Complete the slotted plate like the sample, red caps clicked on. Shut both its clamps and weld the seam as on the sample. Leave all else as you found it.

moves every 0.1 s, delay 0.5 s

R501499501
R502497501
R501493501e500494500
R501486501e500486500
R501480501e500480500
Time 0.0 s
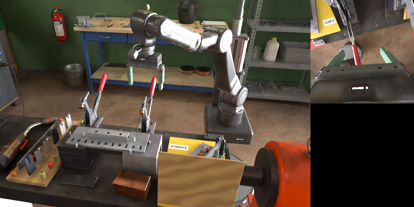C530 R492600450500600500406500534110e567568498

R502475501e499479499
R502472501e499479499
R501473501e499479499
R501475501e500478500
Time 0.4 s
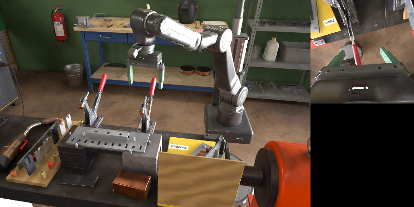C530 R492597450500600500406500534110e566565498

R501477501e500478500
R502476501e500478500
R501477501e500478500
R501476501e500478500
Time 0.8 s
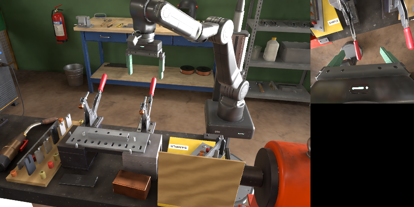C530 R492586450500600500406500534110e566556497

R501476501e500478500
R502476501e500477500
R502476501e500477500
R502476501e500478500
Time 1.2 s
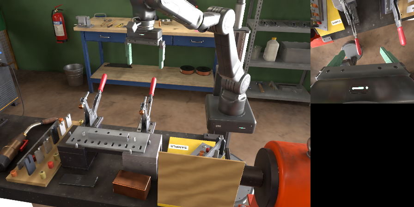C530 R492576450500600500406500534110e566546497

R501478501e500478500
R501484501e501478501
R501491501e501485501
Re501495501
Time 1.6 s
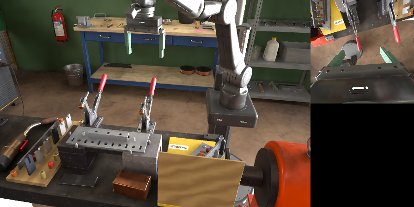C530 R492566450500600500406500534110e566536497

hold
hold
hold
hold
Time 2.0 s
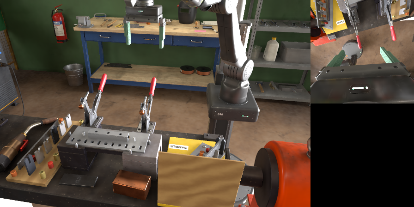C530 R492560450500600500406500534110e567528498

R511498498500497500500
R521498493500492500500
R533498488500487500500
R539500486500484500500
R543501485500482500500
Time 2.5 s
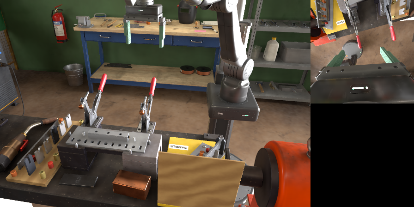C530 R492560450500600500406500534110e567528498

R542501484499482500500
R541502485499481500500
R540503485500481500500
R539505486500481500500
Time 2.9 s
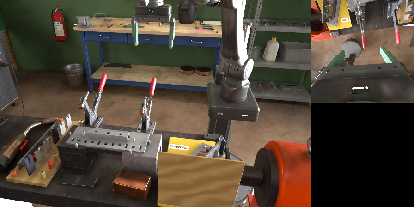C530 R503560445500600501402500518110e575523499

R538506486500482500500
R537506487500482500500
R537506487500481500500
R536508487500481500500
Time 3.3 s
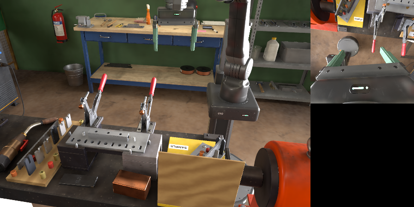C530 R520561438500600500401500490110e585519502

R536508486499481500500
R536508487499481499500
R536508487500482499500
R535508487500482500500
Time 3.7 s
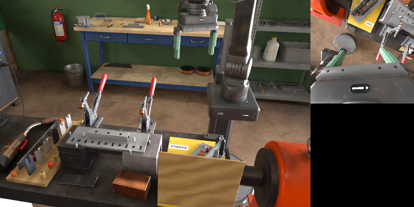C530 R536564431499600501407500463110e593516504

R536508486500481500500
R537508487500481500500
R537509486500482500500
R537509486499482500500
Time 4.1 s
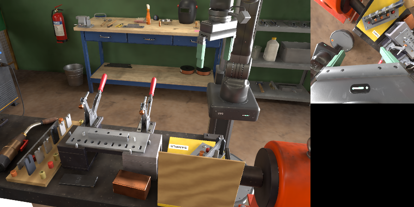C530 R551568425500600500421500439110e598515504

R537509486499481499500
R539509486500481499500
R540509485500482500500
R540509485500482500500
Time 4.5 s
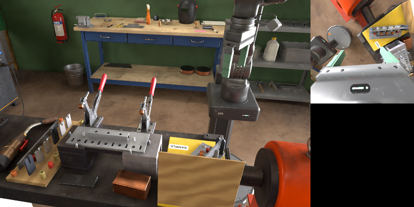C530 R566572418499600500440500420110e603515503

R538509486500483500500
R530507489499487499500
R521505492499491499500
R510502497
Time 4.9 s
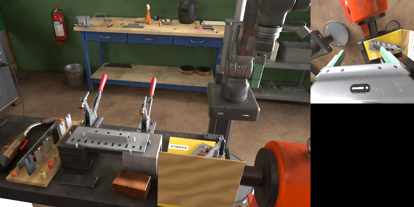C530 R582577412499600500465500406110e608516501

R504500500500499500500
hold
hold
hold
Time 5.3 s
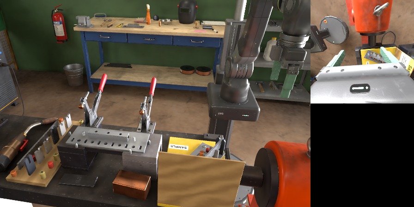C530 R595580406500600500484500401110e612517497

R499500501
R499500502
R499499502
hold
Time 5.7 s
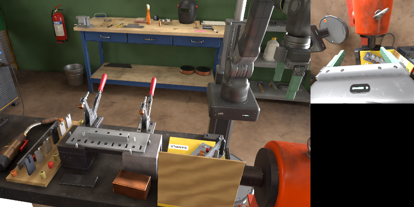C530 R596580406500600500485500401110e612517497

hold
hold
B500499500
B501494500
B501488500
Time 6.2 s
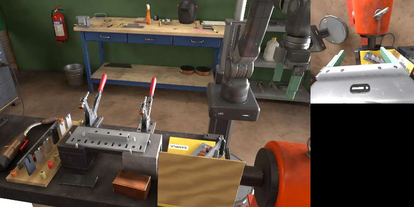C530 R596580406500600500485500401110e612517497

B502481499
B503475499
B504469499
B504464499
B505458499
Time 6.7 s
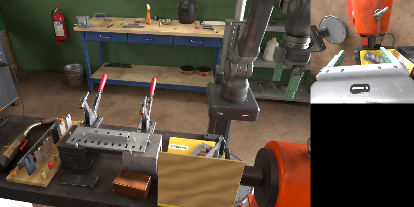C530 R594580406500600500485500401110e610517497

B506452499
B506447499
B507444499
B507440499
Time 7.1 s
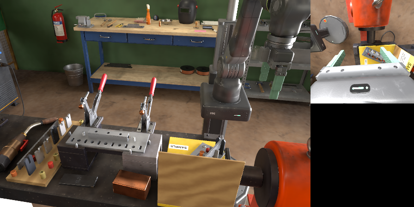C530 R581580406500600500485500401110e597517498

B508436498
B508432498
B508430498
B508428498
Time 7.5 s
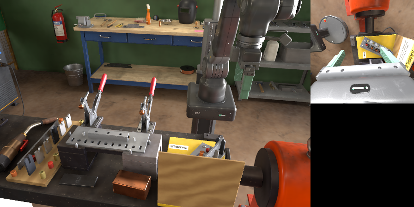C530 R558580407500600500484500401110e575517498

B509427498
B509426498
B509425498
B509425499
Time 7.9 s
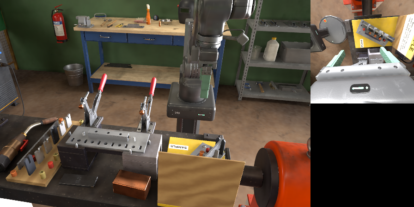C530 R529580408500600500484500401110e546517500

B509426499
B508428498
B508430498
B508432498
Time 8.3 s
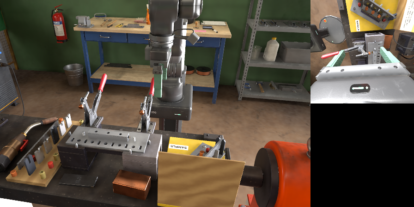C530 R496580410500600500483500401110e514517501

B508435498
B507438498
B507442499
B506446499
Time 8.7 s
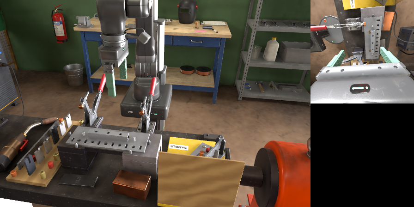C530 R464580412500600500483500401110e482517503

B506451499
B505457499
B505462499
B504468499
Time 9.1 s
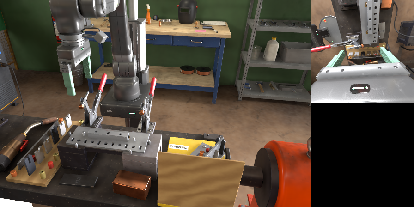C530 R437580413500600500482500402110e455517504

B503474499
B502480500
B501486500
B501493500
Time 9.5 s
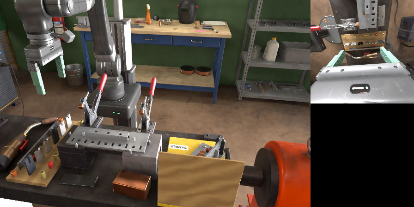C530 R417580414500600500482500402110e436517505

hold
hold
hold
hold
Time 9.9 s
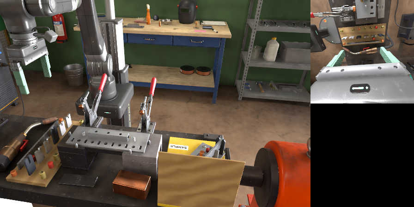C530 R408580415500600500482500402110e427517506

hold
R498509498500500500460
R496520494500500500460
R493535488500500500460
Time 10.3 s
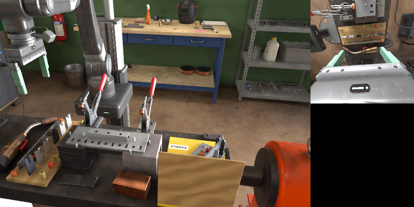C530 R408580415500600500482500402110e426517506

R491545485500500500460
R490552483500500500460
R490553483499500500460
R490553483499500500468
R490552483
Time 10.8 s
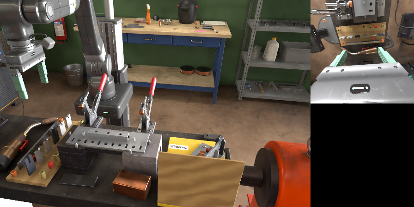C530 R406588412500600500482500402076e426519502

R491551483
R491547484
R493535488
R495523493
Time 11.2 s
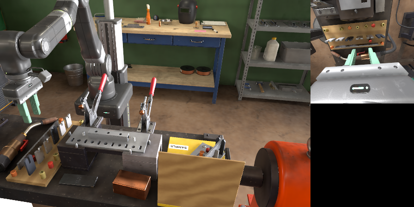C530 R402611404500600500482500402028e424525490

R498511497
R500503500500500500500
hold
hold
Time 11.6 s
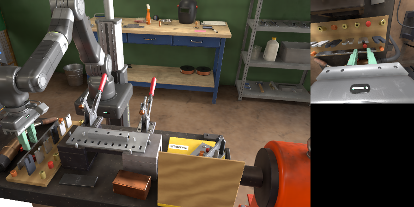C530 R398631397500600500482500402028e421534479

hold
hold
hold
R501498501
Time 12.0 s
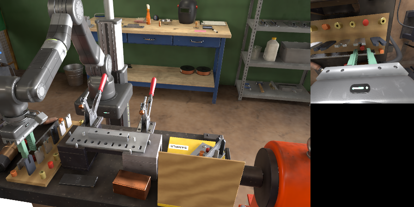C530 R397634396500600500482500402028e421536477

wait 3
R500507501
R500514500
R500515501
R500511501
R500506501
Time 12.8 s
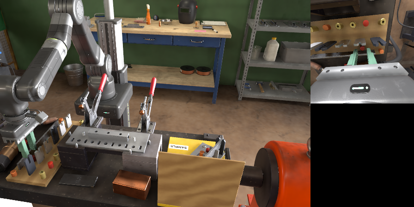C530 R398633396500600500482500402028e421535477

R500502501
hold
R500499501500500500472
hold
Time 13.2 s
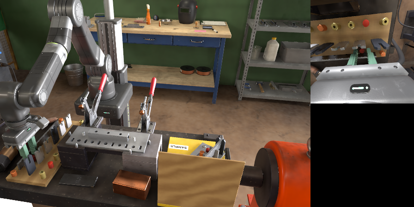C530 R398639396500600500482500402028e421537475

hold
hold
R500498501
R500489501
R501479501500502500500
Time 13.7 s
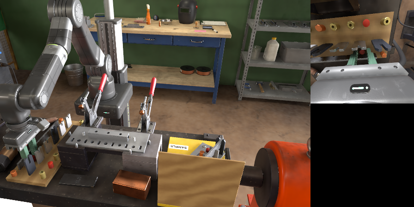C530 R398640396500600500482500402028e421538475

R503469502500505500500
R506464502500507500500
R511464503500509500500
R518468504500510500500
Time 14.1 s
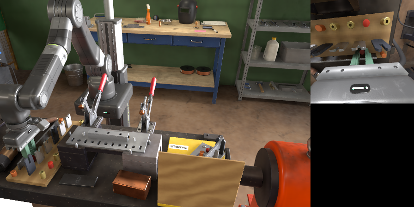C530 R398639396500600500482500402015e421537475

R526473505500510500500
R534476505500511500500
R541479507500513500500
R547482508500514500500
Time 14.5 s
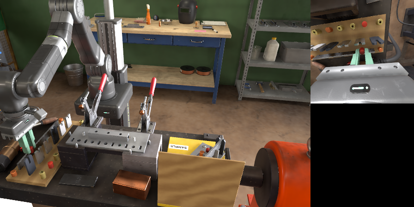C530 R399626396500600500474500403015e423533480

R551485509500515500500
R552487509500515499500
R546493508500512499500
R536500506500509499500
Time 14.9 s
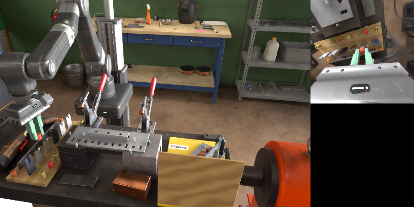C530 R412615398500600500459500409015e429528486

R523507504500505500500
R512510503500502500500
R504507502
R500502502
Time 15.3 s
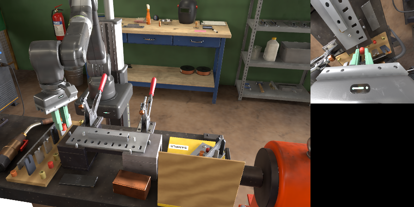C530 R433609401500600500440500420015e437526491

hold
hold
hold
hold
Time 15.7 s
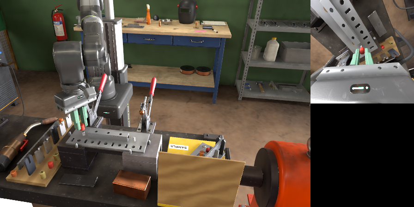C530 R442612402499600500435500424015e440526491

hold
R499499501
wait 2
R499502501
R499504500
R499505500
R499505501
R499506502
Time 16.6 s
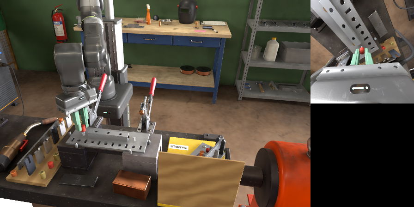C530 R442613402500600500435500424015e440526491

R499506501
R500506501
R500506501
R499506501
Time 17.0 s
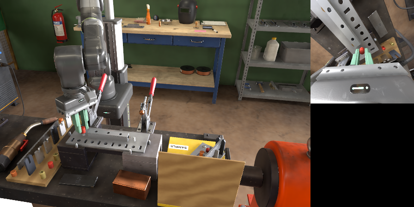C530 R442615402500600500435500424015e440527490

R499508501
R499508501
hold
hold
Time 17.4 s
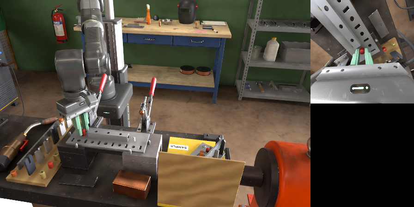C530 R442617402500600500435500424015e440527489

R499505501
R499503501
R499501501
R499499501
R499498501
hold
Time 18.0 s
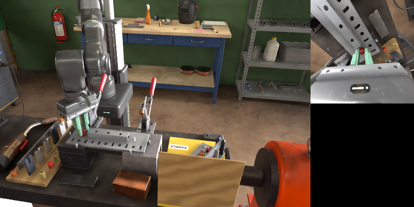C530 R442617402500600500435500424015e440527489

hold
R499499501
R499500501500500500514
R499500501500500500507
hold
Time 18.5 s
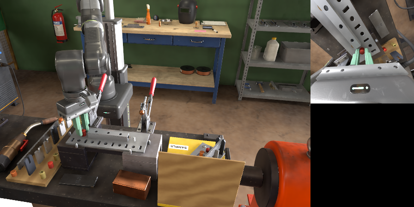C530 R442617402500600500435500424015e440527489

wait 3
R500497502
R500490502500501500500
R499483501500503500500
R497479500500509500500
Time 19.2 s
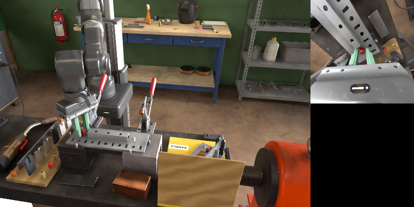C530 R442618402500600500435500424022e440527489

R494480499500515500500
R491482497500518500500
R488484495500519500506
R486487494500519500500
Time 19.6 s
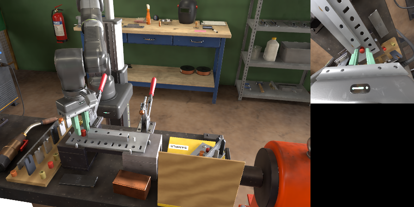C530 R442614402500600500434500425022e440526490

R485490494500519500500
R485492494500520500500
R485494494500520500500
R485495493499519500500
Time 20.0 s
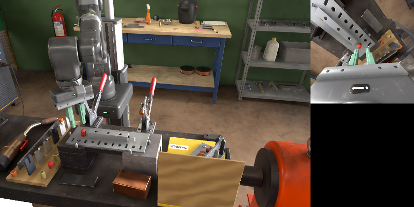C530 R438606400500600500418500443022e438526490

R484496493499519500500
R484496494500519500500
R484498494500519500500
R485501493500519500500
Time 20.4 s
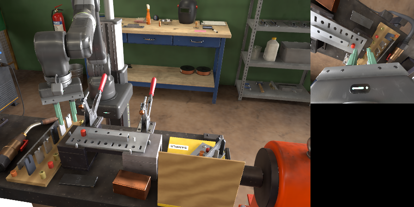C530 R432603397500600500405500470028e436527488

R485504494500519500500
R486507494500519500500
R487510496500519500500
R490513496500519500500
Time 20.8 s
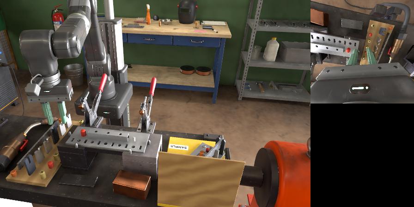C530 R425602394500600500400500497028e433529485

R491515497499519500500
R493517498499519500500
R495519499500519500500
R497521500500519500500
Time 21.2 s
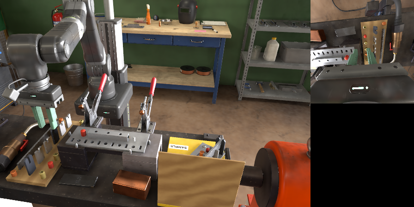C530 R420605391500600500403500525028e431531482

R498525500500517500500
R499534501500510500500
R500542501
R500537501
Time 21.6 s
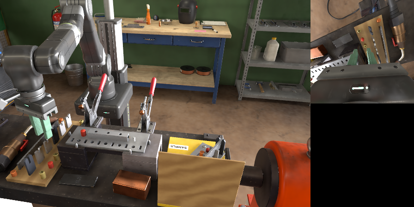C530 R417612390500600500414500552028e430533479

R500524501
R500511502
R500503502
hold
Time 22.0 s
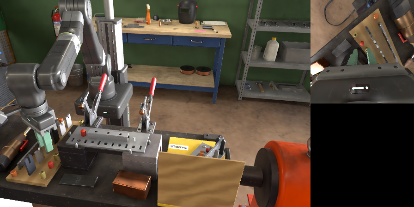C530 R416627389500600500424500565028e430537475

hold
R499506500
R499512500
R499514500
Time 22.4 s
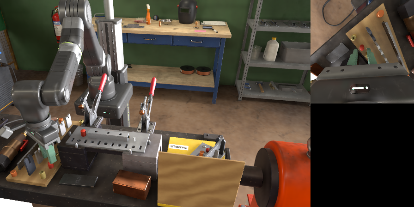C530 R416634390500600500424500565028e430538474

R500511501
R500506501
hold
hold
R500499502500500500472
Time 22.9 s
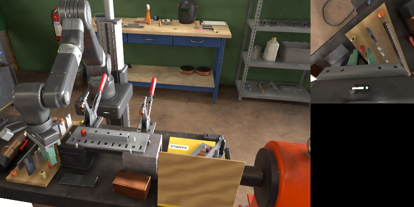C530 R416637389500600500424500564028e430540472

hold
hold
hold
hold
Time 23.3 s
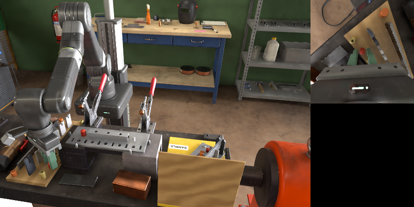C530 R416640389500600500424500565028e430541472

hold
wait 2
R500494501
R500485501
R500472501499502500500
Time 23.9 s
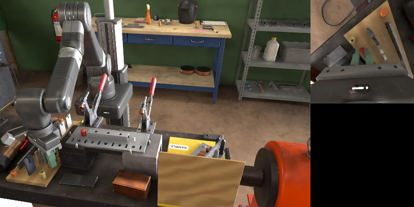C530 R416640389500600500424500564015e430541472

R500460501500505500500
R502453501500506500500
R505454501500507500500
R511459502500507500500
R517466503500507500500
R525473503500506500500
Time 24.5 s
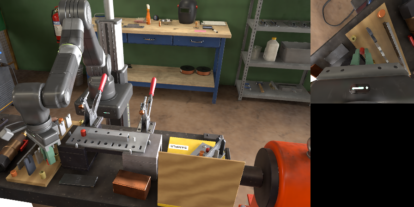C530 R416632389500600500425500566015e430537475

R531480504500507500500
R539487504500508500500
R545493505500508500500
R549497505500509500500
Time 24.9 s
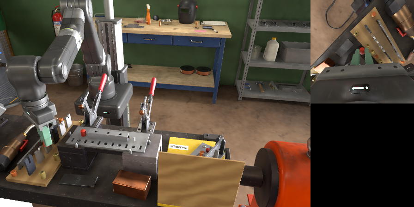C530 R420613389500600500432500573015e432533480

R551498505500510499500
R552499506500510499500
R552499506500509499500
R553500506500509500500
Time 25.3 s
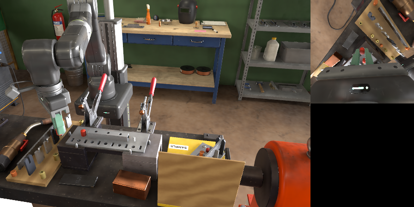C530 R434606390499600500440500580015e438532482

R553502505500509500500
R548505505500508499500
R540509505500507499500
R529512504
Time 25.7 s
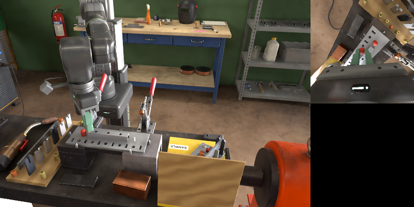C530 R456605392500600500453500588015e448533483

R518514503500502500500
R507511502
hold
R499500501
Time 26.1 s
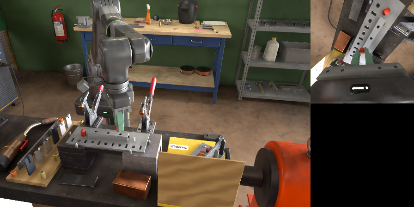C530 R478607393500600500464500593015e457536483

hold
hold
R499501502
R498503502
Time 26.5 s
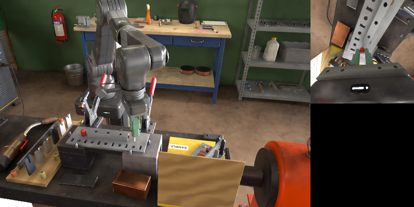C530 R485613394500600500467500594015e460538482

R498505501
R498505501
R499506501
R499505502
R499505502
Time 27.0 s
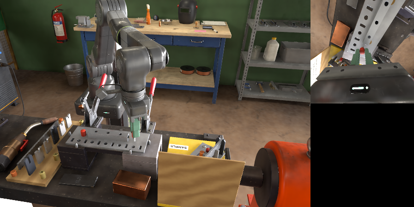C530 R485613394500600500467500594015e460538482

R499505501
R500506501
R500508501
hold
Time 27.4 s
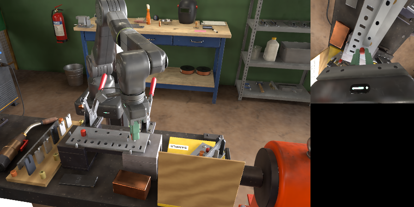C530 R484616394500600500467500594015e460538481

hold
R499505501
R499503501
R499500501
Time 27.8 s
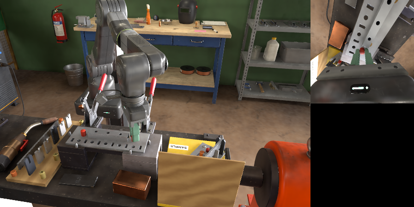C530 R484617394500600500467500594015e460538481

R499498501
hold
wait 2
R499499501499500500514
R499499501499500500507
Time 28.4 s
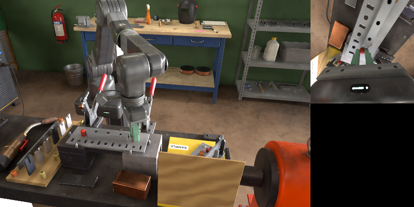C530 R484617394500600500467500594015e460538481

hold
hold
hold
hold
hold
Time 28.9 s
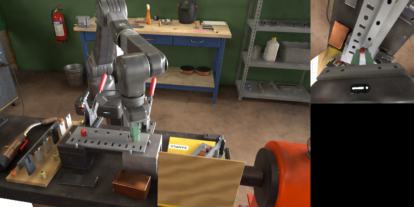C530 R484617394500600500467500594023e460538482

hold
R499498501
R499490501
R498482501
R490481500500498500500
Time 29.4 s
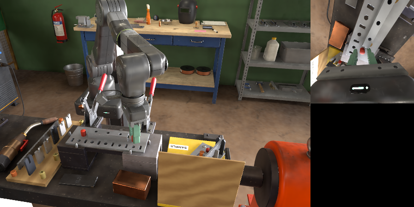C530 R484617394500600500467500594022e460538482

R479487498500496500500
R464492495500492500500
R451495494500488500506
R444497493500485500500
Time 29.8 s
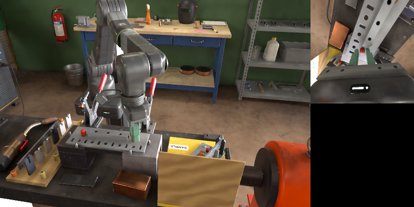C530 R484615394500600500467500594022e460537482

R443499493500484500500
R443500493500484500500
R443499492500483500500
R443499492500483500500
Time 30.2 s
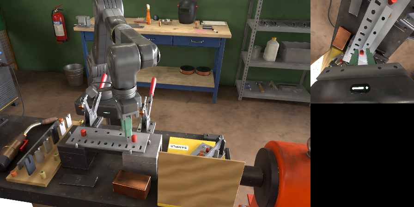C530 R473610392500600500459500591022e453535482

R443499492500483500500
R443499493500482501500
R443499493500482501500
R443500492500483500500
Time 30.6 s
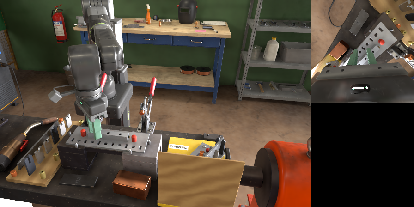C530 R449610389500600500438500579028e443534480

R443500492499483500500
R447505493500484501500
R454511494500485501500
R463521495500487500500
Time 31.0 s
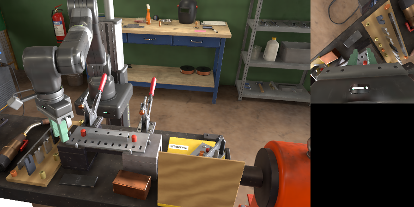C530 R425610385500600500420500560028e432536476

R471529496499488500500
R480538498500489500500
R488541499500489501500
R496536500
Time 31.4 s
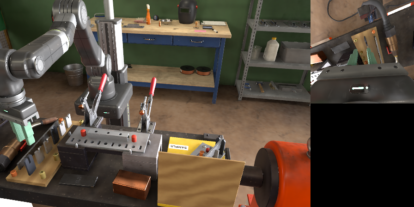C530 R402611382500600500408500539028e422541471

R500526501499498500500
R500513502
hold
hold
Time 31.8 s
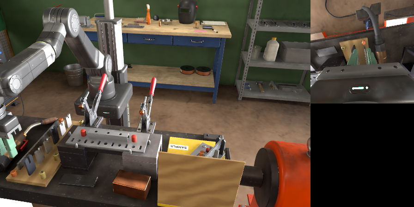C530 R391625380501600500402500522028e417547466

R501499501
hold
hold
R501499501
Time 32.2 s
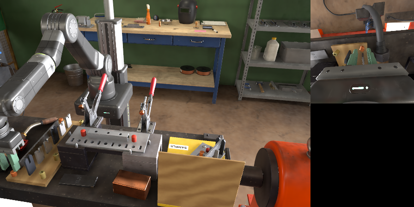C530 R390635380500600500402500518028e417549465

hold
R501499501
hold
hold
R500506501
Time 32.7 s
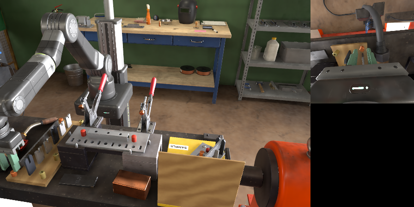C530 R390635380500600500402500518028e417549465

R500512501
R500514501
R500511501
R500506501
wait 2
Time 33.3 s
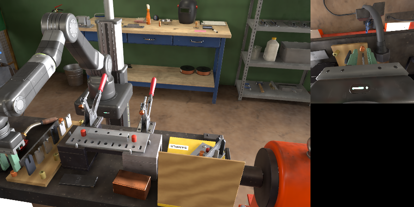C530 R390636380500600500402500518028e417549464

R501499501500500500472
hold
hold
hold
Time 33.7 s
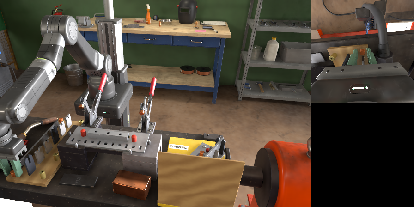C530 R390641380500600500402500518028e417550464

hold
hold
R500493501
R500483501
R502470502
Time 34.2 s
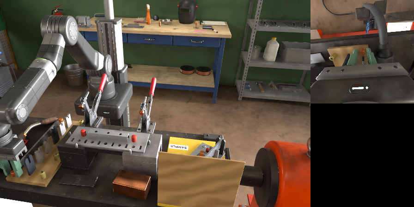C530 R390640380500600500402500518016e417550464

R506461503
R514457504
R524461506
R535467508
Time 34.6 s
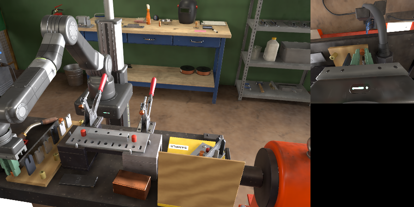C530 R390637380500600500402500518015e417549464

R545473510
R551478511
R554481512
R555485512
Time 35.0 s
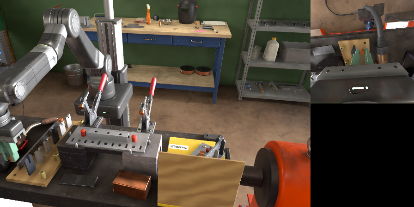C530 R396621381500600500402500518015e420543469

R555488513
R556490513
R556492513
R556495512
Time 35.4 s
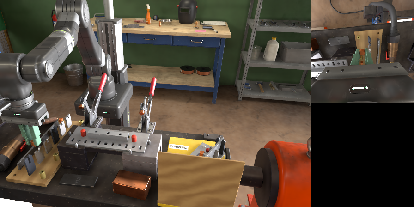C530 R417611385500600500402500518015e430536476

R556498512
R555500513
R553502513
R543505510
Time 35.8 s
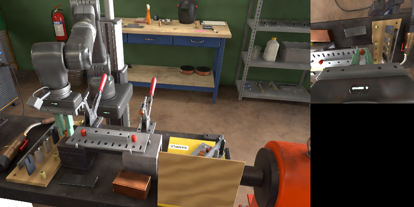C530 R441607390500600500402500518015e440533482

R529508507
R515507504
R505503503
hold
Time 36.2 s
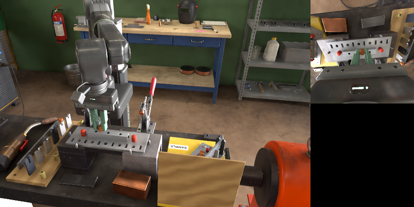C530 R465607394500600500402500518015e450532485

R499499501
hold
R499500501
R498502501
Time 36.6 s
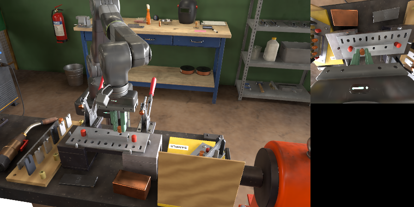C530 R473610396500600500402500518015e454533485

R498504501
R499504501
R499503501
R499503501
R499503501
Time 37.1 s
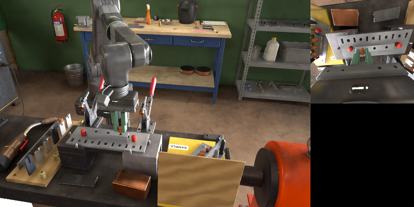C530 R473611396500600500402500518015e454533485

hold
hold
R500501501500499500515
R500501501500499500508
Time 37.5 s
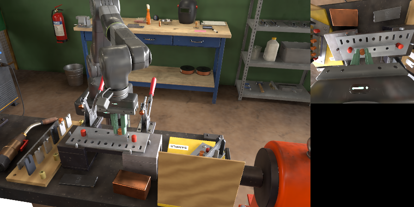C530 R473613396500600500402500518015e454533484

R500501501500500500500
hold
hold
R499498502
R498493502
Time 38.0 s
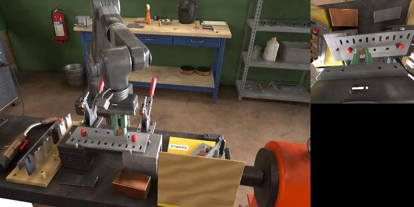C530 R473613396500600500402500518015e454534484

R498484502
R494481502
R486484501
R472490501
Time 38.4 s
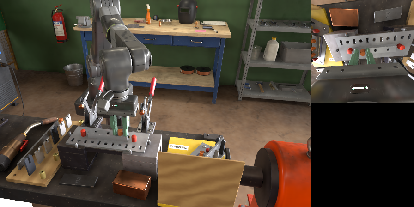C530 R473614396500600500402500518023e454534484

R457494501
R447496502500500500505
R444498502
R444500506
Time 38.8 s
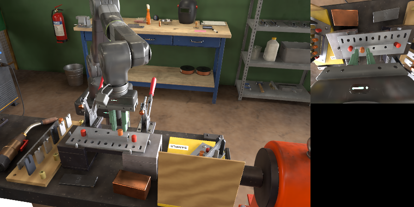C530 R472608396500600500402500518023e452532486

R446502511
R450503519
R455505528
R461507537
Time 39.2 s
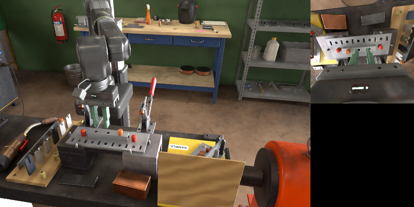C530 R453606396500600500402500518023e443529487

R467509544
R472511548
R475512550
R477512550
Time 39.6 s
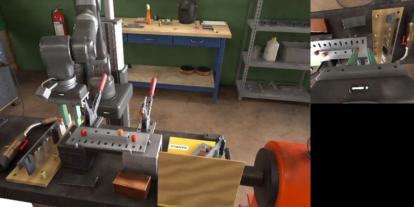C530 R431607402501600500402501518028e434524493

R477512551
R478515549
R479519547
R482526539
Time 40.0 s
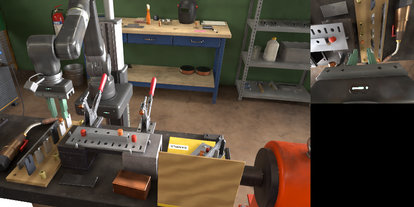C530 R418612421501600500402501518028e429517507

R487532530
R492533519
R496528510
R498518504
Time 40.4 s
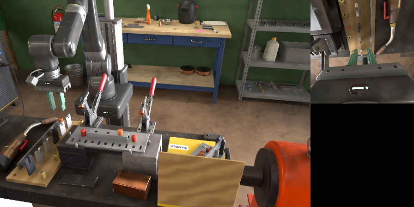C530 R409618441501600500402501518028e427512520

hold
R500501500
hold
hold
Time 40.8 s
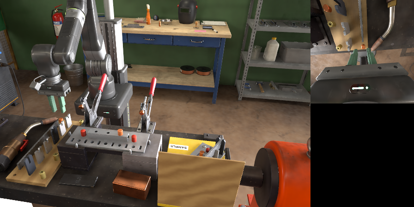C530 R404631453500600500402500518028e425513519

hold
R500506500
R501512499
R501514500
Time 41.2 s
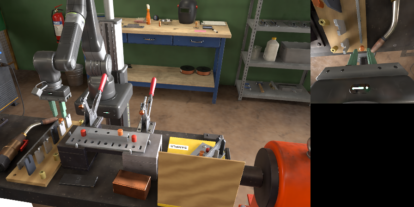C530 R403635453500600500402500518028e425513517

R500511501
R500506501
hold
hold
R500499501500500500472
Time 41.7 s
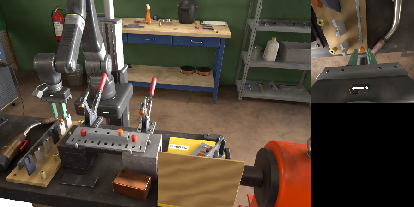C530 R404638452500600500402500518028e425514514

hold
hold
hold
R500498501
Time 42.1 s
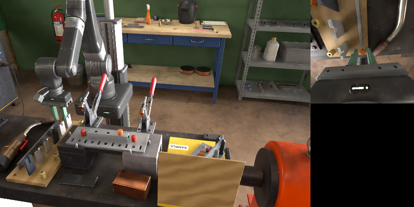C530 R404641452500600500402500518028e425515512

R500489501
R500479500
R502473496
R505472490
R511472477
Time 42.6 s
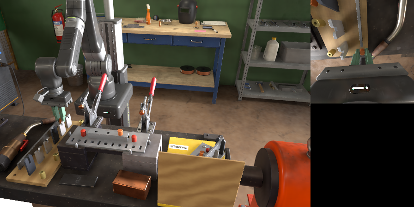C530 R404640452500600500402500518015e425515513

R517472464
R521474456
R522476453
R523478452
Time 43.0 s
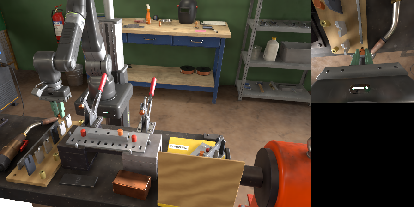C530 R404632451500600500402500518015e425513519

R523479452
R523478452499500500500
R524478453
R528480458
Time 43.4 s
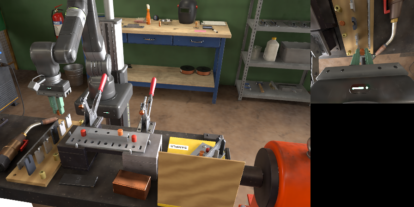C530 R411620435500600501402500518015e428515512

R533483463
R538486472
R543490480
R549495490
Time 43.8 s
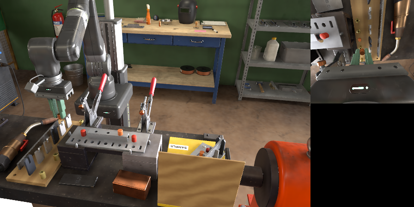C530 R421611414500600500402500518015e432521499

R552499497
R550505502
R544510503
R530514503
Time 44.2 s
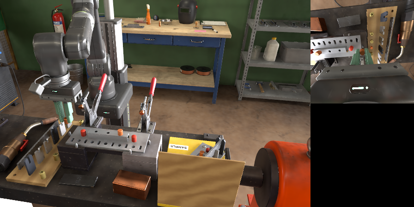C530 R435604399500600500402500518015e438527490

R515514502
R504508501
R500502501
hold
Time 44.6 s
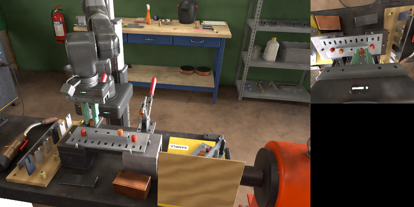C530 R457605398499600500402499518015e447529488

hold
hold
hold
R498499502
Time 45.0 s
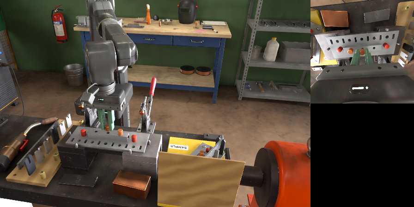C530 R463610398500600500402500518015e449530487

hold
hold
R498499501
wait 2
R499501501
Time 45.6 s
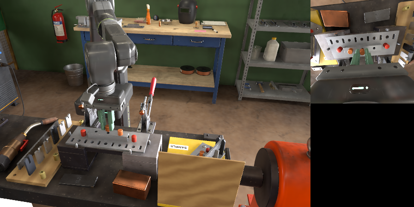C530 R463610398500600500402500518015e449530487

R499503501
R499504501
R499504501
R499504502
R499504502
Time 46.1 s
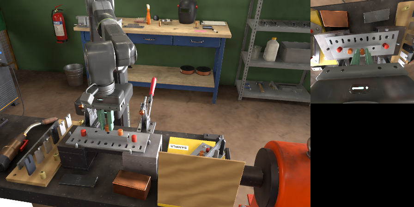C530 R463610398500600500402500518015e449530487

hold
hold
R499500501500500500514
R499500501500500500508
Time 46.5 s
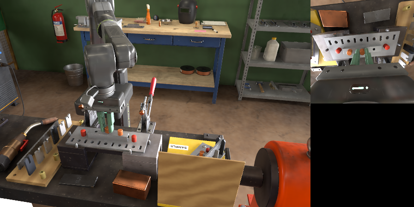C530 R463612398500600500402500518015e449530487

hold
hold
hold
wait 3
R499497501
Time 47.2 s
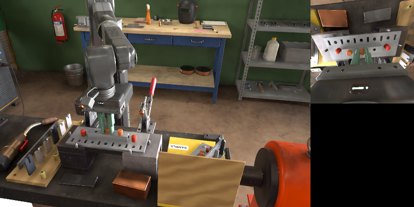C530 R463613398500600500402500518015e449531487

R499489501
R497478502500499500500
R492467505500495500500
R484461509500491500500
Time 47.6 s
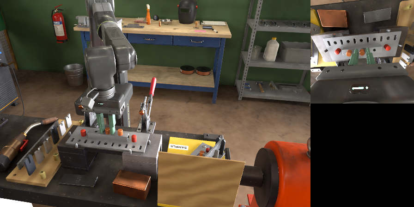C530 R463613398500600500402500518023e449531487

R473460513500487500500
R464463517500485500505
R458468520500483500500
R455473521500482500500
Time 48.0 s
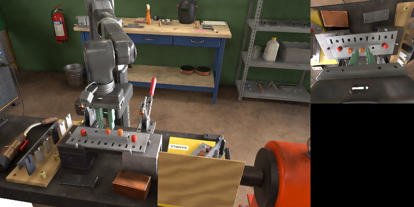C530 R462605398500600500401500515023e448529489

R453481522500482500500
R453489522500482500500
R460499519500484501500
R468509515500487501500
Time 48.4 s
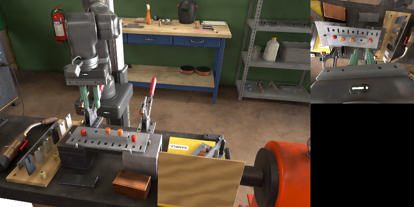C530 R448590405500600500400500493023e441522497

R476522512500487501500
R481534509500486500500
R489544506500484500500
R494551504500482500500
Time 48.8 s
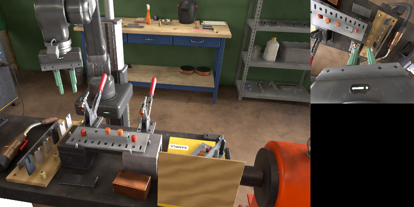C530 R429585413501600499405500468028e433517506

R498555502500482501500
R499555502500483501500
R500553501500484500500
R500549501500486500500
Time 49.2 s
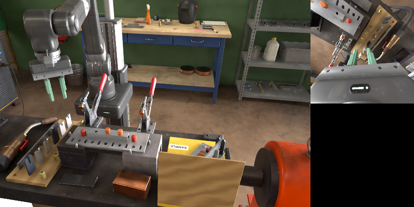C530 R421599417501600500414500449028e431517506

R500538501499492500500
R501525502499497500500
R500512502
hold
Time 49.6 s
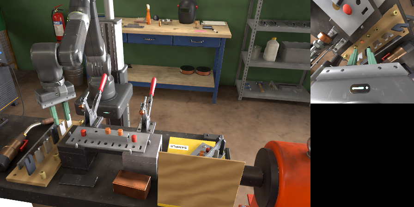C530 R420622417500600500430500429028e431521499

hold
hold
hold
hold
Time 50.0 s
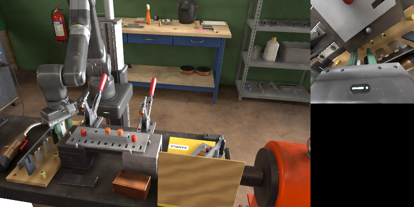C530 R421635417500600500436500423028e431524493

R501499501
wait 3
R500506500
R501512500
R501514501
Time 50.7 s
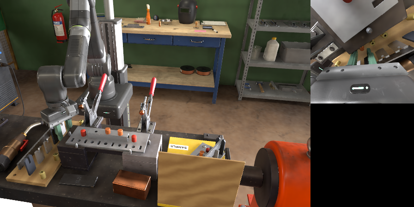C530 R421635417500600500436500424028e432524493

R500511501
hold
R499501501
hold
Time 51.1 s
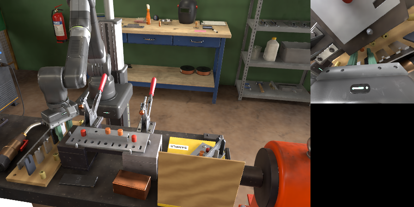C530 R421637417500600500435500424028e432525492

R500499501500500500472
hold
hold
hold
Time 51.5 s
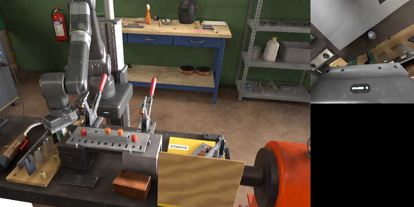C530 R421640417500600500435500424028e432526490

hold
hold
R500494501
R500485501
R500473501500505500500
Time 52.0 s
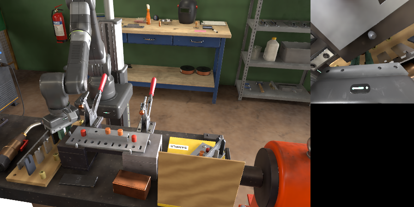C530 R421640417500600500435500424015e432526490

R500461501500512500500
R500454501500516500500
R500454501500518500500
R501457499500519500500
R503459497500519500500
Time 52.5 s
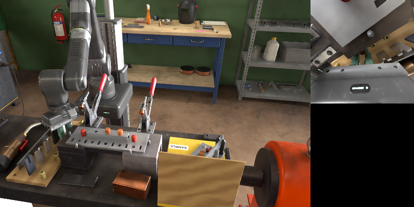C530 R421635417500600500433500425015e432524493

R506463493500518500500
R509467489500517500500
R512475483500516500500
R516484478500516499500
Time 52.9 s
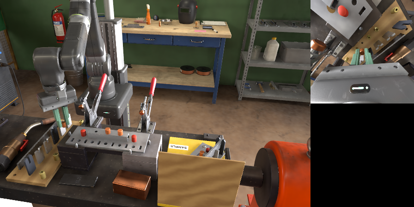C530 R421616417500600500417500445015e431519501

R520492476500516499500
R524499476500517500500
R528505479500517500500
R531510485500517500500
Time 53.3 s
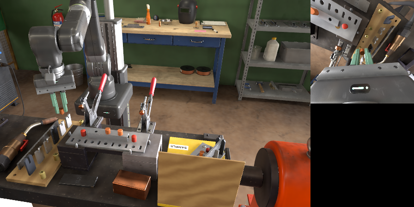C530 R426601410500600500404499471015e432519501

R534513492499516500500
R536517498499516500500
R532517503500513499500
R524514504500508499500
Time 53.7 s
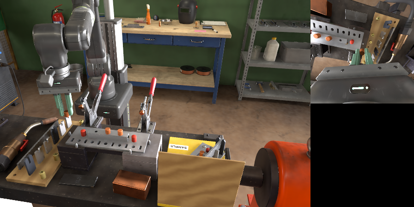C530 R435601401500600500400500492015e437525492

R514508504
hold
R500499502
hold
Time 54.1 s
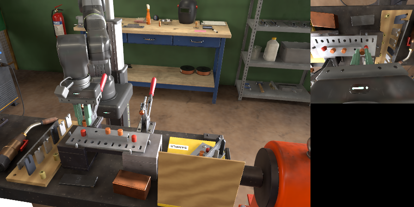C530 R449608399500600500401500515015e443528489

hold
hold
R499501501
R499504501
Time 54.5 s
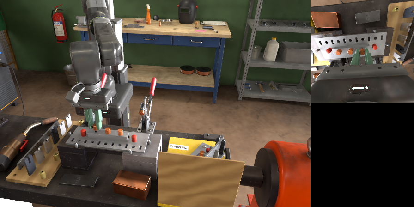C530 R453610399500600500402500518015e445528489

R499505501
R499504502
R499503502
R500503501
R500502501
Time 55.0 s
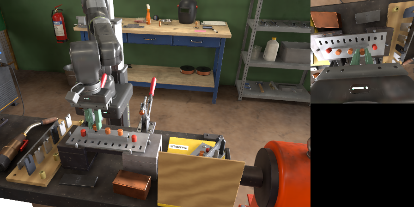C530 R453611399500600500402500518015e445528489

hold
hold
R499501501500500500514
R499501501500500500508
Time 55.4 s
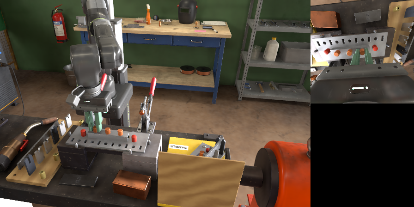C530 R453613400500600500402500518015e445528488

hold
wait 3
R499494502
R499487502
R496483500
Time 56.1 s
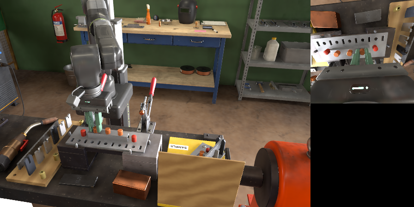C530 R453613399500600500402500518026e445528488

R491483499
R481487496
R471493493
R465501489500500500505
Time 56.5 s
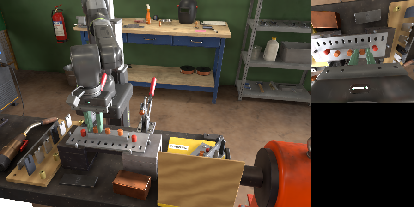C530 R453611400500600500402500518023e445528489

R462508485
R462516482
R463522479
R464527477
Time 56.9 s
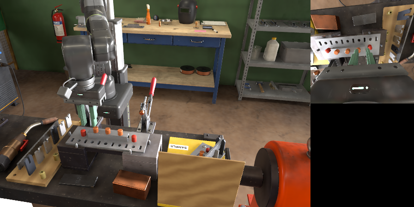C530 R446606398500600500402500518023e441528488

R465530476
R469531478
R473532481
R480529487
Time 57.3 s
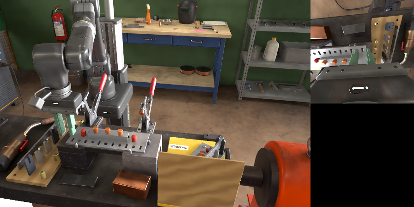C530 R430612390500600500402500517028e436533480

R489523493
R496513498
R499505500
hold
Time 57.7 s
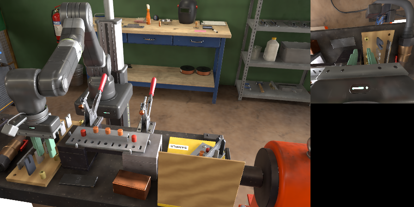C530 R417626380500600500402500517028e430543469

hold
hold
R500506501
R500513500
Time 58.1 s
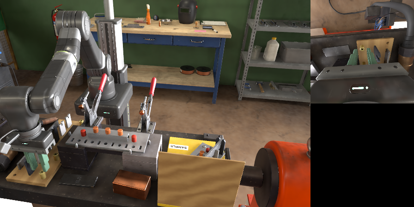C530 R414633378500600500402500517028e429547466

R500515500
R500512501
R500506502
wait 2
R499499501500500500472
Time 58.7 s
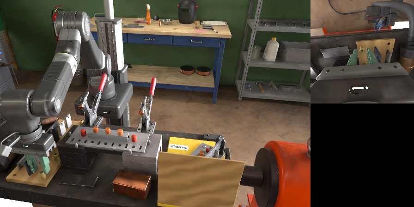C530 R414637378500600500402500517028e429549464

hold
hold
R500499501
hold
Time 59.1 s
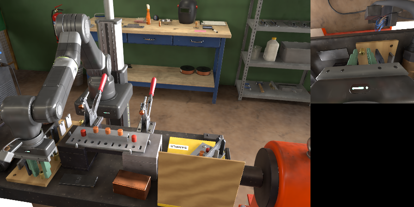C530 R414639378500600500402500517028e429549464

hold
R500497501
R500489501
R501481501
R507477503
R516476504
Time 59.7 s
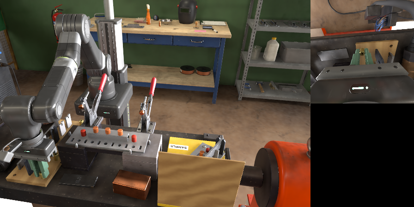C530 R414639378500600500402500517015e429549464

R528472505
R539468506
R545466508
R547467508
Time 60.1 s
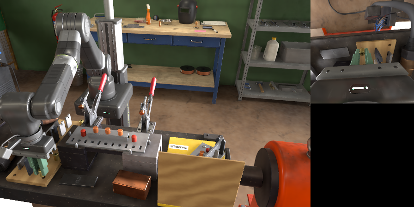C530 R414634378500600500402500518015e429547466

R549470508
R551474508
R553479509
R555485509
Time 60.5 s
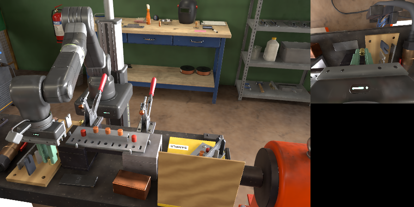C530 R427622379500600500402500517015e436542471

R556492509
R555499509
R550505508
R543509507
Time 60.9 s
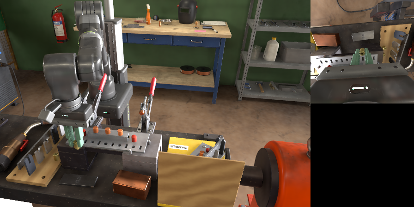C530 R449610382500600500402500518015e446540475

R528513506
R514514504
R504508502
R501502501
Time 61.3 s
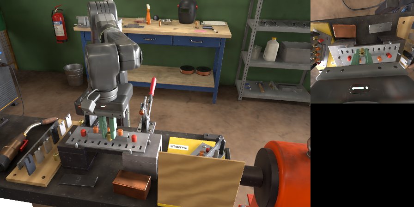C530 R472608385499600500402499518015e456542476

hold
hold
hold
hold
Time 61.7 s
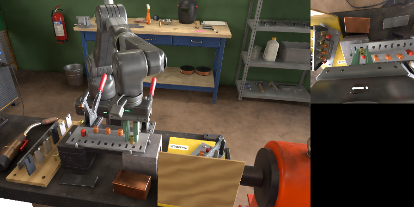C530 R483614387500600500402500518015e461543476

R498499502
hold
R498498501
hold
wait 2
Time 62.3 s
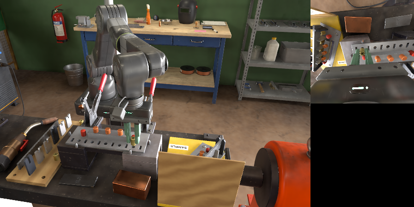C530 R484614387500600500402500518015e461543476

R499502502
R499504502
R499504501
R499504501
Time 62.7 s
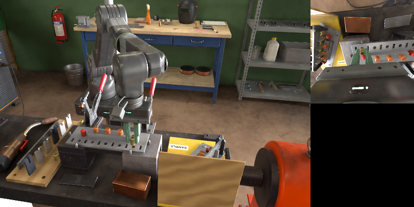C530 R483614387500600500402500518015e460543476

R499504502
R499503502
R499501501
R499500501
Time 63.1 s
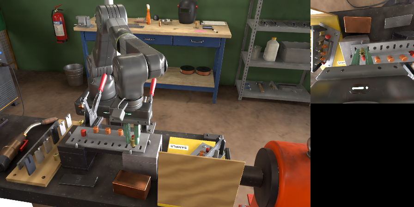C530 R483615387500600500402500518015e461543476

hold
hold
R499500501500500500514
R499500501500500500508
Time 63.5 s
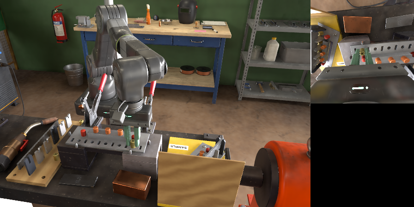C530 R483617387500600500402500518015e461544476

hold
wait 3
R499493502
R499483502
R494473505
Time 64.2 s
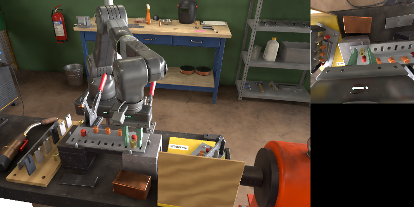C530 R483617387500600500402500518023e461544476

R486468509
R476466516
R467466522
R459469528500500500506
R455474529
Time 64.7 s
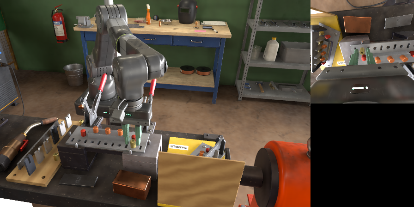C530 R483613387500600500402500517023e460542477

R455478530
R454482531
R453485532
R452489532
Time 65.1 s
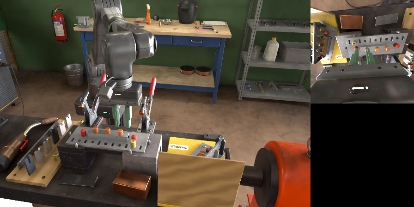C530 R472599394500600500402500517023e452531487

R452494531
R453499530
R458507528
R465516524
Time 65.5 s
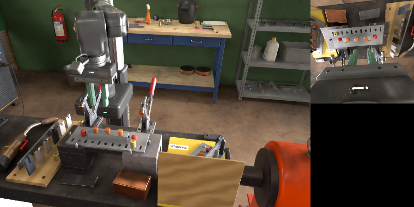C530 R453591407500600500402500517029e441521501

R474527519
R481537514
R488546508
R494552504
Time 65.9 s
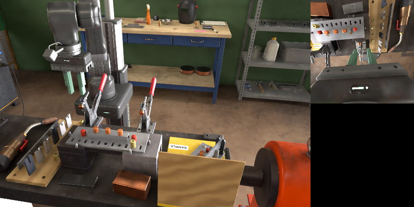C530 R433589420500600500402500517029e433515512

R499555502
R500554501
R500546501
R500533501
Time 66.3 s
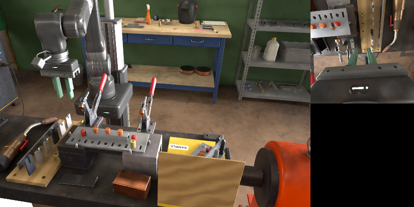C530 R423602427500600500402500517029e431514513

R500519502
R500508502
hold
hold
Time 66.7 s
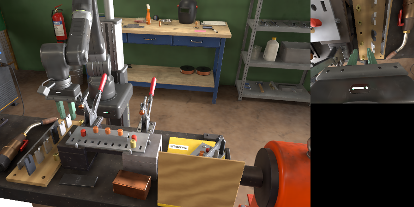C530 R422625427500600500402500517029e432518504

hold
hold
R500499501
hold
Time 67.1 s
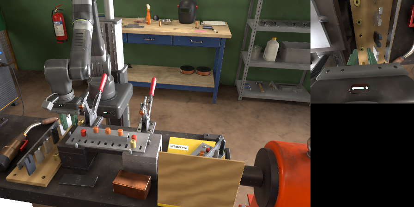C530 R422633427500600500402500517029e432519501

R501499501
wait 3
R500507500
R500514499
R500515500
R500512501
hold
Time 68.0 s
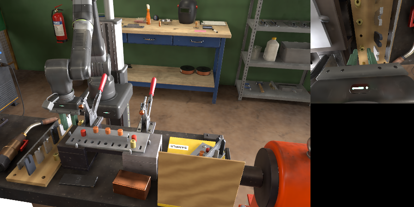C530 R423633427500600500402500517029e432519501

R500502501
hold
R500499501500500500471
hold
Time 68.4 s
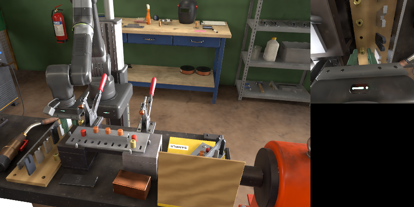C530 R423639427500600500402500517029e432521498

hold
hold
hold
hold
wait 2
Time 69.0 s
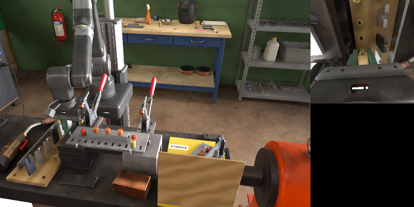C530 R423639427500600500402500517029e432521497

R499494501
R499483501
R500468501
R500454502
R500448499
R501447495
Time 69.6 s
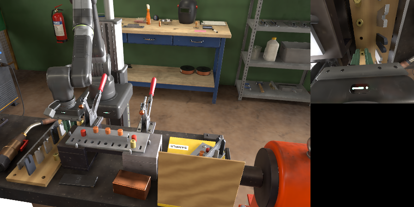C530 R423639427500600500402500517015e432521498

R503454487
R505463480
R506475471
R508485463
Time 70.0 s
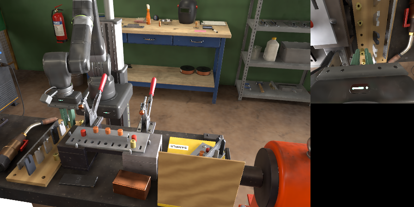C530 R423621426500600500402500517015e431517507

R513493459
R520498459
R528499464
R537499470
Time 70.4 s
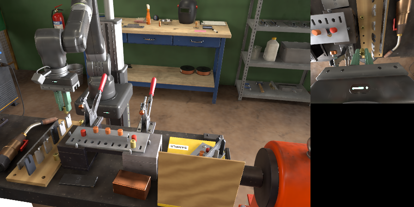C530 R424605418500600500402500517015e432517506

R546499478
R552500484
R555501489
R555503491
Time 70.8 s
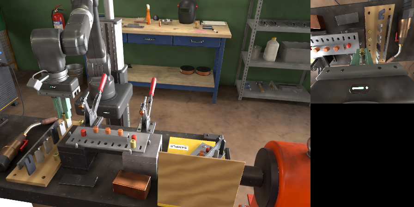C530 R432603401500600501402500518015e436525491

R549508493
R539515494
R526519496
R514520499
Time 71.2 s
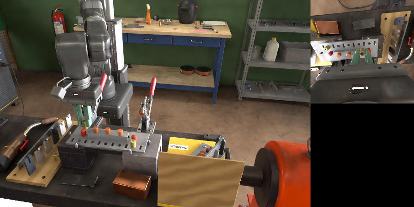C530 R454604392499600500402499518015e445532484

R505516501
R501507501
hold
hold
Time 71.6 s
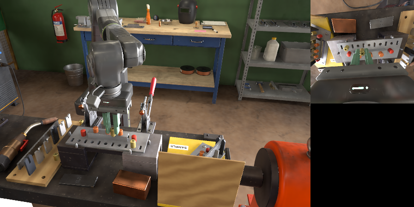C530 R471610389499600500402499518015e454538479

hold
hold
hold
R498498502
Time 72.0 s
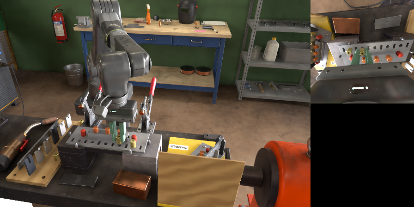C530 R473614389500600500402500517015e455539478

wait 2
R499499501
hold
R499501501
R499503500
R499504500
R499504500
R499504501
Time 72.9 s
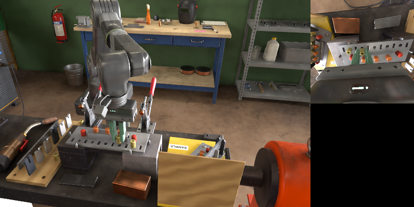C530 R472614389500600500402500517015e455539479

R499504502
R499503501
hold
hold
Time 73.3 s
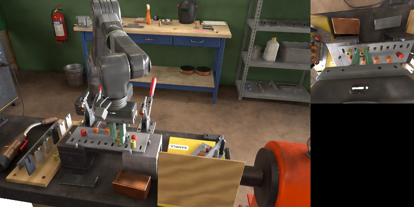C530 R472616388500600500402500517015e455539478

R499501501500500500515
R499501501500500500508
hold
hold
R499493502
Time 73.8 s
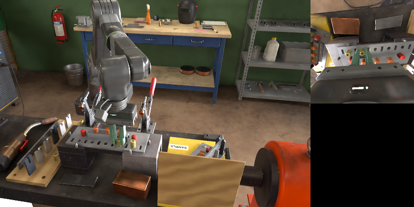C530 R472617388500600500402500517015e455540478

R499483502
R498471504
R494461507
R489457514
R483461521
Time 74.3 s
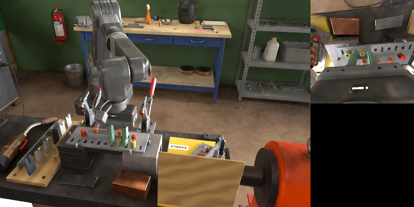C530 R472617388500600500402500517023e455540478

R477469529500500500506
R471476536
R467483541
R466487542
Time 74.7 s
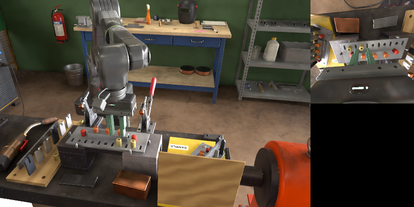C530 R471604390500600500402500517023e453535482

R465490543
R466492543
R465495543
R465496543
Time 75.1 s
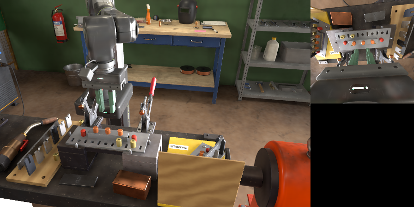C530 R461592403500600500402500517028e445523497

R466499543
R468504541
R472512536
R476520529
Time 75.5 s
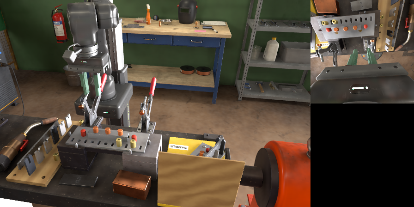C530 R447589421500600500402500517029e437514514

R483530521
R488539514
R493547508
R497551504
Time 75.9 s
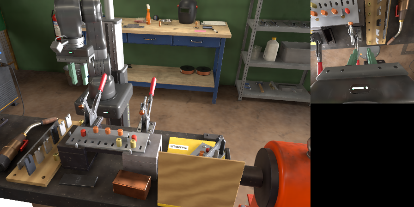C530 R433590438500600500402500517029e431510530

R499552502
R500550501
R500542501
R500531501
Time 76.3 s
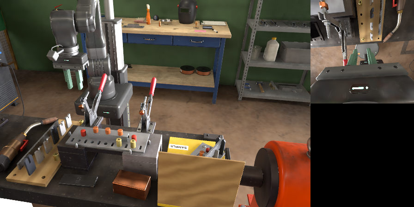C530 R426604446500600500402500517029e430510531

R500518501
R500508501
hold
hold
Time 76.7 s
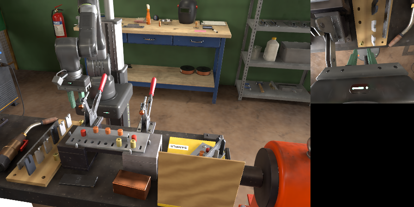C530 R426626447500600501402500517029e432512520

hold
hold
hold
R500499500
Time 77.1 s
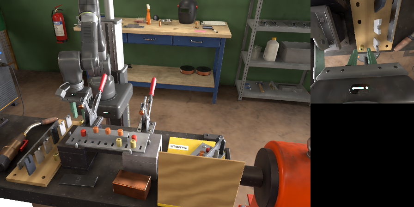C530 R426633447500600500402500517029e432513516

hold
R500500500
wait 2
R500507500
R501514499
R501515500
R500511500
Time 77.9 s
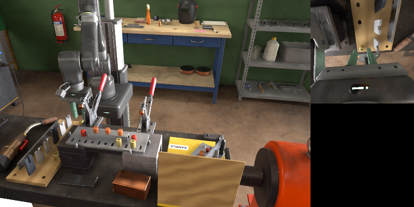C530 R426633447500600500402500517029e432513516

R499506501
hold
hold
R500499501500500500471
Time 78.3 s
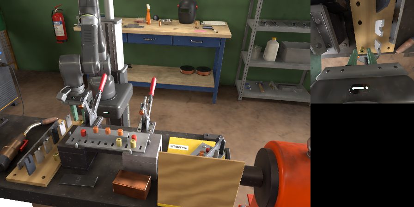C530 R426638446500600500402500517029e433515513

hold
R500500501
hold
hold
hold
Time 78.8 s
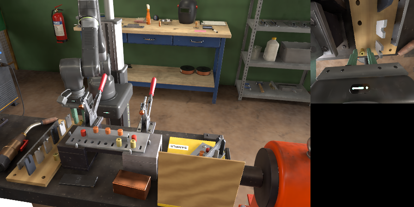C530 R426639446500600500402500517029e433515511

R500498501
R500488501
R500476501
R500461501
R500450500
R500445498
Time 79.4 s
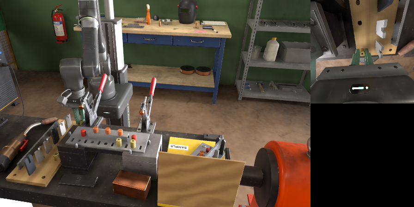C530 R426639446500600500402500517015e433515512

R500448494
R500455485
R501464476
R502475466
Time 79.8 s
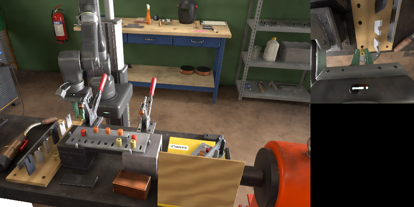C530 R426627446500600500402500517015e432512522

R502483458
R503491450
R504497445
R506500444
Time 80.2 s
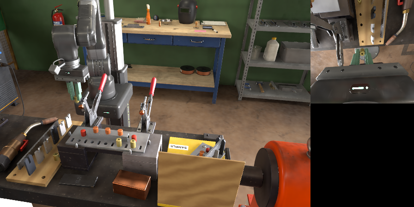C530 R426606442500600500402500517015e431511526

R510500446
R519499453
R527499462
R537499472
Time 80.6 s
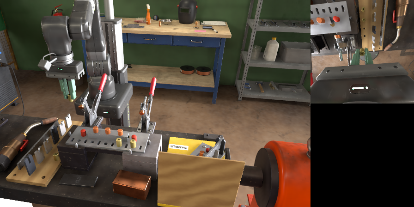C530 R428600420500600501402500517015e433516508

R544501480
R547505488
R545510492
R536518495
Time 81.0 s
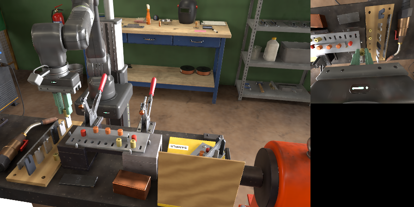C530 R433600401500600501402500518015e437526490

R526525497
R514527499
R505522500
R500512501
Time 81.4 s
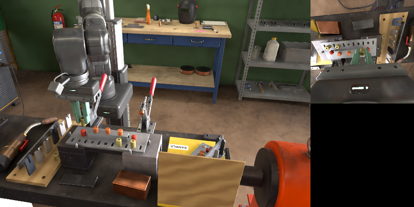C530 R452601392499600501402499517015e446532483

hold
hold
hold
hold
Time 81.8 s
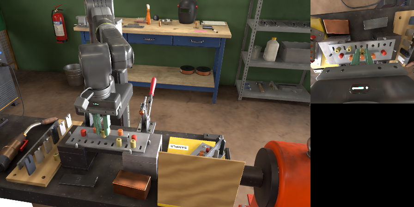C530 R462612390500600500402499517015e450535480

R499499502
hold
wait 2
R499501501
R499504500
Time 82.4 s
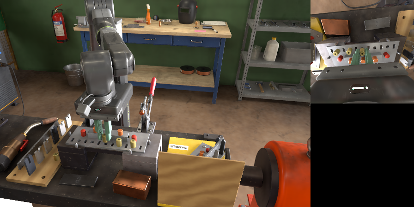C530 R462614391500600500402500517015e450536480

R499505501
R499504501
R499503501
R499503501
hold
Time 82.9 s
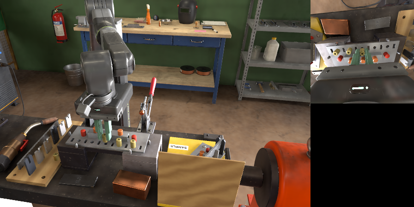C530 R462615391500600500402500517015e450536480

R499500502
hold
hold
R499500501500500500515
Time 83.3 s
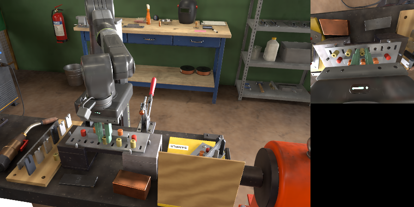C530 R462617390500600500402500517015e450536480

R499500501500500500508
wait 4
R499493502
R499483502
R495470502499497500500
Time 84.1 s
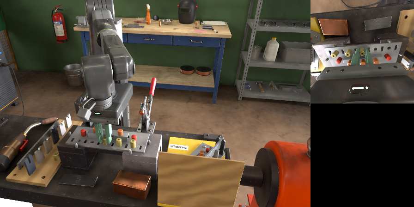C530 R462617390500600500402500517020e450536480

R487459503499492500500
R478452504500486500500
R471452505500483500500
R467456506500481500506
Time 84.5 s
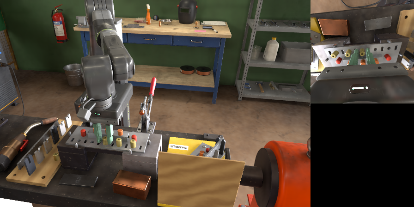C530 R462616390500600500402500517023e450535480

R464460507500481500500
R461465507501481500500
R458471507500480500500
R457481507500481500500
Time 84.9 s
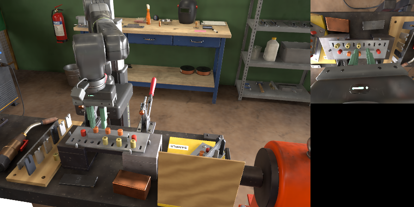C530 R455598391500600500400500503023e445531484

R458491508500483500500
R462502507500484500500
R469514506500485501500
R477527504500485501500
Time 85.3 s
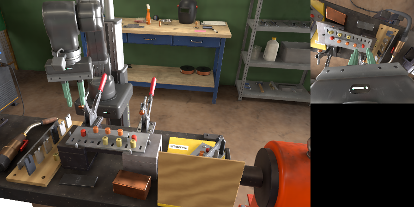C530 R440582394500600500403500475029e438528487

R484538503500483501500
R490545503500482500500
R495549502500481500500
R499552502500481500500
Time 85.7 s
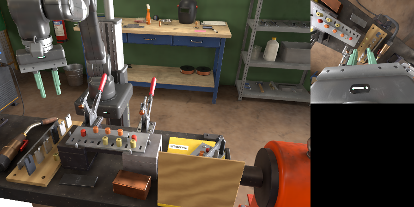C530 R423580397501600500413501451029e432526489

R500554501499481500500
R500553501499481500500
R500551501500483500500
R500544501500487500500
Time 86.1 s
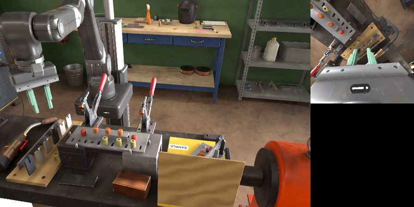C530 R417597398500600500428500431029e430527488

R500533501
R500519502
hold
R500500501
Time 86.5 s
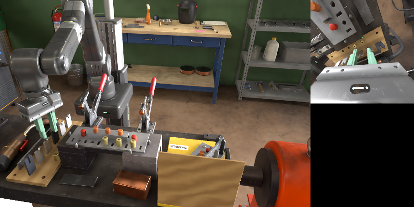C530 R417620398500600500450500413029e430531483

hold
hold
hold
hold
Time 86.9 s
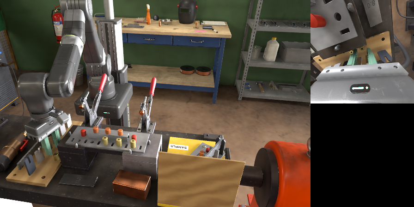C530 R417633398500600500457500410029e430533480

R501500501
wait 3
R500506501
R500513501
R500515501
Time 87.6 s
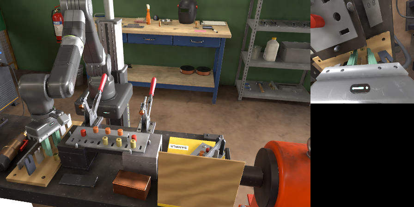C530 R417633397500600500457500410029e430533480

R500511501
R500506501
hold
hold
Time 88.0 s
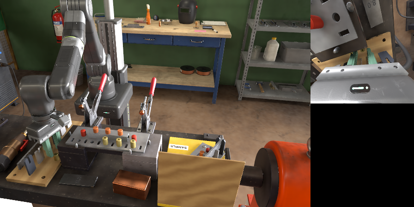C530 R417636397500600500457500410029e430534479

R500499501500500500471
hold
hold
hold
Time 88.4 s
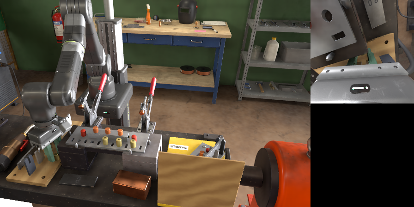C530 R417639397500600500457500410029e430535477

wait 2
R500498501
R500490501
R500480501499502500500
R500471502499509500500
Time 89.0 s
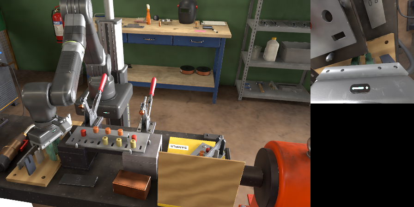C530 R417639397500600500457500410015e430535477

R500466502500516500500
R500466501501519500500
R500467500500519500500
R502468500500519500500
R505469501500519500500
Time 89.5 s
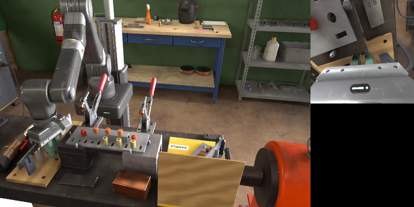C530 R418634397500600499455500411015e430533480

R509471500500519500500
R513474499500520500500
R518478498500520500500
R522482498500519500500
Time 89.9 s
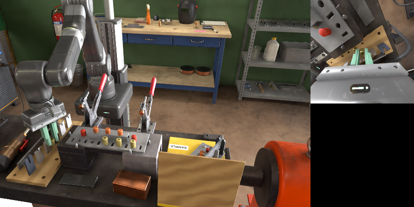C530 R418620397500600500432500426015e430529485

R525487498500519500500
R527492498500519499500
R529496497500519499500
R529500497500519500500
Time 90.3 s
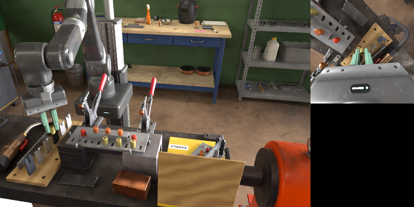C530 R422608397500600500414500449015e433528487

R530504497500520500500
R530507497500519500500
R526512498500518500500
R521517499500516499500
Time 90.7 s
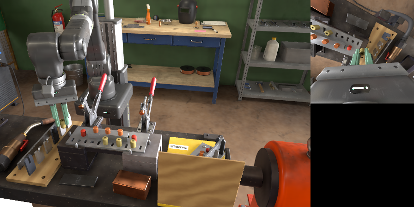C530 R433604395500600500403500475015e437528486

R513519500500511499500
R506517500500506500500
R501510501
hold
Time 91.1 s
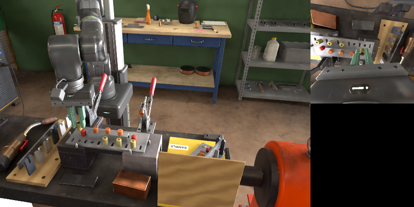C530 R446606393499600500400499503015e443531484

hold
hold
hold
R500499501
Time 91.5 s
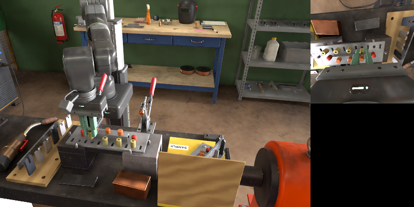C530 R451614392500600500402500518015e445533482

R500500501
R499503501
R499504501
R499504501
R499504501
R499504501
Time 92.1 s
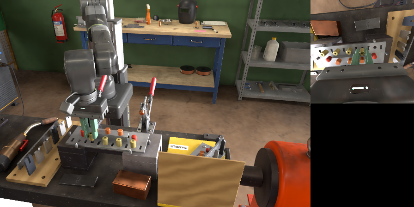C530 R451614393500600500402500518015e445533482

R499503501
hold
hold
R500501501500500500514
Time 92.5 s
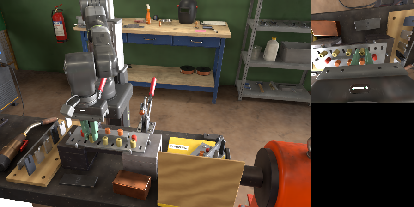C530 R451616392500600500402500518015e445533482

R500501501500500500508
hold
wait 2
R499498502
R499492502
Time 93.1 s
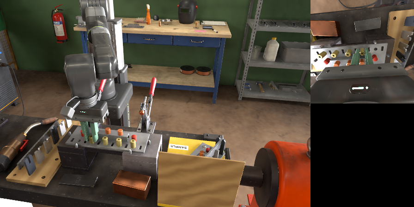C530 R451617392500600500402500518015e445533482

R499483501
R497473502499495500500
R493466504500488500500
R487463507500484500500
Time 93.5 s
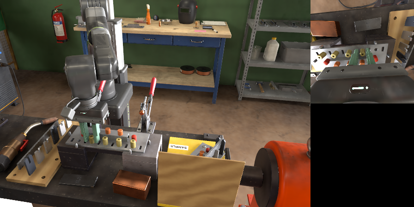C530 R451617392500600500402500518023e445533482

R481468509500482500500
R475475512500481500505
R470483514500481500500
R468489516500481500500
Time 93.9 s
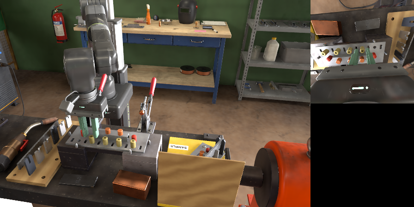C530 R451609393500600500401500512023e444531484

R467495516500480500500
R467501516500480500500
R468507515500480500500
R472513514500480500500
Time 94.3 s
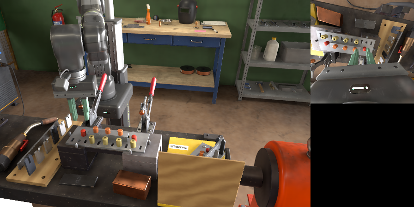C530 R442597397500600500401500486023e439526490

R476520512500481501500
R482527509500481501500
R488532507500480500500
R493535505500480500500
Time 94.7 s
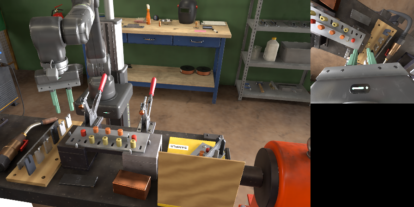C530 R428596403500600500409500458028e433523495

R496537503500481500500
R498538501500481500500
R500539501500481500500
R500535501499485500500
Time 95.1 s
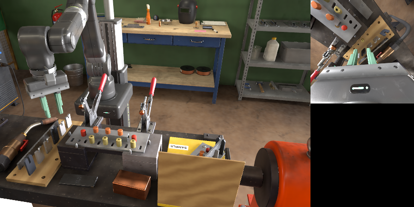C530 R419606407500600500425500433028e430522496

R500528501499492500500
R500517501
R500507502500499500500
hold
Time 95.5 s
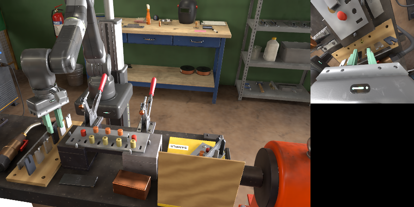C530 R418622408500600500448501415028e430525490

hold
hold
R500506500
R501513500
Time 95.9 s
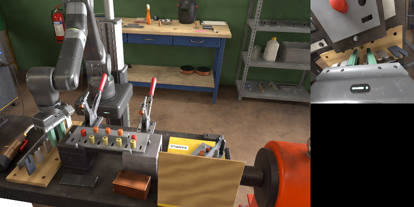C530 R418633408500600500457500410028e430528487

R501515501
R500512501
R500507501
hold
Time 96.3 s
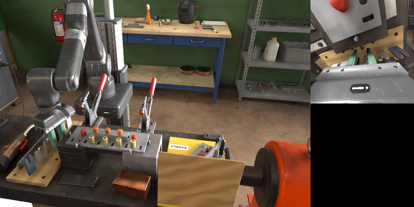C530 R418634408500600500458500409028e430528487

hold
R499498501500500500472
R499499501
hold
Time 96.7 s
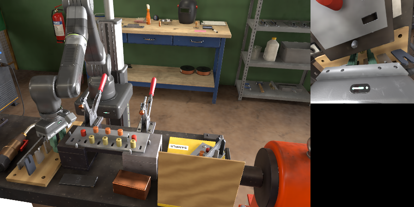C530 R418639408500600500458500409028e431530484

hold
hold
hold
R500498501
R500491501500501500500
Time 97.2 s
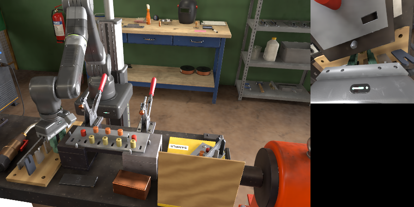C530 R418639408500600500458500409018e430530484

R500482501500504500500
R500476502500510500500
R500474502500515500500
R500473501500518500500
R500474500500519500500
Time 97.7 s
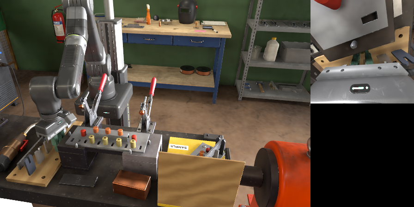C530 R418638408500600500457500410015e430529485

R501475500500519500500
R502475499500519500500
R504476499500519500500
R506477498500519500500
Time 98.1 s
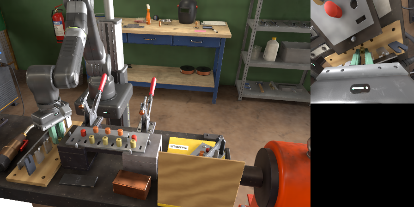C530 R418627408500600500440500420015e430526489

R508479497500519500500
R510481496500519500500
R514484494500519500500
R517488492500519500500
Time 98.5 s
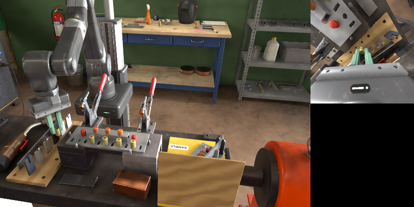C530 R419617407500600500420500440015e431524493

R519493491500519500500
R520496490500519500500
R521500490500519500500
R522503490500519499500
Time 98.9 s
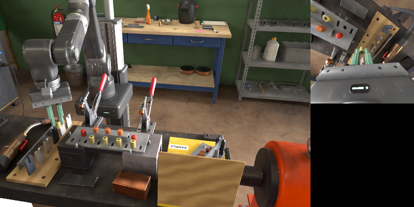C530 R423609405500600500406500465015e432524493

R521506490499518499500
R518510492500517500500
R513512494500512500500
R507512497500506500500
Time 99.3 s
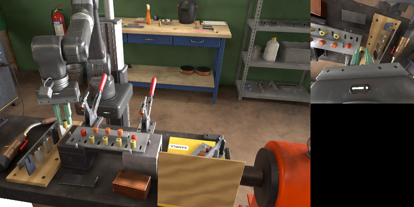C530 R432608400499600500400499492015e436526490

R502508500
hold
hold
hold
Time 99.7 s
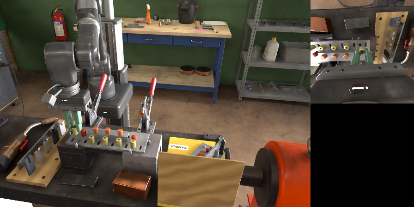C530 R440612396500600500401500516015e439529486

R499501501
R499503502
R500505502
R500504501
R500504501
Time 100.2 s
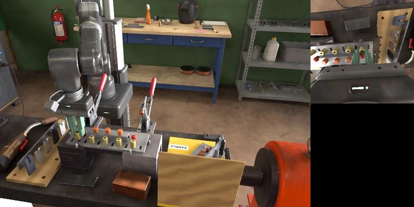C530 R440614396500600500402500518015e440530485

R499503501
R499502502
hold
hold
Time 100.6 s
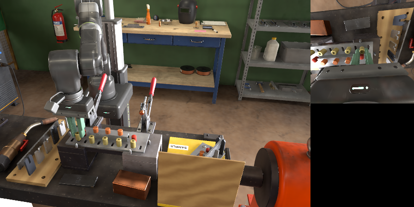C530 R441616396500600500402500517015e440530485

hold
R500500501500500500514
R500500501500500500508
hold
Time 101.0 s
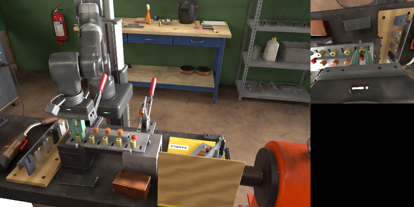C530 R440617396500600500402500517015e440530484

hold
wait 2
R499495501
R499486501
R498478501
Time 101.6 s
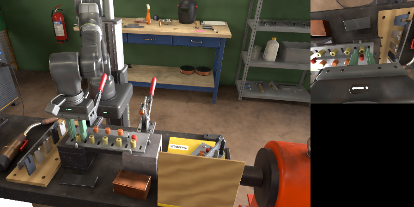C530 R441617396500600500402500517023e440530484

R496472501
R490478499
R482492496
R472507492500500500497
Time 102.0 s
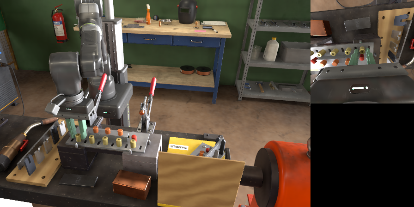C530 R440615396500600500402500517023e440530485

R462515489
R456518487
R454521486
R455520485
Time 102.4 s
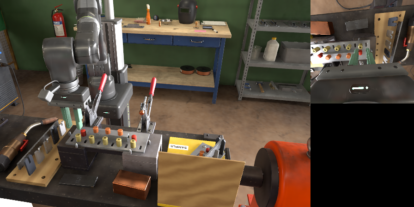C530 R437607395500600500402500517023e438529486

R457520486
R465516489
R475511493
R486506496499501500500
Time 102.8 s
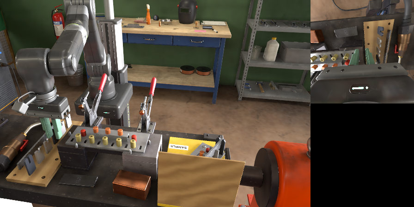C530 R419615389500600500402500517020e431534479

hold
hold
hold
R500499501
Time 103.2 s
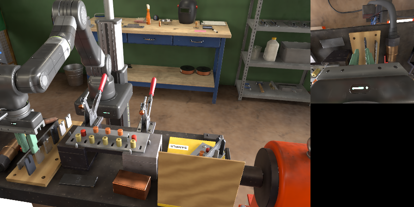C530 R404622384500600500402500517020e424540472

R500500501
R500507501
R500514501
R500519501
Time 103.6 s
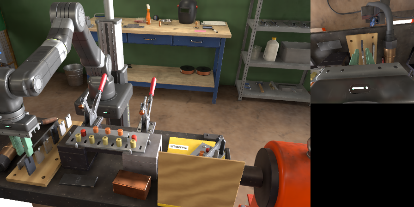C530 R403623384500600500402500518020e423541471

R500520501
R500516502
R500510501
R500504501
hold
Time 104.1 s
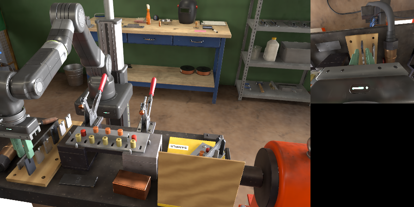C530 R403627383500600500402500518020e423542470

hold
R500499501500500500480
hold
hold
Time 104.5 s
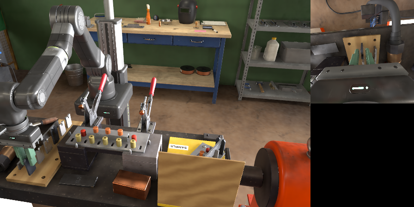C530 R403633384500600500402500518020e423543469

hold
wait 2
R500493502
R500484502
R502471501
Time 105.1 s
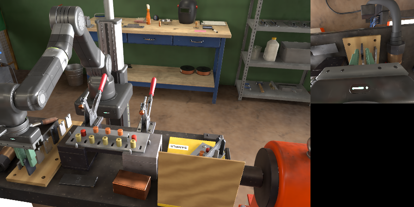C530 R403633383500600500402500518006e423544469

R505462501
R513459501
R523461502
R534467503
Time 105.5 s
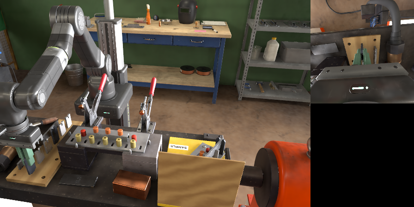C530 R403630384500600500402500518006e423543470

R543474503
R549479503
R552483503
R553484503
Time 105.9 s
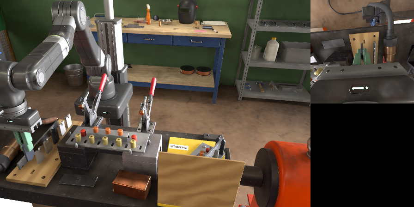C530 R408614384500600500402500518006e426539473

R553485503
R553485503
R553486504
R553485503
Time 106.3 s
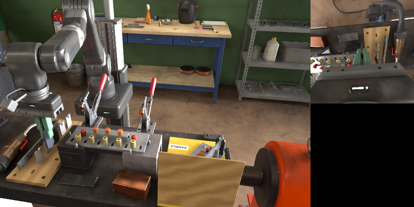C530 R428605384500600500402500518006e435536477

R552485503
R551487503500499500500
R550489503
R546496503
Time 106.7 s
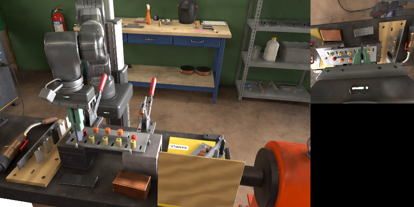C530 R451599385500600500402500518006e445537478

R538505503
R529515503
R521524502
R513528502
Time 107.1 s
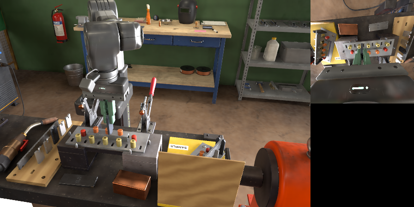C530 R473594385499600500402499518006e456541476

R506526502
R501516502
R499506502
hold
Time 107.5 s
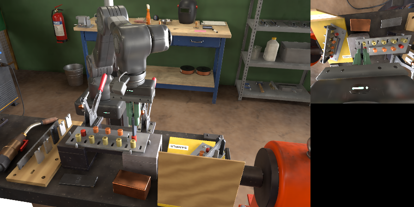C530 R487600386500600500402500518006e462545475

hold
hold
hold
R498499501
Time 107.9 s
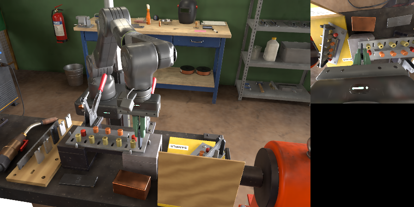C530 R489608386500600500402500518006e463545475

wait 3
R499501501
R499504501
R499505501
R499504501
R499503501
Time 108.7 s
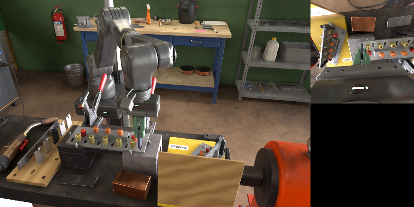C530 R489608386500600500402500517006e463545475

R499502501
R499501502
hold
hold
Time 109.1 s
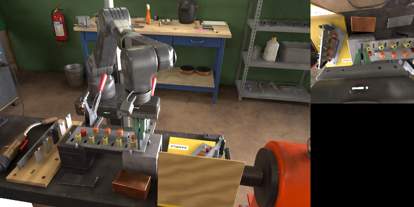C530 R489610386500600500402500517006e463546475

R499501501500500500514
R499501501500500500508
hold
hold
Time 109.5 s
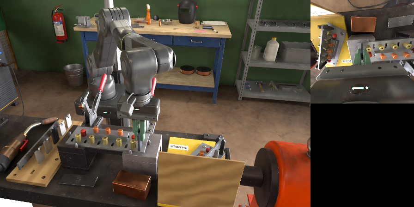C530 R489611386500600499402500517006e463546475

hold
R499499502
R499497502
R499489502
R499479502
R498471501
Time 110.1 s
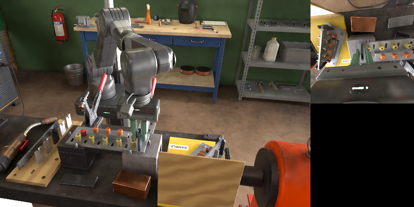C530 R489611385500600500402500518014e463546475

R496469502
R490477503
R481488504500500500506
R468498505
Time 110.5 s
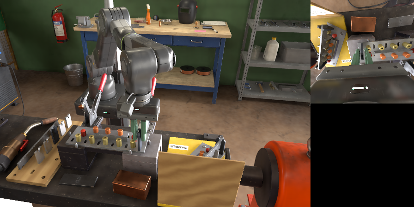C530 R489609386500600500402500518014e463545475

R457503506
R450506507
R447507507
R447508507
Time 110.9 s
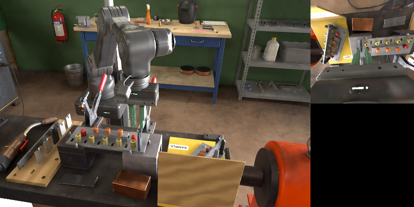C530 R486598386500600499402500517014e461543476

R447508507
R446508507
R446508507
R446508507
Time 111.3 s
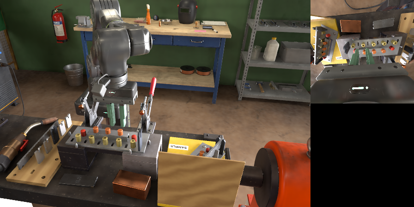C530 R468600388500600500402500517020e451536481

R447508507
R447509507
R448511507
R453515506
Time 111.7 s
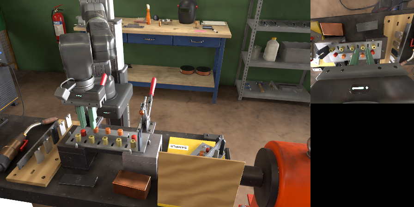C530 R445604391500600500402500517020e441531483

R459520506
R469527505
R478531504
R487528502
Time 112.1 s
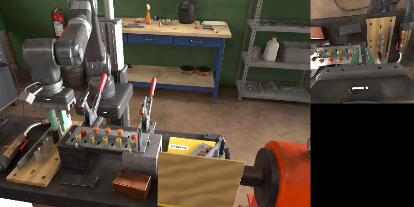C530 R423608394500600500402500517020e431530484

R494521502500501500500
R499511501
hold
hold
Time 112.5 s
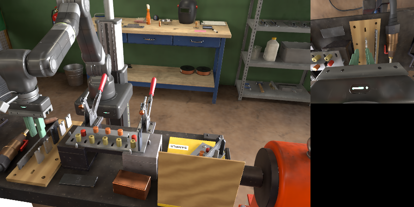C530 R407618396500600500402500517020e425531482

hold
hold
hold
hold
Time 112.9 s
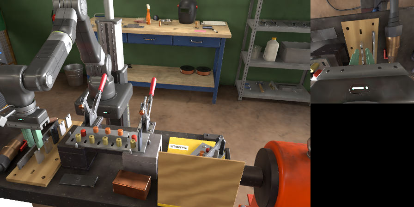C530 R405626396500600500402500518020e425533480

R501500501
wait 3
R500505501
R500511501
R500516501
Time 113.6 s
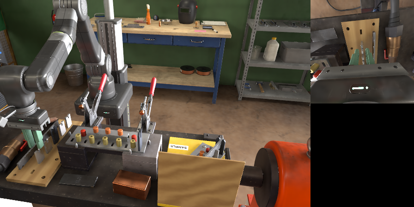C530 R405626396500600500402500518020e425533480

R500516501
R500512501
R500508501
hold
hold
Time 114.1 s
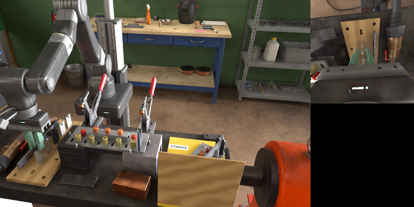C530 R405630396500600500402500518020e425534479

hold
R499499501500500500480
hold
hold
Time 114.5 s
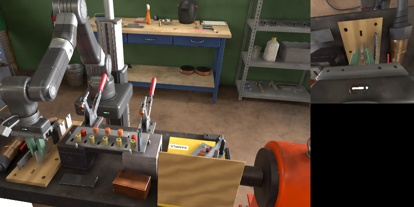C530 R405635396500600500402500518020e425535477

hold
hold
hold
R500494501
R500485501
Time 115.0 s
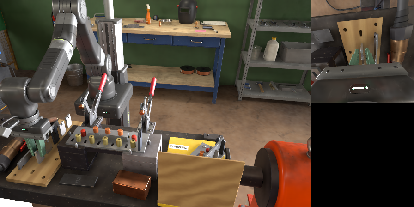C530 R405635396500600500402500518008e424535477

R502475501
R506469501
R515465500
R526463498
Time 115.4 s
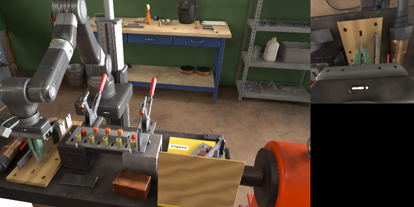C530 R405634396500600500402500518006e424535477

R534462497
R538462497
R540463497
R542464497
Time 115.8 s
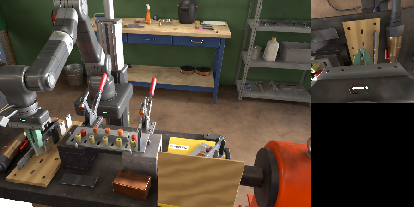C530 R408622396500600500402500518006e426532481

R544468497
R546472497
R549478496
R551485496
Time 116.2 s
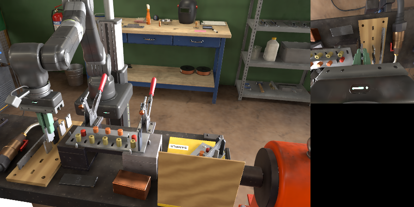C530 R423606394500600500402500518006e433530485

R552493496500499500500
R553499496
R550506497
R544514497
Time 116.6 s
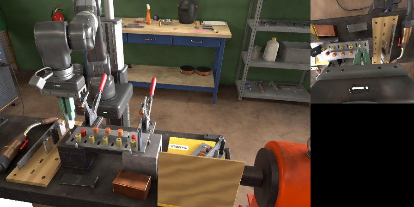C530 R443594392500600500402500518006e441530484

R535522498
R525528498
R515529500
R507524500
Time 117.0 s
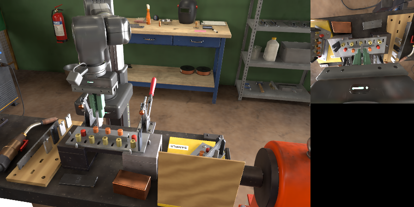C530 R465594389499600500402499518006e451535481

R502516501
hold
hold
R499498502
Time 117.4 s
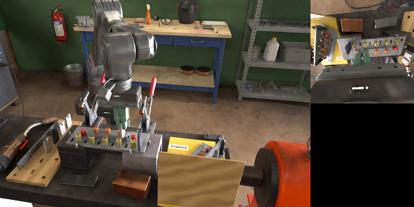C530 R477605388500600500402500518006e457540478

hold
R499500501
R499502501
R499503501
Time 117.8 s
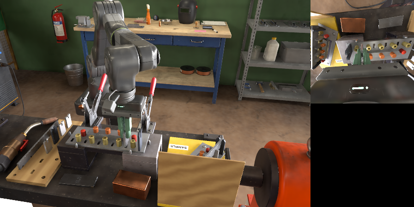C530 R478609388500600500402500518006e458540478

R499503501
R499503501
R499504502
R499503502
hold
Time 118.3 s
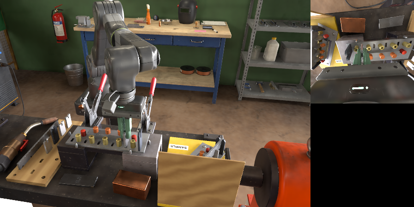C530 R478611388500600500402500518006e458541478

hold
R499500501500500500514
R499500501500500500508
hold
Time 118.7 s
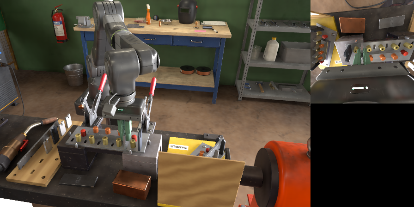C530 R478612388500600500402500518006e458541478

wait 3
R499494502
R499484502
R498477502
R496476502
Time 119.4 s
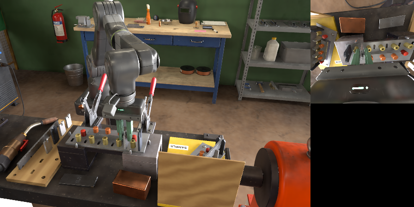C530 R478613388500600500402500518014e458541477

R489481504
R478488508
R465494513500500500506
R455496517
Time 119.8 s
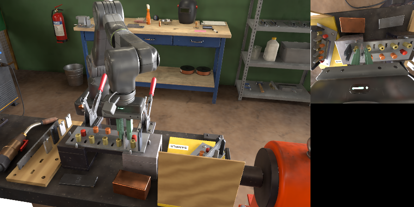C530 R478608388500600500402500518014e457540478

R449498518
R448500519
R448504518
R449508517
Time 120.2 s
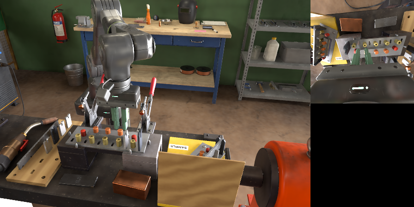C530 R472602390500600500402500518014e453535482

R450514515
R451519514
R453524513
R455528511
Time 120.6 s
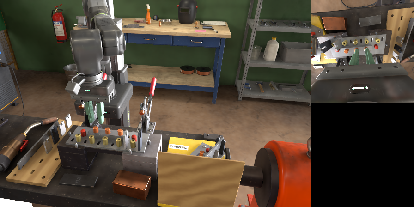C530 R451602397500600500402500517020e442527490

R458530510
R460530509500501500500
R467526508
R476518506
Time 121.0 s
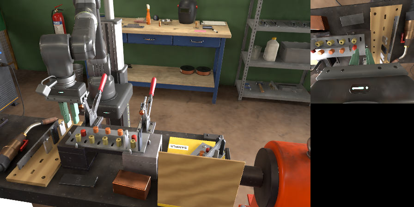C530 R430609403500600500402500517020e434524492

R486510504
hold
hold
hold
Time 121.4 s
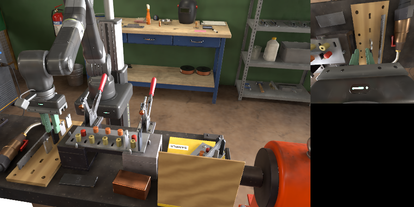C530 R412622407501600500402501518020e427526490

hold
R500506500
R500512500
R500516500
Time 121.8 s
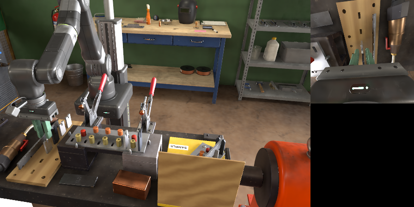C530 R407626408500600500402500518020e426526489

R500516501
R500513501
R500508501
R500503501
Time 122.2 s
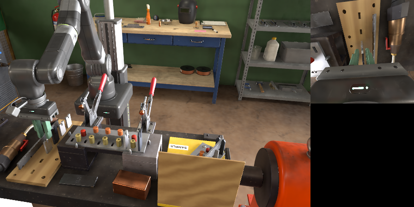C530 R407628408500600500402500518020e426527488

hold
hold
R500499501500500500480
hold
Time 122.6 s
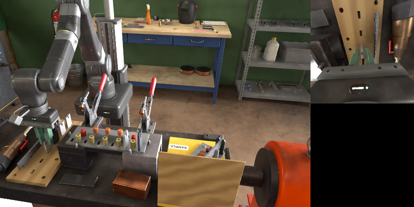C530 R407634408500600500402500518020e426528486

hold
hold
hold
hold
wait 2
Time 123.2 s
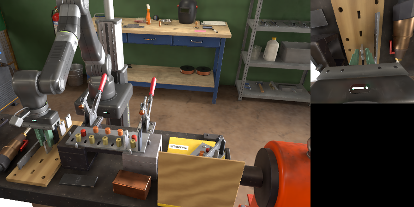C530 R407635408500600500402500518020e426529486

R500494501
R500484501
R503473500
R507466499
R515462495
R524459490
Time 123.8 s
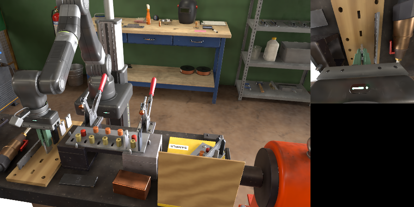C530 R407634408500600500402500518006e426528486

R532457487
R536458486
R538461486
R540464486
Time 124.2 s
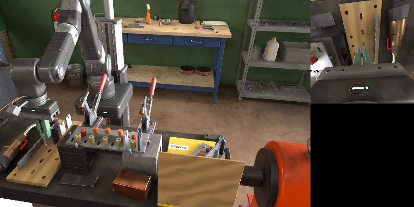C530 R410621407500600500402500518006e427525490

R543469486
R546475487
R548485488
R549494490
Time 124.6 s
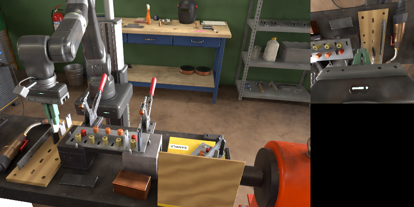C530 R425603400500600500402500518006e433525491

R547503492
R543511494
R535521495
R525529497
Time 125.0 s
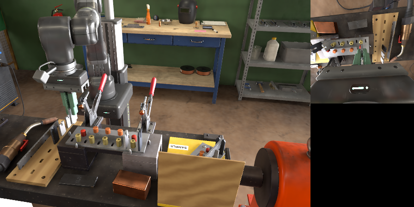C530 R444593394500600500402500518006e441529487

R515530499
R507526500
R502517501
R500507501
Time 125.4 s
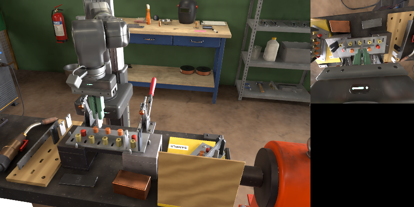C530 R463598390500600500402500518006e450534482

R499500502500499500500
hold
hold
R498501501
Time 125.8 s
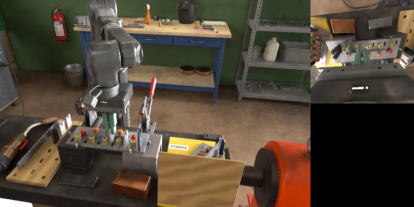C530 R467609390500600500402500518006e452536480

R498503500
R498503500
R499503501
R499504502
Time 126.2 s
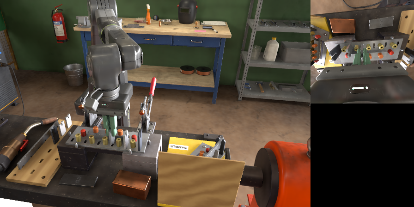C530 R467609390500600500402500518006e452536480

R499503502
R499501501
R499500501
hold
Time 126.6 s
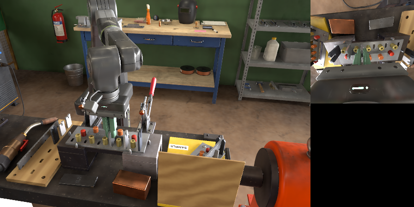C530 R467611389500600500402500518006e452537480

hold
R499500501500500500515
R499500501500500500508
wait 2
R499499502
hold
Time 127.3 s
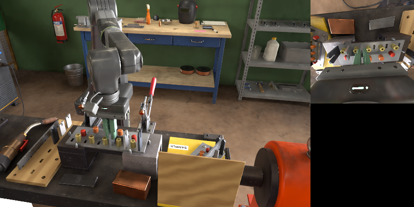C530 R467612389500600500402500518006e452537479

R499493502
R499483501
R498477502
R495476502
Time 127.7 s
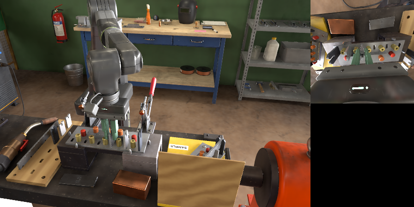C530 R467613389500600500402500518014e452537479

R484481504
R469488506
R456494509500500500506
R448497510
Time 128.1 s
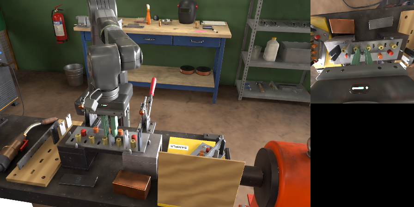C530 R467607390500600500402500518014e452536480

R447500513
R449503517
R453506523
R458509528
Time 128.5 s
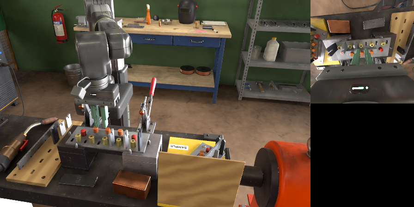C530 R456602392500600500402500518014e446532483

R464513533
R469517539
R473520543
R476522546
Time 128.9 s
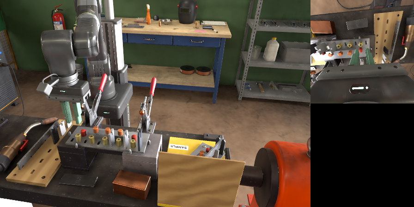C530 R434603399500600500402500517020e437526490

R479525544500501500500
R481528541
R485527532
R491522520
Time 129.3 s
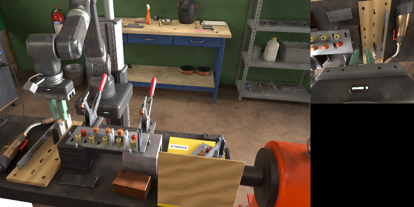C530 R421611414500600500402500517020e431520501

R496515510
R499507504
hold
hold
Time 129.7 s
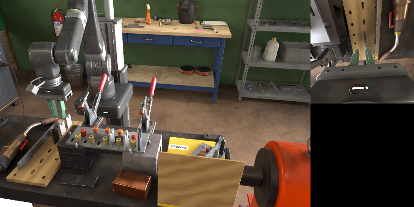C530 R413622431500600500402500518020e428516509

R500506500
R500512499
R500516499
R500516501
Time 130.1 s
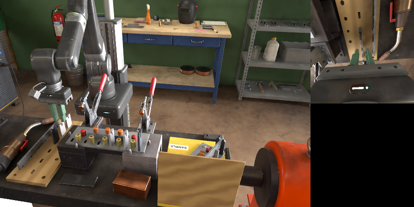C530 R412626433500600500402500518020e428516509

R500513502
R500507501
R500503501
hold
hold
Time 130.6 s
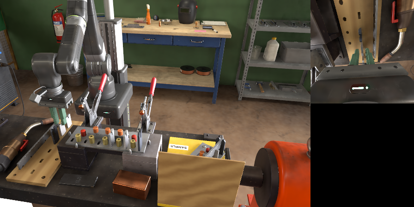C530 R412632432500600500402500518020e428518505

R500499501500500500480
hold
hold
hold
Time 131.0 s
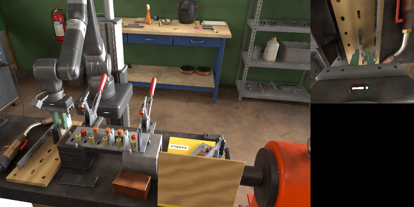C530 R412635433500600500402500518020e428518503

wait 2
R500498501
R500489501
R501477501
R502465498
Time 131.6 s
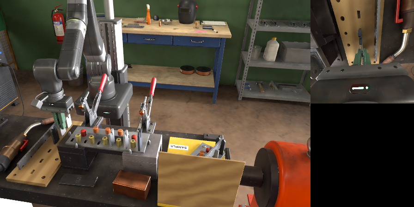C530 R412635433500600500402500518006e428518503

R505458494
R510458486
R515462479
R521468470
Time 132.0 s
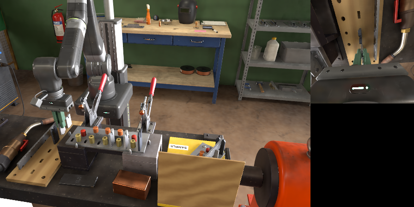C530 R412630432500600500402500518006e428517506

R526471463
R529475459
R530478458499499500500
R533480459
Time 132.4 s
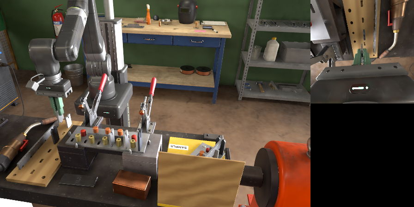C530 R416613427500600500402500518006e429516510

R536481461
R539484468
R540489475
R538497485
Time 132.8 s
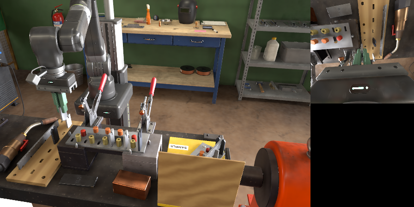C530 R427602410500600500402500518006e433521499

R534507492
R526518497
R518527498
R509528499
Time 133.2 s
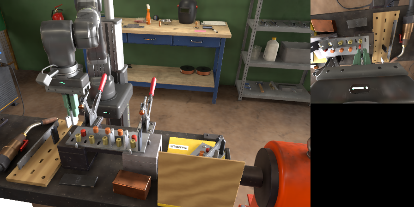C530 R443596395500600500402500518006e441528487

R503522500
R500512502
hold
hold
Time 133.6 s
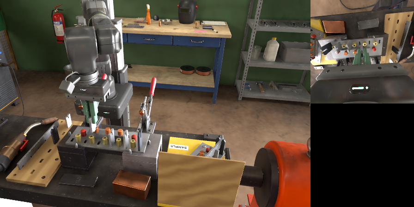C530 R455603392500600500402500518006e446532484

hold
R499499501
hold
hold
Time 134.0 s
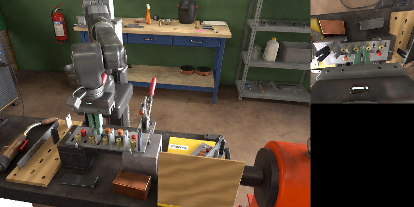C530 R456609392500600500402500518006e447533483

R498499501
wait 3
R499501502
R499503502
R500504501
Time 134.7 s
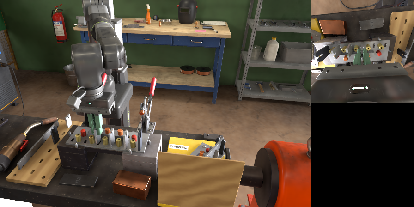C530 R456610392500600500402500518006e447533482

R500504501
R499504501
R499503501
hold
hold
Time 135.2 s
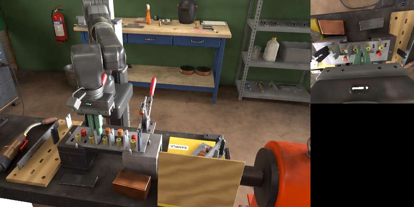C530 R456611392500600500402500518006e447533482

R499501501500500500514
R499501501500500500508
hold
hold
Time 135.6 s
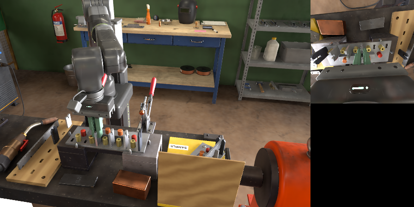C530 R456612392500600500402500518006e447534482

hold
hold
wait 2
R499493502
R499483502
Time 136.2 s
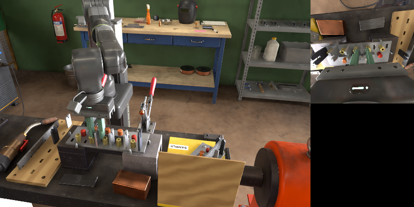C530 R456613391500600500402500518014e447534482

R498476502
R495476502
R485481503
R471489506
R459495509500500500506
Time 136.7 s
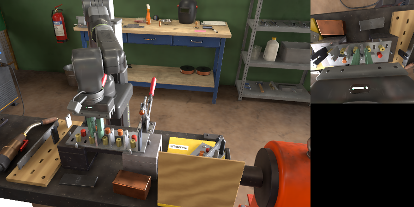C530 R456611392500600500402500518014e447533483

R454499512
R455502517
R460505525
R467509534
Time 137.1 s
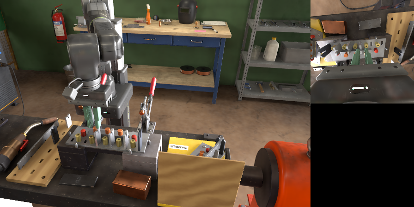C530 R452602392500600500402500518014e444531485

R472513542
R476516547
R480517550
R483519552
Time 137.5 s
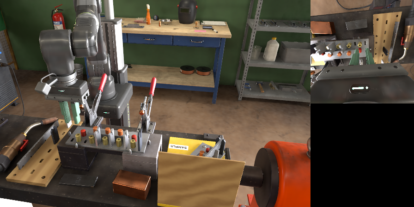C530 R434603398500600500402500518020e436525491

R484520552
R485521550
R486524546
R489524536
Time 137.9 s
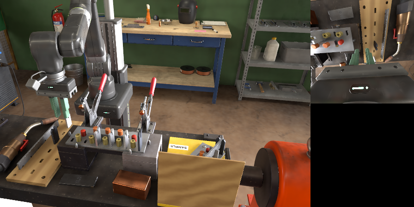C530 R422609416500600500402500517020e431518505

R493521522
R497515510
R499507504
hold
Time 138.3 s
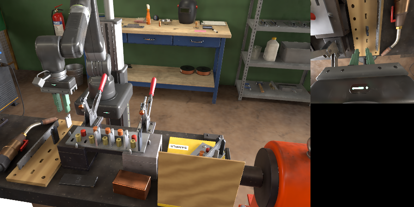C530 R416618437500600499402500517020e429513518

R500499501500501500500
hold
hold
R501506499
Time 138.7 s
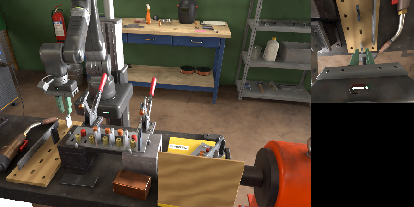C530 R414626445500600500402500517020e428513519

R501512499
R501516499
R500516500
R500513501
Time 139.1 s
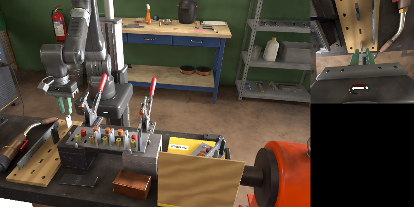C530 R414626446500600500402500518020e428513519

R500508501
R500504501
R500501501
hold
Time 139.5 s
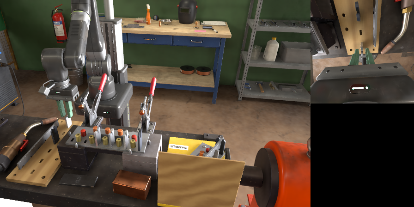C530 R414631445500600500402500518020e428514514

R500499501500500500480
hold
hold
hold
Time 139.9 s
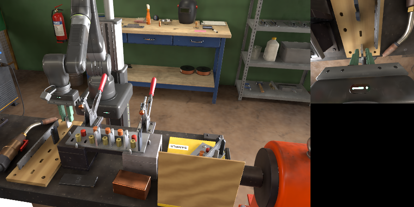C530 R414635445500600500402500518020e429515513

hold
hold
R500498501
R500490501
R500481500
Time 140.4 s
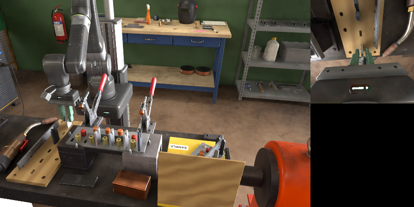C530 R414635445500600500402500518006e429515513

R502477494
R506476487
R510473475
R514470466
R516468460
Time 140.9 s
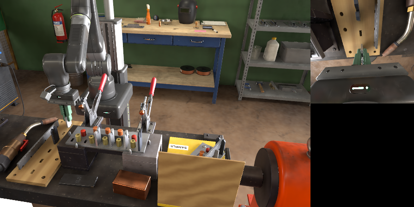C530 R414632445500600500402500518006e428514515

R516467458
R516467458
R517467458
R520469458
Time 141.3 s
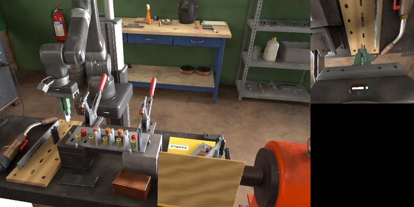C530 R417621437500600500402500518006e430514514

R523472459
R526478463
R529485469
R529495477
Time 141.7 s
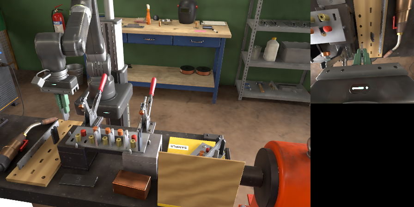C530 R424607419500600500402500518006e432518504

R526506483
R520518489
R514527493499499499500
R507528497
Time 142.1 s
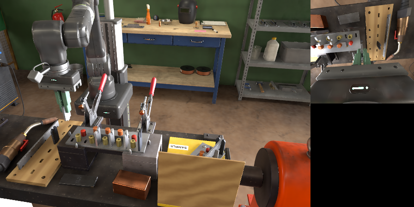C530 R434597402500600500402499518006e437525492

R502522499
R500512501500500500500
hold
hold
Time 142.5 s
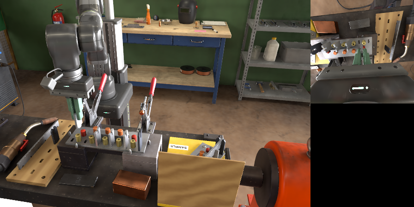C530 R444601394500600500402500518006e441530486

hold
R499501501
R499503501
R499504501
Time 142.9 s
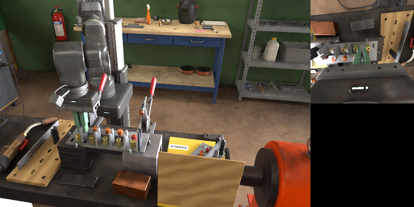C530 R445610394500600500402500518006e442531484

R500503501
R500503502
R500503502
R499502501
hold
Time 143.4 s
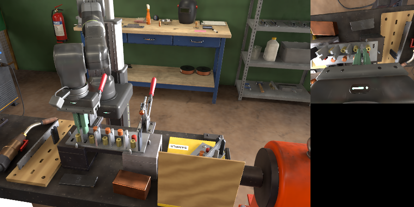C530 R445611394500600500402500518006e442531484

hold
R499500501500500500515
R499500501500500500508
hold
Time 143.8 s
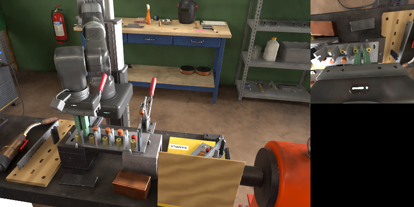C530 R445612394500600500402500518006e442531484

hold
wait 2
R500494501
R500486501
R498479503
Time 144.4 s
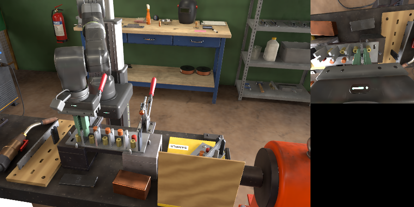C530 R445613394500600500402500518021e442531484

R495476506
R490479511
R485486515
R478496520500500500506
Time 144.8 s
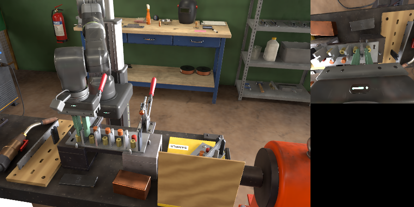C530 R445611393500600500402500518014e442531484

R470506525
R464513528
R460516529
R460519528
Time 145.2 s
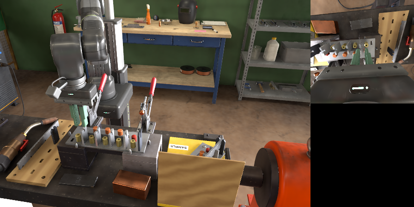C530 R443603396500600500402500518014e440527489

R460521527
R464523524
R469523521
R478522516
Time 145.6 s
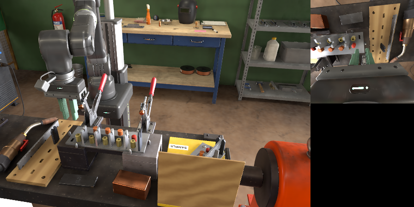C530 R430606407500600500402500518020e434522497

R487519510
R495513505
R498506502
hold
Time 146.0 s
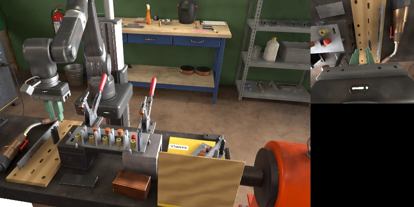C530 R414616417500600500402500518020e428519501

hold
hold
hold
R501499501
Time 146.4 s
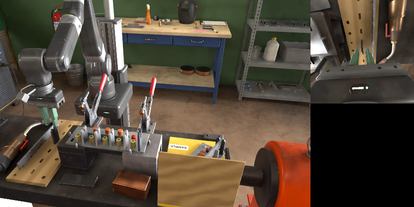C530 R409623421500600500402500517020e427520500

hold
R501499501
hold
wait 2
R500507501
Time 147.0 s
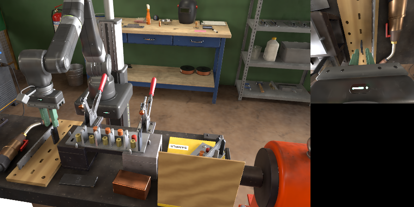C530 R409623421500600500402500518020e427520500

R501515501
R501519501
R500518501
R500515502
R500511502
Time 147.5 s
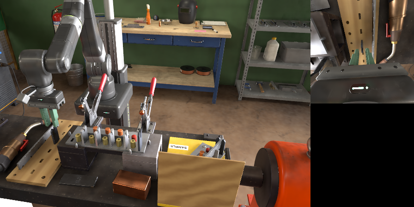C530 R409624420500600500402500518020e427520500

hold
hold
R500499501
R500499501500501500480
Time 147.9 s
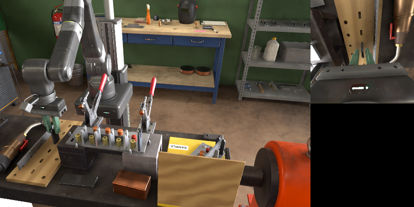C530 R410632420500600500402500518020e427522496

hold
hold
hold
hold
hold
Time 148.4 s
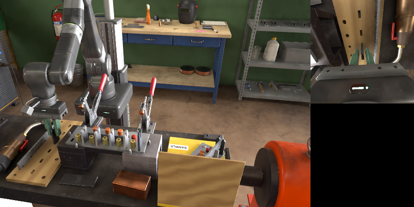C530 R410633421500600500402500518020e427522495

R500495501
R500487501
R501478500
R502473499
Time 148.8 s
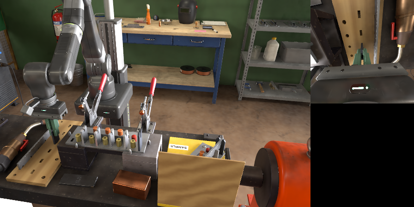C530 R410633421500600500402500518006e427522495

R508470494
R515468488
R523467482
R529467478500499500500
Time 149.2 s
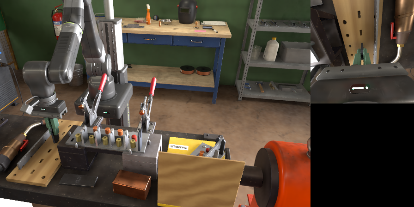C530 R410630420500600500402500518006e427521498

R531468475
R532471473
R529477474
R524485476
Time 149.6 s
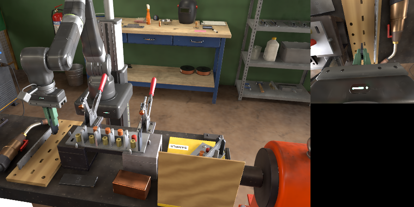C530 R414617417500600500402500518006e429520499

R517495480
R512505485
R507511490
R504515495
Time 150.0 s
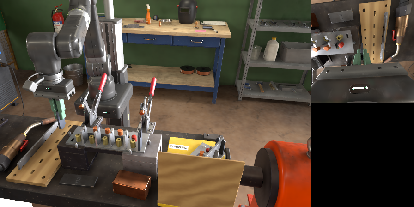C530 R427604405500600500402500518006e434524494

R501512498
hold
hold
hold
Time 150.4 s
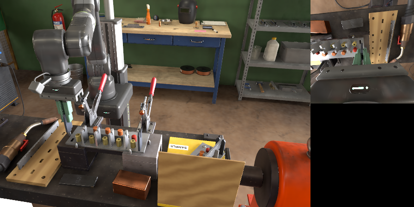C530 R434604397500600500402500518006e437528487

hold
hold
hold
R499499502
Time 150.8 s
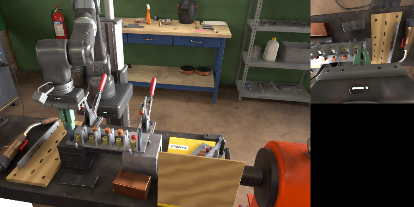C530 R435608396500600500402500518006e437529486

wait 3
R499502501
R499505501
R500505501
R500504502
R500503502
R499503501
hold
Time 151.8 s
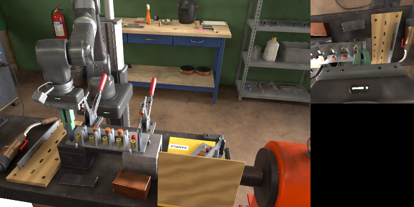C530 R435609396500600500402500518006e437529486

hold
R499502501500500500515
R499502501500500500508
hold
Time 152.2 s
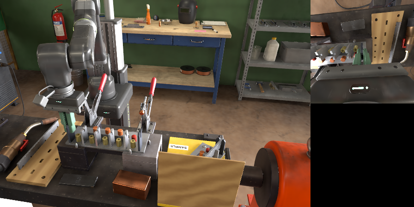C530 R435611396500600500402500518006e437529486

hold
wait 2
R500494502
R500485502
R500477501
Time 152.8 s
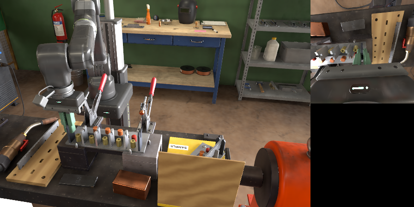C530 R435611396500600500402500518014e437529485

R499472501
R495474502
R489480503
R483491505499500500506
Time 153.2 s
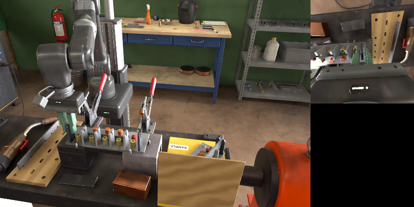C530 R435609396500600500402500518014e437529486

R479503509
R474515513
R469525517
R467532520
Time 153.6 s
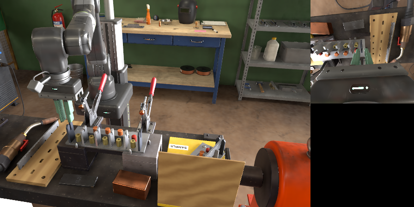C530 R433599396500600500402500518014e436527488

R467534521
R467535521
R467535521
R468534520
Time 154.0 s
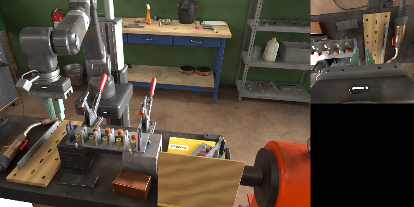C530 R422605401500600500402500518020e432525491

R470532519
R476527517
R483519512
R490511507
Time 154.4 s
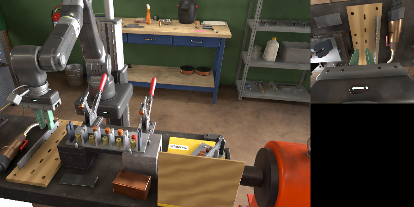C530 R408620409500600500402500518020e426524493

hold
R499500502
hold
hold
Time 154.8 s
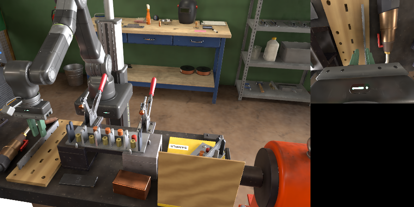C530 R398631416500600499402500518020e422525492

R501505501
R501511501
R501515501
R500514501
R500511501
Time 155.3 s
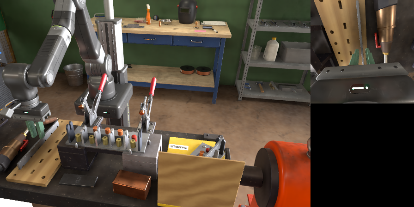C530 R396633417500600500402500518020e421525492

R500507501
R500503501
hold
R500500501500501500480
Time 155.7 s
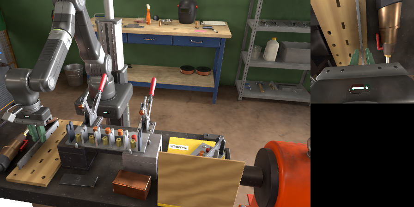C530 R397638417500600500402500518020e421526489

hold
R500499501500500500500
hold
hold
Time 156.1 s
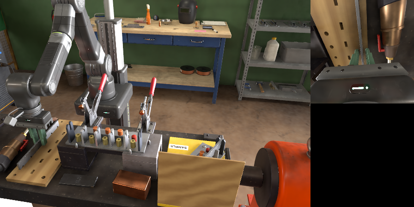C530 R397640417500600500402500518020e421527488

hold
R500498501
R500489501
R500476501500499500500
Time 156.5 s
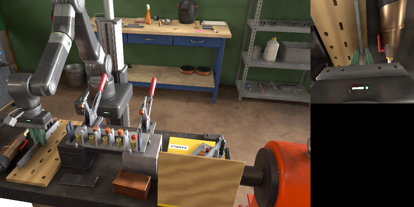C530 R397640417500600500402500518006e421527488

R500462501500493500500
R500453501500486500500
R500451501500482500500
R501453501500481500500
R503455500500481500500
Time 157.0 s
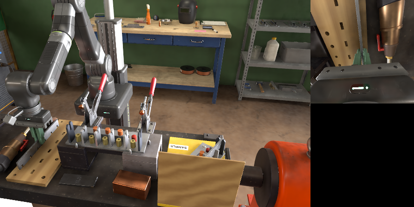C530 R397636417500600500402500518006e421526490

R506457498500480500500
R512461496499480500500
R518466494500481500500
R525473491500481500500
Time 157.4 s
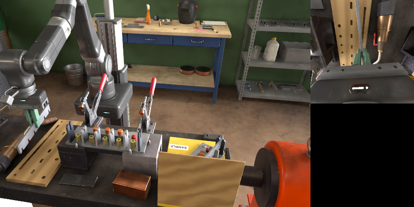C530 R397617417500600500400500494006e422521498

R530480489500481500500
R534488488500481500500
R536493488500480500500
R536497487499480500500
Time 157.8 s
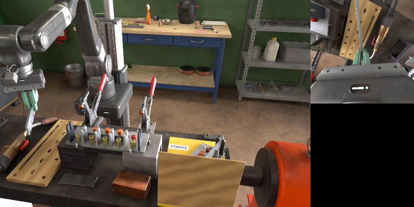C530 R401601415500600500406500465006e424519502

R536498487499481500500
R536498487500481500500
R537498487500481499500
R538499487500481499500
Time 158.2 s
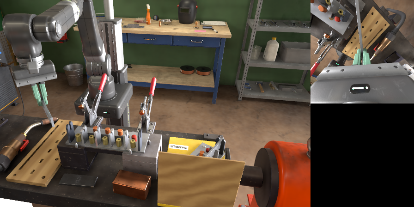C530 R415595409500600500420500440006e429520500

R538498487500481500500
R540499486500480500500
R541499485499480500500
R541501485499482500500
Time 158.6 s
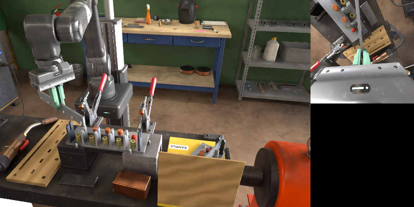C530 R431595403500600500441500419006e435523495

R538503486500484499500
R530506490500490499500
R519507494
R508504498499499500500
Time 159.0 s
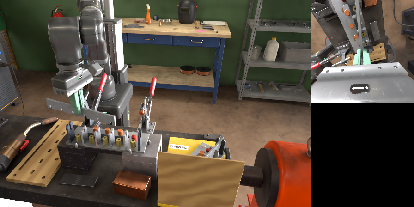C530 R448595396499600500467500406006e442528489

hold
R499498502
hold
hold
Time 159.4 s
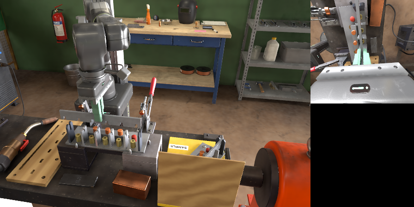C530 R461598391500600500482500402006e449533483

hold
R499500501
R499503501
R499506501
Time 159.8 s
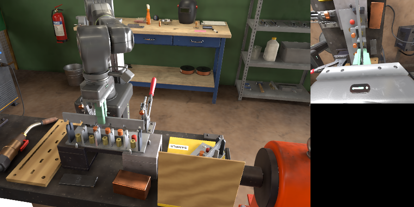C530 R462599391500600500482500402006e449533483

R499507502
R499507502
R499508502
R499508501
R499508501
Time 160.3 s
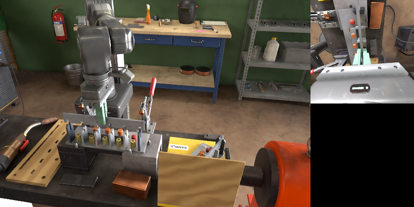C530 R462600391500600500482500402006e449533483

R499507501
R499507502
R499507502
R499507501
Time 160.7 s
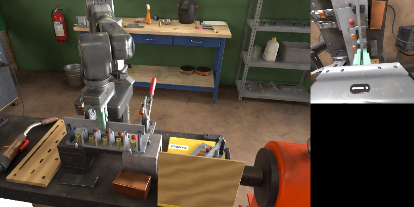C530 R462604391500600500482500402006e449534482

R499504501
hold
hold
R499501501500500500514
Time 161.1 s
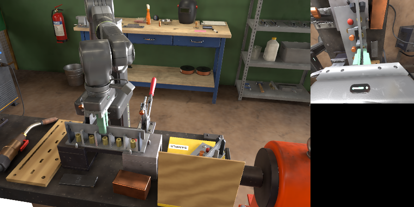C530 R462608391500600500482500402006e449534482

R499501501500500500508
hold
hold
hold
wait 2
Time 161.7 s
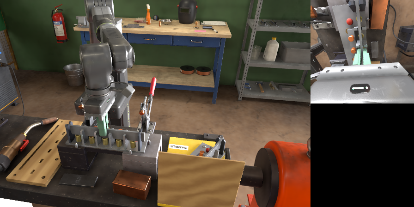C530 R462610391500600500482499402006e449534482

hold
R499494502
R499484502
R500472503500501500500
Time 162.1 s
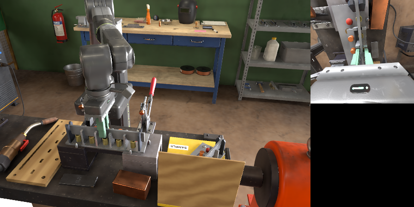C530 R462610391500600500482500402014e449535481

R501464506500502500500
R503465513500506500500
R505472522500511500500
R508481530500515500500
R509490536500518499500
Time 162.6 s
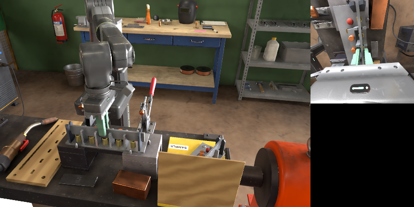C530 R462606391500600500482500402014e449534483

R510497539500519499486
R510501539501519500500
R510502537501519500500
R510503536500520500500
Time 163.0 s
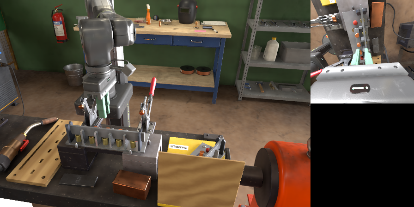C530 R464593397500600500471499404014e449528491

R510503536500519500500
R509503536500519500500
R509503535500519500500
R509504535501519499500
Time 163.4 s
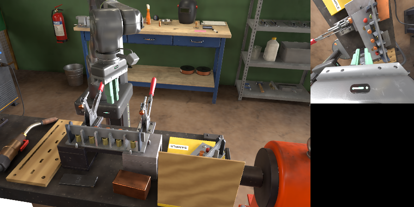C530 R469592413500600500446500416006e447520504

R509504535501519499500
R509504535500519500500
R510503535500519500500
R510503535500520500500
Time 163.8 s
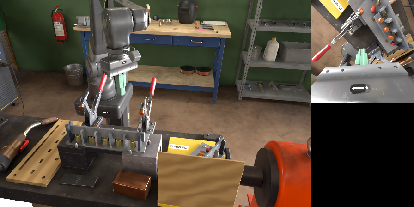C530 R473594427500600499424499435000e446515516

R509504535500520500500
R509504536501519500500
R510504537501519499500
R512504538500519499500
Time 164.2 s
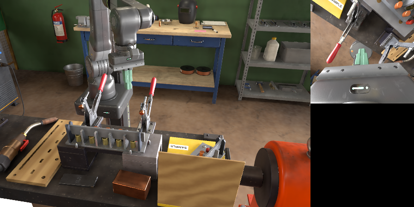C530 R478596442500600499409499459000e443512526

R514505538500519500500
R517506537500519500500
R520507531501514499500
R522507522501507499500
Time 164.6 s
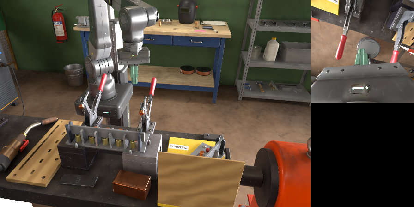C530 R482598457499600500401499487000e439510535

R523508509
R524508496
R519506486500500500500
R510504478
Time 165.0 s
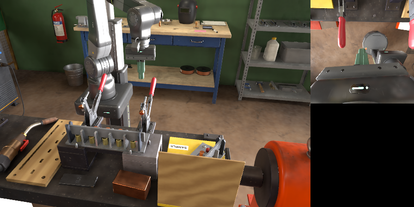C530 R490600472500600499401500514000e436509541

R502501480
R499500489
hold
hold
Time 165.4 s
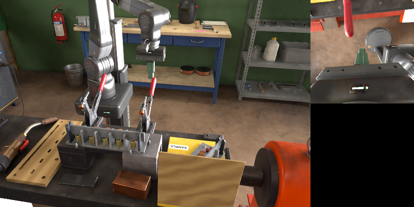C530 R500604475500600500402500518000e443510537

hold
R499498496
R498495491
R497489489
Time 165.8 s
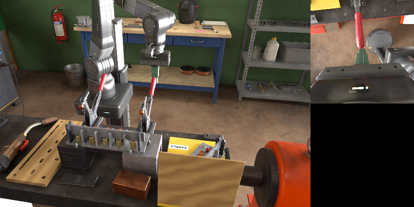C530 R501604468500600500402500518000e446511534

R497482488
R496476484
R495473479
R495473474
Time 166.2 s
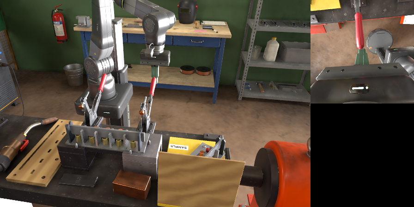C530 R501604467500600500402500518000e446511533

R494474471
R494477468
R493480465
R493484465
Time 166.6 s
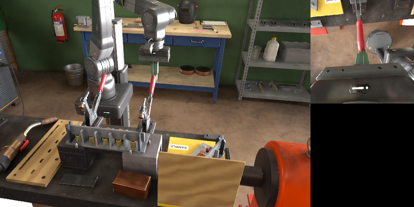C530 R500596461500600500402500518000e446511531

R493487466
R494490470
R495493474
R495495479
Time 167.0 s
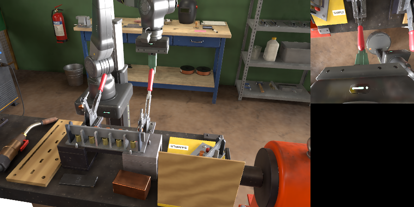C530 R498585449500600500402500518000e449513525

R496497483
R496498484
R496497482
R496498482
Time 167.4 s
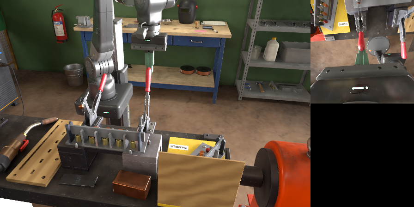C530 R496579436500600500402500518000e452516517

hold
hold
hold
R500501504
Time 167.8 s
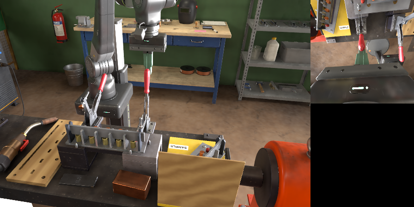C530 R495579432500600501402500517000e454518513

R500504514
R500508529
R499510540
R496514546
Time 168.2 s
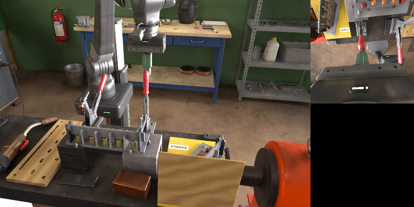C530 R494578429500600501402500518000e454519511

R494518546
R490522545
R487524543
R485525542
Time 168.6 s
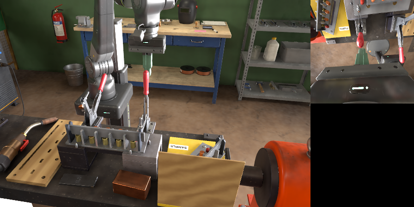C530 R495581436500600500402500518000e450515520

R484526541
R485525539
R487522536
R490516527
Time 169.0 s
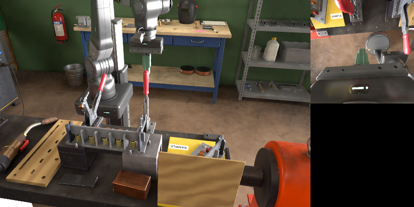C530 R492590455500600499402500518000e442510533

R492511517
R496505508
hold
hold
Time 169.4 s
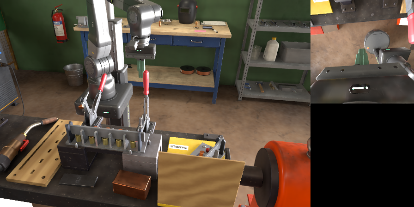C530 R486600472500600499402500518000e434509543

hold
R499500500
hold
R499500499
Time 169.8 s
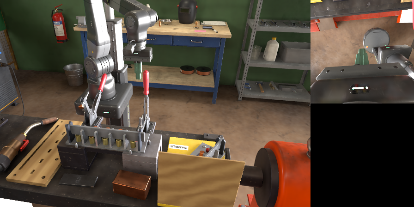C530 R484605479500600499402500518000e431509545

R499500499
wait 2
B500496500
B500484500
B500468500
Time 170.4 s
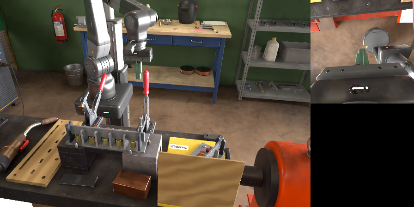C530 R484605478500600500402500518000e432509545

B499454500
B499447500
B499447500
B500455500
B500468500
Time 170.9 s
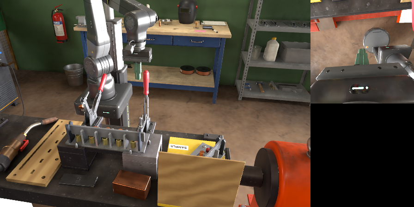C530 R481605479499600500402499518000e425509546

B500484500
hold
hold
hold
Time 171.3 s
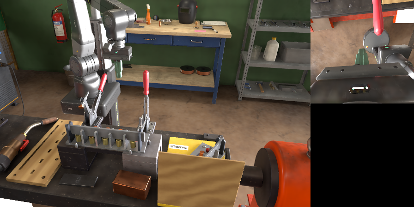C530 R458604484500600500402500518000e404509551

hold
hold
R499500500
hold
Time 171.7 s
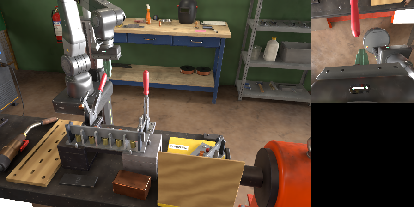C530 R452605485500600500402500518000e400509551

hold
R498499493
R497499485
R497499482
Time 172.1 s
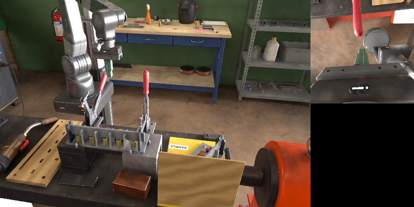C530 R453605484500600500402500518000e400509551

R497499482
R497498485
R497496487
R497489489
R497482488
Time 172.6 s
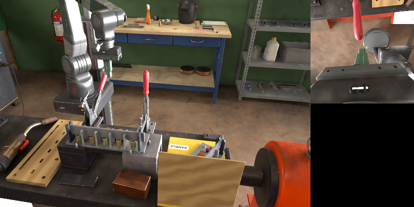C530 R452605480500600500402500518000e403509549

R496476484
R496473479
R495473474
R495474471
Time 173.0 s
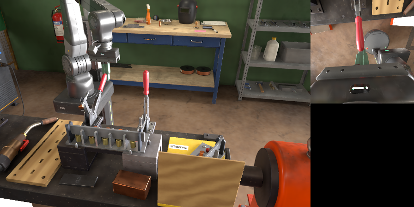C530 R451603474500600500402500518000e404509546

R494477468
R493480466
R493483466
R494487467
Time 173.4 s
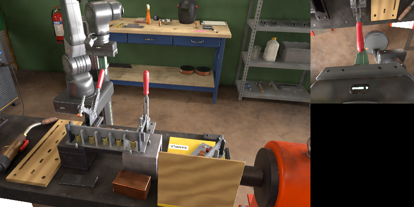C530 R450593467500600500402500518000e405509544

R494490470
R495493474
R496495479
R496497483
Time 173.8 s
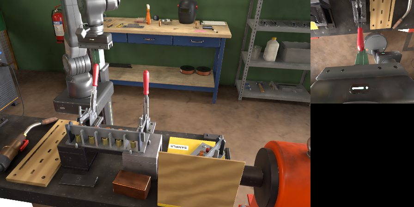C530 R447583454500600500402500518000e409511536

R496497483
R496497480
R496497482
R498499491
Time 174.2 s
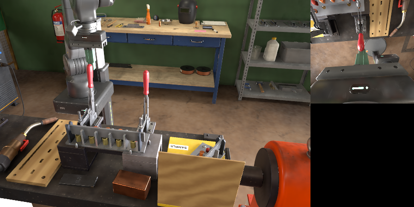C530 R445579442500600500402500518000e412513528

hold
hold
R491500500
R480502506
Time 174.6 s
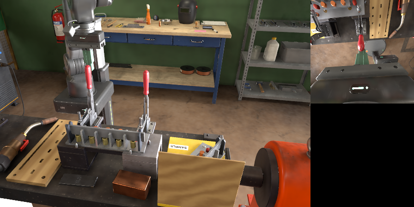C530 R444578438500600501402500518000e414514524

R464505510
R455508511
R449511507
R448514500501500500540
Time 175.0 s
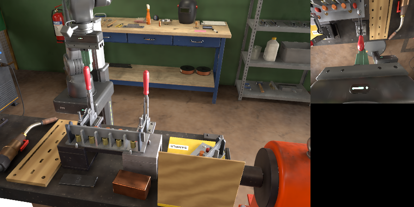C530 R444578438500600501402500518000e413514524

R449518494503499500540
R451522490506498500540
R454526485509498500540
R458529481511497499540
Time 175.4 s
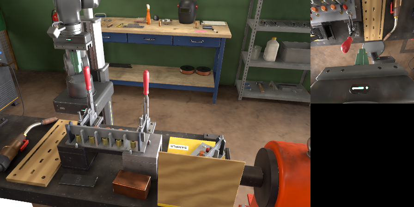C530 R429581441500600500402500518000e406511531

R463532478511497499527
R466533477511497499500
R468534476512497500500
R470535475512497500500
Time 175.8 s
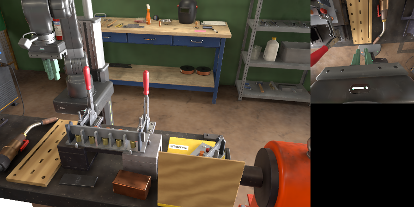C530 R407590438501600506401500516034e403513523

R473537475511496499500
R475538476511497499500
R480537478510497499500
R486535480508498499500
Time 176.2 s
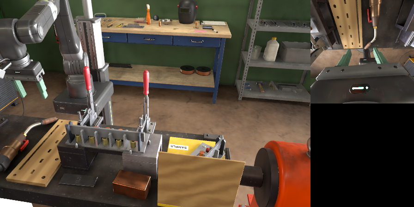C530 R392603429503597523401500512069e399523501

R492527486505498500500
R496518492503499500500
R499508497
hold
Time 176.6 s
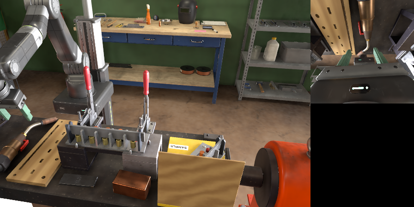C530 R380619418503592540400500507069e395539479

R500499501500500500500
hold
hold
hold
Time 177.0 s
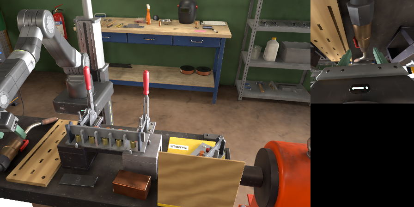C530 R377630412503588547400500505069e394548471

hold
R500499502
R501498502
hold
hold
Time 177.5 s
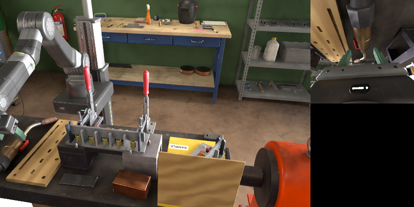C530 R377630412503588547400500505069e394549471

hold
R499510503503499500500
R499520504506499500500
R500525503507500500500
R500522502506500500500
R500517502504500500500
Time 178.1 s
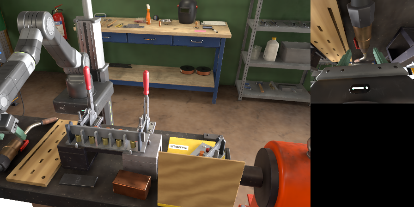C530 R377630412503588547400500505069e394548471

R500513502503500500500
R500508502
R500505501
R500502501
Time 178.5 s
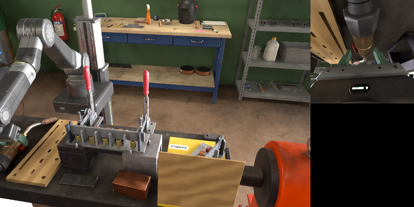C530 R377639413502584555400500504069e394555465

hold
hold
R500499501500500500460
R500499501500500500460
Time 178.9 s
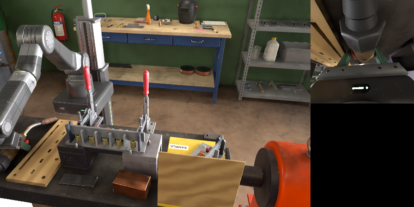C530 R377643413502582557400500504069e394559463

R500499501500500500460
hold
R500499501499500500460
R500500501500499500490
R500499502500499500490
R500496504500499500490
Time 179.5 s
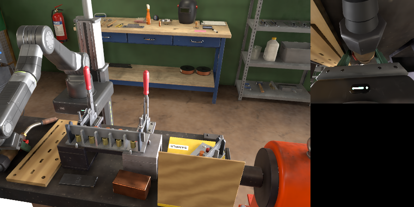C530 R377643413502582557400500504067e394559463

R500492508500500500490
R501486516500500499500
R504483524500501497500
R511486532499504494500
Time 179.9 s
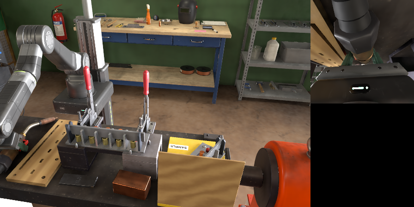C530 R377643413502583556400500504052e394558463

R518489538498507490500
R523492545498507489500
R526494548499507489500
R527496550500506491500
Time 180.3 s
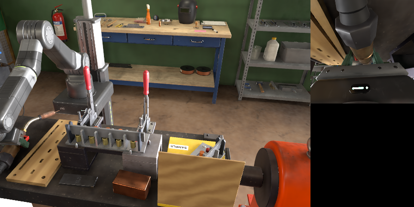C530 R378639418504583556400501505051e394552468

R528496549500504494500
R528496548501503497500
R529496548501502499500
R529497547501501501500
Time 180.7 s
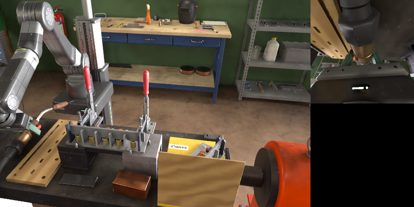C530 R387638433521584550402516515052e393537481

R529498547501501502500
R529500546501500503500
R530503546500500503500
R530506545500501503500
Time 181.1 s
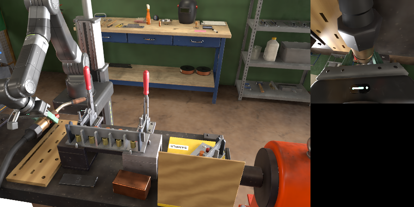C530 R398637451528585545404521520052e397527494

R530508545500501503500
R530510544500501503500
R529512543499501503500
R528514543499501503500
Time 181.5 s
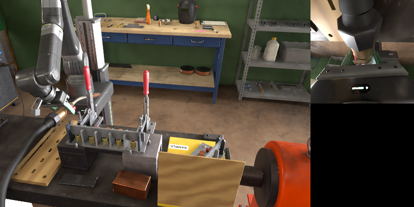C530 R411638467524588542404516521052e403519508

R527515544499501503500
R526516543498501503500
R525516543498501503500
R524516543499501503500
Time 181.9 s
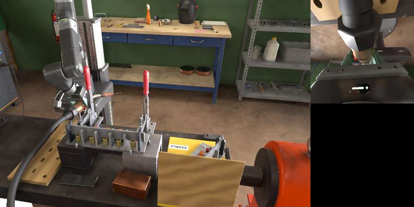C530 R423643483520591537403512523052e408515518

R523517543499501503500
R523517543499501504500
R522517544499501505500
R522518545500501505500
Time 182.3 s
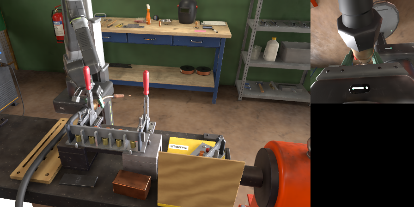C530 R434651499516594531403508524052e415514525

R522519545502501504500
R521520546503501505500
R521520545503501505500
R521520546503502504500
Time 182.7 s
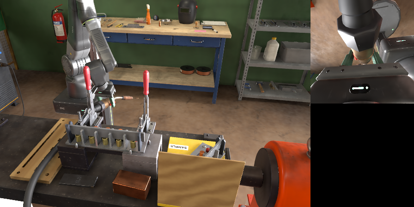C530 R445660516509596525403502526052e425515530

R521520545503502504500
R521520545504501503500
R521520545504501503500
R520520545503502502500
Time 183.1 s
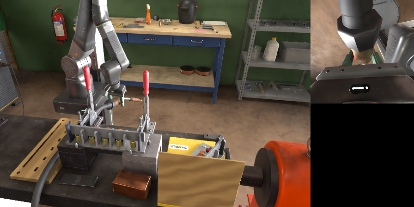C530 R453668531502597523404496527052e441520537

R519520546502501501500
R520521546502501501500
R519521546503501501500
R520522545
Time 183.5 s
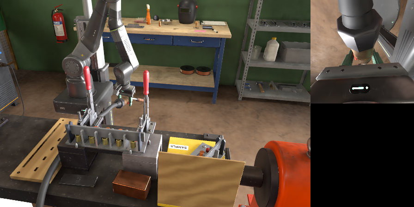C530 R462677548497597524405490529052e457527548

R519522545503500500500
R519522545502500500500
R518523545
R518524545
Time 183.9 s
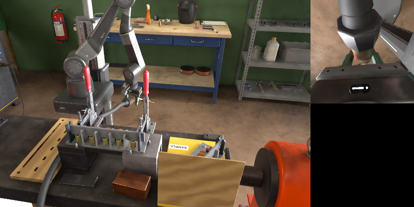C530 R470686565494597523406487531052e468536564

R518524545502500499500
R517524544
R517524544
R517525544
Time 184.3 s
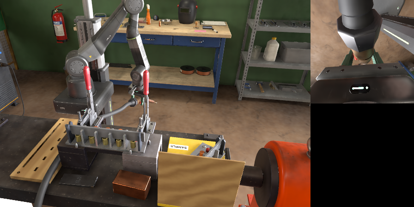C530 R477696582493597523406486531052e474546579

R517525545
R517526545503499497500
R517525544
R516525544
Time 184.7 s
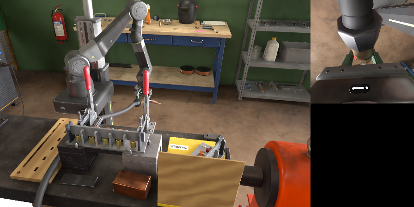C530 R483707598492597522406486532052e477557594

R516525543
R515523540504500497500
R514520536
R511514529
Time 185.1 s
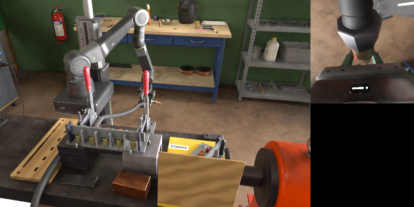C530 R489719615493597522406486531052e478569608

R509510523
R507504515
hold
hold
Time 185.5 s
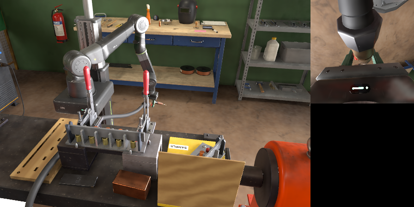C530 R494729630494597522406487531052e477580617

hold
hold
R503498505
hold
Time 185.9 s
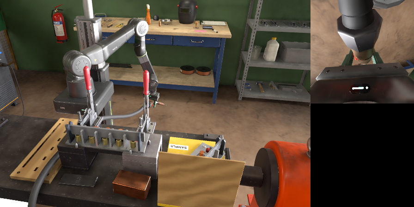C530 R495732634494597522406487531052e476584620

hold
hold
hold
hold
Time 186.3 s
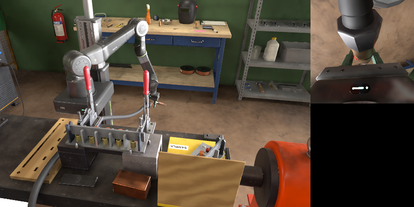C530 R495733634494597523406487531052e476584620

hold
hold
hold
hold
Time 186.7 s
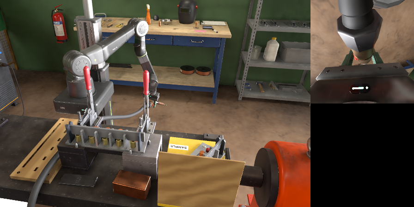C530 R495733634494597523406487531052e476584620

hold
hold
hold
hold
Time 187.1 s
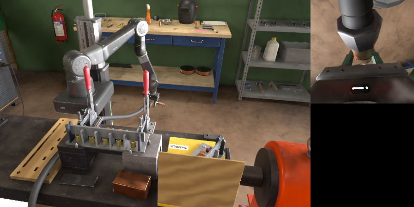C530 R495733634494597523406487531052e476584620

R508498500504500496500
R512498493505501495500
R517499483506501494500
R520498476507501492500
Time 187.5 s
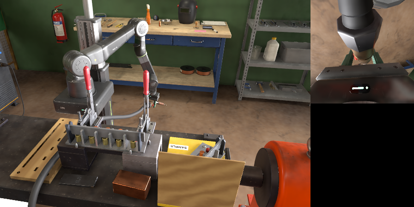C530 R495733634494597523406487531052e476584620

R521497470508502491500
R520494465509503490500
R514490462509504491500
R510486462510505492500
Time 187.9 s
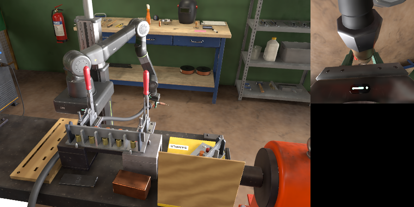C530 R499733630499597526406490531052e480584616

R504483463511505492500
R500481463512506492500
R497478463512507493500
R495477464512508493500
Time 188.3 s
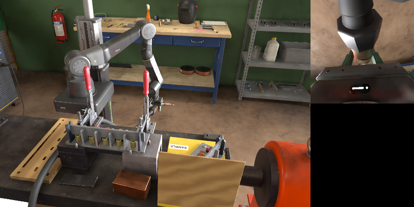C530 R506732616512593535406499535052e490583597

R493476465512508493500
R492476465512509493500
R491476465511509493500
R491476464511510493500
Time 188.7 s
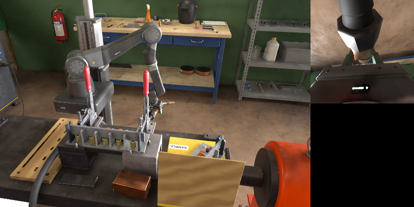C530 R507726601524585547410502543052e497581570

R492477464511511493500
R492477464510511493500
R492478464510511493500
R493478464510511492500
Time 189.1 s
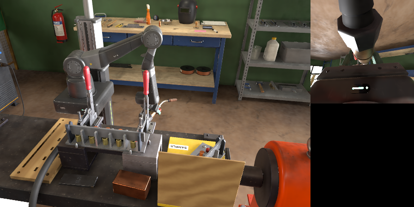C530 R504717586539574555416503554052e498580545

R494479465509512492500
R494479465508512493500
R494480465509512493500
R494480465509512492500
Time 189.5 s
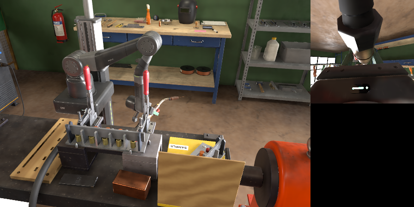C530 R501708571554562557426503567052e493582521

R494480466509511492500
R494479466509511493500
R495480466509511493500
R494479466509511492500
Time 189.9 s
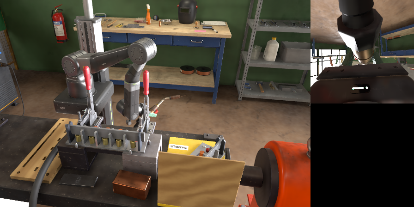C530 R499700556570548553439501580052e484584501

R494479466510510492500
R494479466510510492500
R495478467510510492500
R495477468510510493500
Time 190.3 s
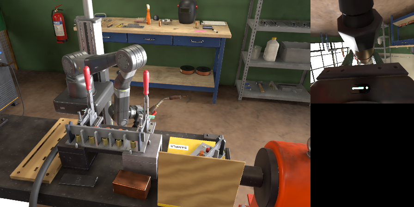C530 R497692541583534545454496589052e473586484

R496476468510510493500
R496475469509511493500
R497474471509511493500
R498473472509511493500
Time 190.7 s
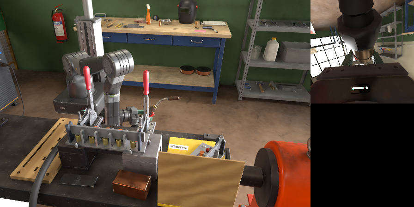C530 R495683527592519534468488594052e460586473

R499472474508511493500
R500471476508511494500
R499470478508512495500
R498470480508512495500
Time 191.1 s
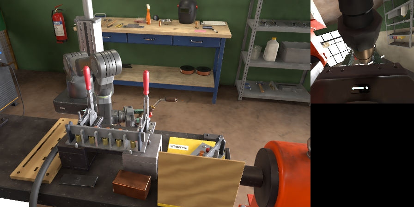C530 R494674513598507519483477596052e450583467

R497470482508511495500
R495469484509510495500
R492469488510510495500
R490470490510510495500
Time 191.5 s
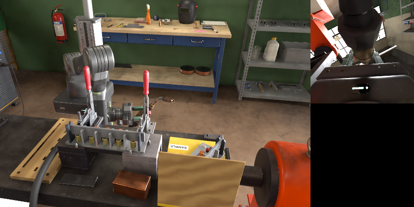C530 R494662502600499500499466594052e445576467

R488470492511509495500
R487470493512508495500
R485471495512507494500
R485472496512507494500
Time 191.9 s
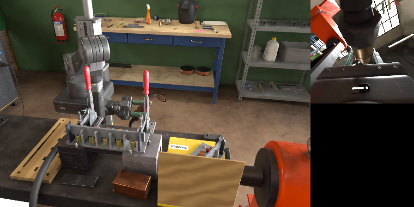C530 R492650495598494482513453587052e442567470

R484472495512506494500
R485472495512506493500
R486473495512506491500
R487473494512507491500
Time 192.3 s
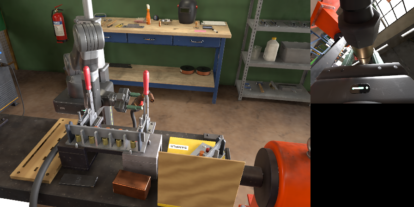C530 R487638492594492467521437575052e437557474

R488474492511507490500
R490475491511506489500
R494477489511506489500
R498478488510506489500
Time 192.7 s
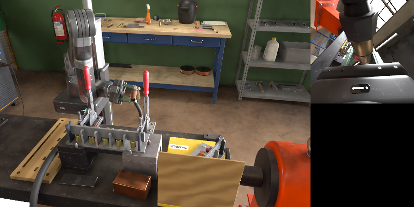C530 R481628489589492456522423560051e430546480

R503481487510506489500
R507485486511505489500
R512490487512503491500
R515493488511501492500
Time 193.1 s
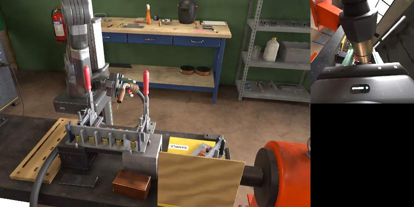C530 R477618485583489445517412544051e425535489

R516495491509498494500
R515497493507495496500
R511498496505495497500
R507498497504496497500
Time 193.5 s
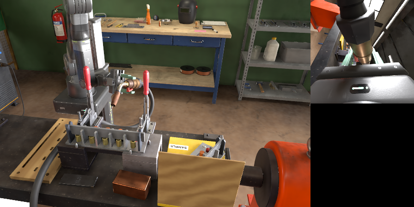C530 R480613479577488437508404528051e426528500

hold
R500497500
hold
R499497501501500497500
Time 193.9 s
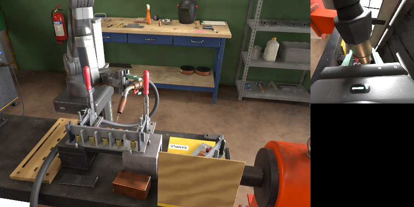C530 R487612475579492440503402518051e426525505

hold
hold
R499498501501500497500
hold
R497496501501500497500
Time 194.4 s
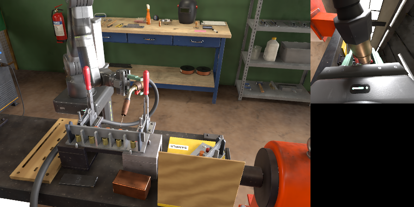C530 R488612475580492441503401517051e425525505

R493493501501500496500
R487489502501499493500
R481486502501499491500
R476484499502499490500
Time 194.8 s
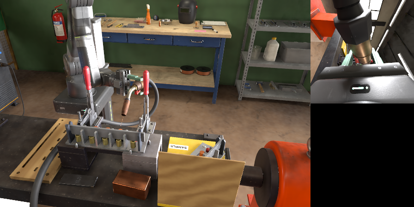C530 R488612475580492441502401516051e426525505

R474482495502499491500
R474482490503500492500
R475485485504501494500
R478487482505501495500
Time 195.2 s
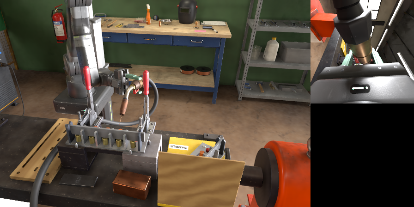C530 R484610475580488442497401516051e422524504

R480488480505501496500
R484490483505501497500
R488492487
R493495492502500498500
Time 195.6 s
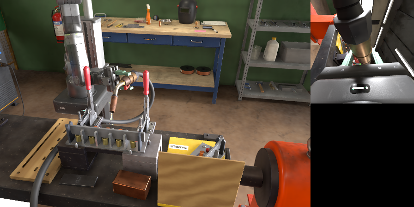C530 R473604472580483442488402513051e411521507

hold
R498497500
hold
hold
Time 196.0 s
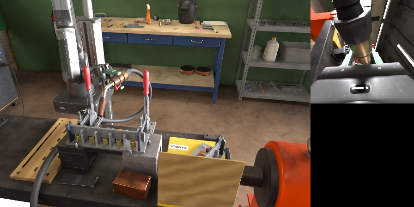C530 R466600465579484441485401507051e404517512

hold
hold
hold
hold
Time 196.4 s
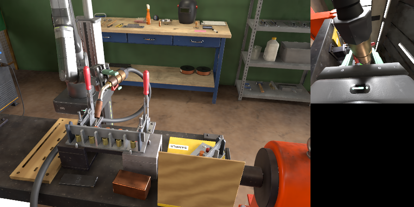C530 R465600463579485440485401506051e403517513

R496495503
R494493506501499497500
R495494506
R497496504
R499497501
R500498500
R500499498
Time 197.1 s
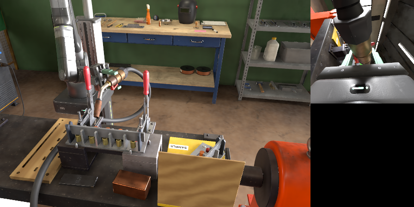C530 R464599464579484441485401506051e403516514

R500500498501500499500
R500500498
R500499499500501499500
hold
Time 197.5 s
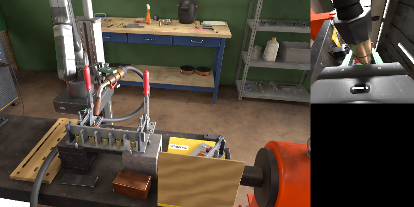C530 R463599465579484441484401506051e402516515

R500498500
hold
hold
R499498501
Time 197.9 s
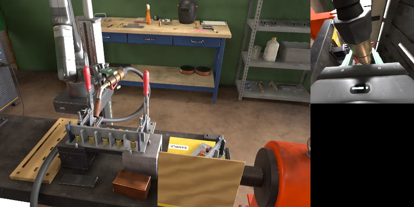C530 R464599463579485440485401506051e403517514

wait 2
R499499500
R500501497
R501506487501501499500
R501511479502501499500
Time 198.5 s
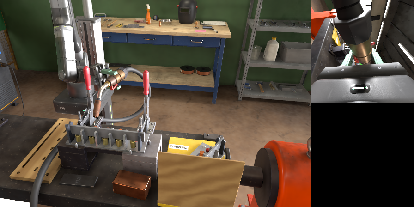C530 R464600463579485440486401506051e403517513

R501511481502501499500
R501506488
R501501496
R501498500
R501497502
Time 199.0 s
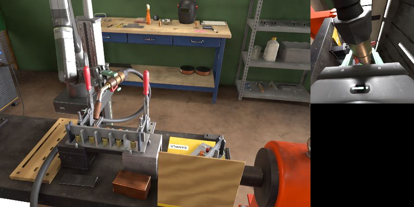C530 R464602460578486440486401506051e404519508

R501497501
R501498501
R501498501
R501497501
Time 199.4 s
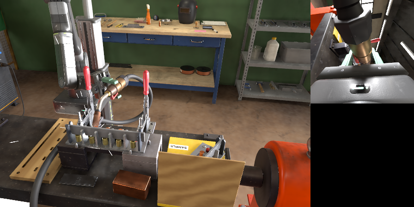C530 R465605455578487439487401505051e405521504

R501497501
R501497501
R501498501
R501498501
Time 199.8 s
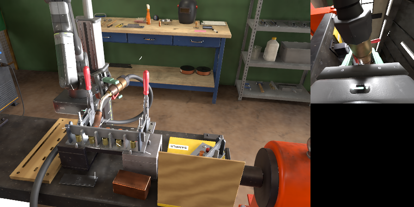C530 R466605455578487439487401505051e405521504

R501497501
R501497501
R501497501
R501498500
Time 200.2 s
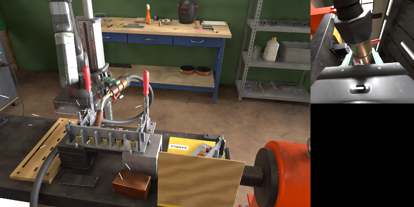C530 R467605454578487439487401505051e406521504

R501498500
R501497501
R501497501
R501497501
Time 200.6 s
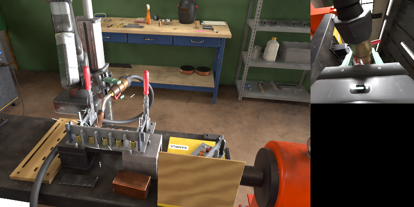C530 R468605454578487439487401505051e407521504

R501498501
R501497501
R501497501
R501497500
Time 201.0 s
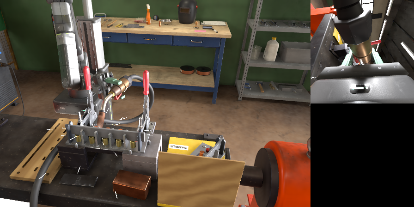C530 R469605454578487439487401505051e407522504

R501498500
R501498501
R501497501
R501497501
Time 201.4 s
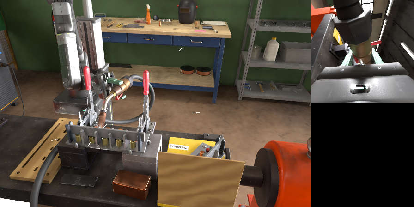C530 R470605454578487439487401505051e408522504

R501497501
R501498501
R501497501
R501497501
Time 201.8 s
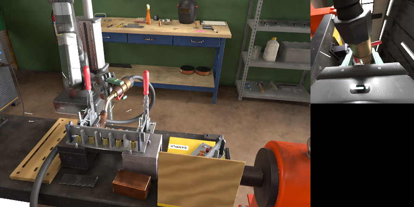C530 R471606454578487439487401505051e408522504

R501497501
R501497501
R501497501
R501497501
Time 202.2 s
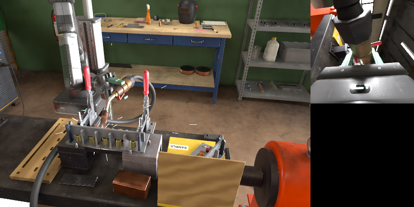C530 R472606453578487439487401505051e409522504

R501498501
R501498501
R501497501
R501497501
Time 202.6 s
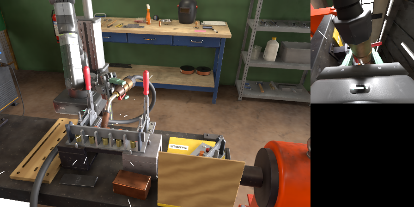C530 R473605453578487439487401505051e410522504

R501497501
R501497501
R501497501
R501497501
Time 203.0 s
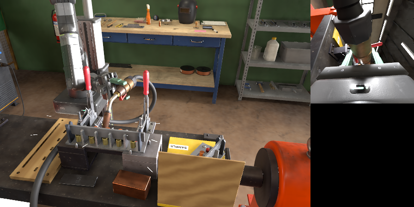C530 R474606453578487439487401505051e410522504

R501497500
R501497500
R501497501
R501498501
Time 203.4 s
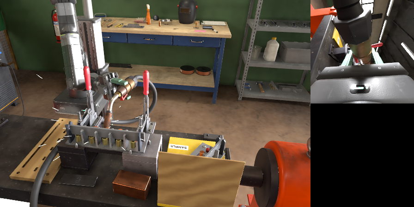C530 R475605453578487439487401505051e411522504

R501498501
R501497501
R501497501
R501497501
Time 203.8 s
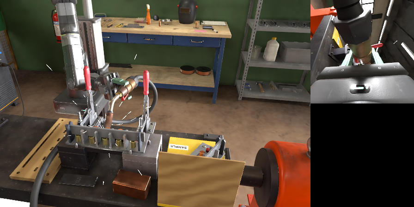C530 R476605453578487439487401505051e411522504

R501497501
R502497500
R503497500
hold
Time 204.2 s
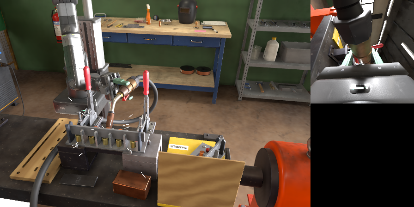C530 R477606453578487439487401505051e412523504

hold
hold
hold
hold
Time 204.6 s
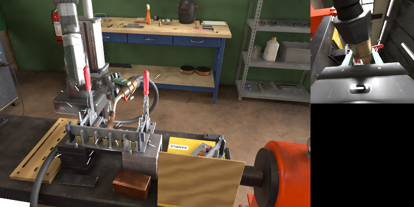C530 R478605452578487439487401505051e413523504

hold
hold
hold
hold
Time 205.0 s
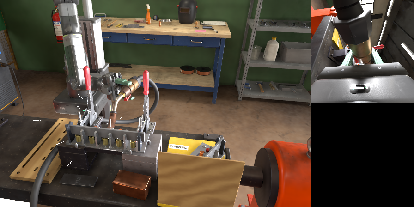C530 R478605452578487439487401505051e413523504

hold
R501497501
R503497501
R503497501
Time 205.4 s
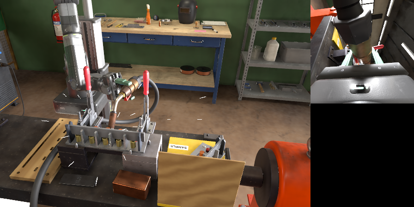C530 R478606452578487439487401505051e413523504

R501496501
R501496501
R501497501
R501498501
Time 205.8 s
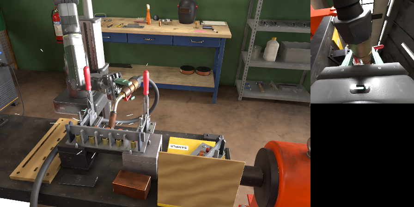C530 R479605452578487439487401505051e414523504

R501497501
R501497501
R501497501
R501497501
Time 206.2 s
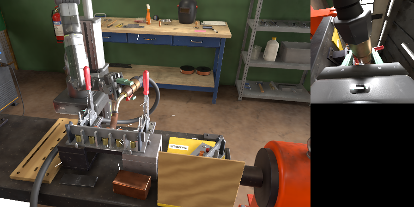C530 R480605452578487439487401505051e414523504

R501497501
R501497501
R501497500
R501497500
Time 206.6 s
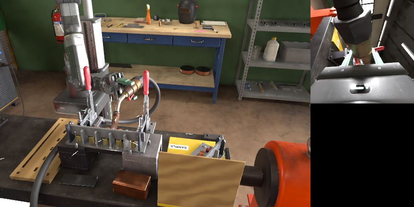C530 R481605452578487439487401505051e415523504

R501498501
R501498501
R501497501
R501497501
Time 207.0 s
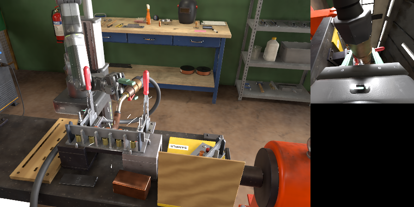C530 R482605452578487439487401505051e415523504

R501497501
R501497501
R501497501
R502497501
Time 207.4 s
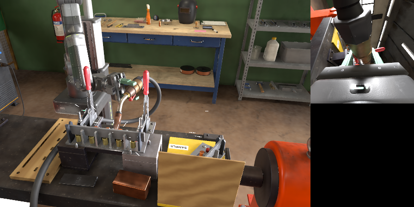C530 R483605452578487439487401505051e416523504

hold
R501497501
R501497501
R501497500
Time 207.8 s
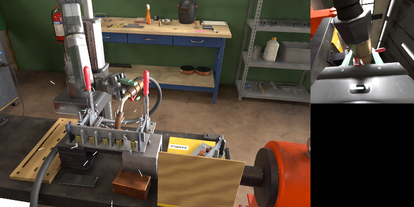C530 R484605451578487439487401505051e416523504

R501497500501501497500
R501497501
R501497501
R501497501
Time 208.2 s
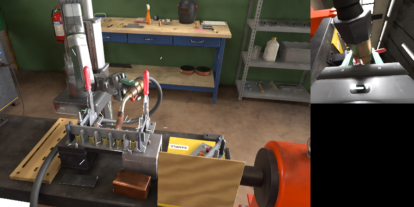C530 R485605451578487439487401505051e417523504

R501497501
R501497501
R501497501
R502497501
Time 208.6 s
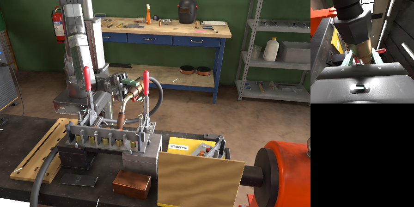C530 R486605451578487438487401505051e418524504

R502497501
R501497500
R501497500
R501497501
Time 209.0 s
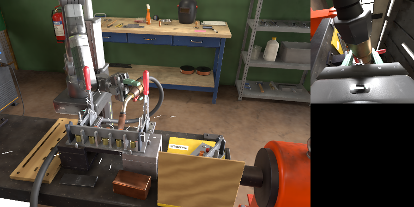C530 R487605451578487438487401505051e418524504

R501497501
R501497501
R501497501
R501497501
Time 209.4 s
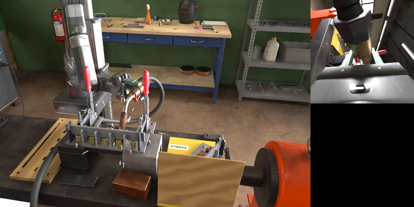C530 R488605451578487439487401505051e419524504

R501497501
R501497501
R501497501
R501497500
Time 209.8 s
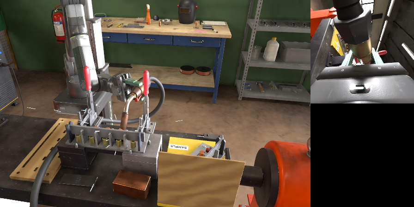C530 R489605451578487439487401505051e420524504

R501497500
R501497501
R501497501
R502497501
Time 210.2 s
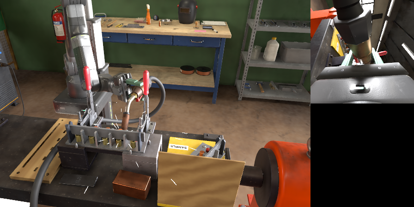C530 R490605451578487439487401505051e420524504

hold
R501497501
R501497501
R501497501
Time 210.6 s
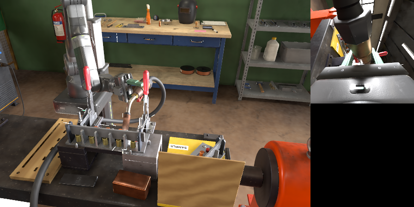C530 R491605450578487439487401505051e421524504

R502495501
R506487501
R510478505500500497500
R511476521498500498500
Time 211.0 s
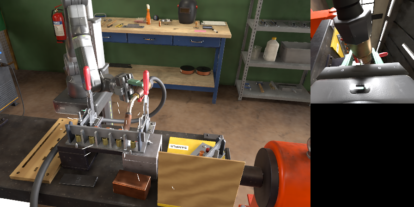C530 R492605450578487439487401505051e421525504

R508481536495500499500
R501491543492500499500
R496500540491500499500
R495503524494500498500
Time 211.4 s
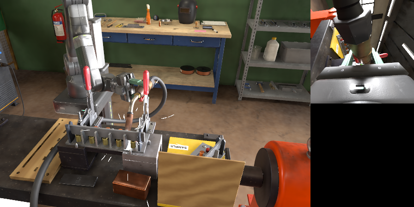C530 R495601450578486439487401505051e421522507

hold
R499498500
hold
hold
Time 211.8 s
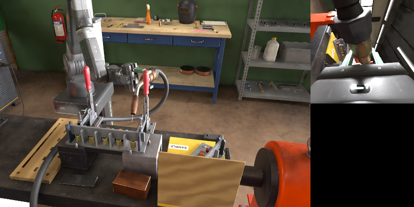C530 R497598464578482440489402515051e423520514

hold
hold
hold
hold
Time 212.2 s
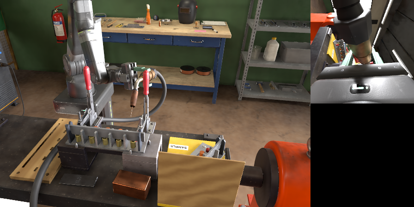C530 R496599468578480441489402519051e425521512

R494502506500499498500
R489508511498497500500
R483514517495495503500
R479518520493494504500
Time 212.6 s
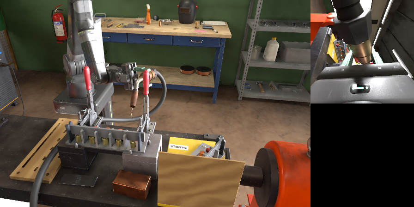C530 R496599468578480441489402519051e425521512

R477522523493493505500
R477524524493492506500
R479525524492491506500
R482527523491491507500
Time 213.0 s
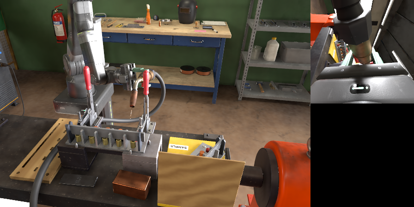C530 R493602471581481444492403522051e424523508

R487527520490492507500
R492527518490492506500
R498527515490492506500
R503526512489491506500
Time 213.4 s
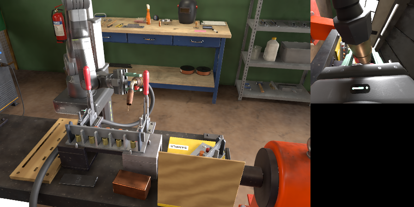C530 R484612481588484456500406533051e422530495

R508525510488491506500
R511525508487492505500
R513526507487492505500
R514526506487491505500
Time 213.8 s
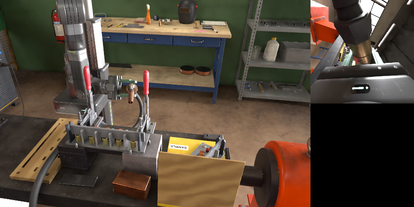C530 R480624489594489469506412547051e423541481

R515525507487491504500
R515525508488490504500
R513526510488489503500
R510526512488488503500
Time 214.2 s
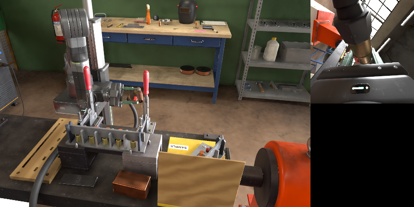C530 R484636492598494481507423564051e428551475

R507527514489487503500
R504527517490487503500
R501527520491486503500
R499527522492486504500
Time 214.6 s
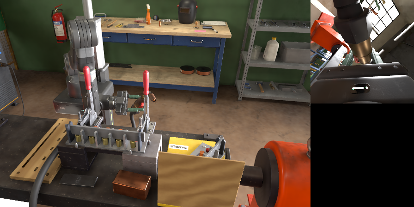C530 R490647495600499494504437577051e436559472

R497527524492486504500
R496527527491485504500
R497526528491485504500
R498525529491486505500
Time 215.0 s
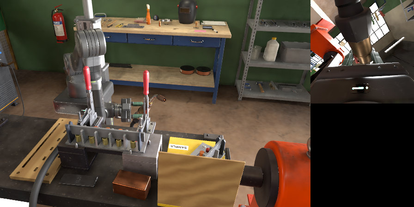C530 R494660501599504510493449586051e442567470

R499525531490488505500
R499524532490488505500
R500522533490488506500
R501521533490488507500
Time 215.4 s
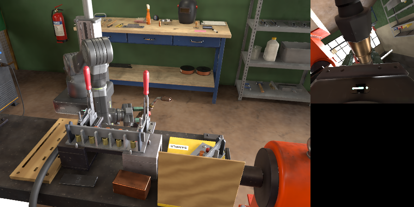C530 R493672511595514528480460589051e448574470

R502519534490488507500
R502517535491487506500
R503514536493486506500
R503511536494486507500
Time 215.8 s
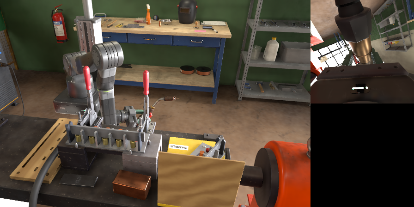C530 R493683523588527540468470590051e458578475

R503508536495485507500
R502506535497485507500
R502504534499484507500
R502502533500484507500
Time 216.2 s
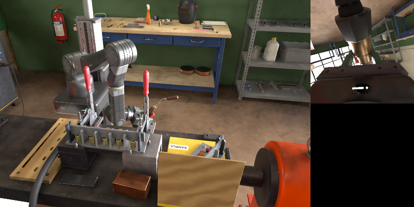C530 R495692537577543548457479588051e471577487

R501500532500485507500
R501498531501485507500
R500496530502486508500
R500495529502486508500
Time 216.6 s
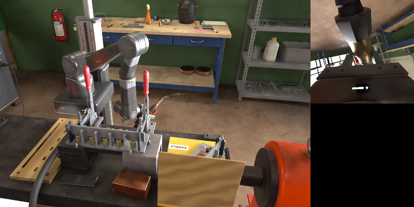C530 R498696552561554558443479579051e481572504

R499493528503486509500
R498492528503487509500
R498491527503488510500
R497490526503489510500
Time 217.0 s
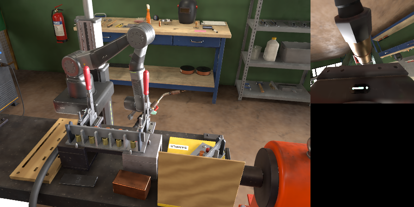C530 R499697566540560569430471566051e487567522

R497489525503490511500
R496488524502490511500
R496487523502490512500
R495486523502491512500
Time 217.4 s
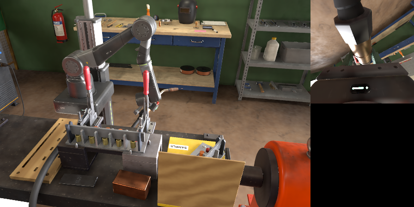C530 R499695578517563576424459551051e489564539

R495485522502492513500
R494484522502493513500
R494484521502493513500
R493483521501493513500
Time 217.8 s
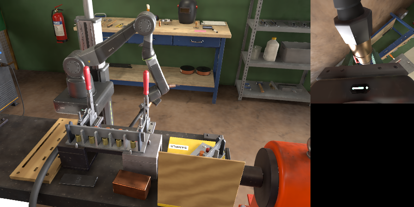C530 R498692589493562578426444537051e490562552

R493483520501494514500
R493482520501494514500
R492482520501494514500
R492481519500494514500
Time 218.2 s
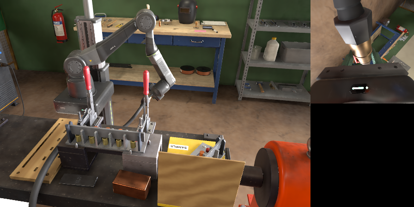C530 R496686600471557577434430527051e489562562

R492481519500494514500
R493481519500494514500
R493482517500494513500
R493483515501495512500
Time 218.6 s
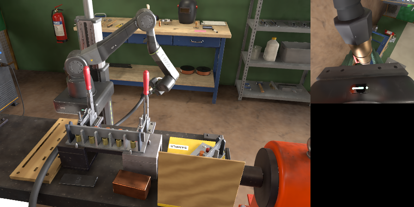C530 R493680609452548573447417520051e489563571

R494485512501496510500
R495488510500497508500
R497492505500499505500
hold
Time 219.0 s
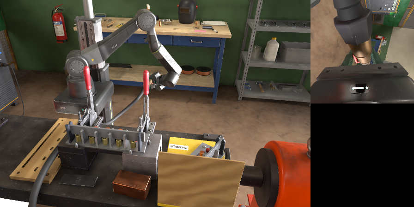C530 R490673617436537567463408515051e489565579

hold
R500498499499502501500
hold
R499498500499501501500
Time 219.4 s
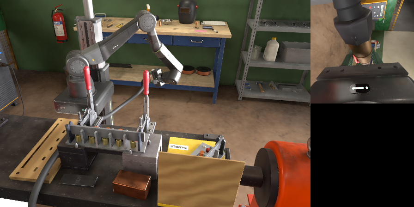C530 R488668623426528562474404512051e489568583

R499497500500501501500
hold
hold
hold
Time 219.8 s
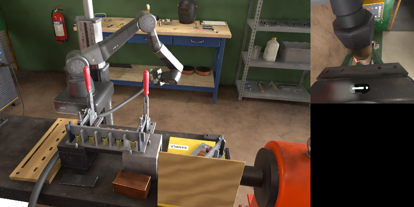C530 R488668623426526562476404513051e489568583

hold
hold
hold
R496496493499502499500
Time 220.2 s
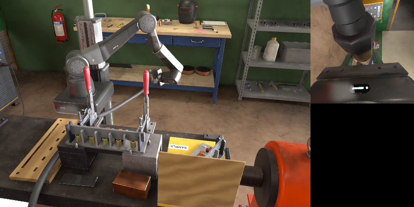C530 R488668623426526562478403513051e489568583

R493493485498504497500
R489490475496505495500
R487488468495506494500
R485487463494506493500
R485486460494506492500
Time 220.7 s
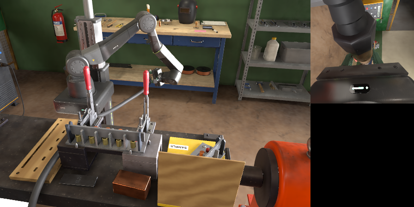C530 R488668623426526562477404513051e489567582

R484487460494506491500
R484488459495505491500
R483490459495504490500
R484491459495502489500
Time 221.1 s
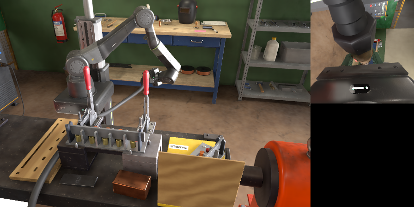C530 R484664612433535565471406520051e484556573

R483492458495501488500
R484492457495500487500
R484492457496499486500
R483493457496498485500
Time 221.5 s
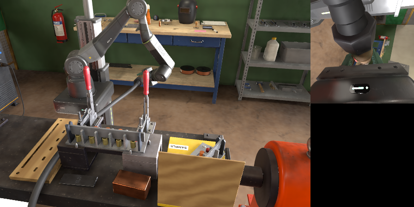C530 R477660595443548566461413530051e475543562

R483493457496497485500
R483493458497497485500
R484492458497497485500
R484491458498497485500
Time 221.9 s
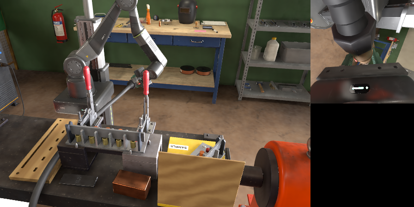C530 R470658577452563561446424536051e464532553

R484489459498497485500
R483489459498497486500
R482488460499498486500
R482487461500498487500
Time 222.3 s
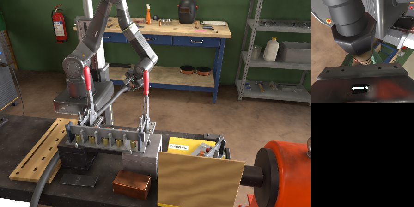C530 R463655559464576554429440537051e451524545

R482485461500499487500
R482484461501499488500
R482484462501499489500
R481484463501499489500
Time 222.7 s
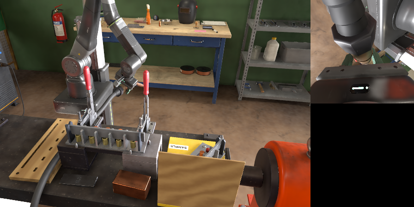C530 R456652542477584549417457535051e436517539

R480484464502500490500
R479484464502500490500
R478484464502499491500
R477485464502499492500
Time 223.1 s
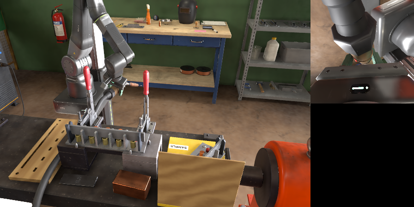C530 R448646525491588547409473533051e423514535

R477486465503499493500
R476487465503499493500
R475489465503499493500
R473490465503499494500
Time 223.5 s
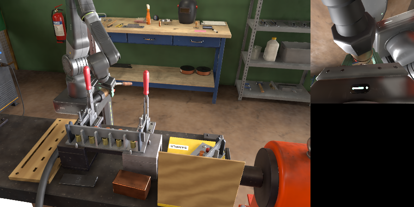C530 R439640510504588547406487532051e414512532

R473491466503499495500
R473493466503498496500
R472495466503498496500
R472496466503498497500
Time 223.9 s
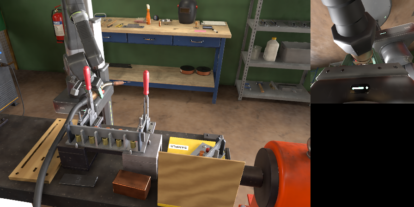C530 R429635495512587547405496531051e409513525

R472496466503499498500
R472497466504499499500
R472499466504499499500
R473500465
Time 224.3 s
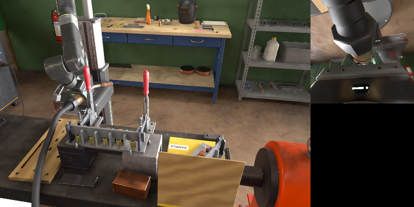C530 R417633480517586548404502529051e405516516

R474500465503499501500
R476501464503499501500
R477502463504499502500
R477503463504499503500
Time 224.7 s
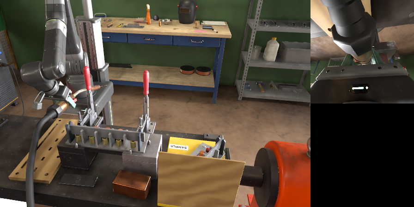C530 R404632465518585550404505526051e401521504

R478504462503500503500
R479504462503500503500
R481504464502500503500
R483503466502500503500
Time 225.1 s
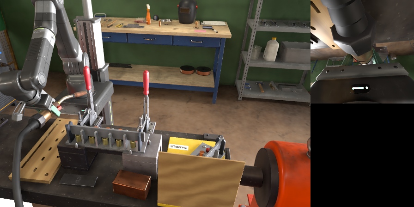C530 R393633449516584552403504524051e398529491

R486502471501500503500
R488502476500499503500
R491501482
R494500487500500501500
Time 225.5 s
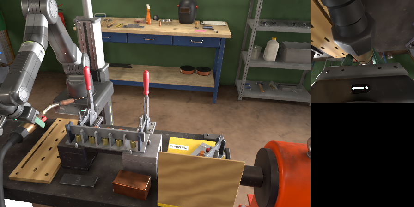C530 R384635433511583555402499521051e394540478

R497497493
R500497497
hold
hold
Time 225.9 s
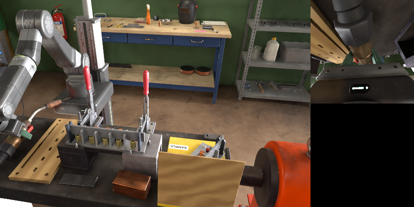C530 R377637421507582556402495520051e393550470

R501497501
hold
hold
hold
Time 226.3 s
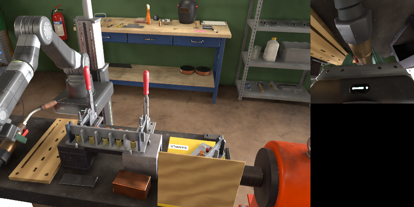C530 R376637418506582557402494520051e392552468

hold
hold
hold
hold
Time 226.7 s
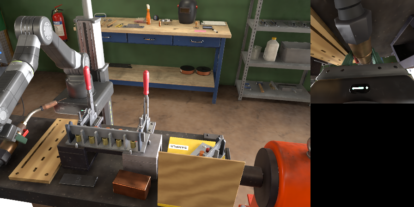C530 R376637418506582556402494521051e392552468

hold
hold
hold
hold
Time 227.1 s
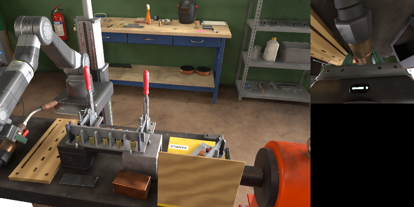C530 R376637418507582556402494521051e392552468

hold
hold
hold
hold
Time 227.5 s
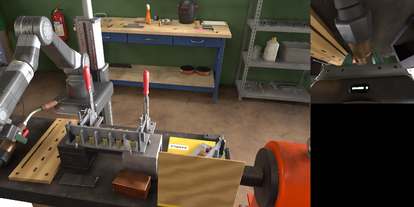C530 R376637418507582556402494521051e392552468

hold
R499501499495499502500
R498506497491499504500
R497506497489499505500
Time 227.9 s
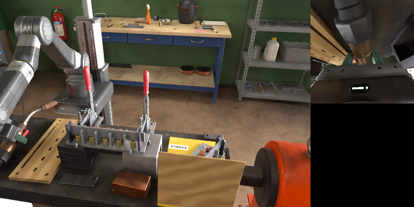C530 R376637418507582556402494521051e392552468

R497506496489500504500
R498505496491500503500
R498504497493500503500
R499502499495500502500
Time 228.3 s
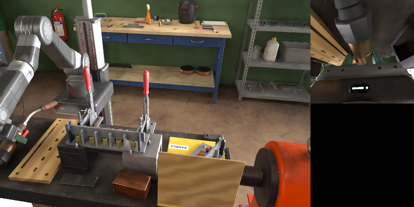C530 R376638417504585553402492520051e393550470

R499503501497499501515
R499502501499499500507
R500500501500500500500
hold
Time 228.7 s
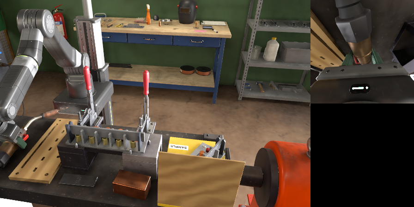C530 R375642416498591541403489520051e394546473

R500499501500501500507
hold
hold
hold
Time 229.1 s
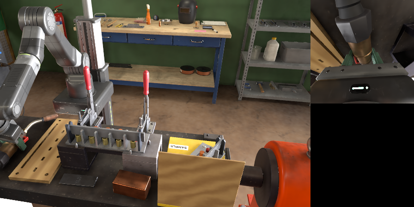C530 R374643416496593537403488520053e394545474

R500498501
R500492501
R500483501498499500500
R500472500495499501500
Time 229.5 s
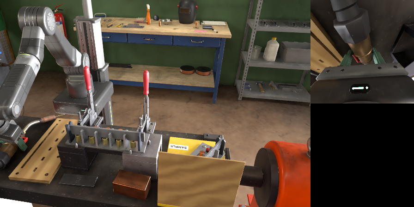C530 R374643415496593537403488520069e394545474

R500463500491499502500
R501458504488499502500
R504455508487498502500
R507453514485498503500
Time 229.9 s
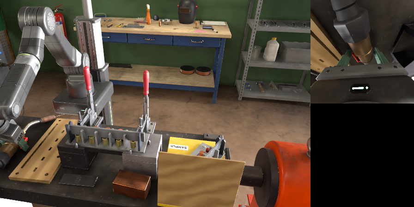C530 R374641415496593537403488520070e395543475

R509452518484498503500
R510454521486498503500
R509460521489499502500
R507471517
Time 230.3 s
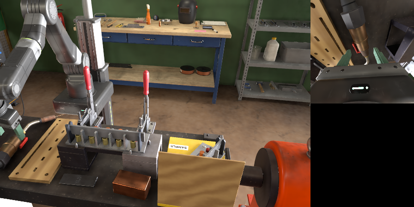C530 R375626416493597524403488520070e396531488

R505481512
R502491506500500500500
hold
R500499501
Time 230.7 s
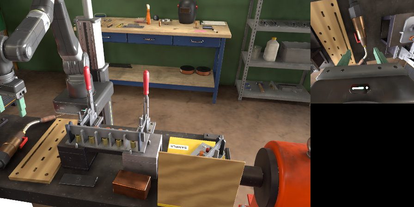C530 R379606423489599503403488520070e398518511

hold
hold
hold
hold
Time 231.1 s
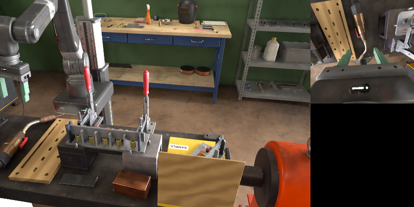C530 R381599427488599499403488520070e399516516

R501500502
hold
hold
hold
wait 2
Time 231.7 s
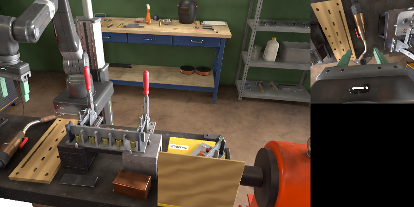C530 R381599427488599499403488520070e399516516

hold
hold
hold
hold
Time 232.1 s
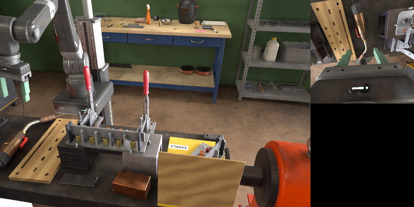C530 R381599427488599499403488520070e399516516

hold
hold
hold
hold
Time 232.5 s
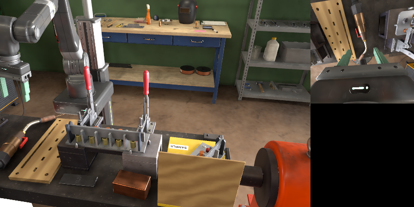C530 R381599427488599499403488520070e399516516

done
